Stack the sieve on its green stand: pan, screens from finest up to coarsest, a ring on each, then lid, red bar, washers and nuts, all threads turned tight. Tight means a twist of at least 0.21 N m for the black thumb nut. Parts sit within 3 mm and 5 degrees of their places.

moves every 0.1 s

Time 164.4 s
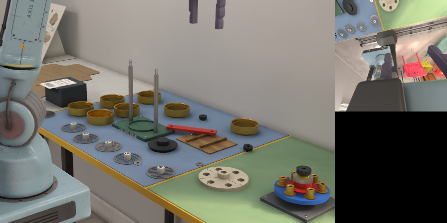C519 R519565567499600500564500423072e439514547

hold
B500504500
B500516500
B500531501
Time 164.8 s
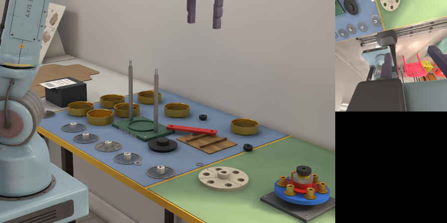C519 R516565570499600500564500423072e438514549

B500544501
B500552501
B500554501
B500552501
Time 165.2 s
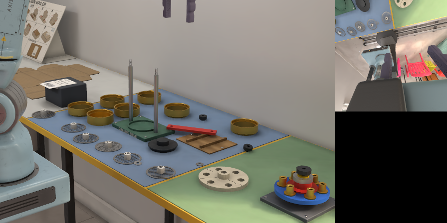C519 R501564588500600500564500424072e424514565

B500544501
B500532500
B500516500
hold
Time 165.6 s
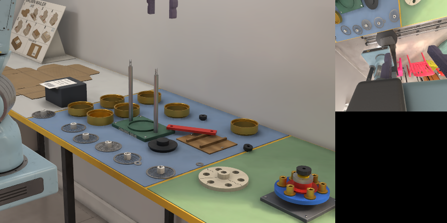C519 R493564597500600499564500424072e415514576

hold
hold
hold
hold
R499502502500500500460
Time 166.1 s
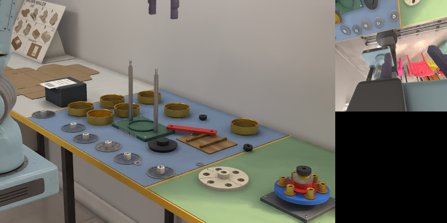C519 R494565596499600500564500424072e415514576

R493510511500499500460
R487520522500498500460
R482528531500496500466
R480532536500495500500
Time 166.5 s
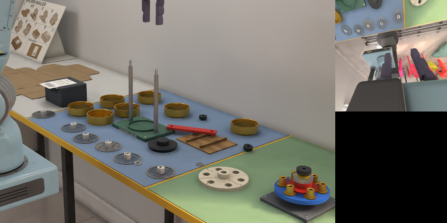C519 R489572604499600500567500426032e413514577

R479534537500494500500
R478534538500494500500
R478534538500493500500
R479533537500493500500
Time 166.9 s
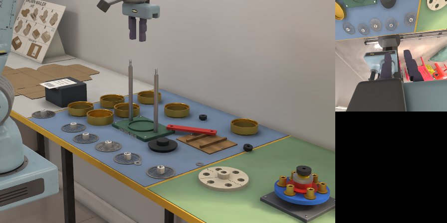C519 R479587621500600499574500432026e412514580

R479534537500492500500
R479534537500491500500
R478534537501491500500
R478534538501491500500
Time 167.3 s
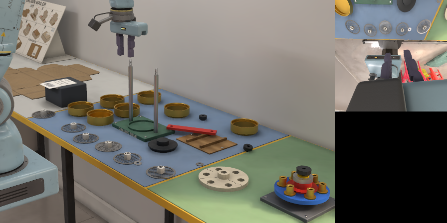C519 R470602637499600499582500442026e418515585

R479533537500491500500
R479533537500491500500
R478534538500491500500
R478534537500491500500
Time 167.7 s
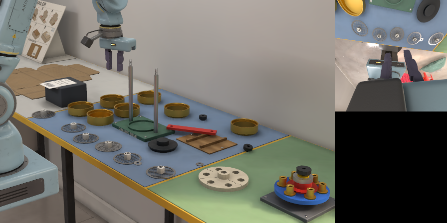C519 R460617653499600499589500454026e426519595

R479534537501491500500
R478535538501492500500
R478534538500492499500
R478533538500492499500e514522537
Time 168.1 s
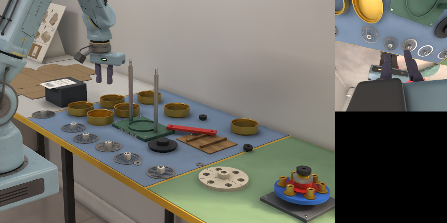C519 R450632669500600499594500466026e433527610

R479534538501493500500e512524537
R479535537501494500500
R478534537500494500500
R480533535500495500500
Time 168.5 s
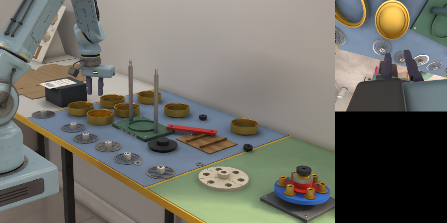C519 R442645683500600500597500474026e436538627

R484532529500496500500
R489527520
R494519510501499500500
R498512503
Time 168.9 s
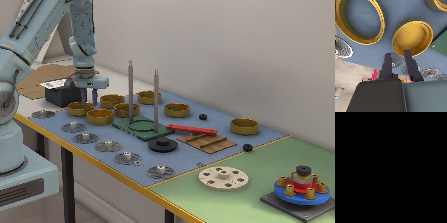C519 R436658694500600499598500479026e435547638

R501505499
R501502499
R501501500
hold
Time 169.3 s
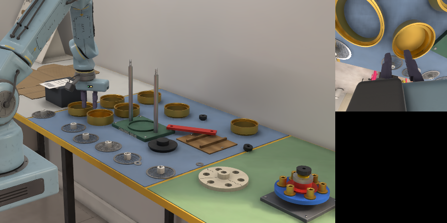C519 R436660694500600500598500480026e435548639

hold
hold
R500510501
R501520501
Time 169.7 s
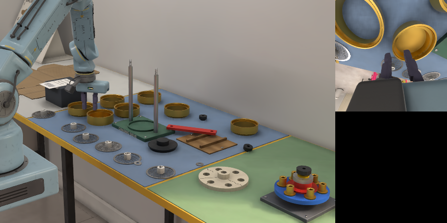C519 R436661694500600500598500480026e436549640

R501522501499500500500
R501517500500500500474
R502510499
R503505499
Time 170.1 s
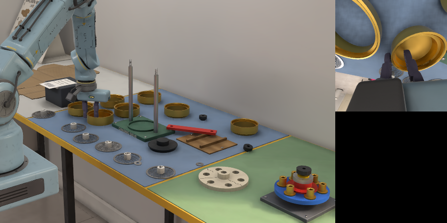C519 R437669694500600500598500480026e437554643

hold
hold
hold
hold
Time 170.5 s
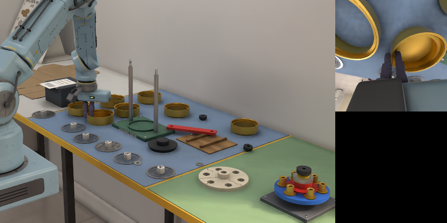C519 R437669694500600500598500480008e437554643

hold
hold
R500495500
R500489499
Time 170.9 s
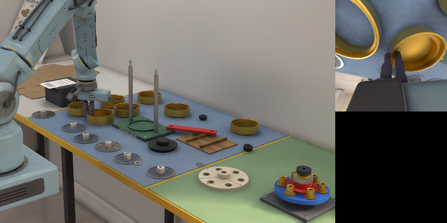C519 R437668694500600500598500480008e437553643

R503479495500497500500
R507473488499494499500
R515476473499490499500
R521486460500485500500
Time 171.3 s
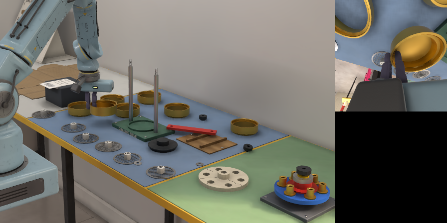C519 R441658686501600499600499491008e438546635

R528493454500482500500
R532497455500480500500e525491464
R536499459499480500500
R541499463499480500500
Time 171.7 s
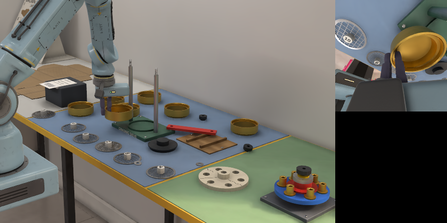C519 R454657669500600499599500517008e448541620

R542500480500483500500
R542502497500486500500
R534507509500490500500
R525510514500493499500
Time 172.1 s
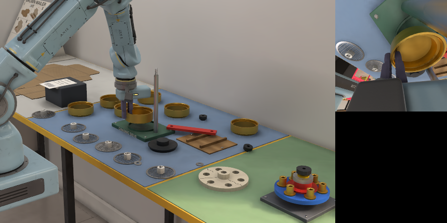C519 R472659667500600499592501539008e459546614

R513510511500496499500
R504508505
R500505500
hold
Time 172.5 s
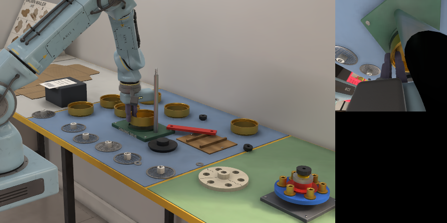C519 R474662669500600499591500541008e461550616

R500501500
hold
R500500500
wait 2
R499502500501500499500
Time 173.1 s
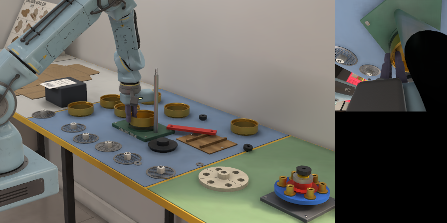C519 R474663669500600499591500541008e461551616

R499504500502500499500
R500506500
R500506500
R500506500
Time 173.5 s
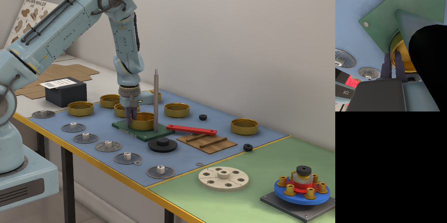C519 R474665669501600501591499541008e462552617

R500505500
hold
hold
R500502500500500500510
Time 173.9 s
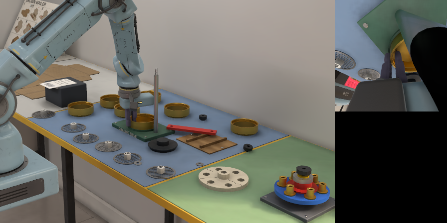C519 R474666669501600501591499541008e462552618

R499502499500500500509
hold
hold
R500499500
hold
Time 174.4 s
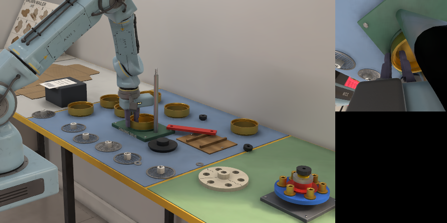C519 R474667669501600501591499541017e462552618

hold
hold
R500489500
R499478498500500500520
R493476487500499500500
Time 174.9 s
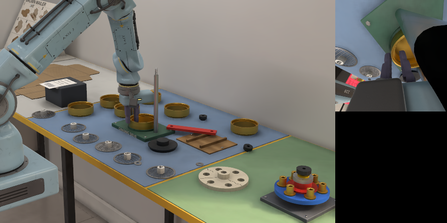C519 R474662668501600501591499541019e460549616

R486482474
R480490461499498501500
R476495453499497501500
R475497452499496501500
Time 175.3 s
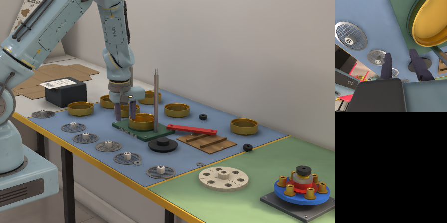C519 R466657653500600500590500544037e455539606

R475499454499497501500
R479504460500498501500
R485509471500498501500
R492510485
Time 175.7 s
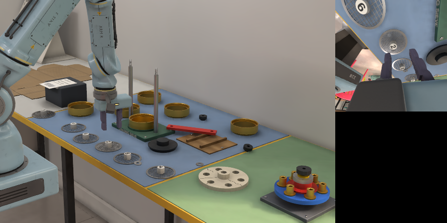C519 R457658636499600500588501547037e450533601

R497509495
R500506500
hold
R500501500
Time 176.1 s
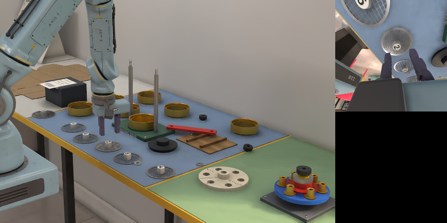C519 R457661635499600500588501548037e451535603

hold
hold
hold
R500510500500501499500e503506510
R500519500
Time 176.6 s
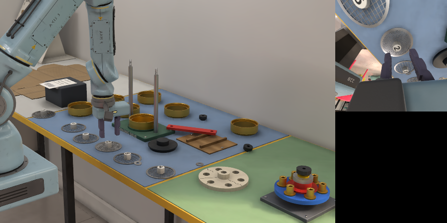C519 R456664634500600500588500547037e451536604

R501521501
R502516501500500499463
R502510501
R502504502
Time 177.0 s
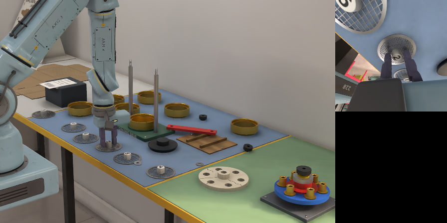C519 R457670635500600500588500547019e452540612

hold
R501500500
hold
hold
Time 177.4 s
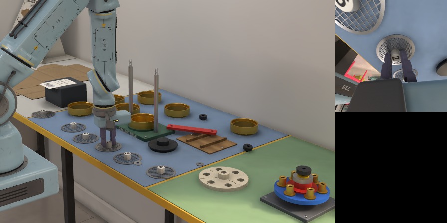C519 R458670635500600500588500547018e453540613

hold
R500495500
R501490501
R505484510
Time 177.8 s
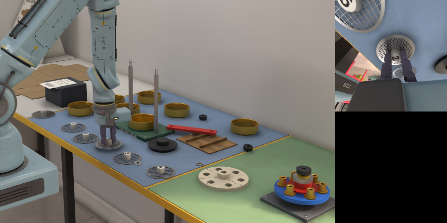C519 R458667636501600499588500547018e453539610

R511479521
R517478533
R521479541500500501500
R523482544
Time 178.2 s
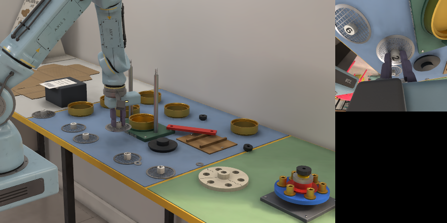C519 R465658651500600499588500547018e456539605

R525483544
R529488542
R531494538
R528502529
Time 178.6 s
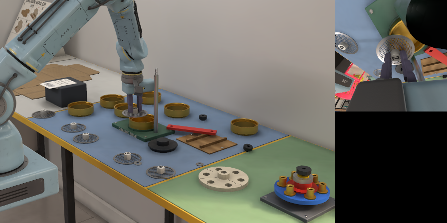C519 R478654668500600499588501547018e460546610

R522509520
R512511510
R504509503
R500505500
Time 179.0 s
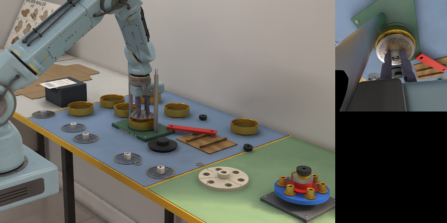C519 R482658672500600499588500547018e464552614

R500503500
hold
hold
R500500499
hold
R500500500
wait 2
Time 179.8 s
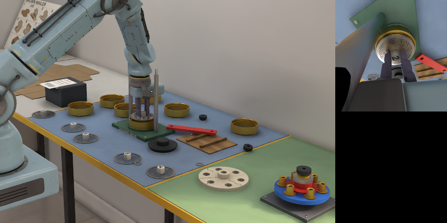C519 R482658672500600499588500547018e464552615

hold
R500502500
R500505501
R500507501500500499500
R500507501
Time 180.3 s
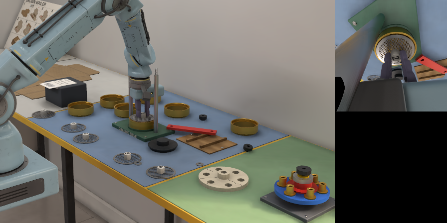C519 R482660672500600499588500547018e464553616

R500506500
R501505500
R500503500
hold
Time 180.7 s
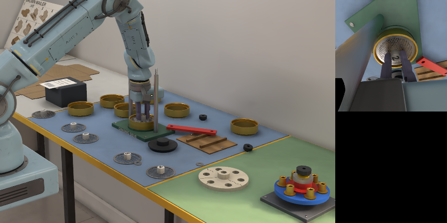C519 R482662672501600499588500547018e465554616

hold
R499502500500500500510
R499502499500500500509
hold
hold
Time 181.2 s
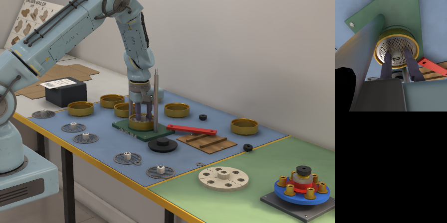C519 R482662672501600499588500547027e465554616

hold
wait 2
R500493500
R498487499
R488486491
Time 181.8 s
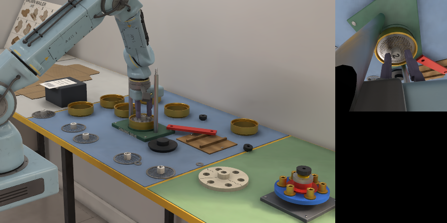C519 R482660672501600499588500547027e464552615

R477488482500501500500
R465491477500502500500e485477487
R456495479500502501500e482478492
R451498492500503501500e478483504
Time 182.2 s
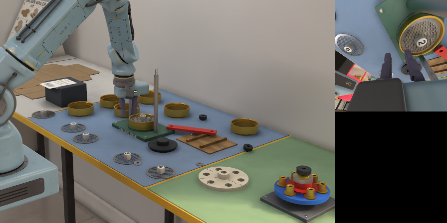C519 R468656663500600500589500545027e457543611

R450499508500504500500
R452500521500504500500
R458499530500504501500
R469500539500504501500
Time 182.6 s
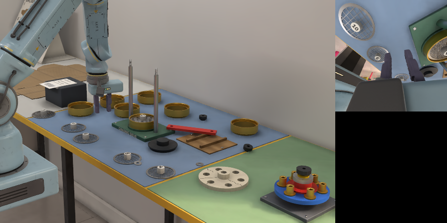C519 R447655670500600500592500540027e447540619

R481500547500503500500
R500499549500503500500
R517499549500504500500
R529501544500503501500
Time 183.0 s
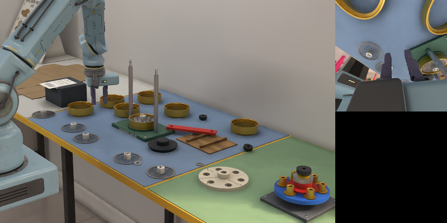C519 R446655691500600500594500535027e445548631

R531502541500502500500
R527506534501502500500
R519510525
R511510512
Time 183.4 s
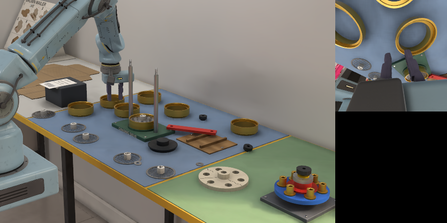C519 R457657706499600500595501532027e449559639

R503508504
R500505500
hold
R500501499
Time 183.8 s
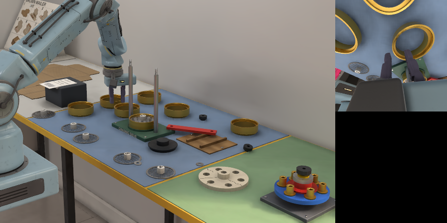C519 R458660707500600500595500532027e450562640

R500501500
hold
R500500500
hold
hold
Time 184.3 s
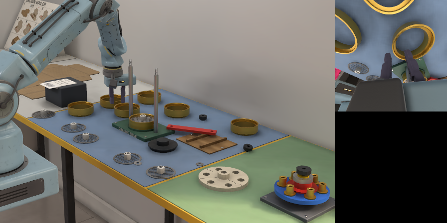C519 R458660707500600500595500532027e450562640

R500510500499501500500
R499520500
R500522500
R502516500500500500473
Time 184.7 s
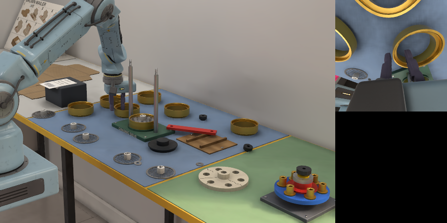C519 R457667706500600499595501531027e451565643

R503510500
R503505501
hold
hold
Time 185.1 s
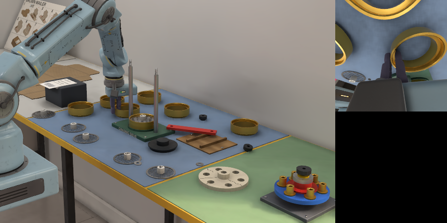C519 R458669707500600499595501531008e451567643

hold
hold
hold
R500495500e502498497
R499490498e501494495
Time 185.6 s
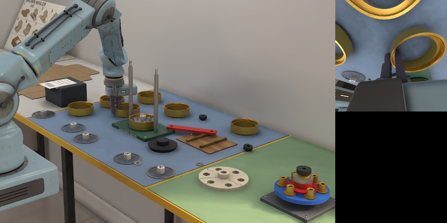C519 R458669707500600499595501531008e452567643

R493486491e498485491
R484484483e494476487
R476485473500499499500e491470484
R472488464500498500500e489468481
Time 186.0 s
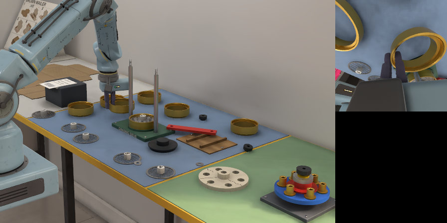C519 R452662700500600499595500532008e450558638

R471489459500498500500e488468479
R474489457500498500500
R485489456500497500500
R500488456499497500500
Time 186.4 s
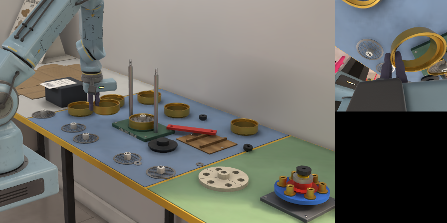C519 R442658681500600500594500535008e445545628

R518488460499498500500
R531489466500498500500
R541491472500497500500
R545492479
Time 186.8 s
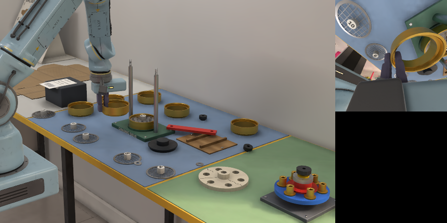C519 R452654667500600500592500538008e449539614

R544495492500498500500
R540498504
R532505512500499500500
R522510513
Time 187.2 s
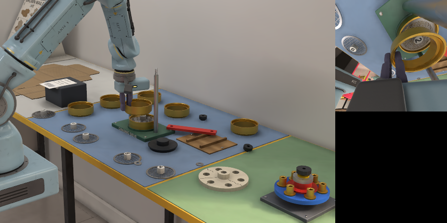C519 R471653666499600499591501541008e457544611

R511510509
R503508504
R499505501
hold
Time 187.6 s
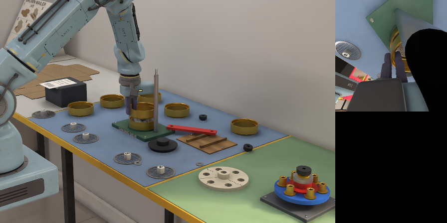C519 R474656669500600499591500541008e460547613

R500501500
hold
hold
hold
hold
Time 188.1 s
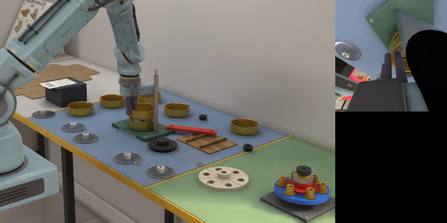C519 R474657669500600499591500541008e460547614

R500502500500500499500
R500504500500500498500
R500506500
R500506500
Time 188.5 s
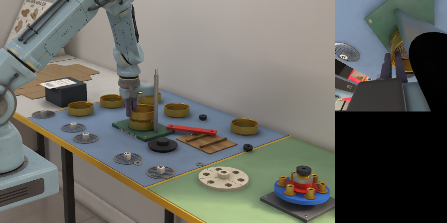C519 R474658669501600499591499541008e460548615

R500506500
R500505500
R500503500
hold
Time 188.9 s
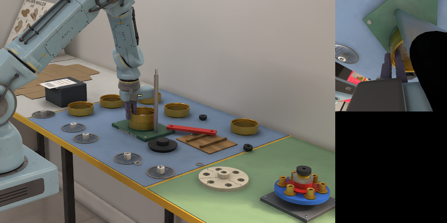C519 R474660669501600500591499541008e460549616

hold
R500501500500500500510
R499501499500500500509
hold
hold
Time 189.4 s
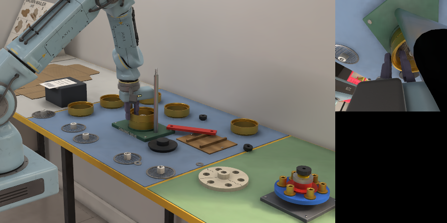C519 R474661668501600500591499541017e460549615

hold
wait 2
R500489500
R498478499500500500520
R489476492
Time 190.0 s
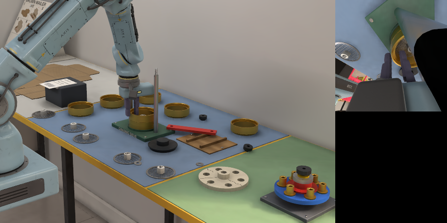C519 R474656668502600500591499541018e458546614

R478484485500499500500
R467492488e486484493
R458498498500499501500e484489503
R454502511e482494516
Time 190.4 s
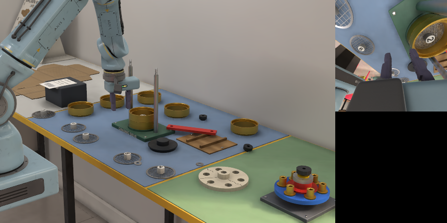C519 R461652664501600500591499542037e452539611

R452503522500499501500
R452503528500498500500
R454504530
R454503531500498500500
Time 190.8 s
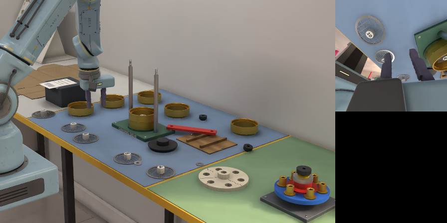C519 R440653675501600500590499544037e443539622

R455503531500498501500
R456503529
R454503530500499501500
R455503531500498500500
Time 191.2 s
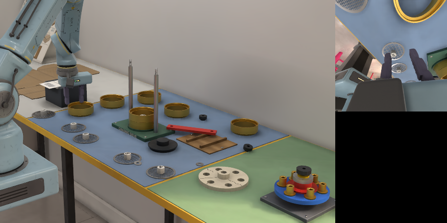C519 R420654687500600500589500546037e433542634

R454503531
R456503530500499500500e480515525
R457504529500499501500e481516524
R465508525e482516522
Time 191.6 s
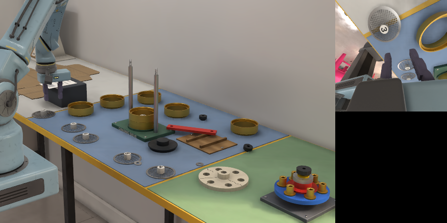C519 R401656700500600499588500548037e423549646

R475511517e486514518
R488511508
R496509503
R500505500
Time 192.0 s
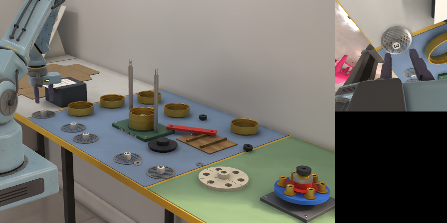C519 R394660705500600499588500548037e419553651

R500503500
hold
R500501500
hold
hold
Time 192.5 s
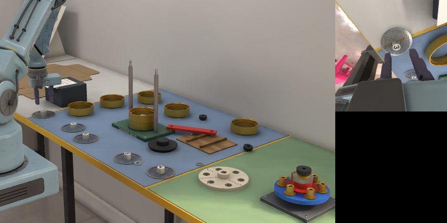C519 R394661705500600499588500548037e419554651

hold
R500510499
R500520499
R501522500
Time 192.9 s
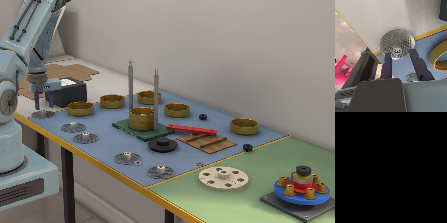C519 R394667705500600499588501548037e419556653

R502516501500499500463
R502510502
R502505502
hold
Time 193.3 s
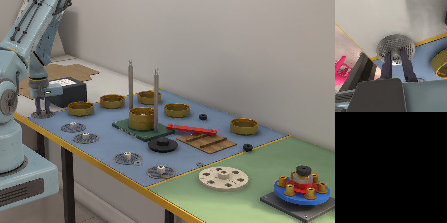C519 R394670705500600499587501549019e419559655

R501500500
hold
hold
R501495500
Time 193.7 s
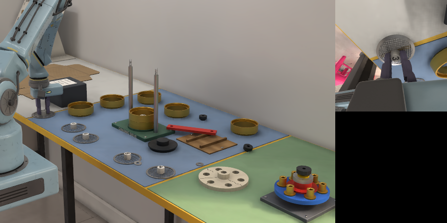C519 R395670705500600499587501548018e420559655

R502490498
R509485492
R518481484
R528482474
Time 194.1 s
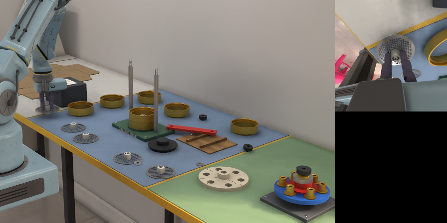C519 R400663700500600500588500548018e422554651

R536484468
R540486466
R541487466
R542488467
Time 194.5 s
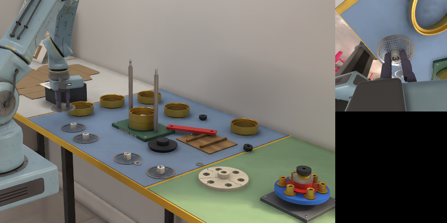C519 R418657686500600499588501548018e432545638

R543488468500501499500
R543489470e522488467
R543489472500500500500e523491467
R547490472
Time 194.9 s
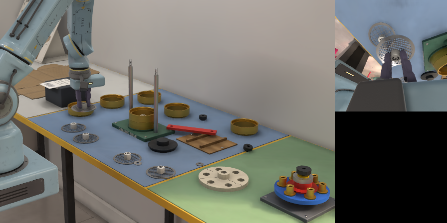C519 R437652674500600500588500548018e441539624

R545490473
R547491474
R549491477
R550492485
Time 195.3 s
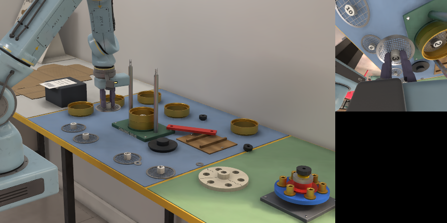C519 R457648664500600500588500548018e449537610

R550494493
R550497507
R545501519
R535506523
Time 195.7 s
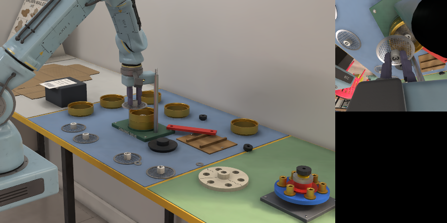C519 R478648668500600500588501548018e458543608

R524510519
R512510510
R503508503
R499505500
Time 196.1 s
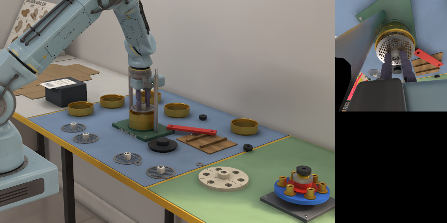C519 R482652672500600500588500548018e462549612

R499503500
R500502500
hold
hold
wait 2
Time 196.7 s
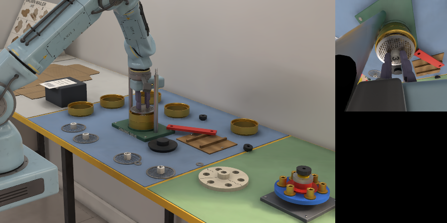C519 R482652672500600500588500548018e463549612

R500502501
R500504502
R500506502
R500507500
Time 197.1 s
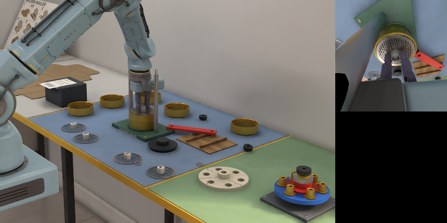C519 R482654672500600500588500548018e463550613

R501507500
R501505500
R500503500
hold
hold
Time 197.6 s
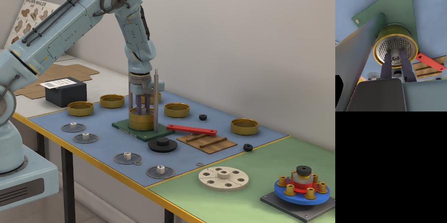C519 R482656672500600500588500548018e464551614

R499501500500500500510
R499501500500500500509
hold
hold
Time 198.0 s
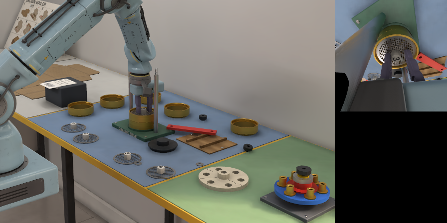C519 R482656672500600500588500548027e464551614

hold
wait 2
R500492500
R500483500
R500470500500499500500e493486489
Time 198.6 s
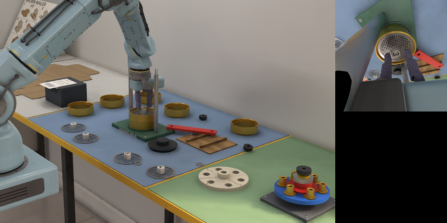C519 R482651672500600500588500548027e463550613

R501460500e490483487
R502453502500498500500e488481488
R503454506500497500500e488485492
R507459511500497500500e492492498
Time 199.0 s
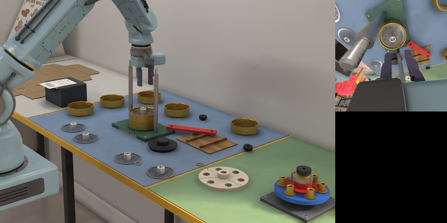C519 R483632674500600500586500551027e458542608

R511469517500497500500
R516488524499496500500
R519508528499496500500
R520523529500496500500
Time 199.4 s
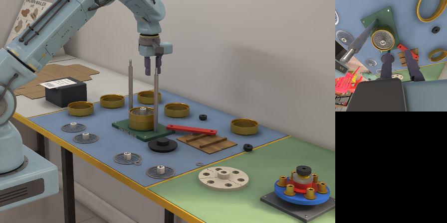C519 R490629685500600499583500556027e459547614

R519532529500496500500
R519536528500497500500
R519538528500497500500
R518537526501497500500
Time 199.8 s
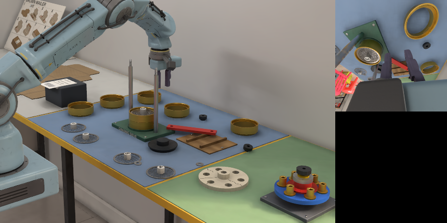C519 R498644697500600499580501560027e465563626

R516537525501497499500
R513533520500498499500
R509527513
R505519506500499500500
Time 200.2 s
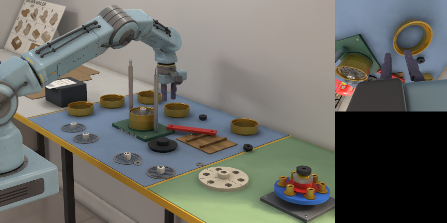C519 R503657704500600499579501562027e467580636

R502511502
R500505500
R499503500
R500502500
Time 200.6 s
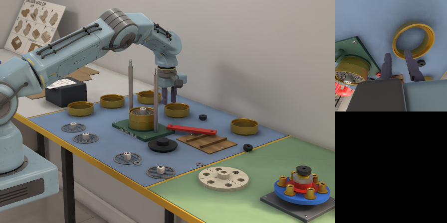C519 R503660704500600499578501562027e467582637

hold
hold
hold
R500511500501500500500
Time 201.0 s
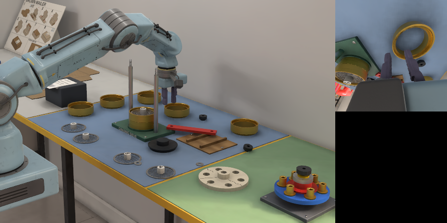C519 R503660705500600499578500562027e467582637

R500521500
R501522500
R502517501500501500473
R502511501
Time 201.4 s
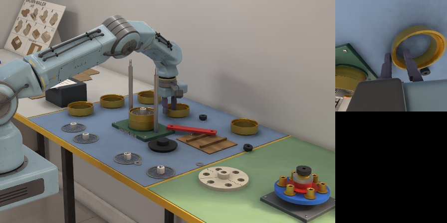C519 R504669705500600499579501562021e468587638

R502505502
hold
hold
hold
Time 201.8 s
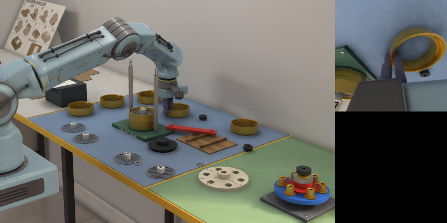C519 R504669705500600500579500562007e468589638

R500495499
R500489499
R499476498
R496464496e499475490
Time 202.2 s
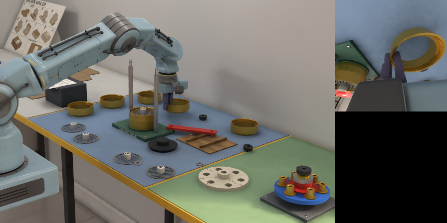C519 R504662705500600499579500562007e468585637

R491454490501501500500
R487452482500502500500
R482453476500502500500
R478456473500502500500
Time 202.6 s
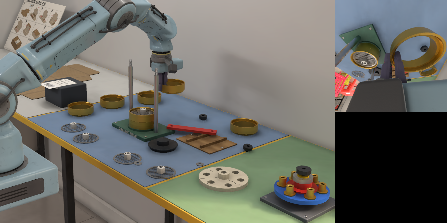C519 R497642696500600500580500560007e466566628

R475460469500502500500
R473463466500502500500
R471469463499503501500
R470477462499503501500
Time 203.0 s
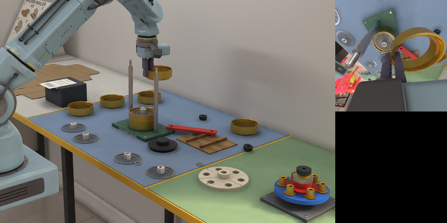C519 R486628681500600500582500557007e459546614

R471494463500502500500e485472469
R474512467500502500500
R481533476
R488545485500501500500
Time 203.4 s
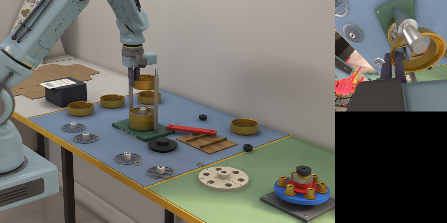C519 R477633670500600500584500555007e455538604

R494546492500501500500
R498536497500501500500
R499524499
R500513500
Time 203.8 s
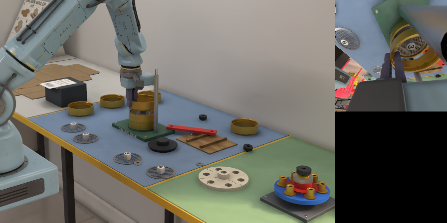C519 R475650667500600499584500554007e459544608

R500505500
R500502500
hold
R500500500
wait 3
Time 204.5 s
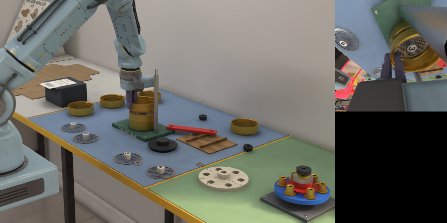C519 R475651667500600500584500554007e460545609

R500502500
R500504501501500499500
R501506501
R501506500
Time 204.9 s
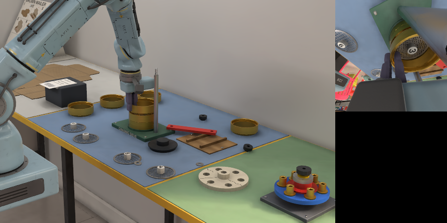C519 R475653667501600500584499554007e460545610

R500506500
R499505500
hold
hold
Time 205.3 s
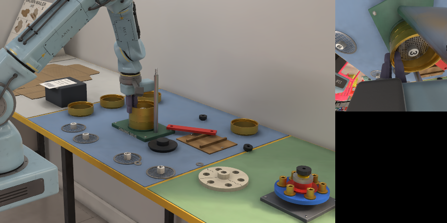C519 R475654667501600500584499554007e461546611

R500501500500500500510
R499501500
hold
hold
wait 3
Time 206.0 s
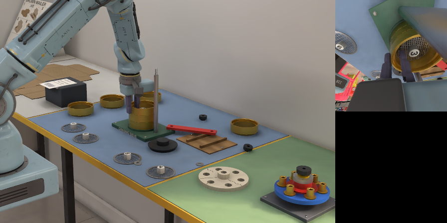C519 R475655667501600500584499554017e461546611

R500488500
R499477499500500500520
R491477492
R483484483
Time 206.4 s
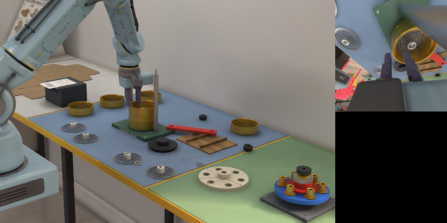C519 R473648666501600500584499554030e457542607

R482492473500501500500
R488499465
R499503457499501501500
R509505453499501501500
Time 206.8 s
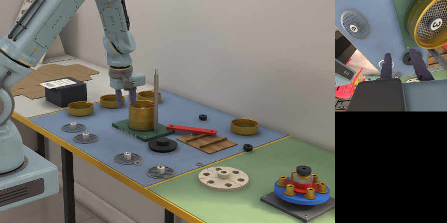C519 R468646654501600500585499553037e453535599

R516507452500502501500e506496469
R519507453e507498469
R521507454500501500500e506499471
R521507454499501500500e506500472
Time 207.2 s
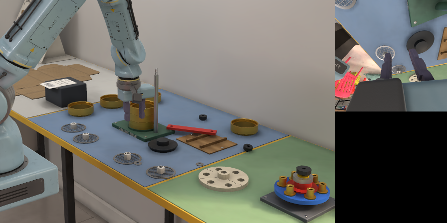C519 R477649632500600500586500551037e456533586

R521507454499502500500e506502472
R521507455
R521507455500501500500
R521507455500501500500
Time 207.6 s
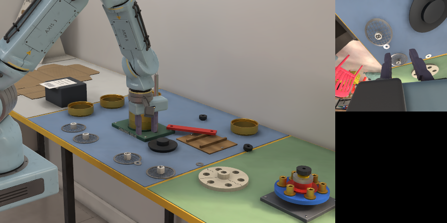C519 R486652612500600500587500549037e458535573

R521508456500501500500
R521509457
R517511466500501500500
R512514475
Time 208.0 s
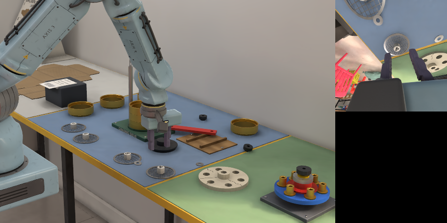C519 R495656595500600500588500548037e461538562

R506513487
R502509496
R500505500
R500503501
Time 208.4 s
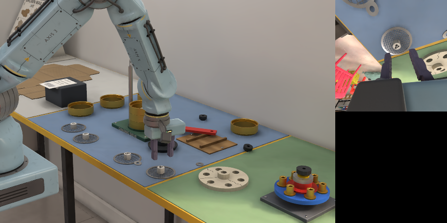C519 R496660591500600500588500548037e464541561

hold
hold
hold
R500510500
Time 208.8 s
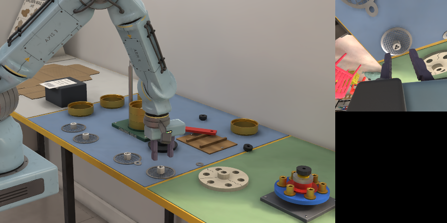C519 R496661591500600500588500548037e464541561

R500521500499501500500
R501523501
R502517501500500500463
R502510501
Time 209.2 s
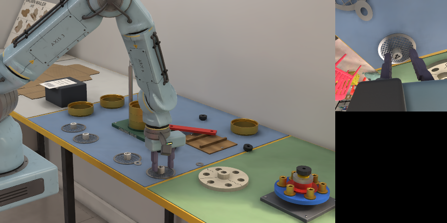C519 R497670592499600500588501547034e470546565

R502504501
R501501501
hold
hold
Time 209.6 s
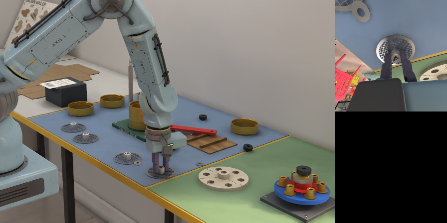C519 R497670592500600500588501547018e470547565

hold
hold
R500495500
R499490502
R496484510
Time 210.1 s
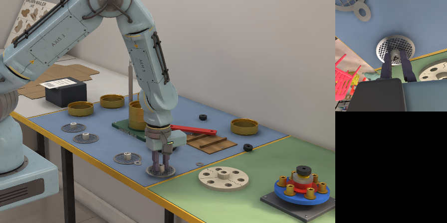C519 R497668592500600500588501547018e469545565

R492481521
R487481533
R484482541
R483483545
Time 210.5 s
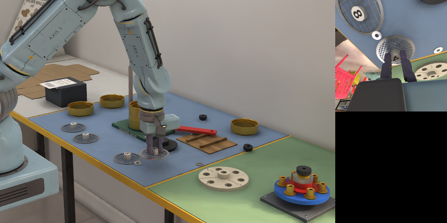C519 R492660605500600499588501547018e464540572

R482483546e491492524
R482483546e491493523
R482483544e490493523
R481482544e489493523
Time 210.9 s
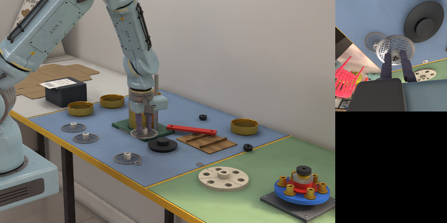C519 R484653625500600499588501547018e460536582

R481481543e488493521
R480479542
R479478540
R478476540
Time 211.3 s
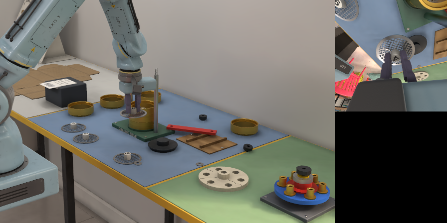C519 R475644643500600499588501547018e453533591

R481477540
R491483542
R504492542
R519504538
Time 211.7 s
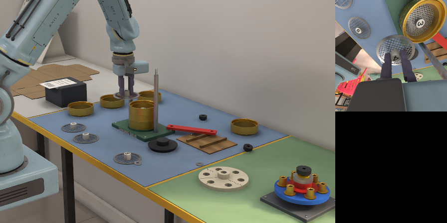C519 R471636660500600499588501547018e451534600

R529513532
R528519524
R520519516
R511515508
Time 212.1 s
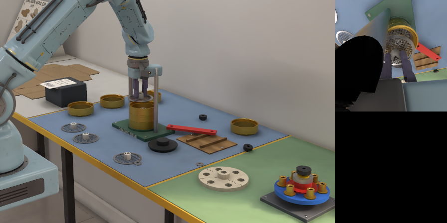C519 R481643671499600499588501547018e460544609

R504510503
R501505500
R500503499
hold
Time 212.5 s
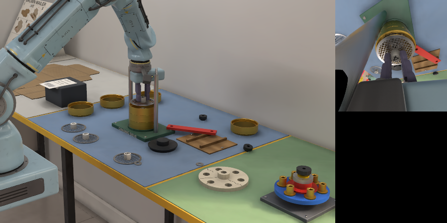C519 R482646672500600499588501547018e461546610

hold
R500500500
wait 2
R500502501
R500505501
R500507501
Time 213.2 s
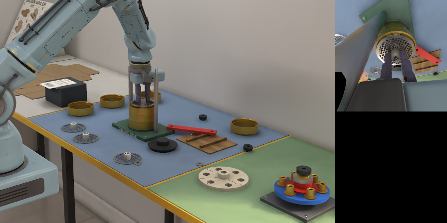C519 R482648672500600499588501547018e461547611

R500507501
R500506500
R500505500
hold
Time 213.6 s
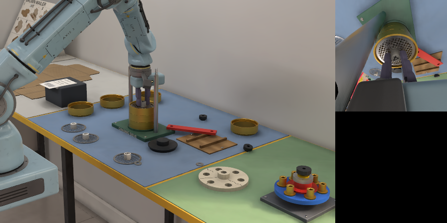C519 R482650672500600499588501547018e462548612

hold
R499501500500500500510
R499501500500500500509
R499501500
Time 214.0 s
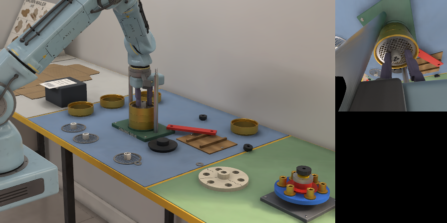C519 R482650672500600499588501547027e462548612

hold
hold
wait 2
R500492500
R498485498
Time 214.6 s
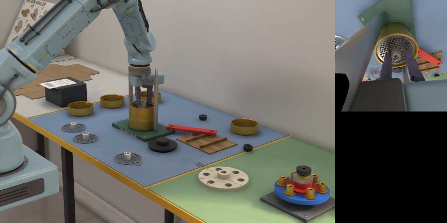C519 R482648672500600499588501547027e462548612

R490483492e493487488
R480487484
R470492477
R462497477
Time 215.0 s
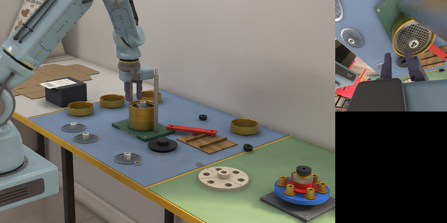C519 R472644665500600499588500547027e457540606

R458503490
R456506505
R459509521
R464510530
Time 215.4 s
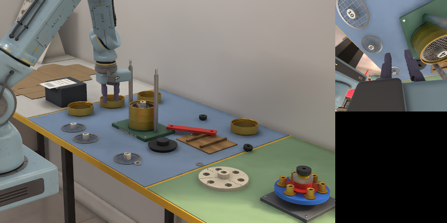C519 R454646668500600499588500547027e449536610

R465510535
R466509536
R466508537
R467508536
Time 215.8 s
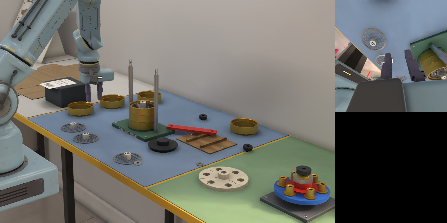C519 R439650683500600499588501547027e444541624

R466507537e488514530
R466506537e487516530
R466507537501500500500e485516530
R469508534
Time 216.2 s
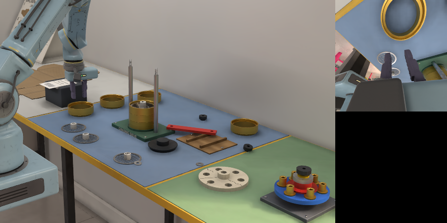C519 R424653699500600500588500547027e438548637

R474511528
R482514520
R491512510
R498509504
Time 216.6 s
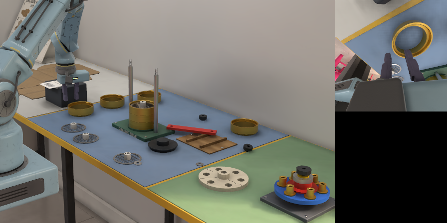C519 R418658706500600500588500547027e433554646

R500505500
R500503500
hold
hold
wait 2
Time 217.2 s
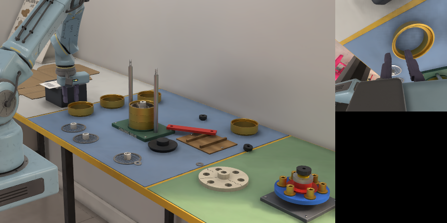C519 R418660706500600500588500547027e433555647

R500511499500499500500
R500521499499499500500
R501522500
R502517501500500500473
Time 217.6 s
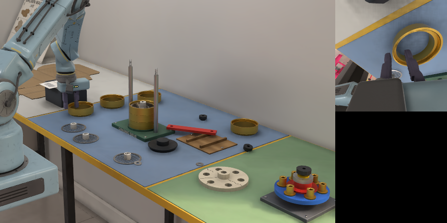C519 R418666706500600499588501548027e433559649

R502511501
R502506501
R501501501
hold
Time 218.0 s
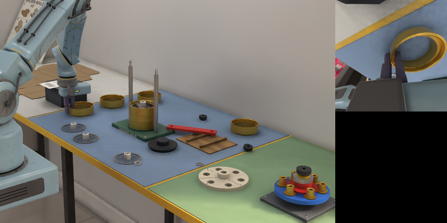C519 R419669706500600499588500548008e434561651

hold
hold
hold
R500495500
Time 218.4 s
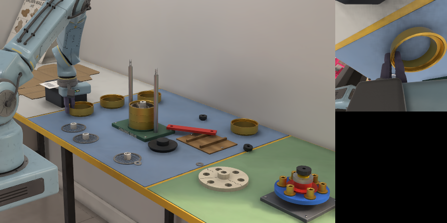C519 R419669707500600499588500548007e434561651

R500489500
R503480496
R506473489
R513472477
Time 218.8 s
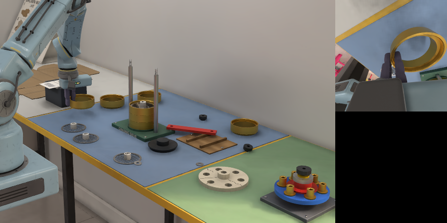C519 R420660703500600499588500548007e434555646

R518474467
R522479461
R524483460
R527486460e514480464
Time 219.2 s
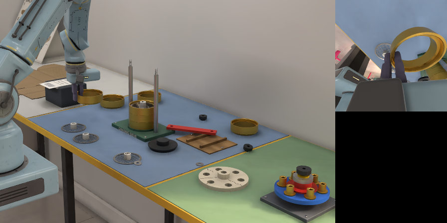C519 R430651687500600500588500548007e439543632

R529486461
R532486464
R534486467
R537487470
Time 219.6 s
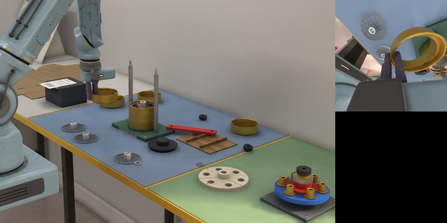C519 R445645672500600499588501548007e444536617

R539487473
R541487477
R543489481
R542493493
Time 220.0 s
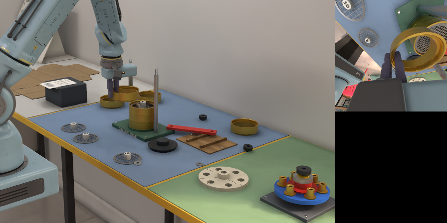C519 R463640663499600499588501548007e449534605

R538497505
R529504513
R521509513
R510511509
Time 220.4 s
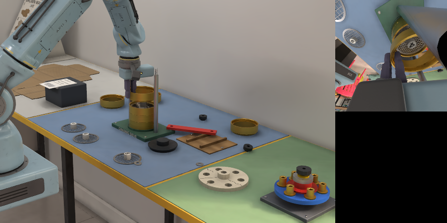C519 R474643668499600499588501548007e456540607

R503508503
R500505500
R500503500
hold
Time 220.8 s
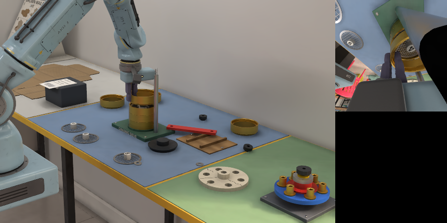C519 R475645668500600499588501548007e457542608

hold
hold
R500500500
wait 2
R500502499501500499500
R500504499
R500506499501500499500e504503499
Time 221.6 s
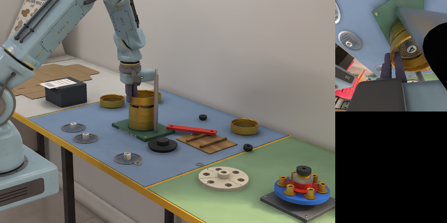C519 R475646668500600500588499548007e457542608

R500507500
R500507500
R499505500
hold
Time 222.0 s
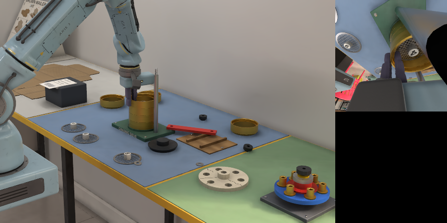C519 R475649668501600501588499548007e459543609

R500501500
hold
hold
R500501500500500500510
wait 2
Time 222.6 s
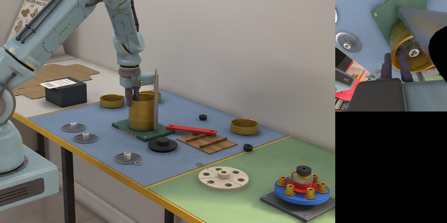C519 R474649668501600500588499548017e459543609

R500500499
hold
R500500500
hold
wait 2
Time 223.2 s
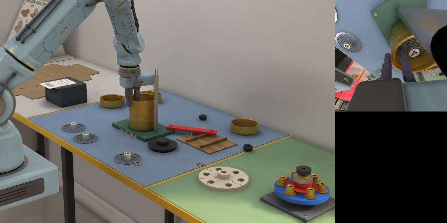C519 R474649668501600501588499548017e459543609

R500488500
R498477499500500500520
R489476491
R479485484
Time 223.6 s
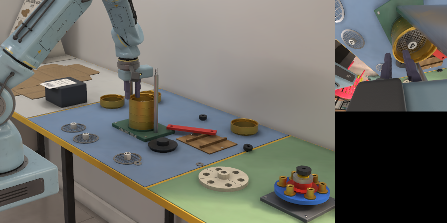C519 R473642666501600501588499548029e455539605

R469497479
R460508478499500501500
R457516480
R457522483
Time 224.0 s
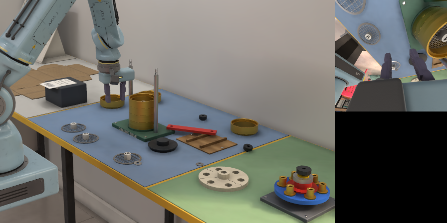C519 R457644657500600500588500548037e448532603

R457525485
R460526488500501501500
R468525490
R479523493
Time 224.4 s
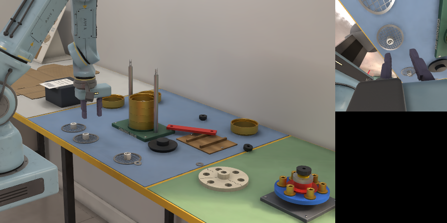C519 R440655651500600500588500547037e442532612

R489517497
R496511499
R500505500
R501502500
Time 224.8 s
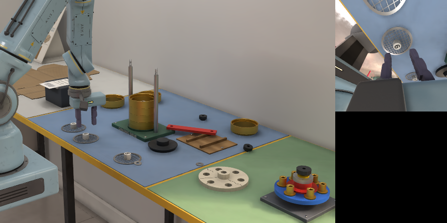C519 R437660650499600500588501547037e441535617

hold
R500501500
hold
hold
hold
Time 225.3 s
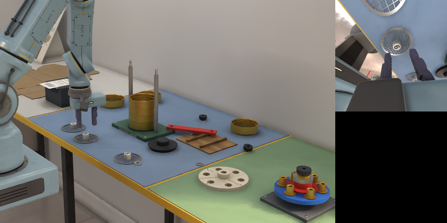C519 R438661650500600500588500547037e441535617

R500510500
R500520500499500500500
R501522501e503515520
R502517501500500500463e502512516
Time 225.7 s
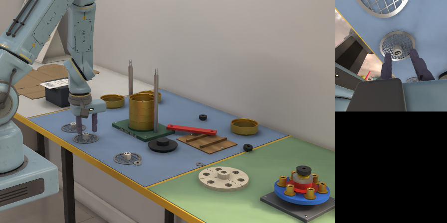C519 R438667650499600499588501547037e441539624

R503511501e501507510
Re501504504
R501501501
R501500500
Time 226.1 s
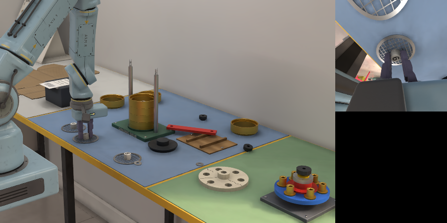C519 R438670651499600499588501547019e442541626

hold
hold
hold
hold
R500495500
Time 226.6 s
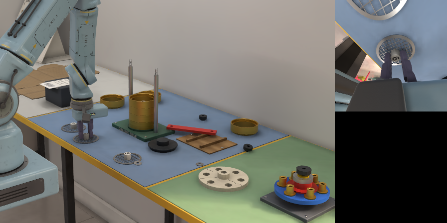C519 R439670651499600499588501548018e442541626

R501488501
R508479502
R517470504
R526464506500500500500
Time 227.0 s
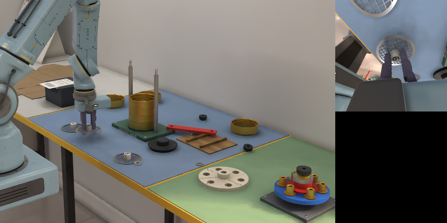C519 R442661652500600499588501548018e445537616

R532460508
R537459509
R538461511
R539466515
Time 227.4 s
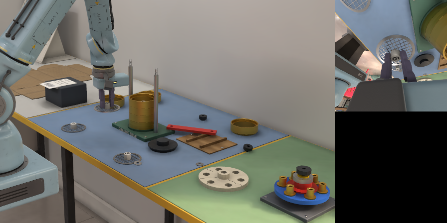C519 R457644656500600499588501547018e448532602

R542471519
R543483525
R543493530
R534504527
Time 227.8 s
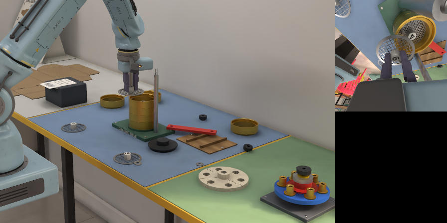C519 R475636667499600499588501547018e455538604

R525509520
R513511510
R504509504
R500505500
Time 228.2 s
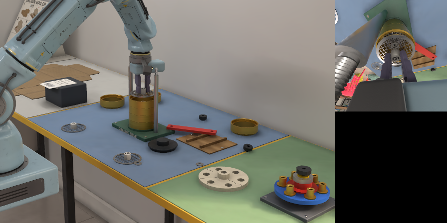C519 R482640672500600499588501548018e459544608

R500503500
hold
R500501500
hold
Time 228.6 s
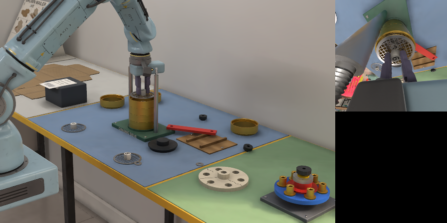C519 R482640672500600499588501548018e459544609

hold
hold
R500502500
R500505500
R500507500
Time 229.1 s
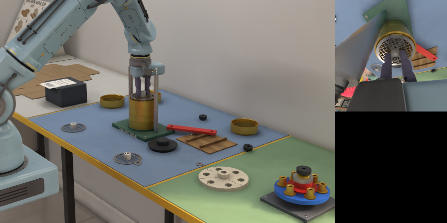C519 R482642672500600499588501548018e460545609

R500507500
R500507500
R500506500e505504499
hold
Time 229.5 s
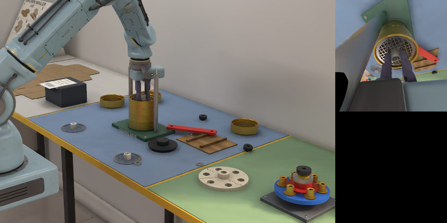C519 R482644672500600499588501548018e461546610

hold
hold
R500501500500500500510
R499500499500500500509
hold
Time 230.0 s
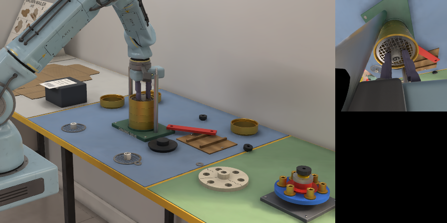C519 R482645672500600499588501547027e461546609

R499499500
hold
hold
hold
hold
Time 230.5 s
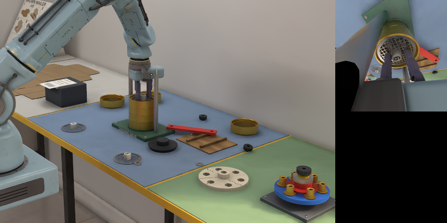C519 R482644672500600499588501547027e461546609

R500492500
R498485498
R489483490
R477487482
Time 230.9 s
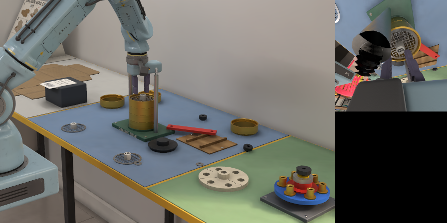C519 R479639669500600499588500548027e459542607

R464493477
R457499479
R454507495500500500500
R456513515
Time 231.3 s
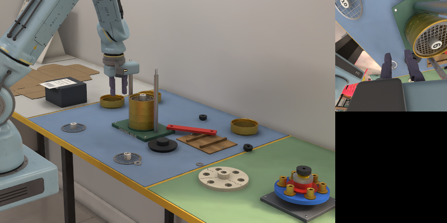C519 R460640664500600500588500547027e450534603

R463516533
R472516542
R480515548
R485513552
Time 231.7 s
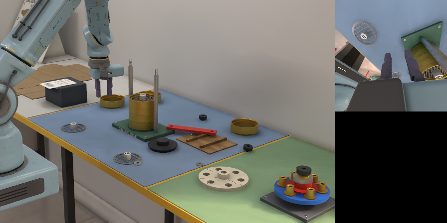C519 R448646683500600499588500547027e447540619

R490511553e501528538
R492510554e500531538
R495510554
R496509555
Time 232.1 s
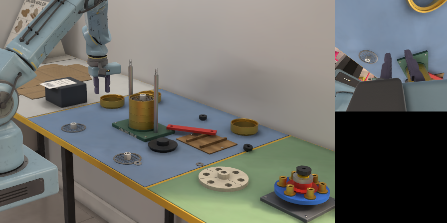C519 R445651706500600499588501548027e446553636

R497509554
R497510553
R497513543
R499516532
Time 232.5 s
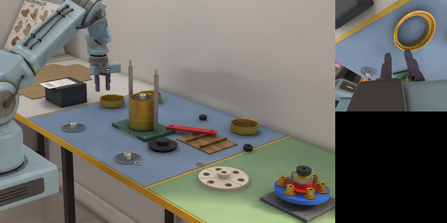C519 R443656726500600499588501547027e441569652

R500513516
R500509505
R501505500
R500503500
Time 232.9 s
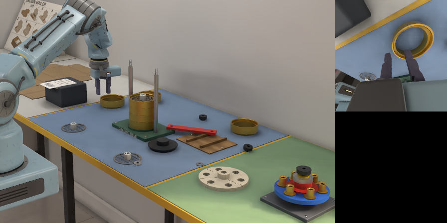C519 R443660729500600499588500547027e440575655

R500501500
hold
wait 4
R501500499
hold
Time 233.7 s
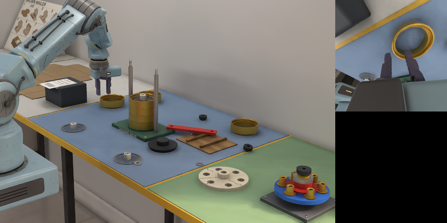C519 R444660729500600499588500547027e440574655

R500500500
hold
R500502500
R500511500
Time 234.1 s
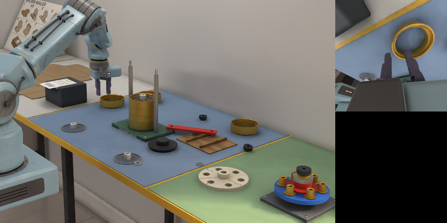C519 R443660729500600499588500547027e440575655

R500520500
R500522500
R501518500501500500473
R502510501
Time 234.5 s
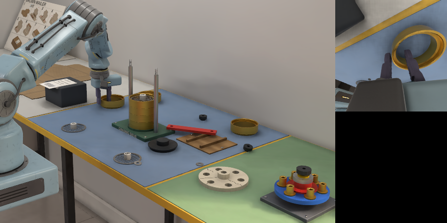C519 R444669729500600500588500548025e441579657

R502505501
hold
hold
R501500500
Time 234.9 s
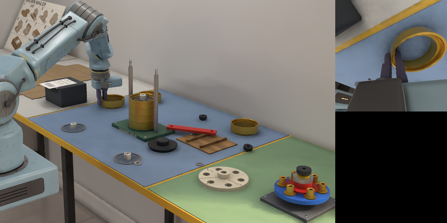C519 R444669729500600500588500547008e441580657

hold
hold
hold
R500496500
R499490498
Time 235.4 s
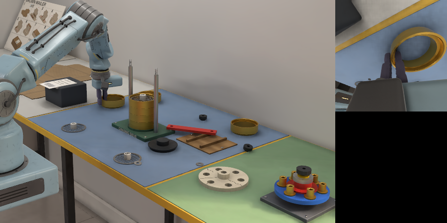C519 R444668729500600500588500547008e441580657

R497483489
R495478477
R494477464e509462474
R492479455
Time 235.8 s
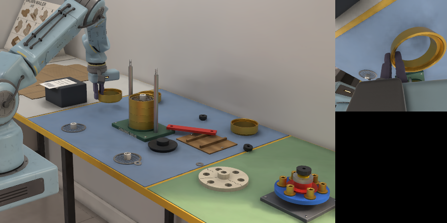C519 R442660717500600500588500547008e443568650

R491481450499500500500
R490481449
R492481450
R495479450
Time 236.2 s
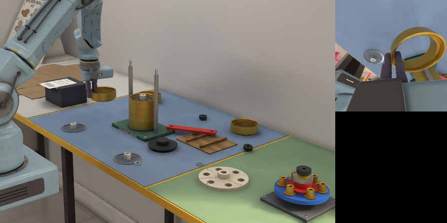C519 R439651696500600500588500547008e444550635

R500478451
R505476451
R513475455
R521474459
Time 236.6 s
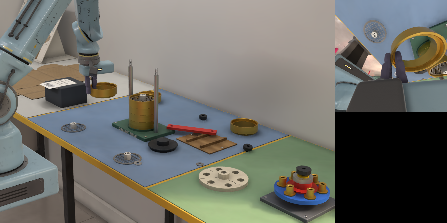C519 R443641676500600500588500547008e443536617

R529474466e504483460
R536475471
R542477476
R543482483
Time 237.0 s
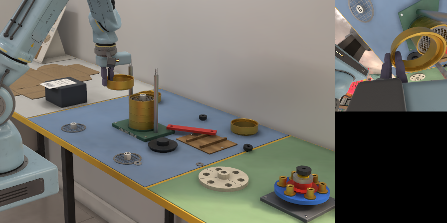C519 R459630664500600500588500547008e445530602

R542494495499500500500
R536508506
R527518513
R519521513
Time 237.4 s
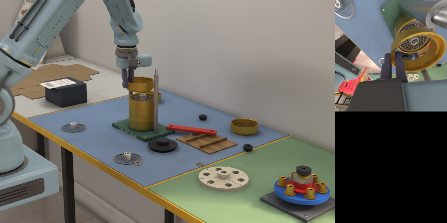C519 R473634667499600499588501548008e453536602

R510517508
R503511503
R500505500
R500503500
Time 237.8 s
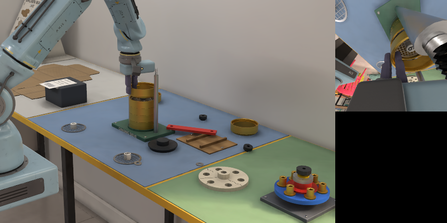C519 R475639668500600499588501547008e456539606

hold
hold
R500500500
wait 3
R500502499501500499500
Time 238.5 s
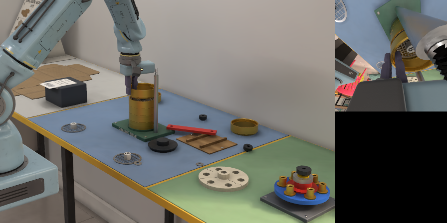C519 R474639668500600499588501547008e456540606

R500504499502500499500
R500505500
R500506500
R500505500
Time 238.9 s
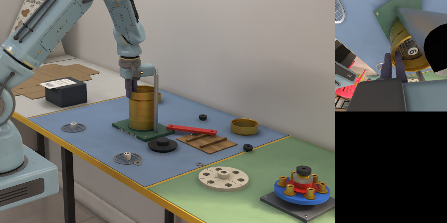C519 R474642668500600500588500547008e457540606

R500504500
hold
hold
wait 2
R499501500500500500510
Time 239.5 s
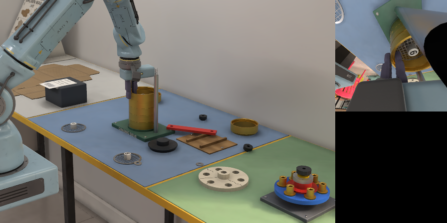C519 R474643668500600501588499547008e457541606

R499501500500500500509
hold
hold
hold
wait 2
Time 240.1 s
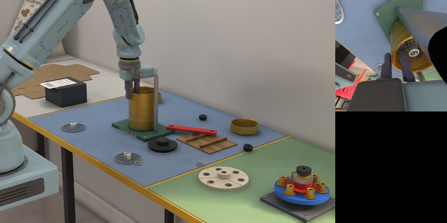C519 R474643668500600501588499547017e457541606

R500488500
R498477498500500500514
R490477492501499500500
R483486485501498500500
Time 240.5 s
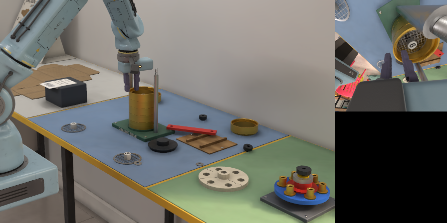C519 R473636667501600501588499548026e453536603

R482495475501497501500
R487503466501496502500
R495510459502495502500e500493471
R503515455502495502500
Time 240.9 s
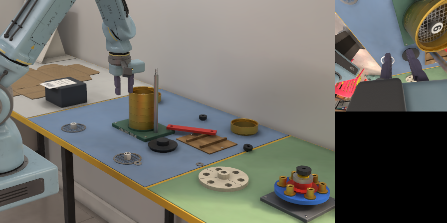C519 R467635655499600503585499552031e450531593

R508517454502494502500
R511517455503493502500
R512517455503493503500
R513517455503494503500
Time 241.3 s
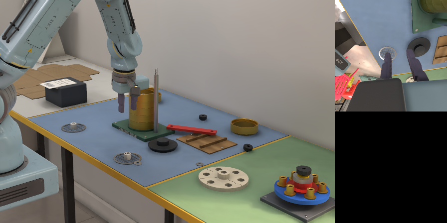C519 R472643633495600507579500561031e454532579

R513518456502494502500
R513518455502494502500
R513518456502494502500
R513519458502495502500
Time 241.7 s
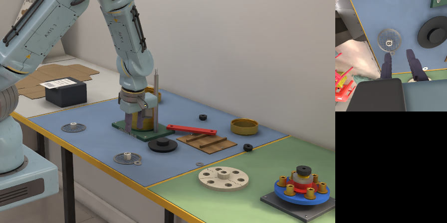C519 R478651614490599510574500568031e460536564

R510519467501497501500
R507519477501498500500
R503516488
R501510496
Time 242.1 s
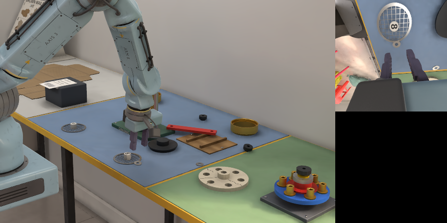C519 R481659603489599512571499570031e464541557

R500505500
R501503500
hold
hold
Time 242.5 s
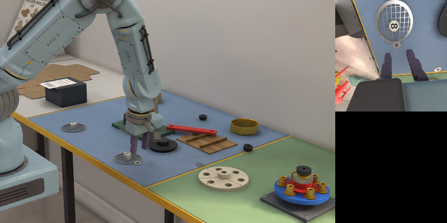C519 R481661604489599511571500570031e465542558

hold
R499511501499500500500
R499522502
R500524503499500500500
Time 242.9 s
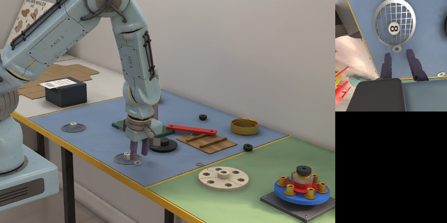C519 R481667604489599510571500570031e468545561

R500518502
R500511501
R501506501e505505500
hold
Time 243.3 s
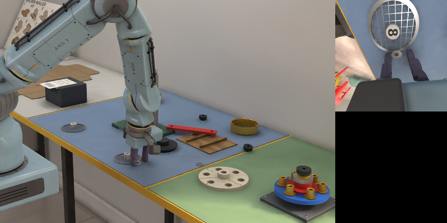C519 R481671605489599510571500570031e472548564

hold
hold
R500501500500500500469
hold
hold
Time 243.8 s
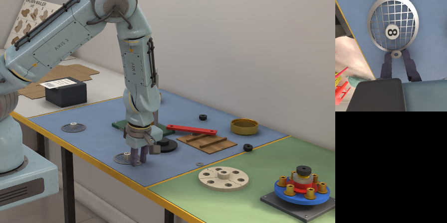C519 R481671605490599510571500570021e472548564

hold
hold
hold
hold
hold
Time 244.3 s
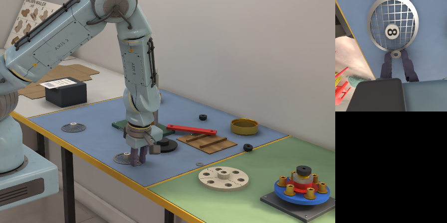C519 R481671605490599510571500570021e472548564

R500496500
R501490500
R508484497497498497500
R516482494494496494500
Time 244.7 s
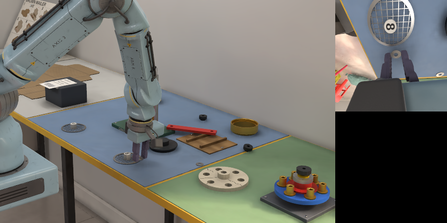C519 R484666604492599507570500572021e469546563

R518491493493495493500
R517502493494496494500
R511507497496498497500
R504507499
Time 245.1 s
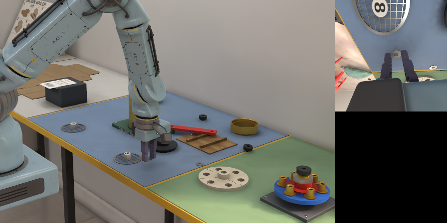C519 R489667602499600500566501575021e468544568

R500505500
R500503500
R500502500
hold
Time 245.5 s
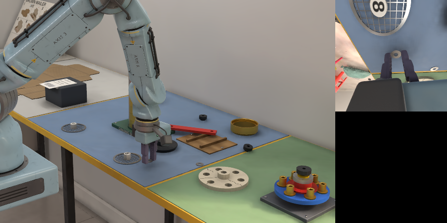C519 R489668602499600500566501575021e469545569

hold
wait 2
R500502500500500499500
R501504499
R501506500500500499500
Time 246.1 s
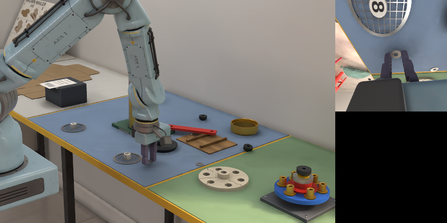C519 R489669602500600500566500575021e469545570

R500507500
R499506500
R500504500
hold
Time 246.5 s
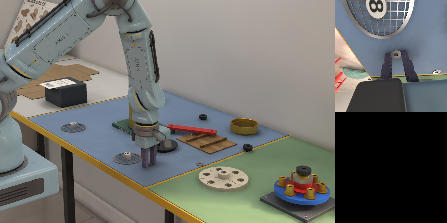C519 R489671602500600500566500575021e471546572

R500501500
hold
hold
R500500500500500500510
R499499499500500500508
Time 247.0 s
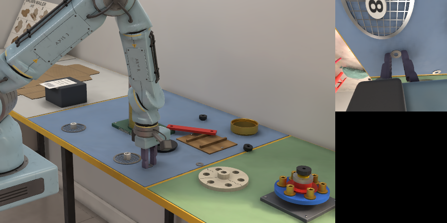C519 R489671601500600500566500575024e471546572

hold
hold
hold
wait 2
R500496500
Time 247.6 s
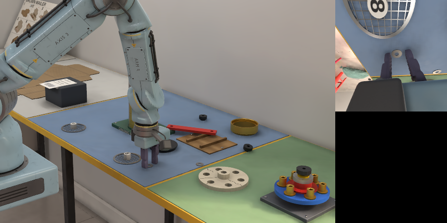C519 R489671601500600500566500575029e470546572

R499491501500501500508
R491484506500505500500
R482478514500511500500
R472475521500518500500
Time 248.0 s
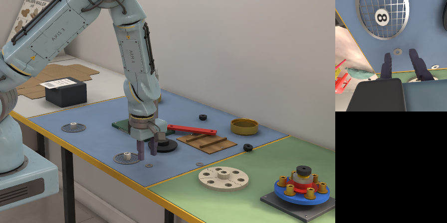C519 R485664604500600500572500569037e465540573

R468478524500521501500
R470487523500518501500
R478497517500511500500
R488504509500505500500
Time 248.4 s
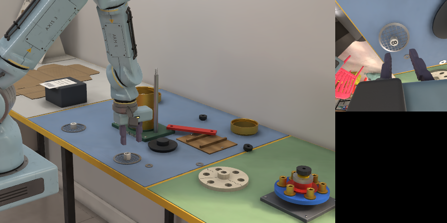C519 R473659613500600500587500549037e457534582

R496506502
R500506499
R500503500
R500501501500500500500
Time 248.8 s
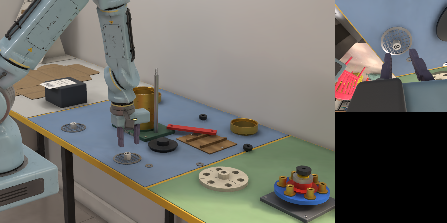C519 R472661613500600500588500548037e457535585

hold
hold
hold
R500511500
R500520500
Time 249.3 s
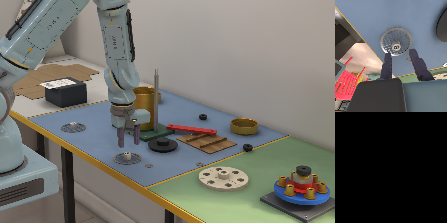C519 R472662613500600500588500548037e458536586

R500521501
R501516500500500500463
R502510501
R503505501
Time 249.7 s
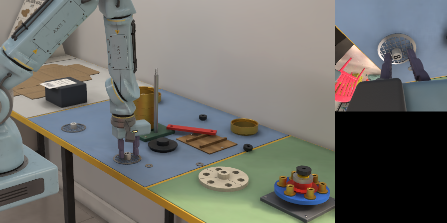C519 R473670614499600499588501548028e462540593

hold
R501500500
hold
hold
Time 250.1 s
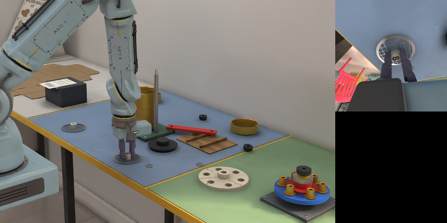C519 R473670614499600500588501548018e463541593

hold
hold
R500495500
R500489501
R499480505
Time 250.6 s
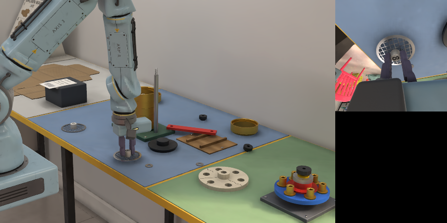C519 R473667614499600500588501548018e462539591

R498472512
R496466522
R494465530
R493465537
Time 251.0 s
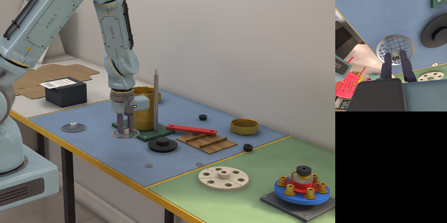C519 R471652625500600499588500548018e454532586

R493468539
R494471541
R494473542e493498509
R496473544e495500511
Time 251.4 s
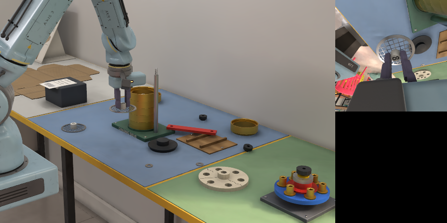C519 R468639642500600499588501548018e449529589

R499474543e497501515
R505476545
R512481544
R522490540
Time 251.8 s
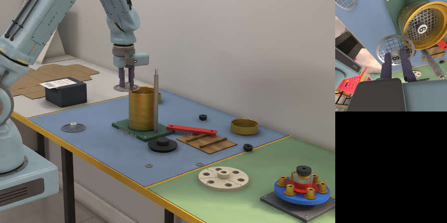C519 R471630662499600499588501548018e449532597

R530497534501500500500
R529505526
R522510518
R511510509
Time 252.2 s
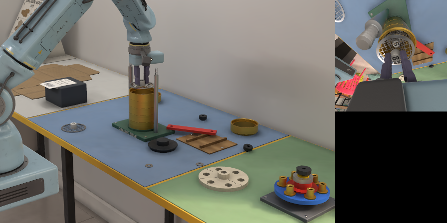C519 R482633672499600500588501548018e457540605

R503508503
R501505500
R501503499
R500502499
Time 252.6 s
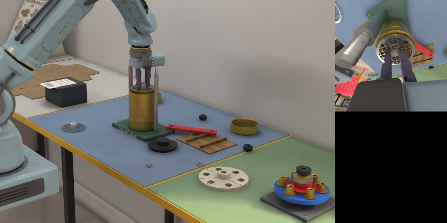C519 R482635672499600500588500548018e458542606

hold
hold
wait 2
R500502501
R500504501499500500500
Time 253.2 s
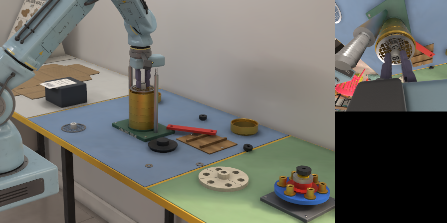C519 R482635672499600500588500548018e458542607

R500507501
R500507500
R500507500
R500505500
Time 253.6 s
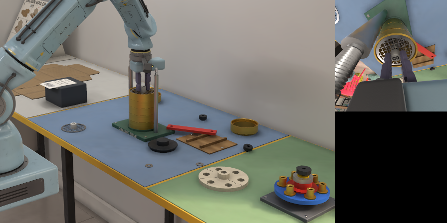C519 R482638672499600499588501548018e459543608

hold
R499502500
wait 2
R499501500500500500510
R499500499500500500509
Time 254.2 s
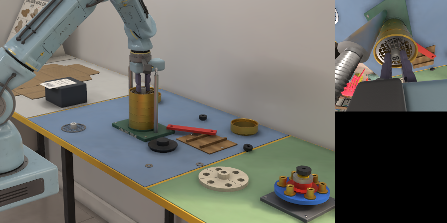C519 R482638672500600499588501548018e459543608

hold
hold
hold
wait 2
R500492500
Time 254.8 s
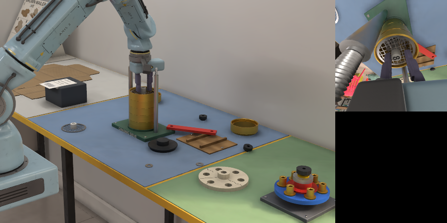C519 R482638672500600499588501548027e459543608

R501483500
R507472500
R516468499501500499500
R531478497501500498500
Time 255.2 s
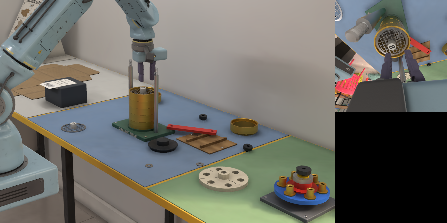C519 R485628672500600500588500548027e456540605

R544493495501499497500
R551508495502499497500e523520497
R552516495502499496500
R551521495502499496500
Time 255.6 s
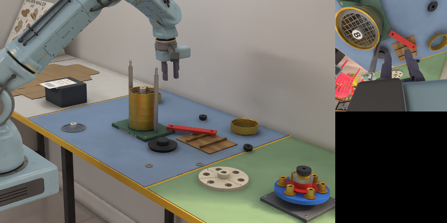C519 R506629670505600502587494549027e465547604

R549524496502499496500
R550526495503499495500
R550527495503499495500
R549527495502499495500
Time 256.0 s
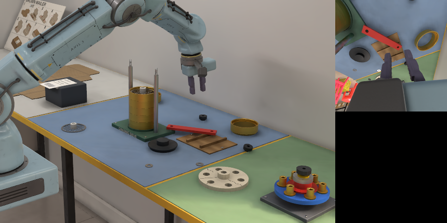C519 R528640669511599506586488550027e474560606

R549526496502499496500
R549527496502499496500
R547527496502499497500
R538527497502499497500
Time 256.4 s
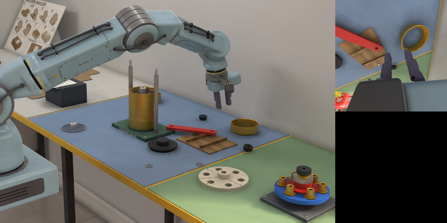C519 R548651667516598509584482551027e483579609

R526525498
R513517499
R505511500
R501506501
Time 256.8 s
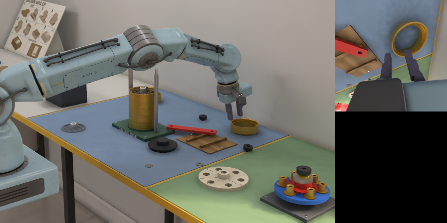C519 R556659666517598510584480551027e485589611

hold
hold
R499500500
hold
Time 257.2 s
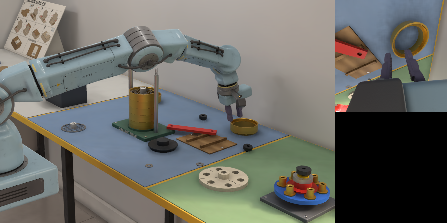C519 R555660666517598510584480551027e485590611

hold
hold
R501511500
R502522500
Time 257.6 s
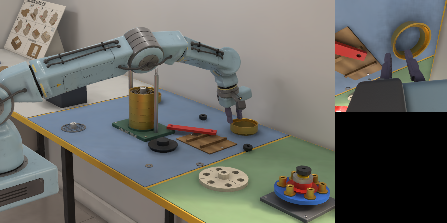C519 R556663666517598510584480551027e485591612

R502524501
R502518502500500499473
R503510502
R503505502
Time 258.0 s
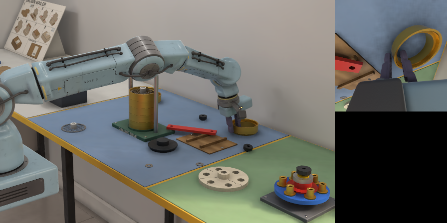C519 R557670667518598510584479551013e486596613

hold
hold
hold
hold
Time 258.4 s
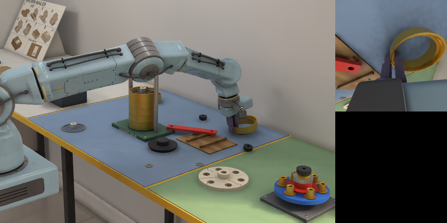C519 R557670667518598510584479551007e486597614

hold
R500495500
R499489500
R492479500
R483472500500500501500e497466487
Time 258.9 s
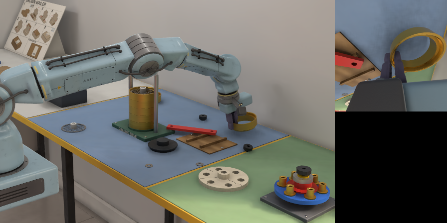C519 R556666667518598510584480551007e486593613

R473466500
R466465501499500502500
R462464501499500502500
R461465501499500502500
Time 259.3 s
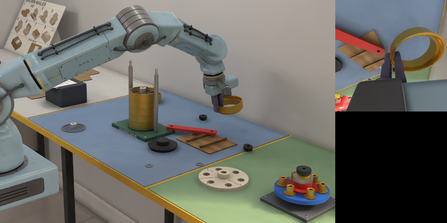C519 R542651667516598509584482551007e481573607

R461465500499500503500
R461465501499500503500
R460464501498500503500
R460464501498500503500
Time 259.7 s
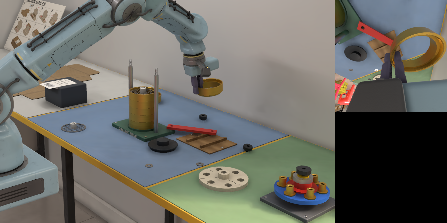C519 R525635667512599507585486551007e472555603

R462466501499500503500
R461465501499500504500
R461464501498500503500
R461464502498500503500
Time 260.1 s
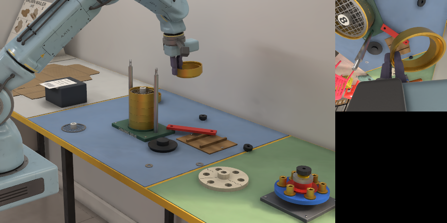C519 R509621667508600505585490551007e462542600

R459466502498500503500e476478493
R459469501499500503500e477480493
R457477501499500503500
R455486502499500503500
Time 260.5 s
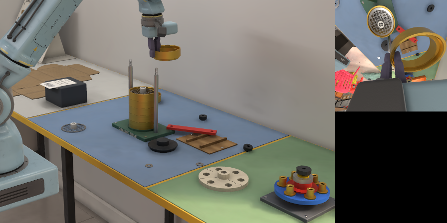C519 R490608667505600503586495551007e451533597

R461506502499500503500
R469524501499500503500
R480538501499500502500
R488544501499500501500
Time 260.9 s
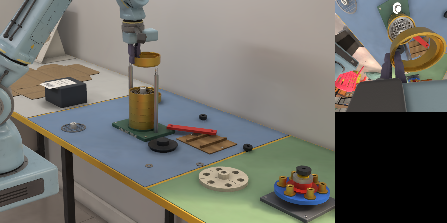C519 R477616667501600501586499552007e448531598

R494542500
R498534499500500501500
R500521500
R501512500
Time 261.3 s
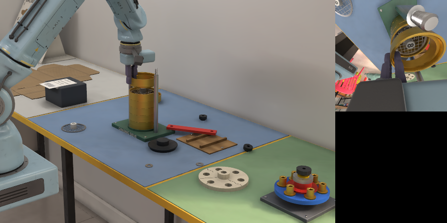C519 R475631667499600500586501552007e453536602

R500504500
R500502500
hold
hold
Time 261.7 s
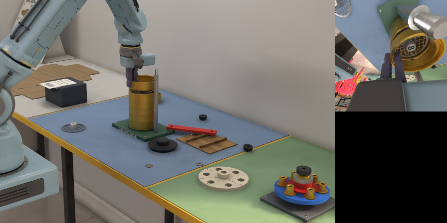C519 R475633667499600500586501552007e454537603

R500500500
hold
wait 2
R500501500500500499500
R499504501500500498500
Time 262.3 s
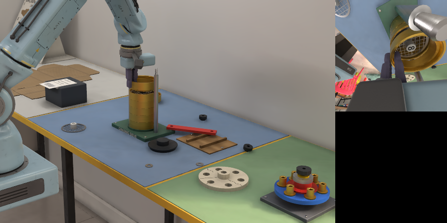C519 R475633667500600500586500551007e453537603

R499506501
R500508500
R500508500
R500506500
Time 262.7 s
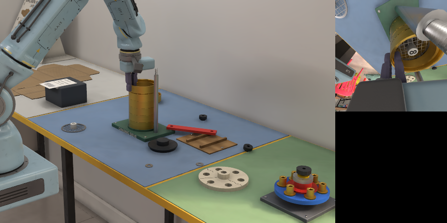C519 R475637668501600500586499552007e454538604

hold
hold
R500501499500500500510
hold
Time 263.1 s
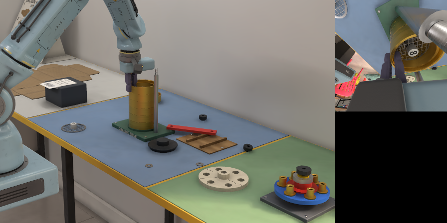C519 R475637668501600500586499552009e454538604

hold
hold
R499500500
hold
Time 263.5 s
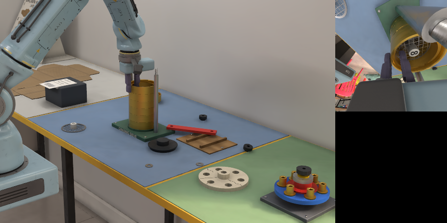C519 R475637667501600500586499552017e454538604

hold
hold
R500488500
R499477499500500500520
R491477492
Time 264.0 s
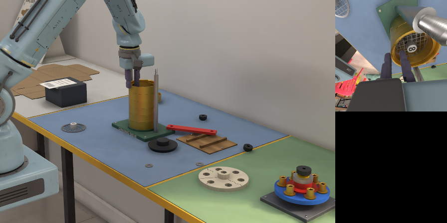C519 R475634667501600500586499552017e452536603

R481485487e486485486
R471496487
R464505490500501501500
R459514499
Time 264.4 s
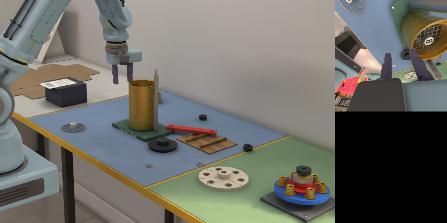C519 R463630662501600500586499551037e446530599

R457519507499501500500
R456522512499502500500
R457523514
R460524515500501501500
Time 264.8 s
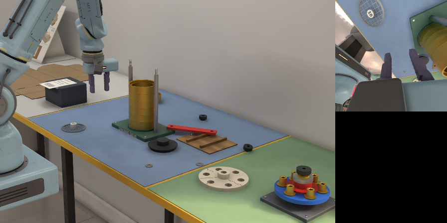C519 R444639666501600499587500549037e441530608

R461526516500501501500
R463529514
R468531512500501500500
R477530509
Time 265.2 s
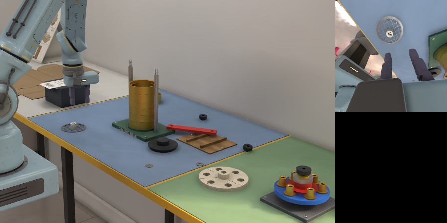C519 R428651672500600499588501548037e438536622

R487527505
R494519502
R498511501
R500505500
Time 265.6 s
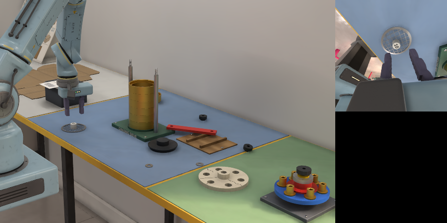C519 R425660673500600499588501548037e436541630

R500503500
hold
hold
hold
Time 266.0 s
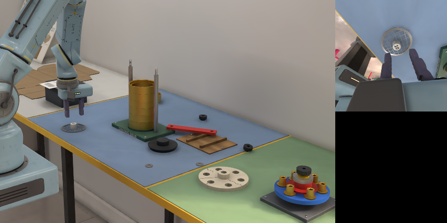C519 R425661673500600499588501548037e436541631

R501510499
R501520499501501500500
R501522500
R501517501500500500463
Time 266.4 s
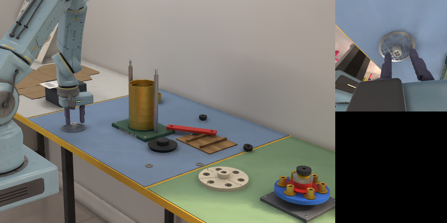C519 R425668673500600500588500547037e436545635

R502509501
R502504502
R502501501
hold
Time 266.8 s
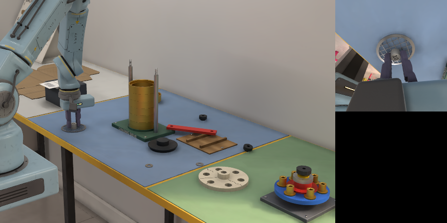C519 R426670673500600500588500547019e437547637

hold
hold
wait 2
R500496500
R500489499e503494492
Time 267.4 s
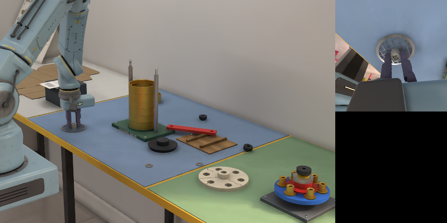C519 R426669673500600500588501547018e437546636

R502477499e504487483
R505467498e503481475
R511458495e503477466
R519455492e504477460
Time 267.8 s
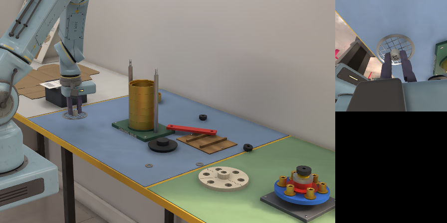C519 R428656672500600500588500547018e438538626

R527458489500500500500e505479460
R532461487e505482461
R537465484
R540469483
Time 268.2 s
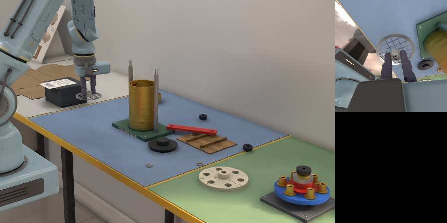C519 R442638667500600500588500547018e441530608

R542472485
R545474487
R547477493
R549480500
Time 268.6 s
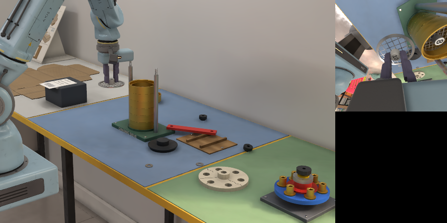C519 R461627662500600500588500547018e444528598

R546489512
R544497522
R535505523
R523510518
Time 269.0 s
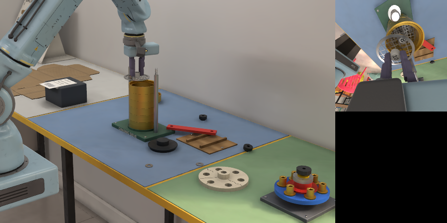C519 R479625669499600500588501547018e452536602

R512510510
R504508504
R500504500
R499503500
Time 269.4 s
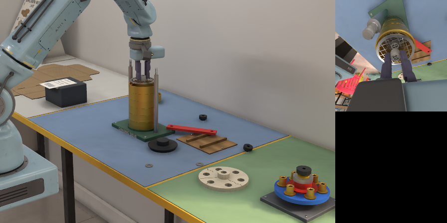C519 R482628672500600500588500547018e455539605

R500502500
R500501500
R500501500
hold
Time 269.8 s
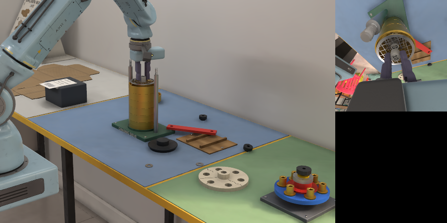C519 R482629672500600500588500547018e456539605

hold
hold
R500502500
R501504500
R501506500
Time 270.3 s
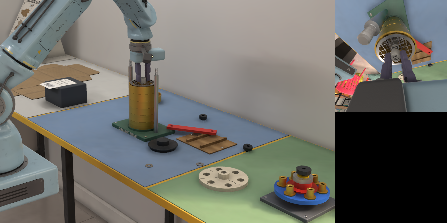C519 R482630672500600500588500547018e456540606

R500507500
R499507500
R500505500
hold
hold
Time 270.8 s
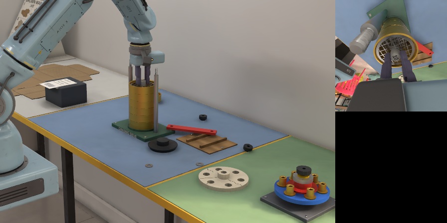C519 R482632672500600500588500547018e457540606

R500501500500500500510
R499500499500500500509
hold
hold
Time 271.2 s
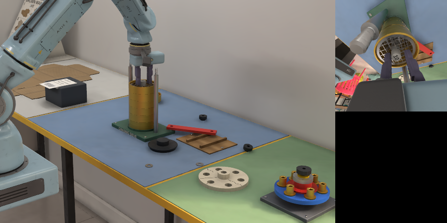C519 R482632672500600500588500547027e456540606

hold
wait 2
R500493500
R500484502e497496496
R499473508500499499500e494494498
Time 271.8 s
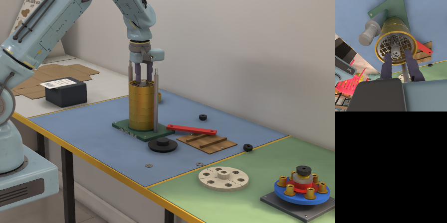C519 R482629672500600500588500547027e456539605

R500469517501498499500
R499477533501496498500
R499491546502495497500
R498505553502493497500
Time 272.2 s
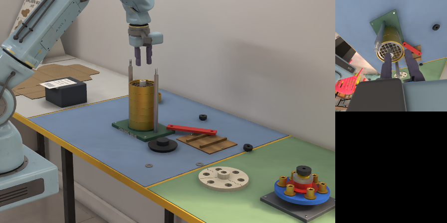C519 R481620685503600502585497552027e454541612

R498512553502492497500
R498518552503492496500
R498522553503492496500
R498524550503492496500
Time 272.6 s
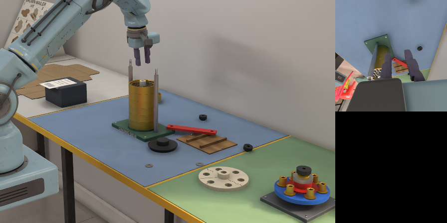C519 R480627708507600506578491561027e454554630

R499526548503492496500
R499530547504492496500
R498534545504493496500
R499539539503494496500
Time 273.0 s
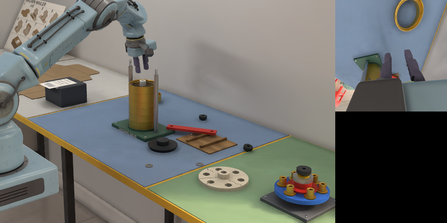C519 R479639728512599511570484569027e451571646

R499543532502494497500
R500542521502496498500
R500535510502497498500
R501523503
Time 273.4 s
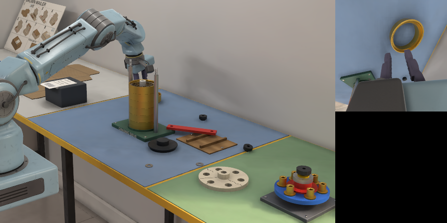C519 R479654737514598514565480573027e449586654

R500514501
R500506500
R500503500
hold
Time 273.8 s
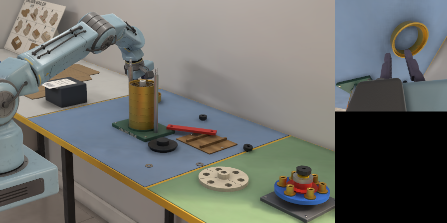C519 R479660738514598515564479574027e449588655

R500501500
hold
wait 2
R500511500
R501522501499500501500e503519503
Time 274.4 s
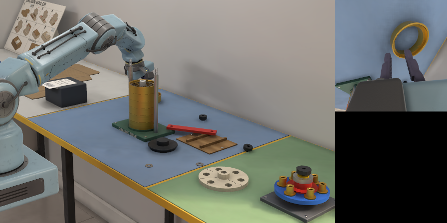C519 R479661738514598515564479573027e450589655

R502524502
R503518503500500500473
R502509503
R502505502
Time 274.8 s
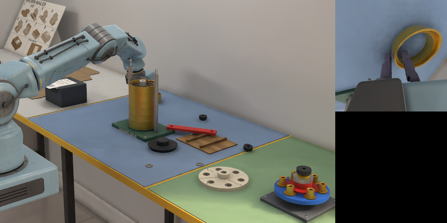C519 R479670739514598515564480574016e450597657

hold
hold
hold
hold
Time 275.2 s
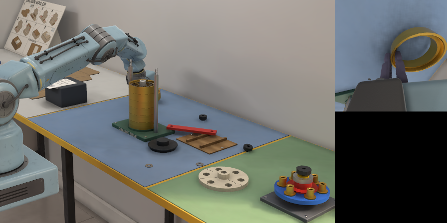C519 R480670739514598515564480574008e450597657

hold
R500495500
R500489500
R500478495500501500500
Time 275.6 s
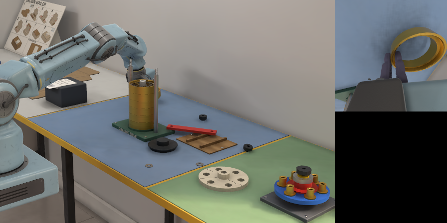C519 R480667739514598514565480574008e450596657

R500469489
R499462479499501501500
R497460472498501502500
R498459467498502502500
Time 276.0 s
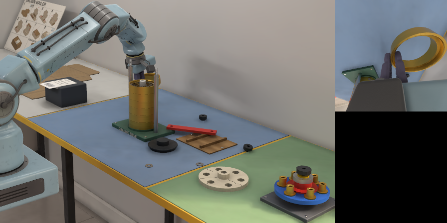C519 R479651729513598513566482573008e453579649

R498461465498502502500
R498462462498502503500e507458466
R497462461498502503500e505461465
R497463461498503503500e501463466
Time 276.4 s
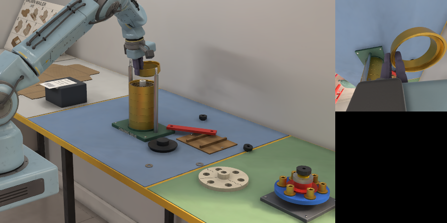C519 R479636715510599510569486571008e455561635

R497464462497503503500e498465467
R497463461497502503500e496467467
R497464461497502502500
R497464461498503502500
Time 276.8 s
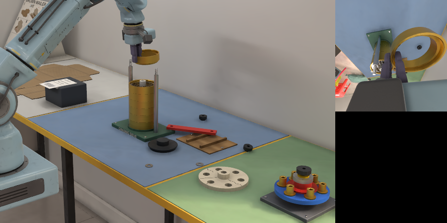C519 R478619697507600506572491569008e454546620

R497464460498503503500
R497468458498502503500
R498474457497502503500
R497487456
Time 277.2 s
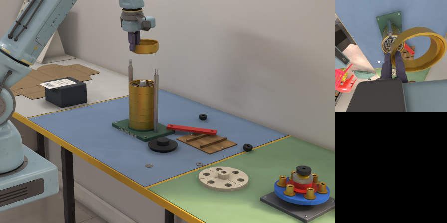C519 R477607678503600502575496566008e449534606

R497504461498502502500
R498524470
R499538481499501502500
R500540489499501502500
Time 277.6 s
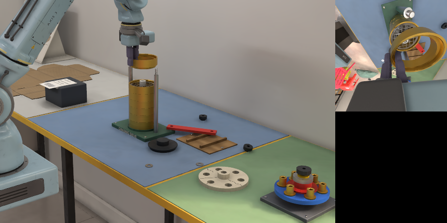C519 R476618667500600500576500565008e448531598

R500533496e515511504
R499521499
R500512500
R500505500
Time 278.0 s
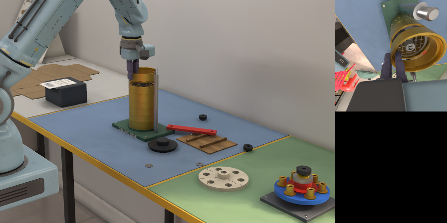C519 R476627666500600500576500565008e453535599

R500502500
R500501500
hold
hold
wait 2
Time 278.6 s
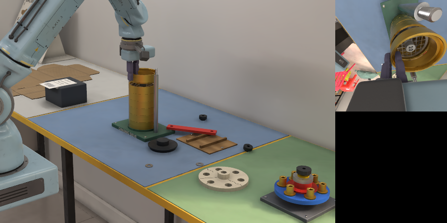C519 R476627666500600500576500565008e453535600

R500502500500500499500
R499504500500500498500
R499506500
R500507500
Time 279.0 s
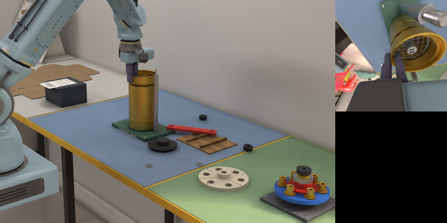C519 R476629666501600500576499565008e453535600

R501507500
R500506500
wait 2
R500501499500500500510
R500501499500500500509
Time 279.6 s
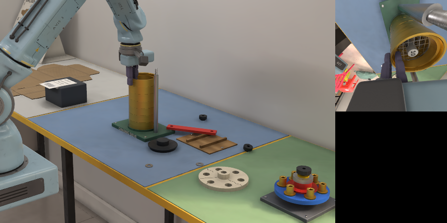C519 R476631666501600500576499565008e454536601

hold
hold
hold
hold
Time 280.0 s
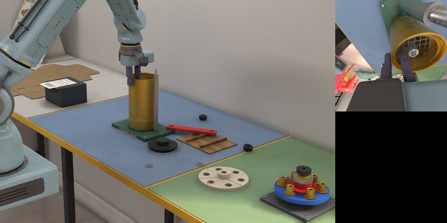C519 R476631666501600500576499565017e454536601

hold
hold
R500488500
R498476499500500500538
R490469492500501500500
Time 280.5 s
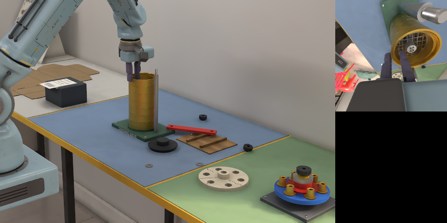C519 R476628666501600500576499565017e451534599

R482471484500502501500
R482481475500503500500
R488495469499503500500
R502513465499504501500
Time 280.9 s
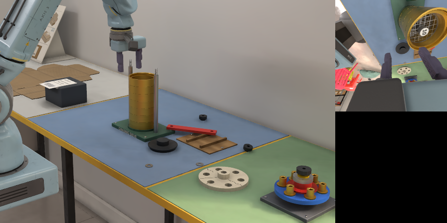C519 R469618656502600500579499562055e442525591

R515526462500505501500
R523534464500506501500
R525536469500506501500
R528539475500505500500e529518493
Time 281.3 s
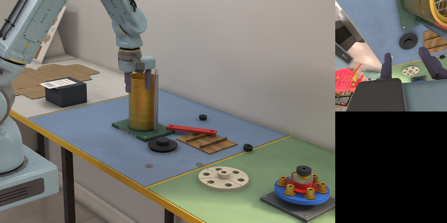C519 R477631641500600500583500555055e448528586

R530541479500505500500
R530541487500505500500
R530541492500504500500
R525538495500503500500
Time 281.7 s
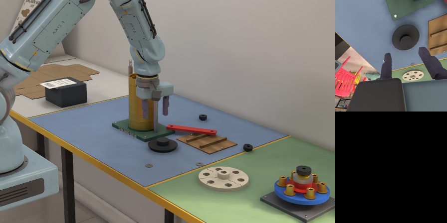C519 R489647635499600500587501549055e462539586

R517532497500502500500
R508521499
R503512500
R500505500
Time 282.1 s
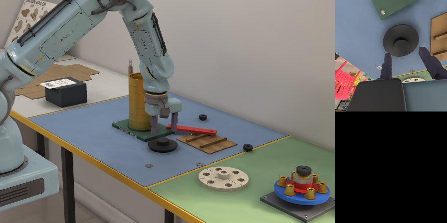C519 R495660634499600500588501548055e469546589

R499503500
hold
hold
hold
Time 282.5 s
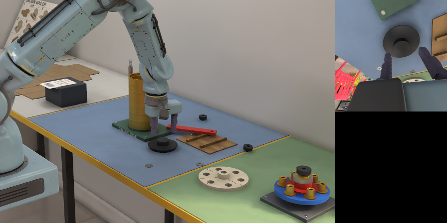C519 R495660634499600500588501547055e469546589

R501508500
R501516500500500499500
R501518501
R501513502500500500460
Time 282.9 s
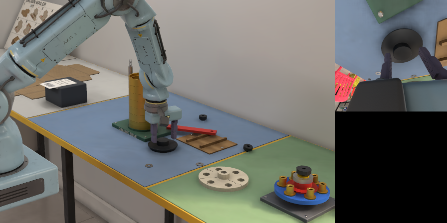C519 R495666634500600500588500548055e471549592

R503508501500500500460
R504504501500500500460
R502501501500500500460
R500501500500500500463
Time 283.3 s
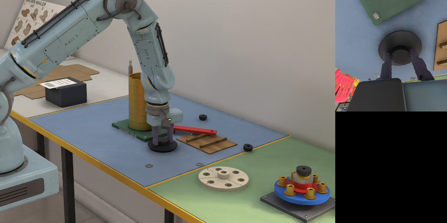C519 R496668635500600500588500548037e472551592

hold
hold
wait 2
R500496500
R499489500
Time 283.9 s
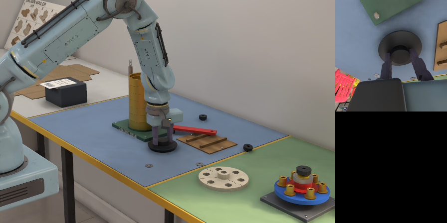C519 R496667635500600500588501548036e472551592

R496478502
R490470504
R482463507
R475460510
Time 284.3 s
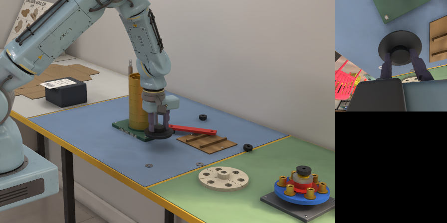C519 R492655636500600500588500547036e465543590

R471461512
R468462513
R467463513e471477497
R466463515e470479497
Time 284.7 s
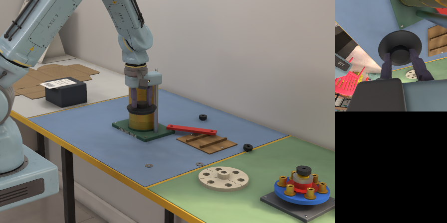C519 R479638641500600500588500548036e452531589

R468465516
R469464519
R474464523
R484467526
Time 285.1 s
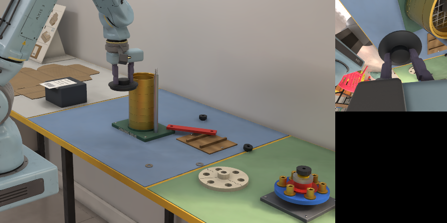C519 R466623649500600500588500547036e439524589

R500475531
R516485533
R530495533
R535501531
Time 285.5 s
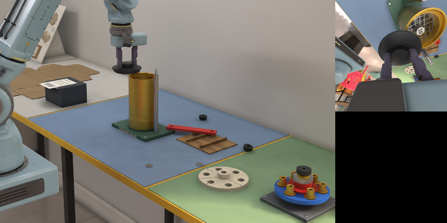C519 R470615663500600499588501548036e443527596

R531506525
R522510518
R511509509
R504508503
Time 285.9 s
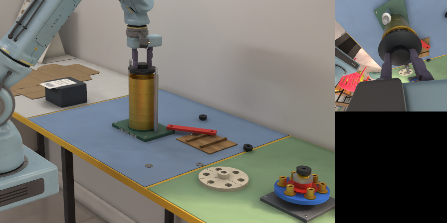C519 R480619671500600499588501548036e451535603

R500505500
R500503500
R500501499
hold
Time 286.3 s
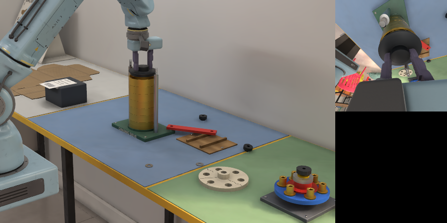C519 R480621671500600499588500547036e452535603

R500500500
hold
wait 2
R500502500
R500504500
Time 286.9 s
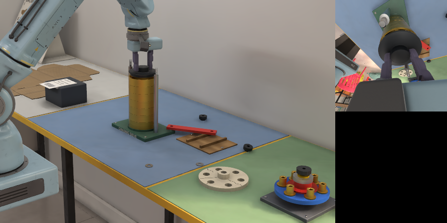C519 R480621671500600499588500547036e452535603

R500506500
R500507500
R500507500
R500505500
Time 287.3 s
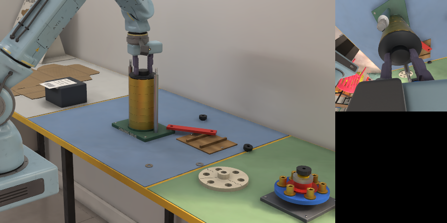C519 R480624671500600499588500548036e453536604

hold
R500501500
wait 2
R499501500500500500510
hold
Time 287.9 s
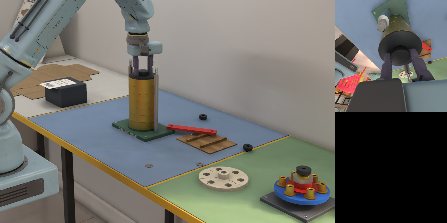C519 R480625671500600499588500547040e453537604

hold
hold
hold
hold
R500492500
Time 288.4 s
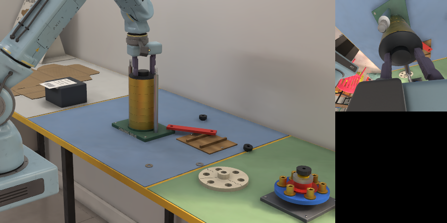C519 R480624671500600499588500548046e453537604

R501483499500500500496
R505472498500497500500
R513467496499494500500
R527475492499491500500e507502491
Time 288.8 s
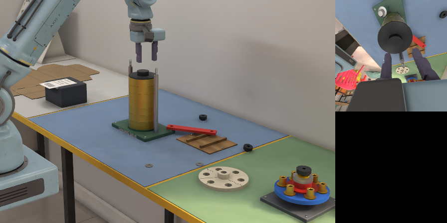C519 R484612670500600499585500553042e451534602

R540488489500489500500
R547503486500487500500
R548514486500484500500
R546522486500482500500
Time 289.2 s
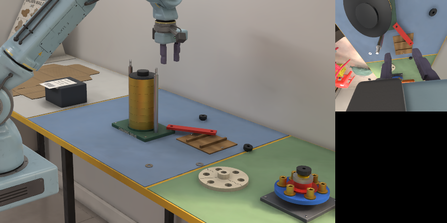C519 R504615665500600499572501570042e460540599

R544527487500482500500
R539534488500482500500
R534541490500482499500
R526545493500482499500
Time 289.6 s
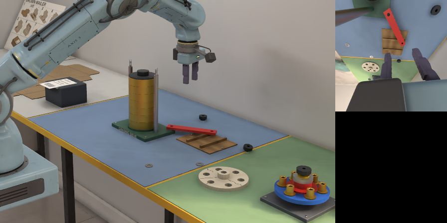C519 R520630660501600499550501587042e471552599

R520549494500483500500
R514550496500486500500e521531499
R510551497500487500500e519531499
R505545499500490500500e514526501
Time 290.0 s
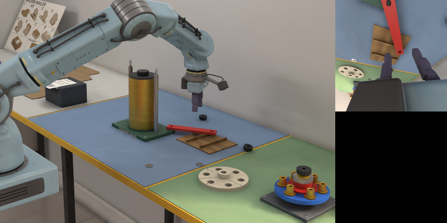C519 R526652659500600499530501595042e480566599

R502535499500494499500e509519502
R500521500e505512501
R499512500
R500505500500500500500
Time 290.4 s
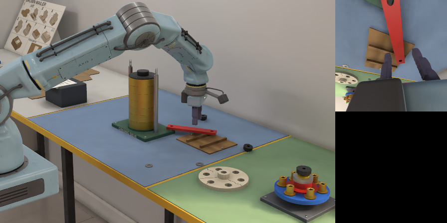C519 R526661658501600499527501596042e483572600

R500502500
hold
R500501500
hold
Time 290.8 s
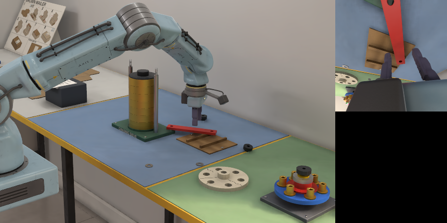C519 R526661658501600499527501596042e483573600

hold
hold
R500507500501500501500
R500515501502500502500
R501516501
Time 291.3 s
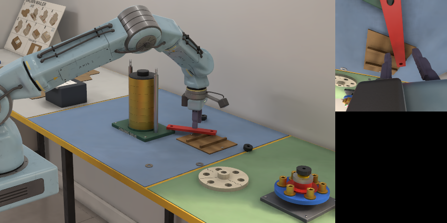C519 R526664658499600500527500596042e484575600

R501512502501500500460
R500507503501500500460
R501504503500500500460
hold
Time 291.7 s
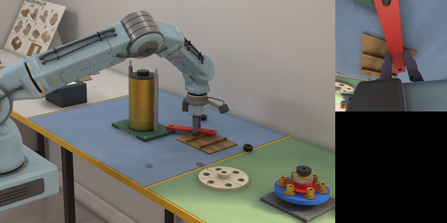C519 R526668660499600501527499596025e485578600

hold
hold
hold
hold
R500496500
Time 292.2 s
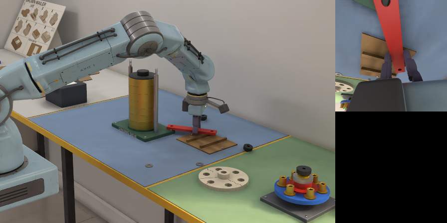C519 R526668660499600501527499596025e485578601

R500489500
R500476500500502500500
R500463500500504500500
R500453500500507500500
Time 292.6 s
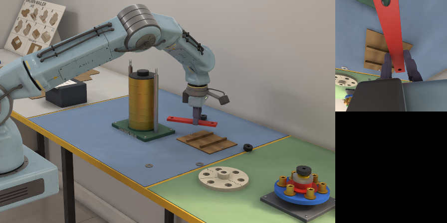C519 R526658660499600501530499595025e483572600

R500446500500509500500
R497445500500511500500
R494445501499512500500e485473498
R490444503499513500500
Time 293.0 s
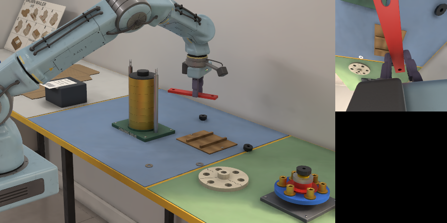C519 R525635660500600501544499590025e476560599

R485447503500513500500
R475452506500514500500
R467459507499514500500
R457472510499513501500
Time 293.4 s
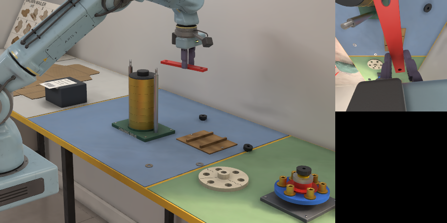C519 R515614662500600500562500579025e466546598

R450484511500512501500
R446492512500511500500
R448497511500509500500
R457504509500507500500
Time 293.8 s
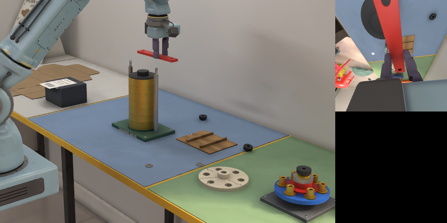C519 R496609666500600500573500569025e455535598

R469508507500504500500
R484509504
R495507501
R500505500
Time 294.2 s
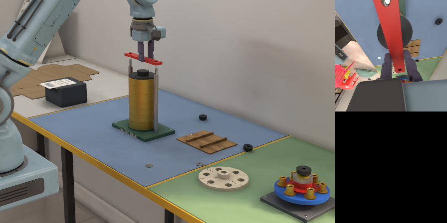C519 R485613668500600500576500565025e451533599

R500503500
hold
hold
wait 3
R501503500499501500500
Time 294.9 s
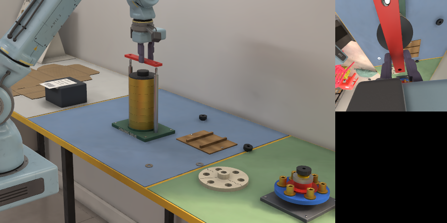C519 R485613668500600500576500565025e452534599

R501505500
R500506500
R500507500e506505499
R500511500e507506500
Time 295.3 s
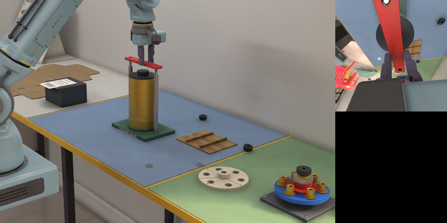C519 R485616668500600499577500564025e453535600

R501514500500500501500
R499511500
R500508500
R500504500
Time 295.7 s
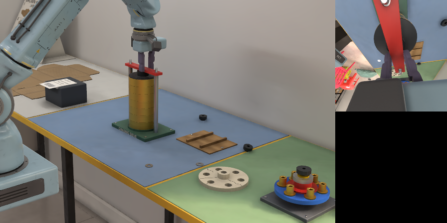C519 R485621668499600499577501564025e455537600

R500502500
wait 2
R499499500
R499498500
R499499501
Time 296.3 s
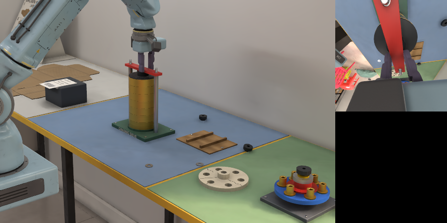C519 R485621668499600499577501564025e455537600

R500502500
hold
hold
R500501500500500500510
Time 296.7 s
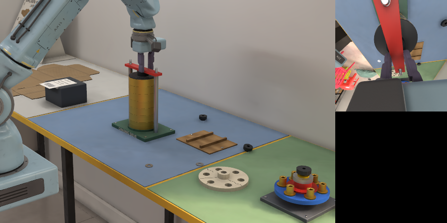C519 R484621668500600499577501564025e455537600

R500501499500500500508
hold
R500500500
hold
hold
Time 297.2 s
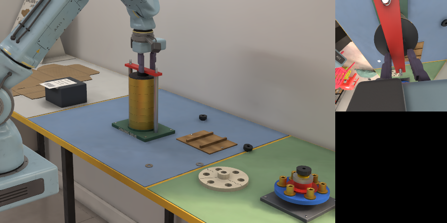C519 R484621668500600499577501564033e455537600

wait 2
R500495500
R500488499
R504479493
R510475484500501500500
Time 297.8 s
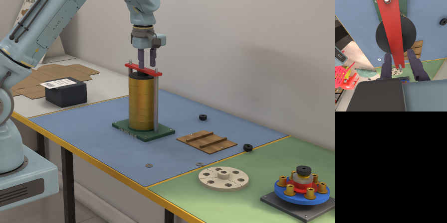C519 R485616667500600499576501564033e453535599

R518484471500502500500
R524498461500503500500
R527511456500503500500
R526517455500503500500
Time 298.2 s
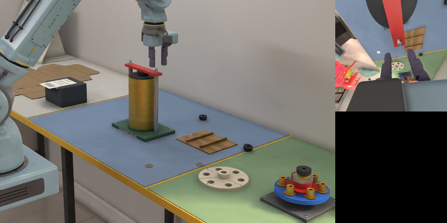C519 R493613654500600499579501562033e453532589

R526521457500504500500
R526523457500505500500
R526524458500504500500e514509477
R525524459500504500500
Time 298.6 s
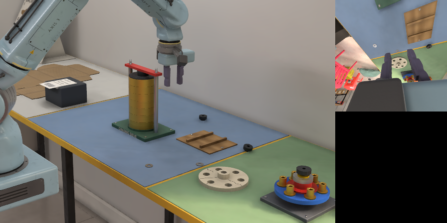C519 R506624634499600499582501557033e458535580

R525527459500504500500
R523529461500504500500
R522532462500504500500
R521535465500504499500
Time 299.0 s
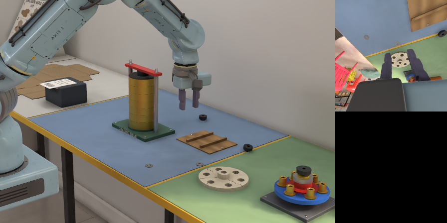C519 R516636617499600500586501551033e465541572

R519540470500503499500
R515542476500502500500
R510540484500502500500
R505534492
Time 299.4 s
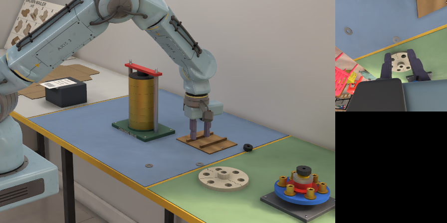C519 R523654606499600500588501548033e474550568

R502522497
R500513500
R500505500
R500502500
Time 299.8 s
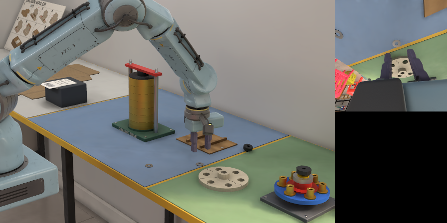C519 R523661606499600500588501548033e476554569

R500501500
hold
hold
hold
R500512500
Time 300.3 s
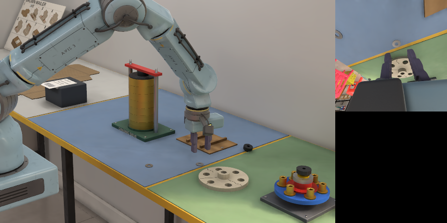C519 R523661606500600500588500548033e477554569

R500523500e511515500
R501525501
R501519500
R501512501
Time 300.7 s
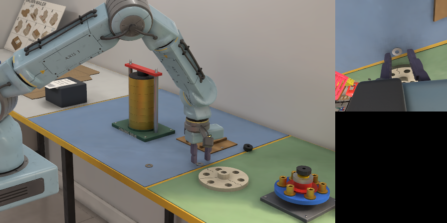C519 R524670606499600500588501548033e481560569

R501507500
R501502500
hold
hold
R500501500500500500490
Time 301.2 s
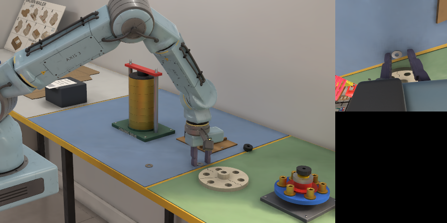C519 R524671606500600500588500548033e481561570

R500500500500500500467
hold
hold
hold
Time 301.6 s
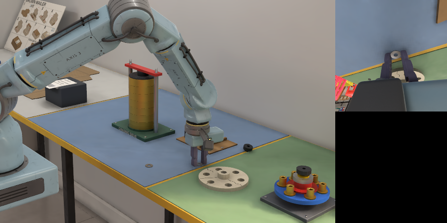C519 R524671606500600500588500548020e481561570

hold
hold
R500495500
R499489501
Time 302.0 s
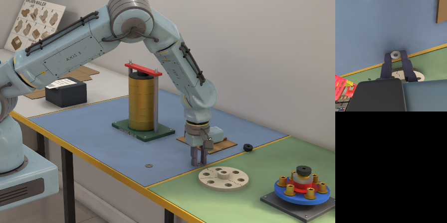C519 R524671606500600500588500548019e481561569

R496481507
R493474514
R488469522
R484467528
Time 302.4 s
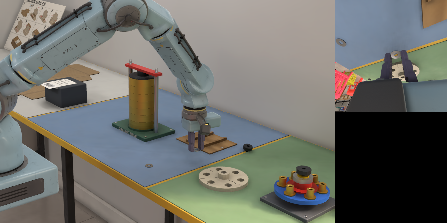C519 R521660611500600500588500548019e476553572

R482466532
R482466532
R482467531
R482467531
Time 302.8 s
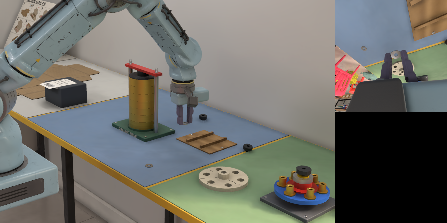C519 R513646625500600500588500548019e468544578

R482467532
R482467532
R482467532
R482466531e486490512
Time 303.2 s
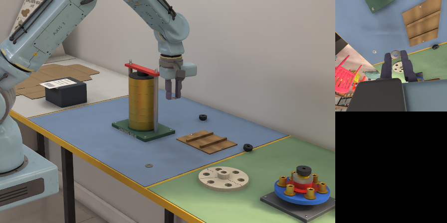C519 R505631639500600500588500548019e461537585

R482466532
R482467532
R483469531
R485473527
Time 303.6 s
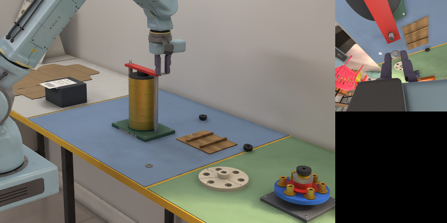C519 R497617652500600500588500548019e454533590

R488481523
R491491516
R495500509
R498505503
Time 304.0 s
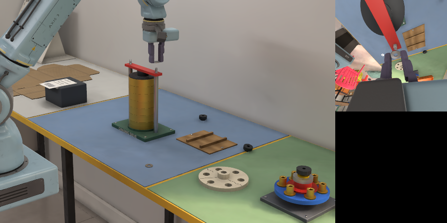C519 R493611660500600500588500548019e452533594

R500506500
hold
R500502499
hold
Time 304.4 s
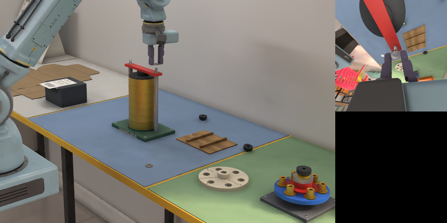C519 R493613659500600500588500548019e453533595

hold
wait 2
R501502501
R501504501
R501506500
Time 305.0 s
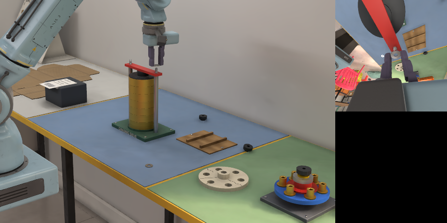C519 R493614660500600500588500548019e453534595

R500508500
R500509500
R500510500
R500509500
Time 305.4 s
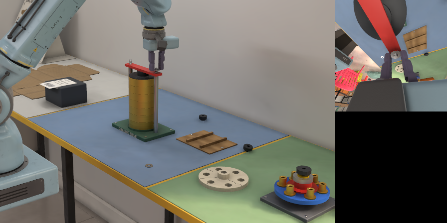C519 R493618660500600500588500548019e454535595

R500507500
R500504500
hold
hold
R499501500500500500510
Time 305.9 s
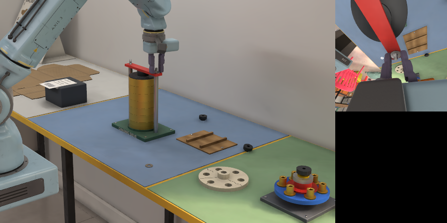C519 R493619660500600500588500548019e455535596

R499500500
hold
hold
hold
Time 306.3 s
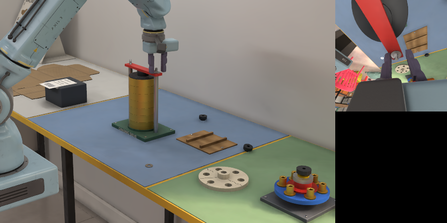C519 R493619660500600500588500548029e455535596

hold
hold
hold
R500491500
R500484498
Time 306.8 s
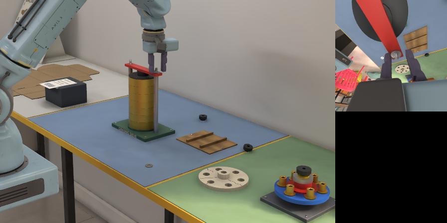C519 R493619659500600500588500548029e454535595

R499487490
R498497479
R497509466
R496517458
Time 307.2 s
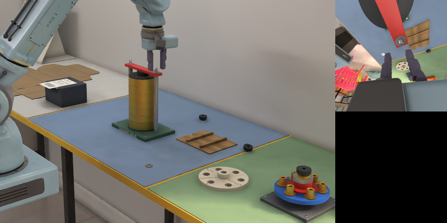C519 R492616651500600500588500548029e451531590

R496521454
R496522455e497495475
R496523455
R497523455
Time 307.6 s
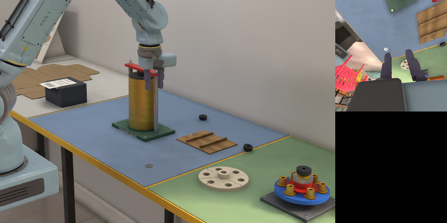C519 R491626631500600500588500548029e449528579

R496524457
R496527458
R496531461
R497535464
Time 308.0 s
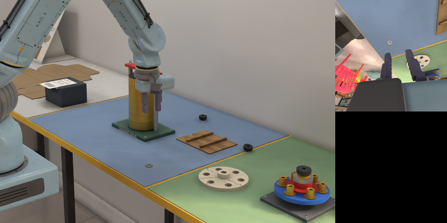C519 R489638613500600500588500548029e450528571

R497539469
R498540476500500501500
R498538485
R499531493
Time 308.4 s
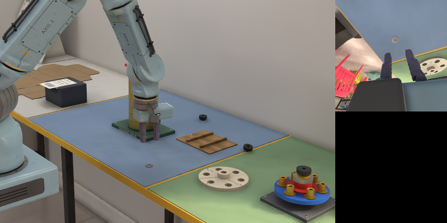C519 R488653603499600500588501548029e459535570

R500520498
R500511499
R500505500
R500503500
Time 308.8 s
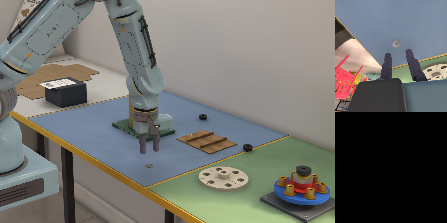C519 R488661602499600500588501548029e463538572

hold
hold
hold
R500511500499500499500
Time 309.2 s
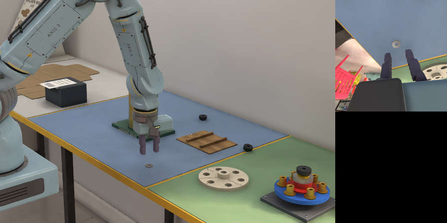C519 R488661602499600500588501548029e463538572

R500522500
R501524501
R501517501
R501511501
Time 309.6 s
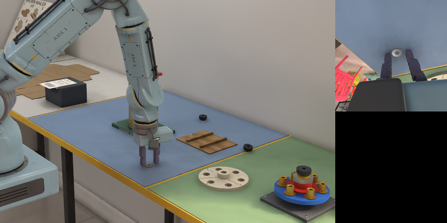C519 R488671602499600499588501548029e468544578

R501506501
R501503500
hold
R500501500500501500500
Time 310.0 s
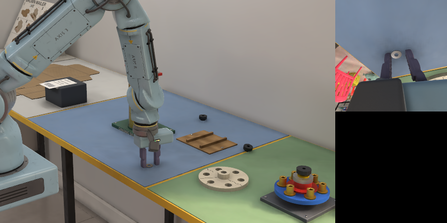C519 R489671602500600500588500548029e469545579

R500501500500501500503
hold
R500501500500500500469
hold
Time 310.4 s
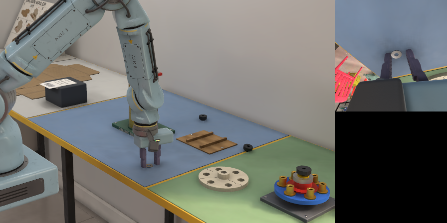C519 R489671602500600500588500547026e469544579

hold
hold
hold
hold
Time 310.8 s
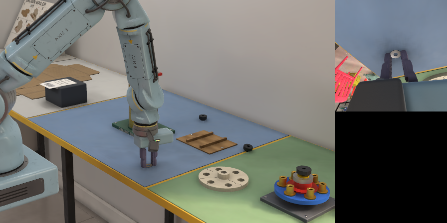C519 R489671602500600500588500547019e469544579

hold
hold
R500496500
R500490501
R499478505
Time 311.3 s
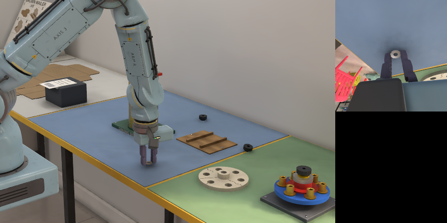C519 R488668603500600499588500547019e468543578

R497468511
R494462521
R492460531
R490462537
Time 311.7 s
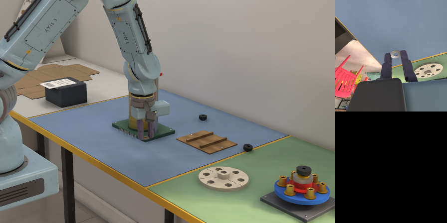C519 R486652613500600499588500547019e458534577

R490464540
R490466542
R490467543
R491468543e489494513
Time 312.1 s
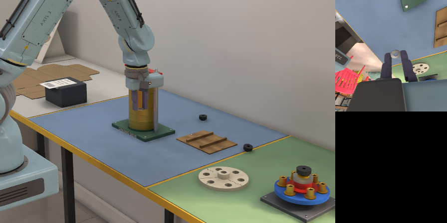C519 R481637631500600499588500547019e450529582

R491470543
R492470544
R491470546
R492472546
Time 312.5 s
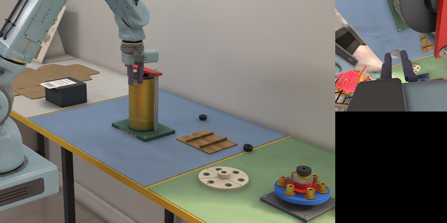C519 R477624650500600499588500547019e446527589

R493473546
R493473547
R493474547
R493478547
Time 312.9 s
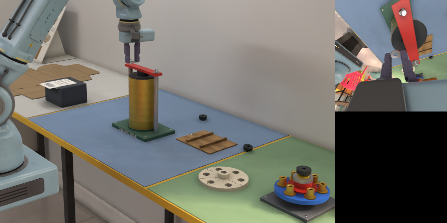C519 R474613670500600499588500547019e445529599

R494483546
R495495537
R496506525
R498510512
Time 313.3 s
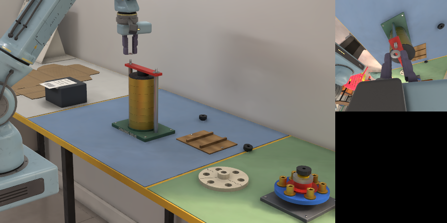C519 R472611684500600499588501547019e446535611

R500508504
R500506500
R500503499
hold
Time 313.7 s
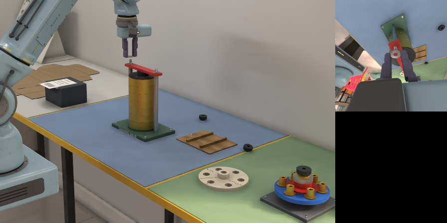C519 R471614685500600499588500547019e447536612

hold
R500501500
hold
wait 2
R501502500
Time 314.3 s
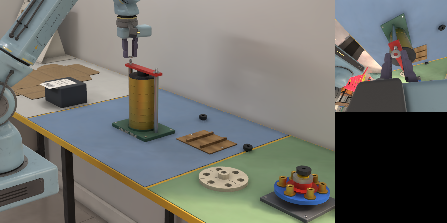C519 R471614685500600499588500547019e447536612

R501504500501500501500
R501506500
R501507500
R500509500
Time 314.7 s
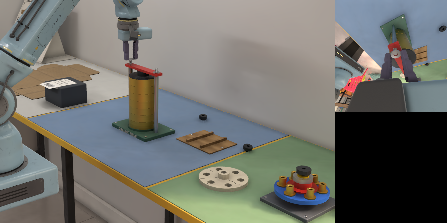C519 R472616685499600500588501547019e448537612

R500510500
R500508500
R500506500
hold
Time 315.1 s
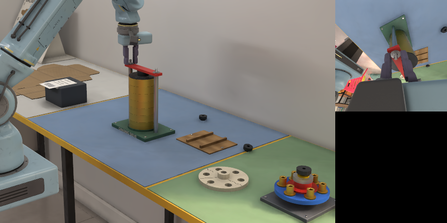C519 R472619685499600500588501547019e449538612

hold
R500502500
hold
R500501500500500500510
R500500500
R499499500
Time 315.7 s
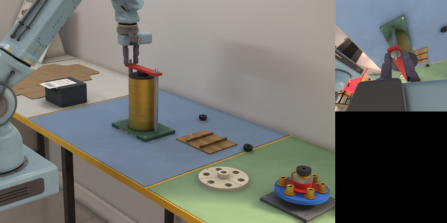C519 R472619685500600500588500547027e449537612

R499498499
hold
hold
hold
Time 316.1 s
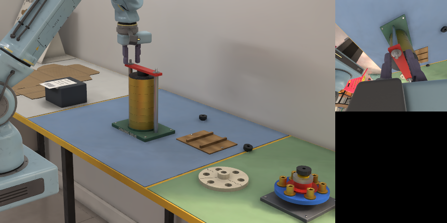C519 R472619684500600500588500547029e449537612

hold
hold
R500490501
R501481501500499500511e498497495
R508481501500497500500
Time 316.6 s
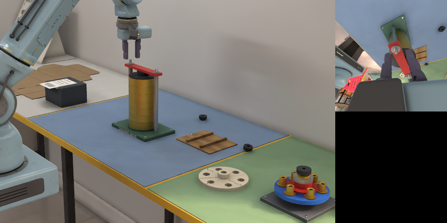C519 R472614685500600500588500548032e448536611

R519489502499495499500
R531504505498490498500
R539519506498485497500
R544528506498481496500
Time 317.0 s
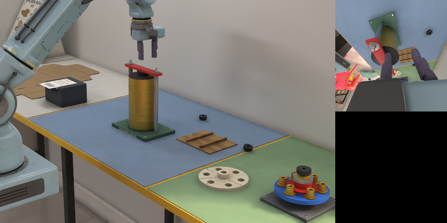C519 R486617687503600498578499563040e454542614

R544531506497477495500
R542532507497475494500
R541533507497474494500
R541534506497474494500
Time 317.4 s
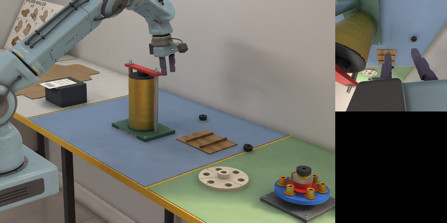C519 R502629689511599496554497584040e463556621

R542535507497473494500
R541533507497474494500
R541533507497476494500
R541535507498479495500
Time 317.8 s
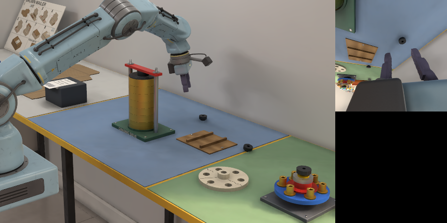C519 R522646693521598498514499599040e470571626

R539535506498481495500
R530531505499486496500
R521527504499491498500
R511519503500496499500
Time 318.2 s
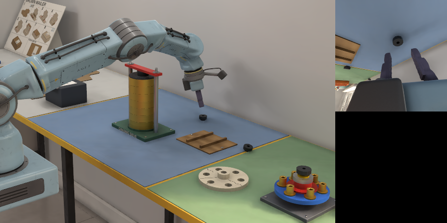C519 R534659695525597500496501600040e474588631

R503511501
R500505500
R500503500
hold
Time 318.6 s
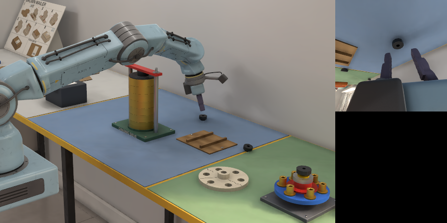C519 R534661695525597500496501600040e474590632

hold
hold
R501510500
R503519500500500499500
R503522501
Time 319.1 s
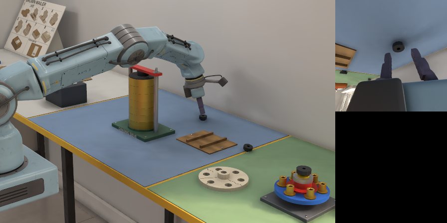C519 R534665695526597500496501600040e474593632

R502516502500500500460
R501509503
R501505503
hold
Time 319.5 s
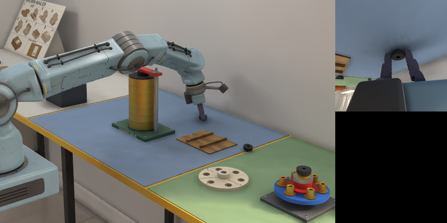C519 R535670696526597500496501600027e474598634

hold
hold
hold
R500496500
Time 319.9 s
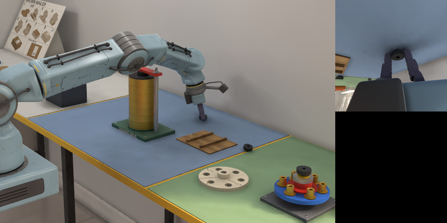C519 R535670696526597500496501600027e474598634

R499489500500499500500
R498477498500498500500e502483492
R496466496500497500500
R491458490500495500500
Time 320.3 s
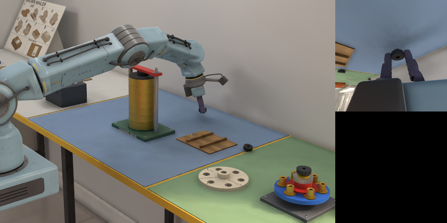C519 R534661695526597501494501600027e475591631

R485453486500492500500
R480453480500491500500
R477458477500490501500
R473459475500489500500
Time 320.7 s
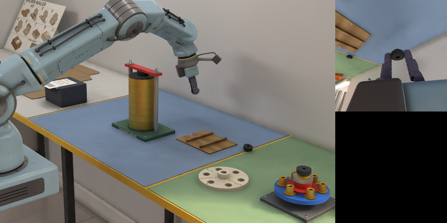C519 R526642688526597505480501598027e473568618

R472462473500489500500e489455462
R471466472500489501500
R470466470500488501500
R469467470500489501500
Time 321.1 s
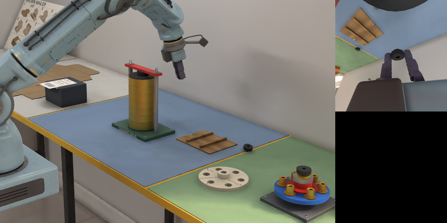C519 R514626675525596510464500593027e467549602

R469468470499490501500
R471469471499491500500
R472471473500493500500
R477480477500495501500
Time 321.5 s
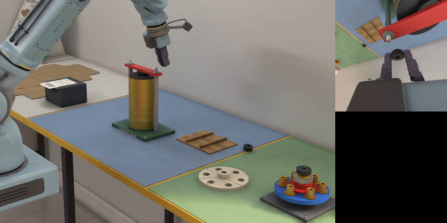C519 R503614664524596512452501588027e456534587

R484491483e488488483
R492501492500499501500
R498505497
R500505501
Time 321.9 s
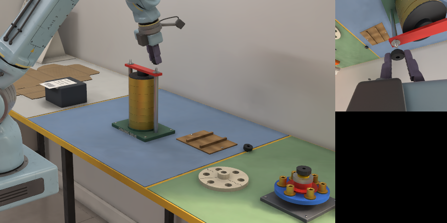C519 R497611658522597513449500586027e453531583

R501503501
R500501500
R500501500
hold
hold
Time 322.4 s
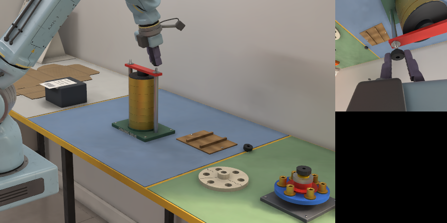C519 R497612658522597513449500586027e454531583

hold
R500502500
R500504500499500499500
R500506500
R500506500
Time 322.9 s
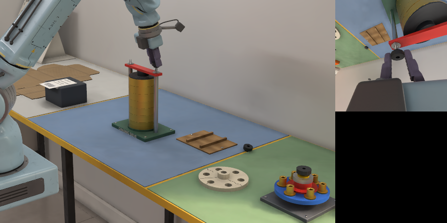C519 R497614658523597512449501586027e454532584

R500506500
R500505500
R500504500
R500503500
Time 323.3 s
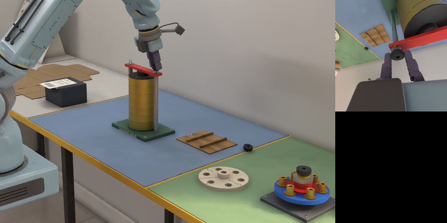C519 R497616658523597512449501586027e455532584

hold
R500501500
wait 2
R500501499500500500510
R501500498500500500508
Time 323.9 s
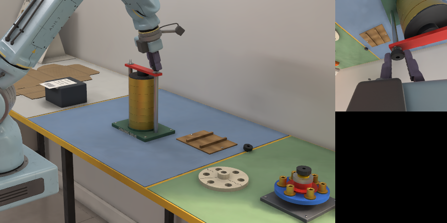C519 R497616658523597512449501586029e455532584

R501500498498500504500
R501500499495500508500
R501502500494500510500
R500502500495500511500
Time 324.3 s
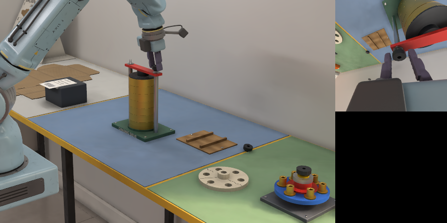C519 R497616657514599507449501586035e458535585

R500501501495500511500
R499501502495500510500
R499501502496500506500
hold
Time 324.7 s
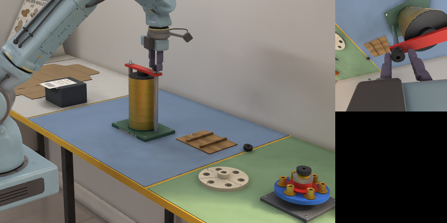C519 R497617658500600500449500586035e462539589

hold
hold
R499500500500512500465
R497500499500525500500
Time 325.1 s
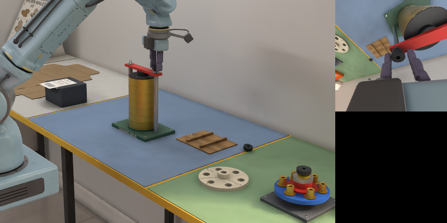C519 R497617658500600499460501591029e462539589

R495500499500537499500
R494500499500546499500
R494500500500552500500e490493506
R494500501500553500500
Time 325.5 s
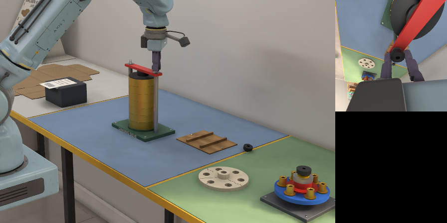C519 R495617657500600499517501598026e458536591

R494500503500553500500
R495500504500554500500
R496500505500554500500
R497500505500553500500
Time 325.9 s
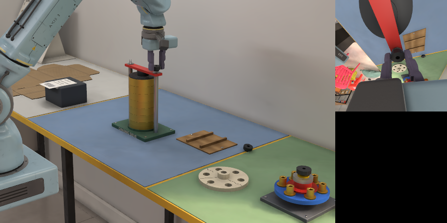C519 R492617659499600499588501547026e452533596

R498500506500553500500
R500500506500553500500
R501500506500554499500
R502500506500554499500e494500511
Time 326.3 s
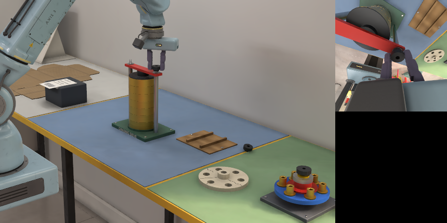C519 R492617662499600499595500469026e448532602

R503500505500555500500
R505500505500555500500
R506500504500555500500
R506500502500555500500
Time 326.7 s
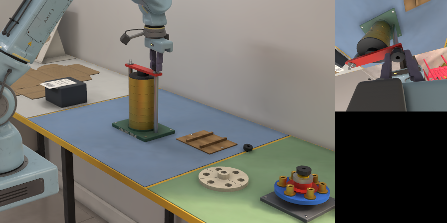C519 R493617664499600500542500409026e445532607

R507500501499557500500
R507500500499557500500
R507500498500556500500
R507500497500556499500
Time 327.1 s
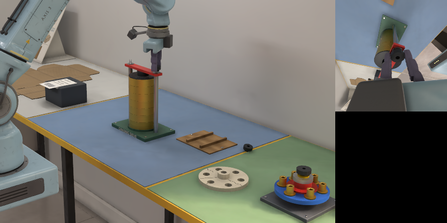C519 R496617664499600500461500408026e442533612

R506500495499558500500
R505500494499559500500
R504500493499560500500e493500507
R502500492499560500500
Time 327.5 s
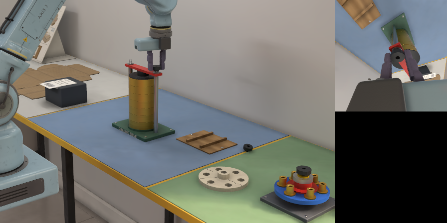C519 R498617662500600500404500472026e439533616

R501500492500559500500
R499500492500558500500
R498500492499558500500
R496500493499559500500
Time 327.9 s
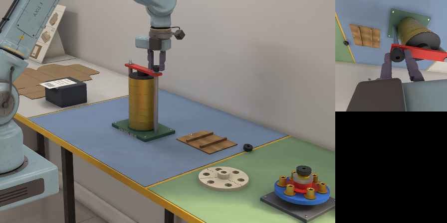C519 R498617659500600499417500556026e434533620

R495500494500558500500
R495500496500549500500
R496500497500536500500
R497500498500524500500
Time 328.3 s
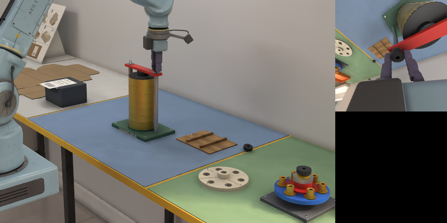C519 R496617658500600499468501595026e429533625

R497500499499521500500
R497501499499520500500e488507518
R497501499500519500500e481513529
R498500499500514500500e484512526
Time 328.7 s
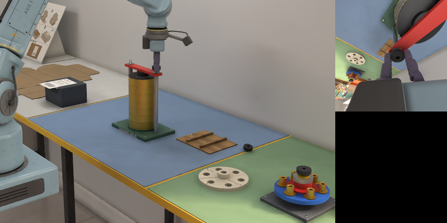C519 R495617657500600499496501600026e424536631

hold
R499500499500501500500
hold
R499500499500499500510
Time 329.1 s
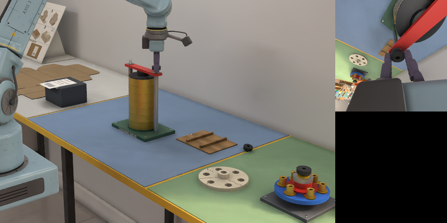C519 R495617657500600499499501600026e422537635

R501500498500491500508e500502501
R502500497500480500500
R505500499499465500500
R507500501500450500500
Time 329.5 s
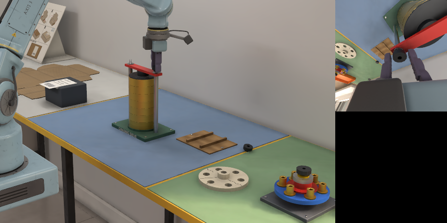C519 R497617657500600499461501592034e423537633

R507500504500443500500
R506500506500442500500
R505500507500440500500
R504500507500441501500
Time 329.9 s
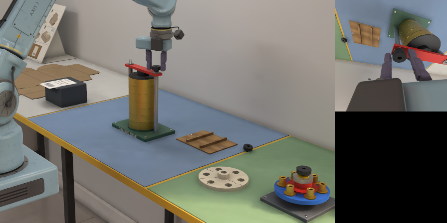C519 R499618659500600499404500529034e430535627

R501500508500441501500
R499500509500441500500
R497500508500442500500
R496500507500441500500
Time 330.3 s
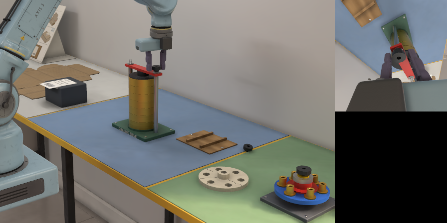C519 R498618663500600500417500445034e435534622

R495500506500441500500
R494500505500441500500
R493500504500441500500
R492500502500441500500
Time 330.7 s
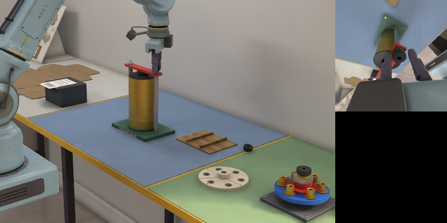C519 R496618664500600500479500402034e438533617

R491500500500441500500
R492500498500441500500
R493500496500442500500
R494500495500443500500
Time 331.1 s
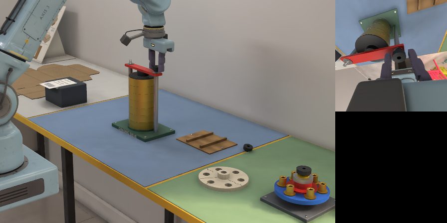C519 R492618663499600500569500428034e441532611

R495500493500445500500
R496500493500443500500
R498500492500445500500
R500500492500445500500
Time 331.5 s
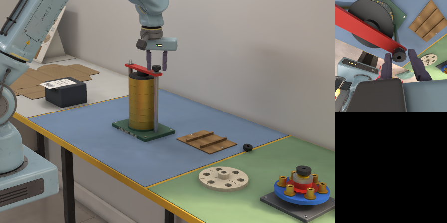C519 R491617660499600499600501503034e443531605

R501500493500447500500
R502500493500447500500
R504500494500447500500
R505500494500447500500
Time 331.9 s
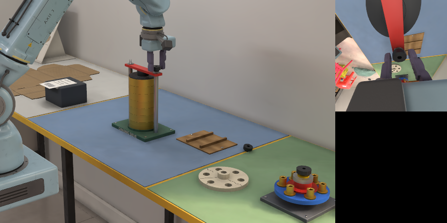C519 R492617658500600499567501574034e447531600

R506500496500447500500
R507500497500450500500
R507500499500452500500e516507488
R506500500500451500500e518509488
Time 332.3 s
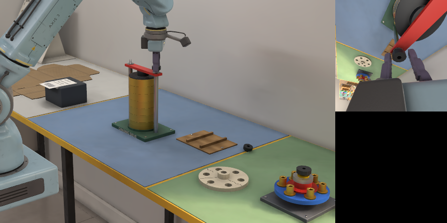C519 R495617657500600499499501600034e453533595

R506501502500449501500
R505500503500455501500
R503500503500473500500
R501500501
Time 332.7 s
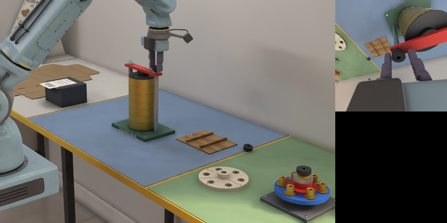C519 R497617658500600499449501586034e458537592

hold
hold
R499500500500512500466
R497500500500525500500
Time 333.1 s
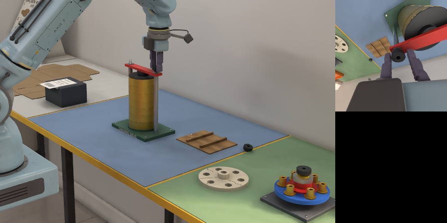C519 R497617658500600499459501591028e458536593

R495500500500538500500
R494500499500548500500
R493500500500553500500
R494500501500553500500
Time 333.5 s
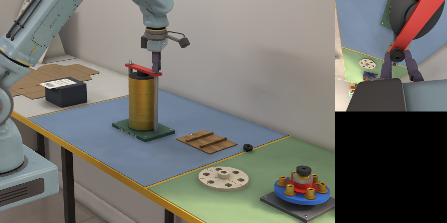C519 R494618658500600499529501596026e453533596

R494500502500553500500
R495500504500553500500
R496500505500553500500
R497500505500554499500
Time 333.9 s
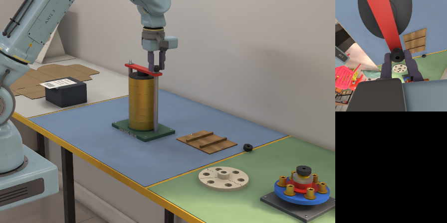C519 R492618659499600499589501546026e448532601

R498500506500554499500
R499500506500554500500
R501500506500555500500
R502500506500556500500
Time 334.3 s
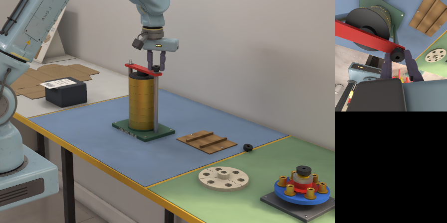C519 R492618662499600500594501466026e444531606

R503500506500557500500
R505500505499555500500
R506500504499556500500
R507500502500557499500
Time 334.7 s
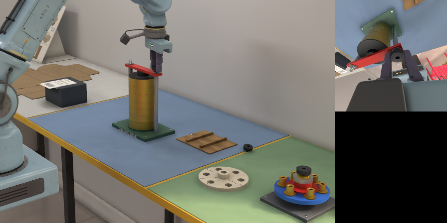C519 R494618664499600499538500408026e440532612

R507500501500558499500e496503510
R507500499500560500500
R507500498500559500500
R507500496499559500500
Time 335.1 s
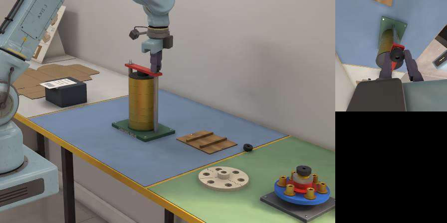C519 R496618664499600500453500412026e438533617

R506500495500558500500
R505500494500559500500
R503500494500558500500
R502500493499560499500
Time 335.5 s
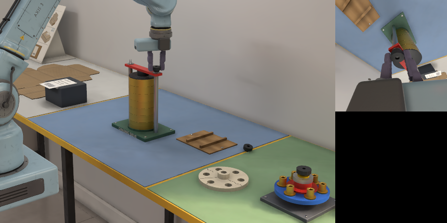C519 R498618661500600500402500480025e434534622

R501500492499560500500
R499500493500559500500
R498500493500559499500
R496500494500559500500
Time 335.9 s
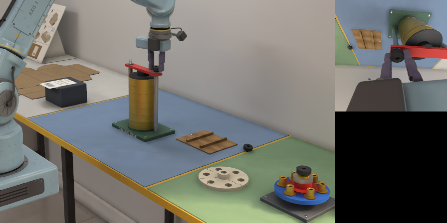C519 R497618659500600500423500564025e429535627

R495500495500558500500
R494500496499557500500
R494500497499556500500
R496500498499537500500
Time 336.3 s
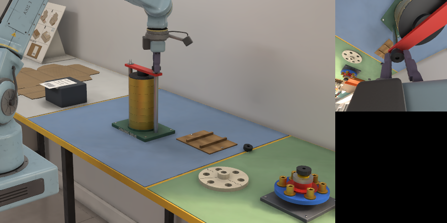C519 R495618657500600499494501600025e423538634

hold
R500500499499502500500
hold
R500500499499498500510
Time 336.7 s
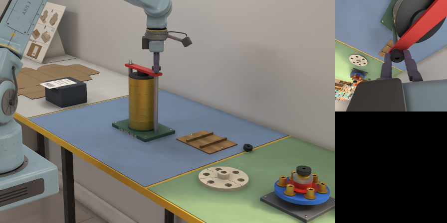C519 R495618657500600499500501600025e421538636

R501500497500489500509
R503500497500477500500e504498496
R505500499500461500500
R506500503499449500500
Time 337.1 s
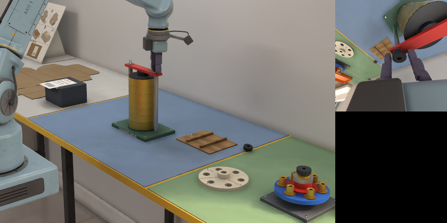C519 R496618657500600499466501594034e424537633

R507499504500443500500
R506500506500441500500
R505500507500441500500
R503500508500441500500
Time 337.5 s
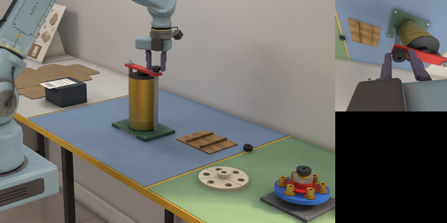C519 R499618659500600499403501524034e430535627

R501500508500442501500
R499500508500442501500
R497500507500442500500
R496500507500442500500
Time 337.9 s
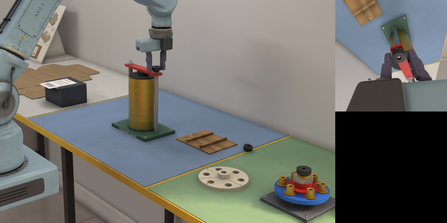C519 R498618663500600500419500441034e435534622

R495500506500441500500
R494500505500442500500
R492500503500442500500
R491500502500441500500
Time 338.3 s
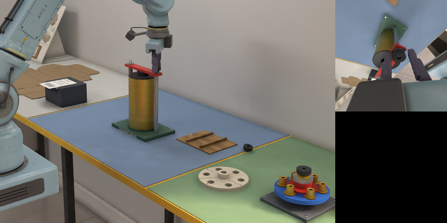C519 R495618665500600500493500400034e438533617

R491500499500440500500
R492500497500441500500
R493500496500443500500
R494501495500444500500
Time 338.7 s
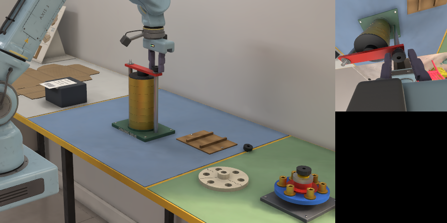C519 R492618663500600500572500431034e440531612

R495500494500443500500
R497500493500444500500
R499500493500446500500
R500500492500447500500
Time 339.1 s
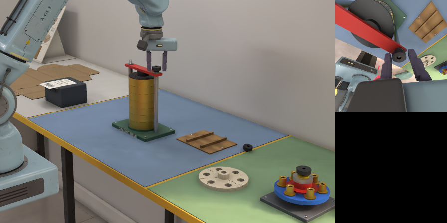C519 R491618660500600499600500506034e443531606

R501500492500446500500
R503500493500446500500
R504500494500446500500
R505500495500447500500
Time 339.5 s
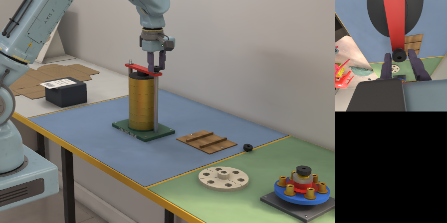C519 R492618657500600499565501576034e447531600

R506500496500448500500
R507500497500449500500
R507500499500452500500e516508488
R506500501500451500500e518510487
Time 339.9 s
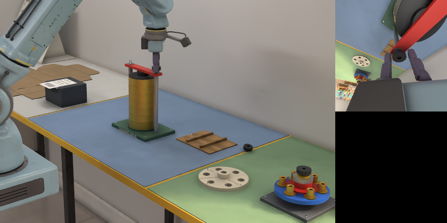C519 R495618657500600499495501600034e453533595

R507501502500449501500
R505500503500458501500
R502500502500478500500
R500500501
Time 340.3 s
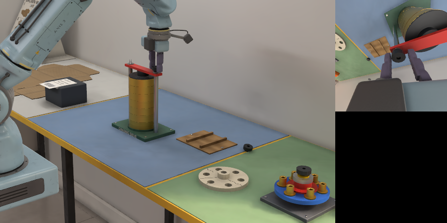C519 R497618657500600500449500586034e458537592

hold
hold
R499500500500512500466
R497500500500525500500
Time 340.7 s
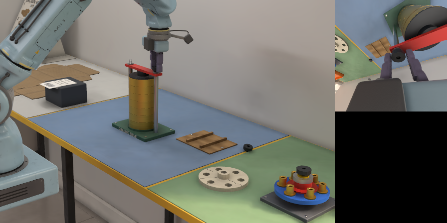C519 R497618658500600499455500589031e458537593

R495500500500539500500
R494500499500548500500
R493500500500553500500
R494500501500554500500
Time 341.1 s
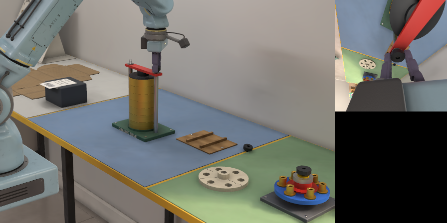C519 R494618657500600499529501596027e453534596

R494500503500553500500
R495500504500554500500
R496500505500553500500
R497500506500554500500
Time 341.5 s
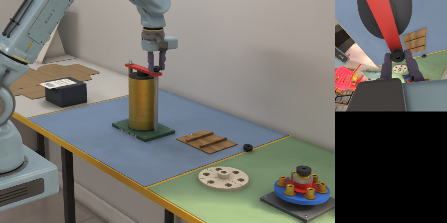C519 R492618659499600500584501554027e447531601

R498500506499553500500
R500500506499554500500
R501500506500556500500
R503500506500557500500
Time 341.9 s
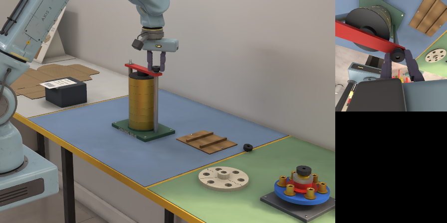C519 R492618662499600499594501467027e443531606

R504500506500557500500
R505500505500556500500
R506500503500556500500e497503511
R507500502500557500500
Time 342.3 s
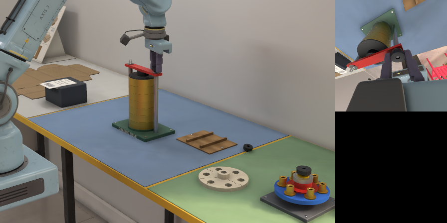C519 R494618664499600500537500407027e441532612

R507500501500558500500
R507500499500558500500
R507500497500559500500
R507500496500559500500
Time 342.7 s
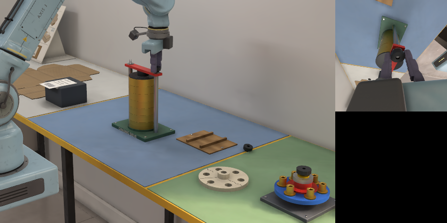C519 R496618664500600500452500412027e438533617

R506500494500560500500
R504500493499558500500
R503500492499558500500
R501500492500558500500
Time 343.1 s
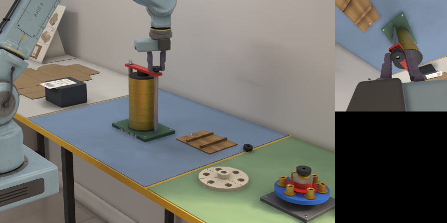C519 R498618662500600500402500480027e434534622

R500500492500559500500
R498500492500559500500
R497500492499558500500
R495500493499558500500
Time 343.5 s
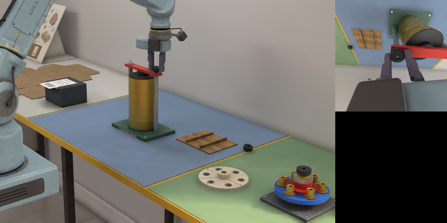C519 R498618659500600499423500564027e429535628

R494500494500558500500
R493500496500558500500e486505514
R493500497500555500500e487506515
R495500499500537500500e490505511
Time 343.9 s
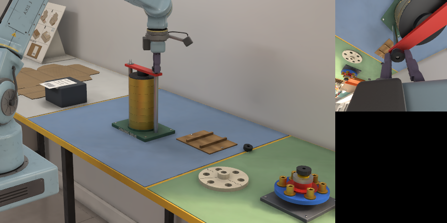C519 R495618657500600499494501600027e423537634

R498500499500514500500e496502504
hold
hold
R501500498500488500510e500501502
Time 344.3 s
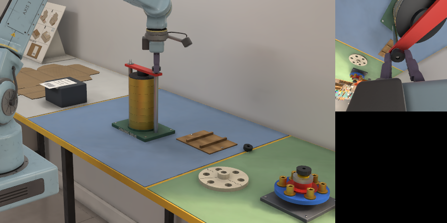C519 R495618657500600499499501600027e422538635

R503500497500475500507
R505500499500459501500
R507500502500448501500
R507500504500442500500
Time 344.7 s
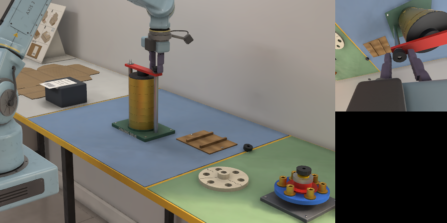C519 R498618657500600499437500578034e426537632

R505500506500442500500
R504500507500443500500
R503500508500442500500
R501500508500442500500
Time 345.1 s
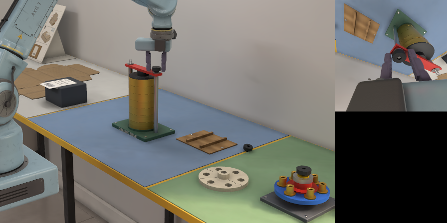C519 R499618660500600499400500502034e432535626

R499500508500443500500
R497500507500442500500
R496499507500442501500
R495500506500443501500
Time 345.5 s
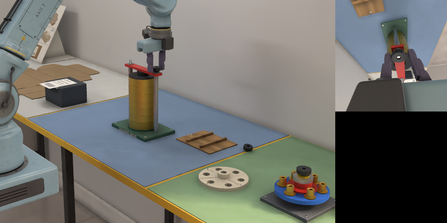C519 R498618664499600500433499426034e436534621

R494500505500442500500
R492500503500442500500
R492500502500442500500
R492500499500443500500
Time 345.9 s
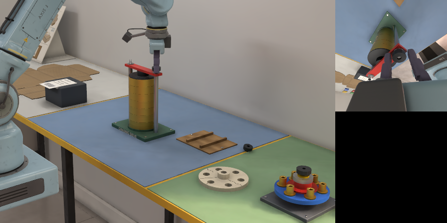C519 R495618665499600500514500401034e439533616

R492500497500443500500
R493500496500442500500
R494501495500443500500
R495500494500443500500
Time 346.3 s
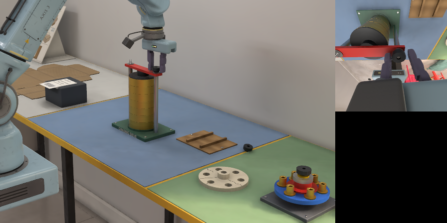C519 R492618663500600499585500447034e441531610

R496499493500445500500
R498500493500446500500
R500500492500445500500
R502500493500447500500
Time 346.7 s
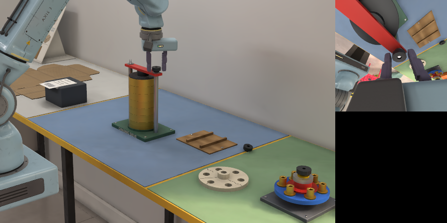C519 R491618659500600499597500525034e444531604

R503500493500447500500
R504500494500447500500
R505500495500448500500
R506500496500447500500
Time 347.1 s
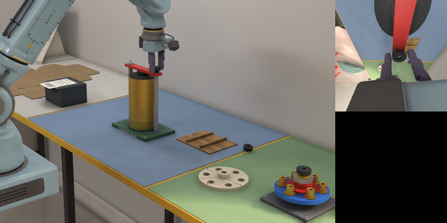C519 R493618657500600499550500587034e448531599

R507500498500447501500
R506500500500454501500
R504500501500473500500
hold
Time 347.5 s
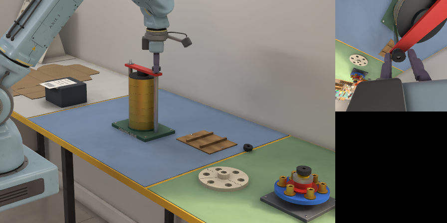C519 R495618657500600499499501600034e453534596

hold
hold
R499500501500512500466
R497500501500525500500
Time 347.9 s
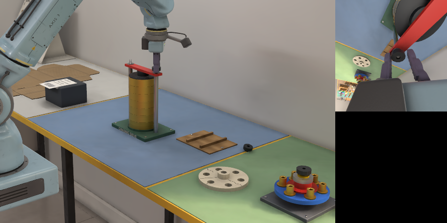C519 R495618657500600499511501599028e452533596

R495500502500537500500
R494500503500547500500
R495500504500552500500
R495500504500553500500
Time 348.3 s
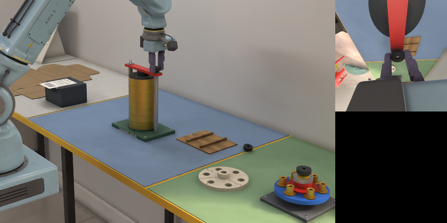C519 R493618658500600499573501568026e448532600

R496500505500554500500
R497500506500554500500
R499500507500556500500e494500512
R500500507500555500500
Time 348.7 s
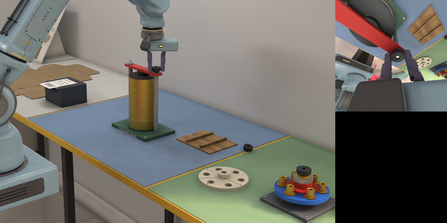C519 R492618661499600500600501493026e444531605

R502500506500554500500
R503500506500555500500
R505500505500557500500
R506500504500557500500
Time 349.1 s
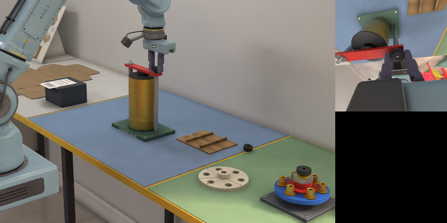C519 R493618663499600500562500422026e441531611

R507500503500557500500
R507500501500559500500
R508500500500559500500
R507500498500558500500
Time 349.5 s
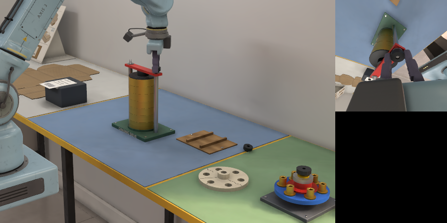C519 R495618664500600500481500402026e438533617

R507500497500559500500
R506500495500559500500
R505500494500558500500
R504500493500558500500
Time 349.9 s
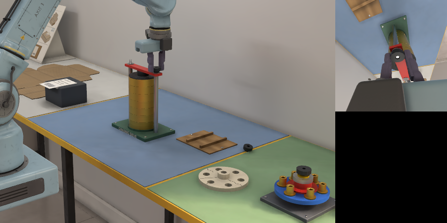C519 R498618662500600500412500453026e435534622

R503500493500553500500
R501500493499541500500
R500500494499532500500
R500500495500528500500
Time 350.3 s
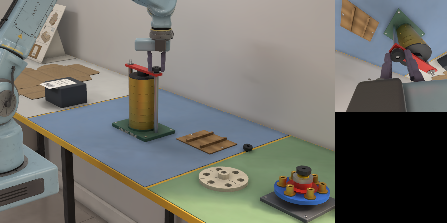C519 R498618661500600500401500510026e431535626

R499500495500529500500
R499500495500529500500
R498500495499528500500
R498500496499527500500
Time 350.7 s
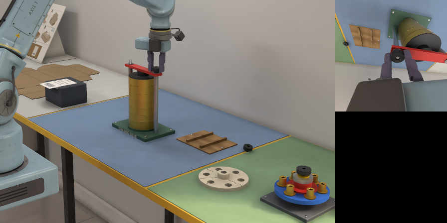C519 R498618659500600499414500551025e429536629

R499500497500528500500
R499500498500528500500
R499500498500525500500
R501500500500497500500
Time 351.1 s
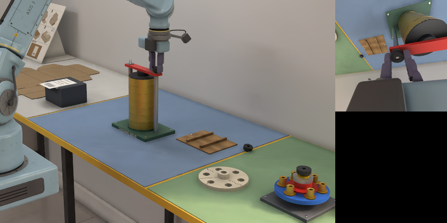C519 R497618658500600499435500576025e426537632

hold
hold
R500500500
hold
R500500500500498500511
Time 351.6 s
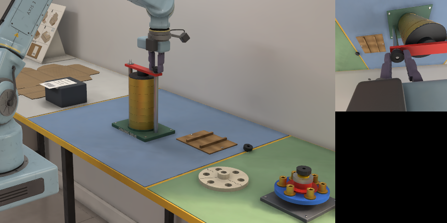C519 R497618658500600499428500569025e427536631

R501500499
hold
hold
R500500500
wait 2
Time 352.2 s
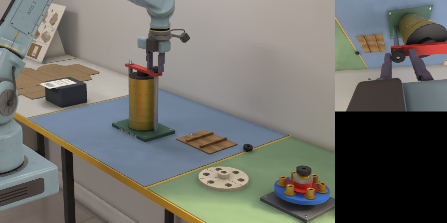C519 R497618658500600499427500568036e427536631

hold
hold
hold
R500500501
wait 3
R500493500
R501485499500500500504
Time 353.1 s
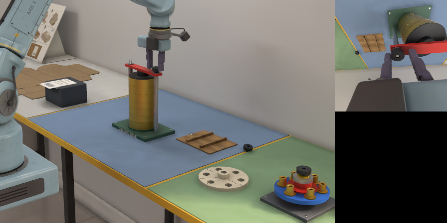C519 R497616658500600499427500568036e427536631

R509481495501501500500
R520484490501502500500
R534495485502502500500
R543507481503503500500
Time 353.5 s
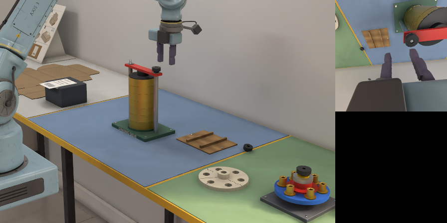C519 R506611655500600501428499570037e432537628

R547516479504504500500
R546519479504504500500
R546522479505504500500
R544523480505505500500
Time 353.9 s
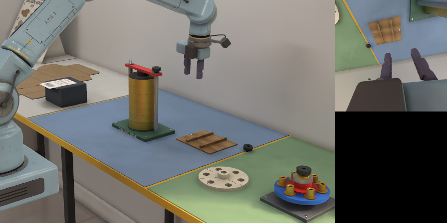C519 R528621645499600508433493574040e449546626

R544524480505505500500
R544525480505505500500
R543527481505505500500
R542528481505505500500
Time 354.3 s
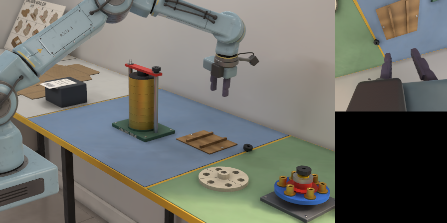C519 R547632637499599515439487579040e466560621

R541532482505505500500
R538536483505504500500
R532540486504503499500
R526543489503503499500
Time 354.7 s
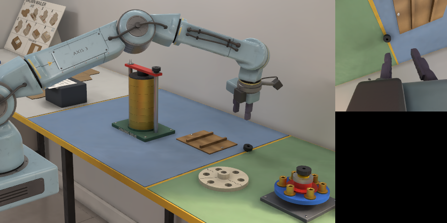C519 R562648630500598522444482581040e481578612

R518541493503503500500
R510534497502502500500
R504524499
R501513500
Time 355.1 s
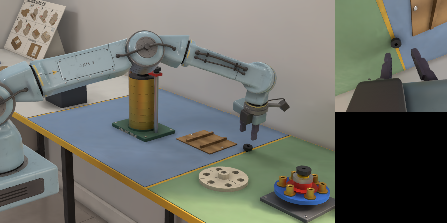C519 R566661628500597524446480582040e487591608

R499505500
R499503501
R500501501
hold
hold
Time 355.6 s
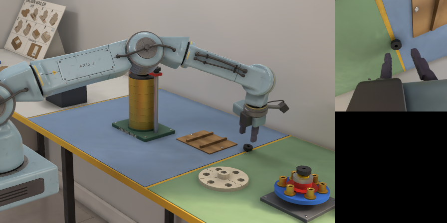C519 R566662628501597524446480582040e487592609

hold
R501511502501500500500
R501522503501501500500
R501523504501501500500
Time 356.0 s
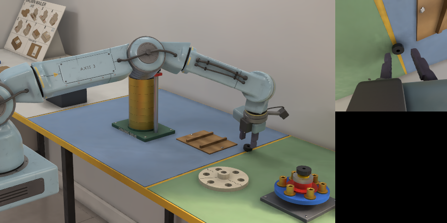C519 R566666629501597524447480582040e488595609

R499516505501500499460
R499509504
R499504503500500500500
hold
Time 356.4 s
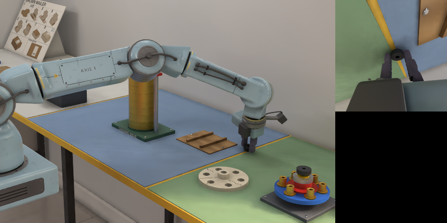C519 R566671631501597525447479582025e488597610

hold
hold
hold
R500496500
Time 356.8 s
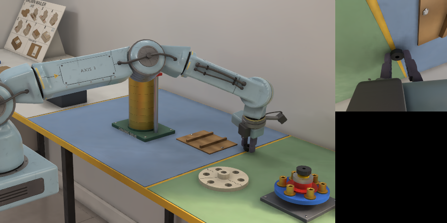C519 R566671631501597525447479582025e488597610

R499489500
R499477500500496499500
R498466502500492499500
R494457504500487499500
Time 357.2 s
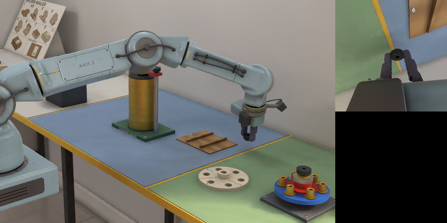C519 R565660631500597525440480577025e487592609

R490452507501482499500
R484451511501478498500
R479455513501477498500
R472457518501474497500
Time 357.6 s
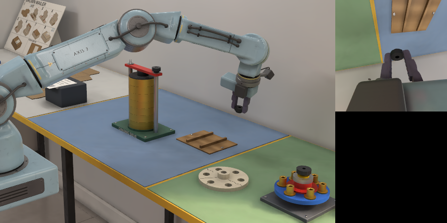C519 R558639636495596526418481554025e482577610

R468463520500472497500
R464468524500469497500
R461473526501468497500
R459478527501466497500
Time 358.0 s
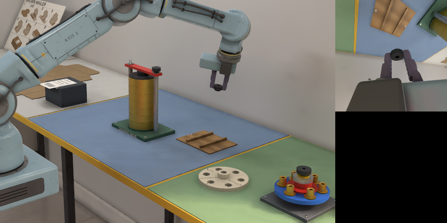C519 R542626646488596524402486510025e471562614

R459482527501466497500
R459485527501467497500
R457486528501466497500
R457486528500466497500
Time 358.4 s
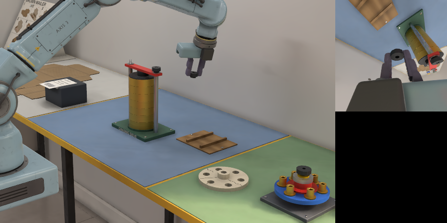C519 R524619658482597518408491461025e461551617

R459486527500467497500
R457485528501467497500
R458486527501469497500
R458486528501469497500
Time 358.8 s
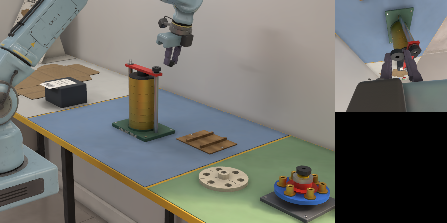C519 R508614668480597511433495426025e450543620

R458486528501471497500
R458486528501474498500
R457488528501476498500
R459492528501479498500
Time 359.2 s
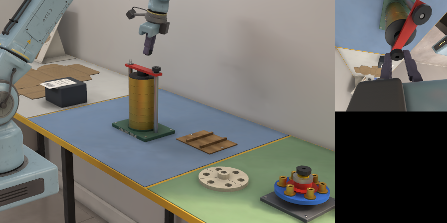C519 R487608681481598504472499404025e441538623

R460496526500482498500
R468505521500487499500
R479512515500491499500
R491513507
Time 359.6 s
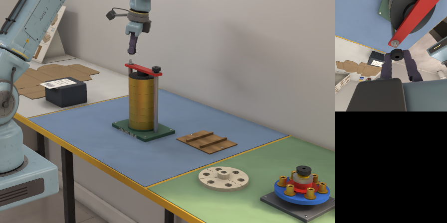C519 R475610689483598501490499401025e435537627

R496509502
R500504500
R501503500
hold
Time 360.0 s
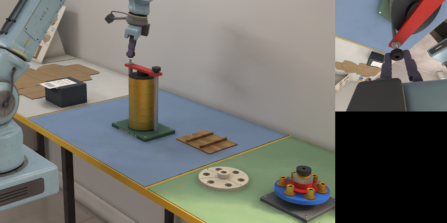C519 R474612689483598501489499401025e435538627

hold
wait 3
R500502499501500500500
R499505499
R499506499
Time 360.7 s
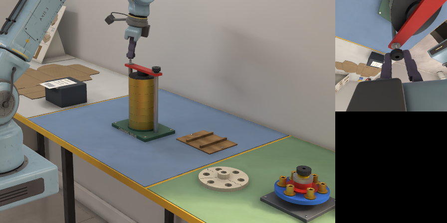C519 R474613689483598502489500401025e435537627

R499506500
R500505500
R500505500
R500504500
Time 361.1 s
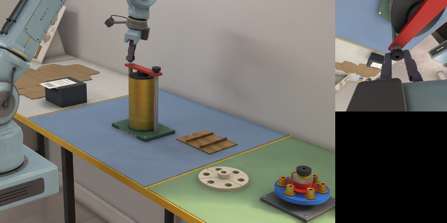C519 R474616689483598502489500401025e435538627

R500504500
hold
hold
R500501500500500500510
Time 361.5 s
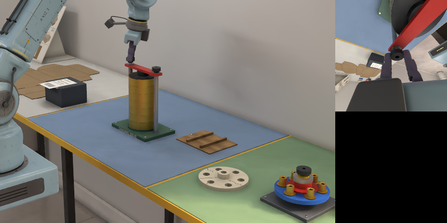C519 R474616689483598502489500401025e435538628

R499501501500497500500
R497501502500481499500
R495500502500465498500
R495500500501457498500
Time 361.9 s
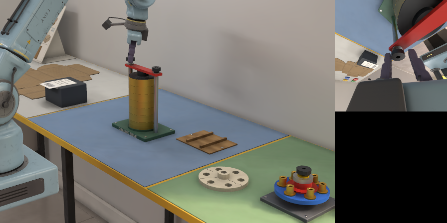C519 R473617690484599497516500401035e436539628

R495500498501455498500
R495500497501455498500
R495500497501457498500
R496500495501455499500
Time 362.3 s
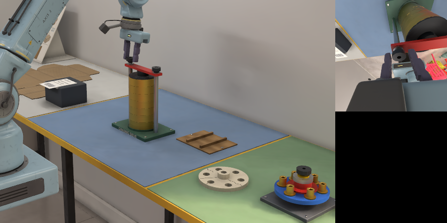C519 R471617689491599491574500433035e436538627

R497500494501456499500
R498500494502455499500
R498500494502456500500
R500500494502456500500
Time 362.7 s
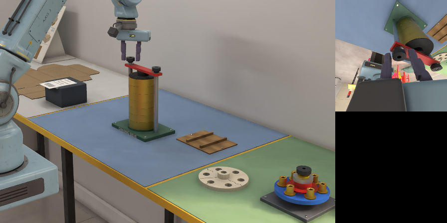C519 R470617686498599489600501492035e437536623

R501500494502455500500
R502500494502456501500
R503500495502456501500e510497485
R504501495502457501500
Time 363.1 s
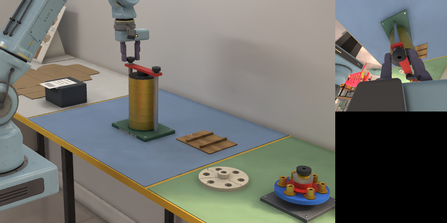C519 R471617684503600493583501556035e440534618

R504500495502456502500
R504500497502456502500
R506500497501455502500
R506501498501455502500
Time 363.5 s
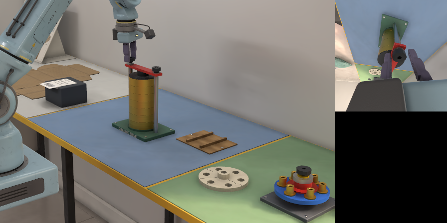C519 R472617682503600498530501595035e445534612

R506501500500456503500
R506501501500456503500
R505500503500459502500
R503499502500474501500
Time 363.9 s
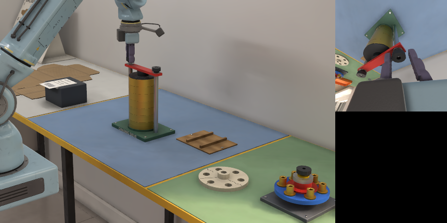C519 R475617683500600499467501594035e451537610

hold
R500500500500499500500
R500500500500500500500
hold
R499501500500502500465
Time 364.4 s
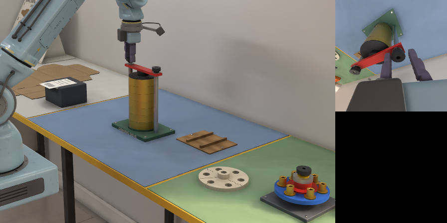C519 R475617683500600499459501591035e451538610

R498501500500512500500
R497500500500524500500
R496500500500537500500
R495500501500546500500
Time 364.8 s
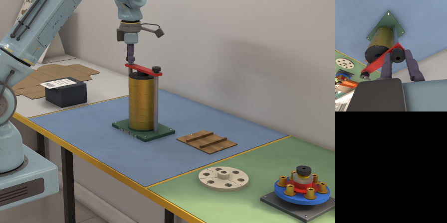C519 R474617683500600499483501599027e449537611

R494500502500551500500
R494500502500553500500
R495500503500553500500
R496500504500555500500
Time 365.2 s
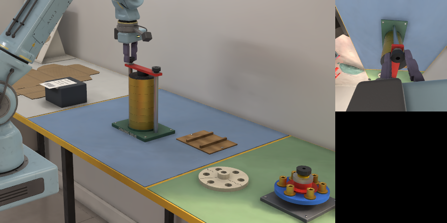C519 R472617683499600499564501577027e443534614

R497500505500555500500
R498500505500555500500
R499500506500555500500
R500500506500554500500
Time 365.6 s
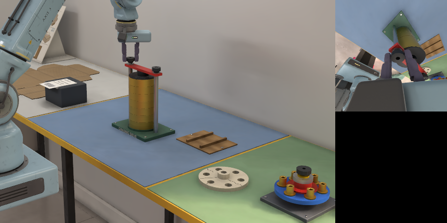C519 R470617686499600500600501506027e438534619

R501500505500555500500e492502509
R502500505500557500500e492502510
R504500504499557500500e491502511
R504500503499558500500e491502511
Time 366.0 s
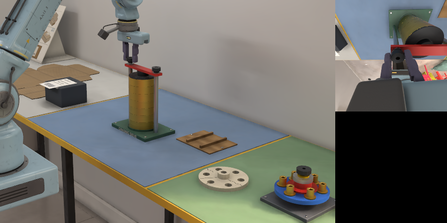C519 R472617688499600500572500430027e434534623

R505500502500557500500
R505500501500558500500
R506500500499558500500
R506500498500557500500
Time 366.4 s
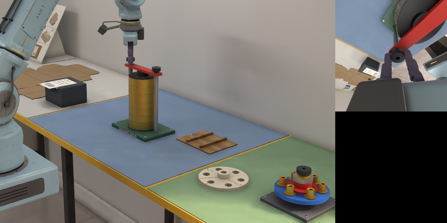C519 R474617689500600500494500400027e430535628

R505500497500557500500
R504500496499558500500
R504500495500558500500
R502500494500557500500
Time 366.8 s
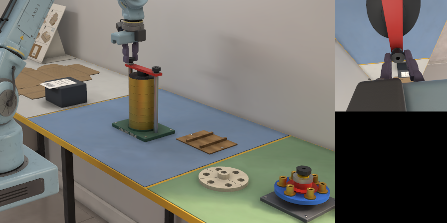C519 R477618688500600500421500438026e425536631

R501500494500557500500
R500500494500557500500
R499500494500557500500
R497500494500557500500
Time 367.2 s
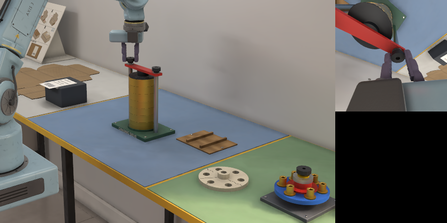C519 R477618685500600499402501519027e419537635

R496500494500557500500
R495500495500556500500
R495500496500551500500
R496500498500538500500
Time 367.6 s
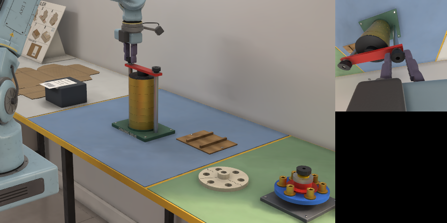C519 R476618683500600499446501584027e412538639

R497500499500529500500
R497500499500524500500e487507511
R497500499500523500500e479517522
R498500500500516500500e481517521
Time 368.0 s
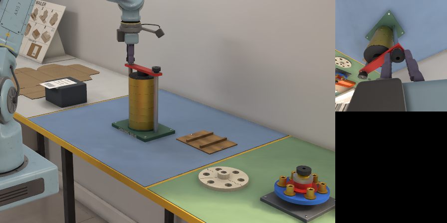C519 R474618683500600499484501599027e406542645

hold
R500500500500501500500
hold
R500500500500500500510
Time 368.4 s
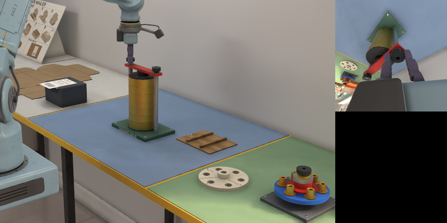C519 R474618683500600499490501599027e404545648

R501499499500491500507e500501500
R503499498500479500500
R505500499500465500500
R507500501500451500500
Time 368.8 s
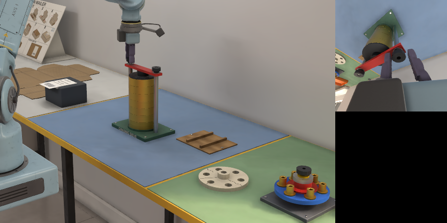C519 R475617682500600499461501592034e406543646

R507500504500444500500
R506500506500441500500
R504500507500441500500
R502500508500441500500
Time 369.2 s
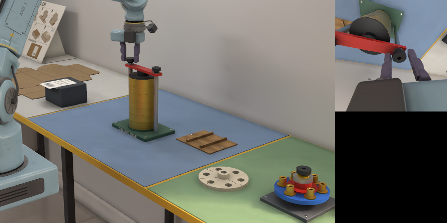C519 R477617684500600499408501540034e414540640

R500500509500442500500
R499500508500442500500
R497500508500442501500
R496500507500442501500
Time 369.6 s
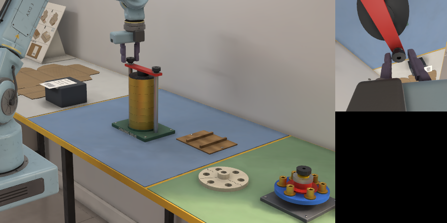C519 R477617688500600500416500446034e421538636

R494500505500442500500
R493500504500442500500
R492500502500441500500
R492500501500442500500
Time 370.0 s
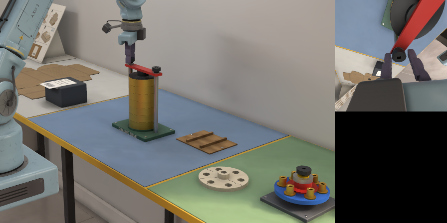C519 R474618690500600500489500401034e425536632

R492500499500442500500
R492500498500441500500
R493500496500442500500
R494500494500442500500
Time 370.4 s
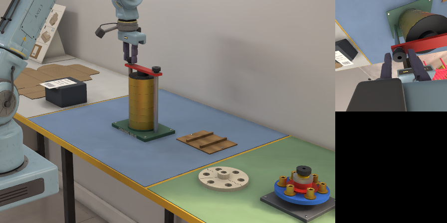C519 R471618689499600500569500427034e429534626

R496500493500444500500
R498500492500444500500
R499500492500445500500
R500500492500444500500
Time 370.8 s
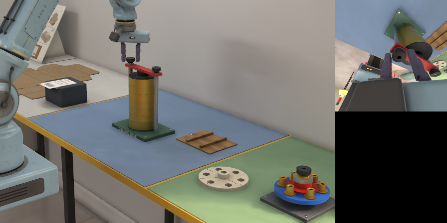C519 R470617686499600499600501502034e434533621

R502500493500444500500
R503500493500446500500
R504500494500447500500
R506500495500446500500
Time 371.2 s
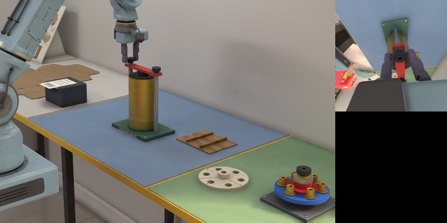C519 R471617683500600499566501575034e439533616

R507500496500448500500
R507500498500447500500
R507500499500447501500
R507501502500446501500
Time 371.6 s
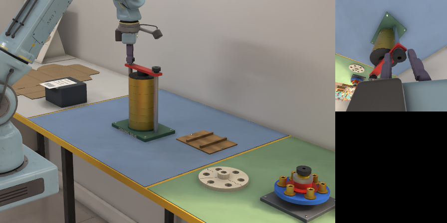C519 R474617682500600499493501600034e445535613

R507500504500446500500
R504500504500461500500
R502500502500482500500
hold
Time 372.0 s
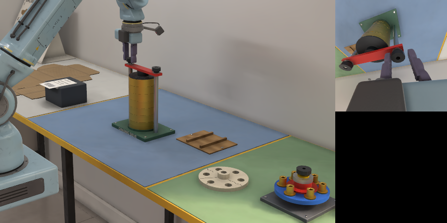C519 R476617683500600499441501581034e449537612

R500500500500500500500
R500500500500500500466
R499500500500508500500
R497500499500519500500
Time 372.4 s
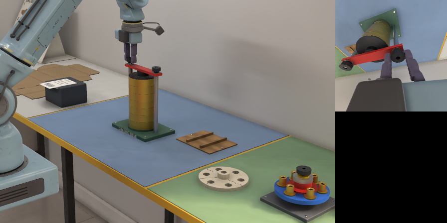C519 R476617683500600499444501583027e449537612

R496500499500532500500
R494500499500545500500
R494500500500551500500
R494500501500553500500
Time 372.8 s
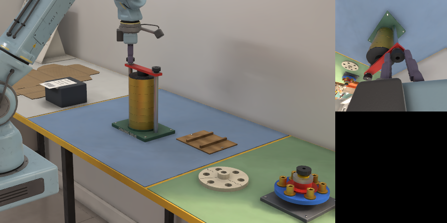C519 R474617683500600499501501600026e444535614

R494500502500554500500
R494500503500554500500
R495500504500554500500
R496500505500554500500
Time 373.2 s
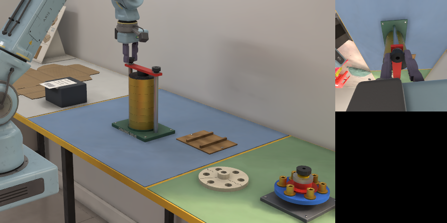C519 R472618684499600499566501575026e438533617

R497500505500553500500
R498500506500555500500
R499500506500556499500
R501500506500555499500
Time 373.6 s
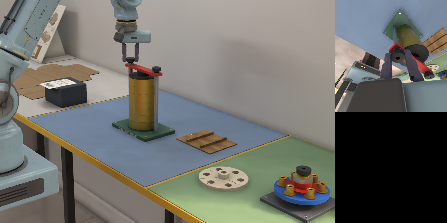C519 R471618686499600500600501493026e433533622

R502500506500555500500
R503500505500557500500
R504500504500556500500
R505500503500557500500
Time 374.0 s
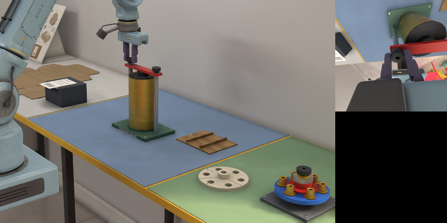C519 R472618688500600500570500429026e429534627

R506500502500558500500
R506500501500560500500
R506500499500559500500
R506500498500559500500
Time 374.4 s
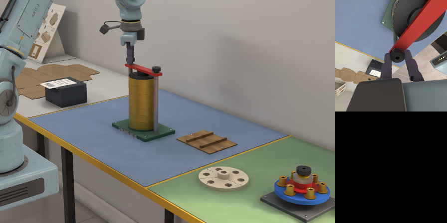C519 R475618689500600500480500402026e425536631

R505500496499559500500
R504500495500559500500
R503500494500558500500
R502500493500558500500
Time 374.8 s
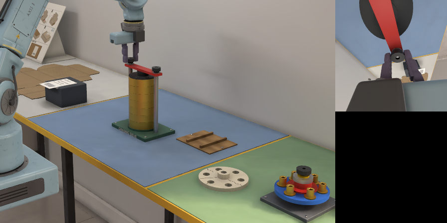C519 R477618688500600500417500444026e420538636

R501500493500558500500
R499500493500559500500
R498500493500560500500
R496500494500560500500
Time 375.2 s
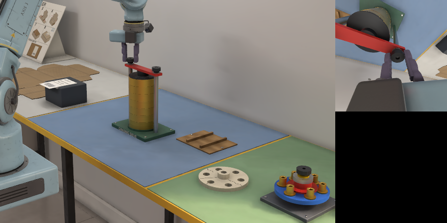C519 R477618685500600499407501538026e413540640

R495500494500559500500
R494500496500558500500
R493500497500559500500
R494500498500545500500
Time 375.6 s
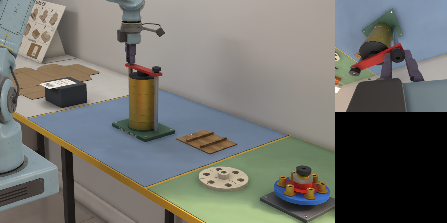C519 R475618683500600499471501596026e405544647

R497500499500522500500
hold
hold
R501500498500488500510e499503503
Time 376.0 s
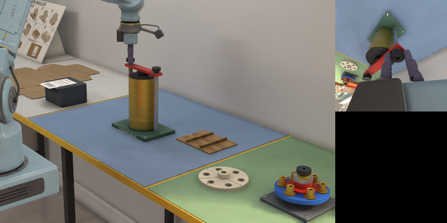C519 R474618683500600499491501600026e403545648

R503500497500474500508
R505500498500459500500
R508500502500447500500
R507500506500441500500
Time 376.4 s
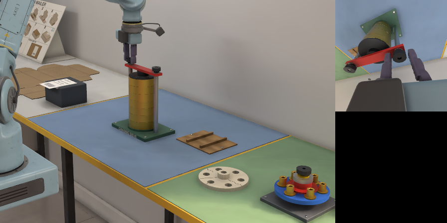C519 R476618683500600499438501579034e407543645

R505500506499442500500
R503500507500442500500
R502500508500441501500
R500500508500442501500
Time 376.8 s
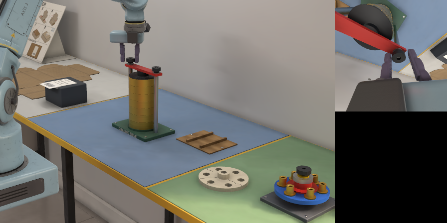C519 R478618686500600499400500502034e415540640

R499500508500442500500
R497500508500442500500
R495500507500441500500
R494500505500442500500
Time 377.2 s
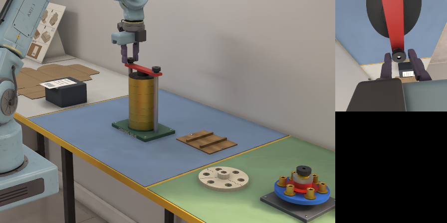C519 R476618689500600500435500424034e421538635

R492500503500442500500
R492500502499441500500
R492500501500442500500
R492500499500442500500
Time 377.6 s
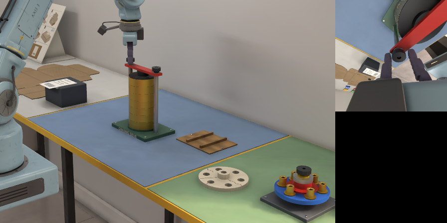C519 R473618690500600500516500401034e426536631

R492500497500441500500
R493500495500443500500
R495500494500444500500
R496500493500445500500
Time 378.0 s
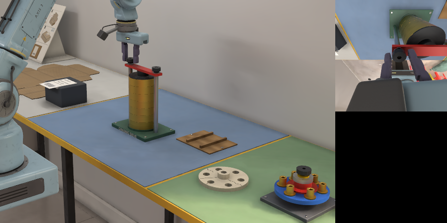C519 R471618688500600500580500440034e430534625

R497500493499445500500
R499500492500444500500
R501500492500444501500
R503500493500445500500
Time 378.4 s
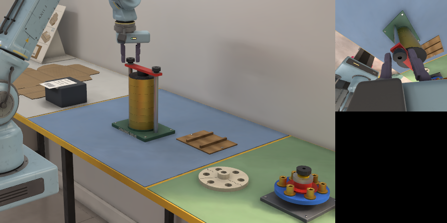C519 R470618685499600499596501529034e435533620

R504500494500447500500
R504500494500447500500
R506500495500447500500
R506500497500448500500
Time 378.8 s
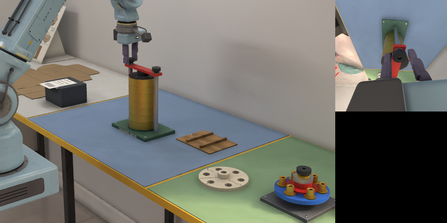C519 R472618682500600499546501589034e440533615

R507500498500450500500
R507500499500452501500
R506500502500451501500
R506500504500448500500
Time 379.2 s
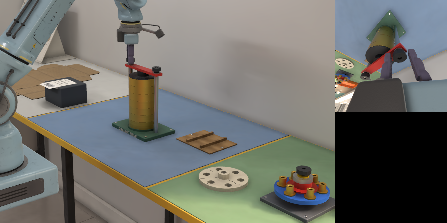C519 R475618682500600499473501596034e446535613

R504501504500461500500
R502500501500483500500
hold
hold
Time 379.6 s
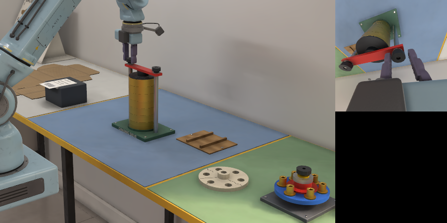C519 R476618683500600499441501581034e449537612

R500501501500502500466
R498501500500512500500
R497500500500524500500
R495500499500538500500
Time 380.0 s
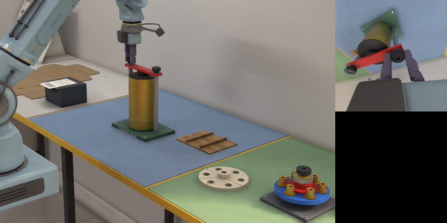C519 R475618683500600499457501590026e447536613

R494500499500548500500
R494500500500552500500
R494500501500553500500
R494500502500553500500
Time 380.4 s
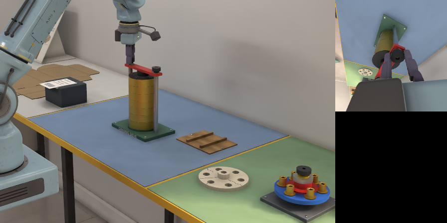C519 R473618683500600499530501595026e442534615

R495500503500554500500
R495500504500554500500
R496500505500552500500
R497500505500554500500
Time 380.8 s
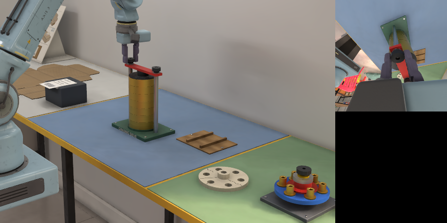C519 R471618685499600500589501545026e436533619

R499500506500554500500
R500500506499556500500
R501500506499555500500
R502500505500556500500
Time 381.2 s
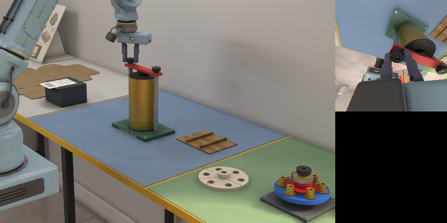C519 R471618687499600499594500465026e431534624

R503500504500556500500
R504500504500557500500
R505500503500557500500
R506500501500558500500
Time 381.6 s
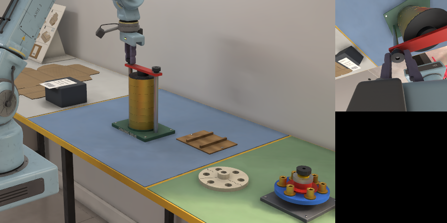C519 R473618689500600500537500407026e427535629

R506500500500559500500
R506500499500559500500
R505500497500559500500
R505500496500559500500
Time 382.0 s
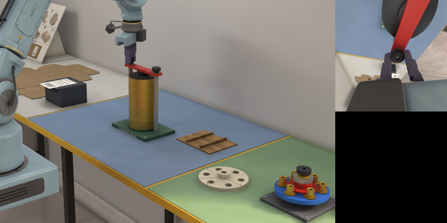C519 R475618689500600500451500413026e423537634

R504500495500559500500
R503499494500558500500
R501499493500558500500
R500499493500559500500
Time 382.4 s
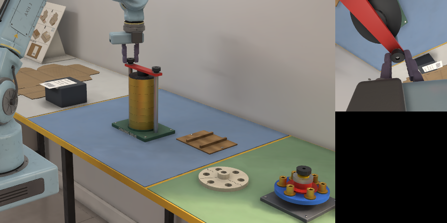C519 R477618686500600500402500483026e417539638

R499499493499558500500
R497499493499558500500
R496499494500559500500
R495499495500560499500
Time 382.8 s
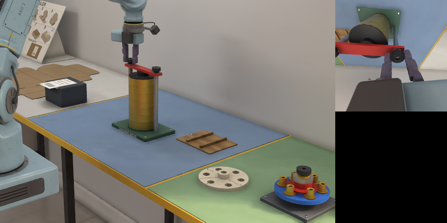C519 R476618684500600499423500564026e410541643

R494499496500559499500
R494499497500554500500
R495499498500536500500
hold
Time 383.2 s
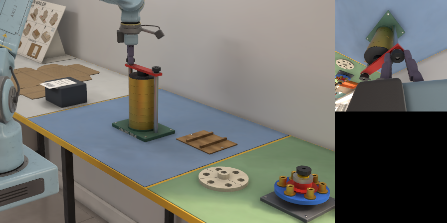C519 R474618683500600499484501599026e403546649

R499499499499502500500
hold
hold
R501499498500488500510e502500500
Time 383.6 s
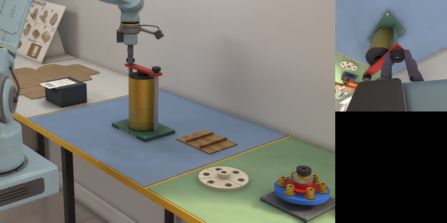C519 R474618683500600499491501600026e402546649

R503499497500474501508
R506500498499458501500
R508501502499448500500
R506500506500442500500
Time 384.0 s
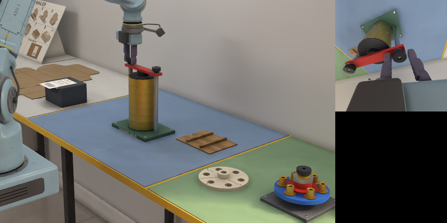C519 R476618682500600498438501579034e407543646

R505500506500442500500
R504500507500442500500
R502500508500440501500
R500500508500441501500
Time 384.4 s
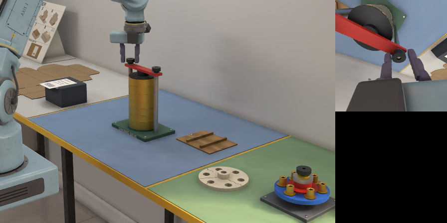C519 R478618686500600499400500503034e415540640

R499500508500441500500
R496500508500442500500
R495500507500442500500
R494500505500442500500
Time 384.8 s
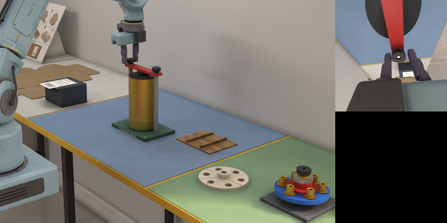C519 R476618689501600500434500425034e421538636

R493500504500442500500
R492500502500442501500
R492500500500441500500
R492499498500441500500
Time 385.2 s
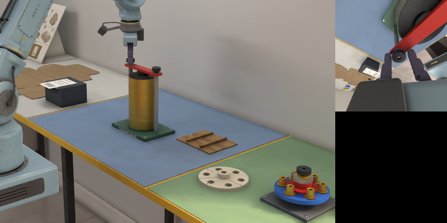C519 R473618690500600500517500401034e426536631

R492500497499443500500
R493500496500443500500
R494500495500443500500
R496500493500443500500
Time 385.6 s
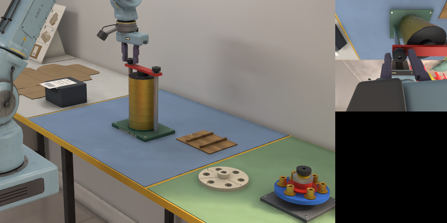C519 R470618688500600500586500448034e430534625

R498500492500445500500
R499500492500444500500
R500500492500443500500
R502500493500445500500
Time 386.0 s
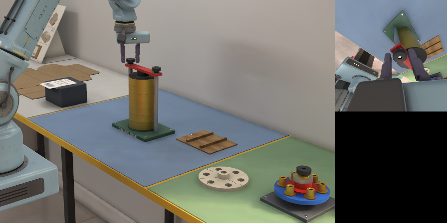C519 R470618685500600499596500529034e434533620

R504500493500447500500
R505500494500446500500
R506500496500447501500
R507500497500448501500
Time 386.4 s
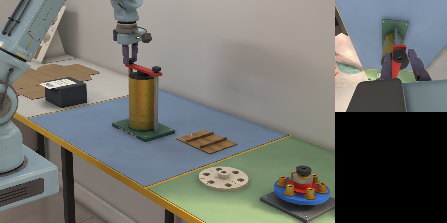C519 R472618682500600499545501589034e440533615

R507500498500451500500
R506500499500452500500
R506500502500451500500
R506500504500450500500
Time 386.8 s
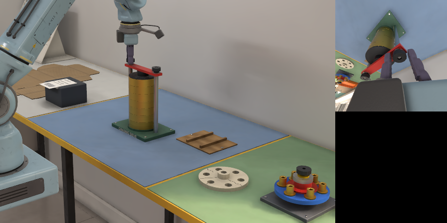C519 R475618682500600499473501596034e446535613

R505500504500461500500
R502500501500482500500
hold
hold
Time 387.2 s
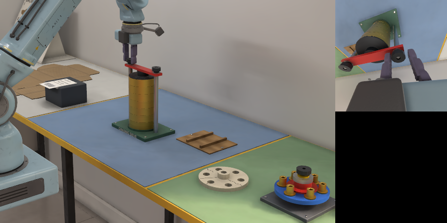C519 R476618683500600499441501581034e449537612

R499500500500503500466
R498500500500512500500
R497500500500524500500
R496500500500537500500
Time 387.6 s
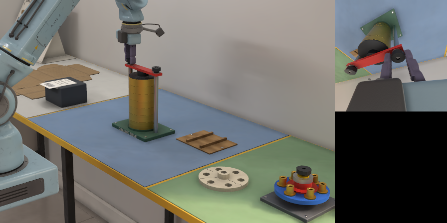C519 R475618683500600499457501590027e447536613

R495500500500547500500
R494500500500553500500
R494500501500553500500
R495500502500553500500
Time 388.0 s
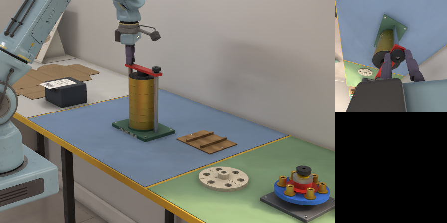C519 R473618683500600499529501596027e442534615

R495500503500553500500
R496500504500553500500
R497500505500555500500
R498500505499555500500
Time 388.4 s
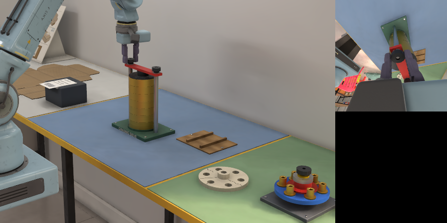C519 R471618685499600500589501545027e436533619

R499500505499555500500
R500500505500557500500
R501500505500556500500
R502500504499555500500
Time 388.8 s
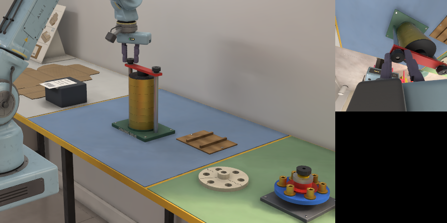C519 R471618687499600500594501465027e431534624

R503500504499556500500
R504500503499556500500
R505500502500555500500
R505500500500556500500
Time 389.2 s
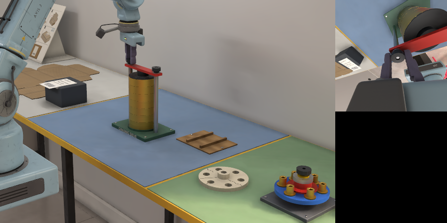C519 R473618689500600500536500407027e427535629

R505500499500555500500
R505500498500555500500
R504500497500555500500
R504500496500556500500
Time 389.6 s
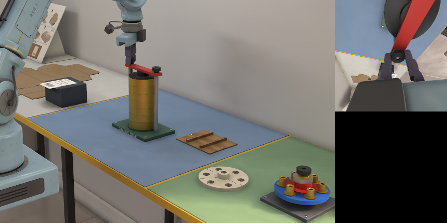C519 R476618689501600500457500410027e423537633

R503500495500555500500
R502500495500548500500
R501500496500537500500
R500500497500531500500
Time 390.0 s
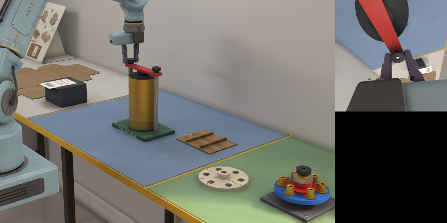C519 R477618687501600499409500460027e419538637

R500500497500529500500
R499500497500528500500
R499500497500529500500
R499500497500524500500
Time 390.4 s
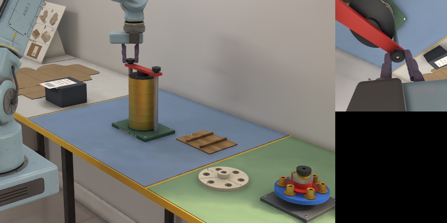C519 R477618686500600499400500502026e416539639

R499500498500515500500
R499500498500511500500
R499500499500510500500
R499500499500510500500
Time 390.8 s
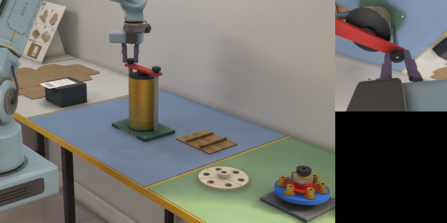C519 R477618685500600499402501521025e414540640

R500500499500510500500
R500500500500498500500
hold
hold
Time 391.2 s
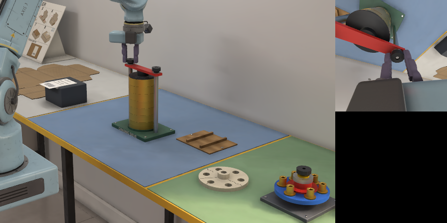C519 R477618685500600499403501523025e414540640

hold
hold
R500500499500509500500
R499500499500518500500
R499500499500515500500
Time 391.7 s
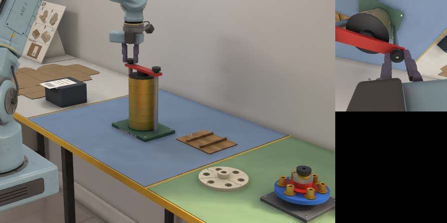C519 R477618685500600499406500534025e413540641

hold
hold
R501500500500502500511
hold
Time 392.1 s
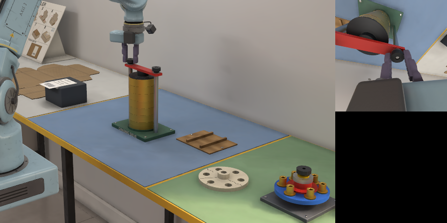C519 R477618685500600499408500539028e413540641

R501500499
hold
hold
hold
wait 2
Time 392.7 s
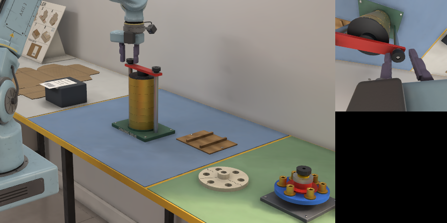C519 R477618684500600499408501540036e413540641

R500492500
R499483500500500500536
R494476499
R487474498
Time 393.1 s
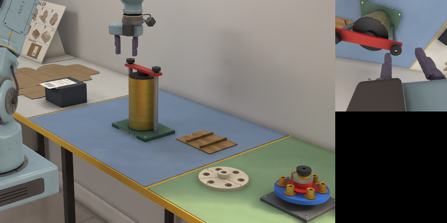C519 R475611684500600499408501540055e412538639

R476476496
R467481495
R464487495
R466492495
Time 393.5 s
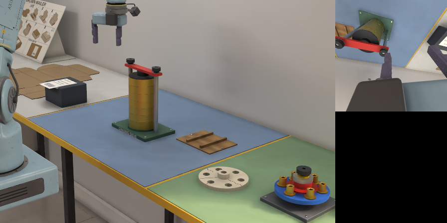C519 R462603682500600499408501540072e403531632

R473495495
R481497497
R491499499
hold
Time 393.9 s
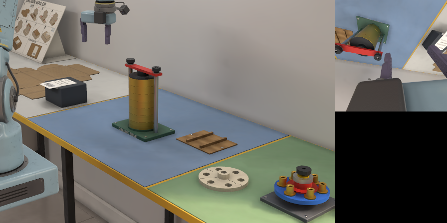C519 R455602681500600499408501540072e397528628

hold
R500500500
hold
hold
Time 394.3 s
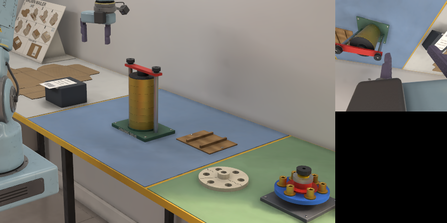C519 R455602681500600499408501540072e397528628

hold
hold
hold
hold
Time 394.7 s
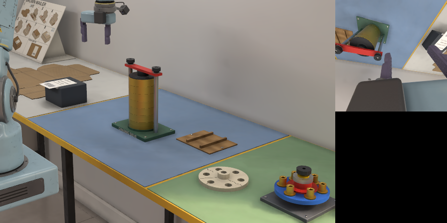C519 R455602681500600499408501540072e397528628

done
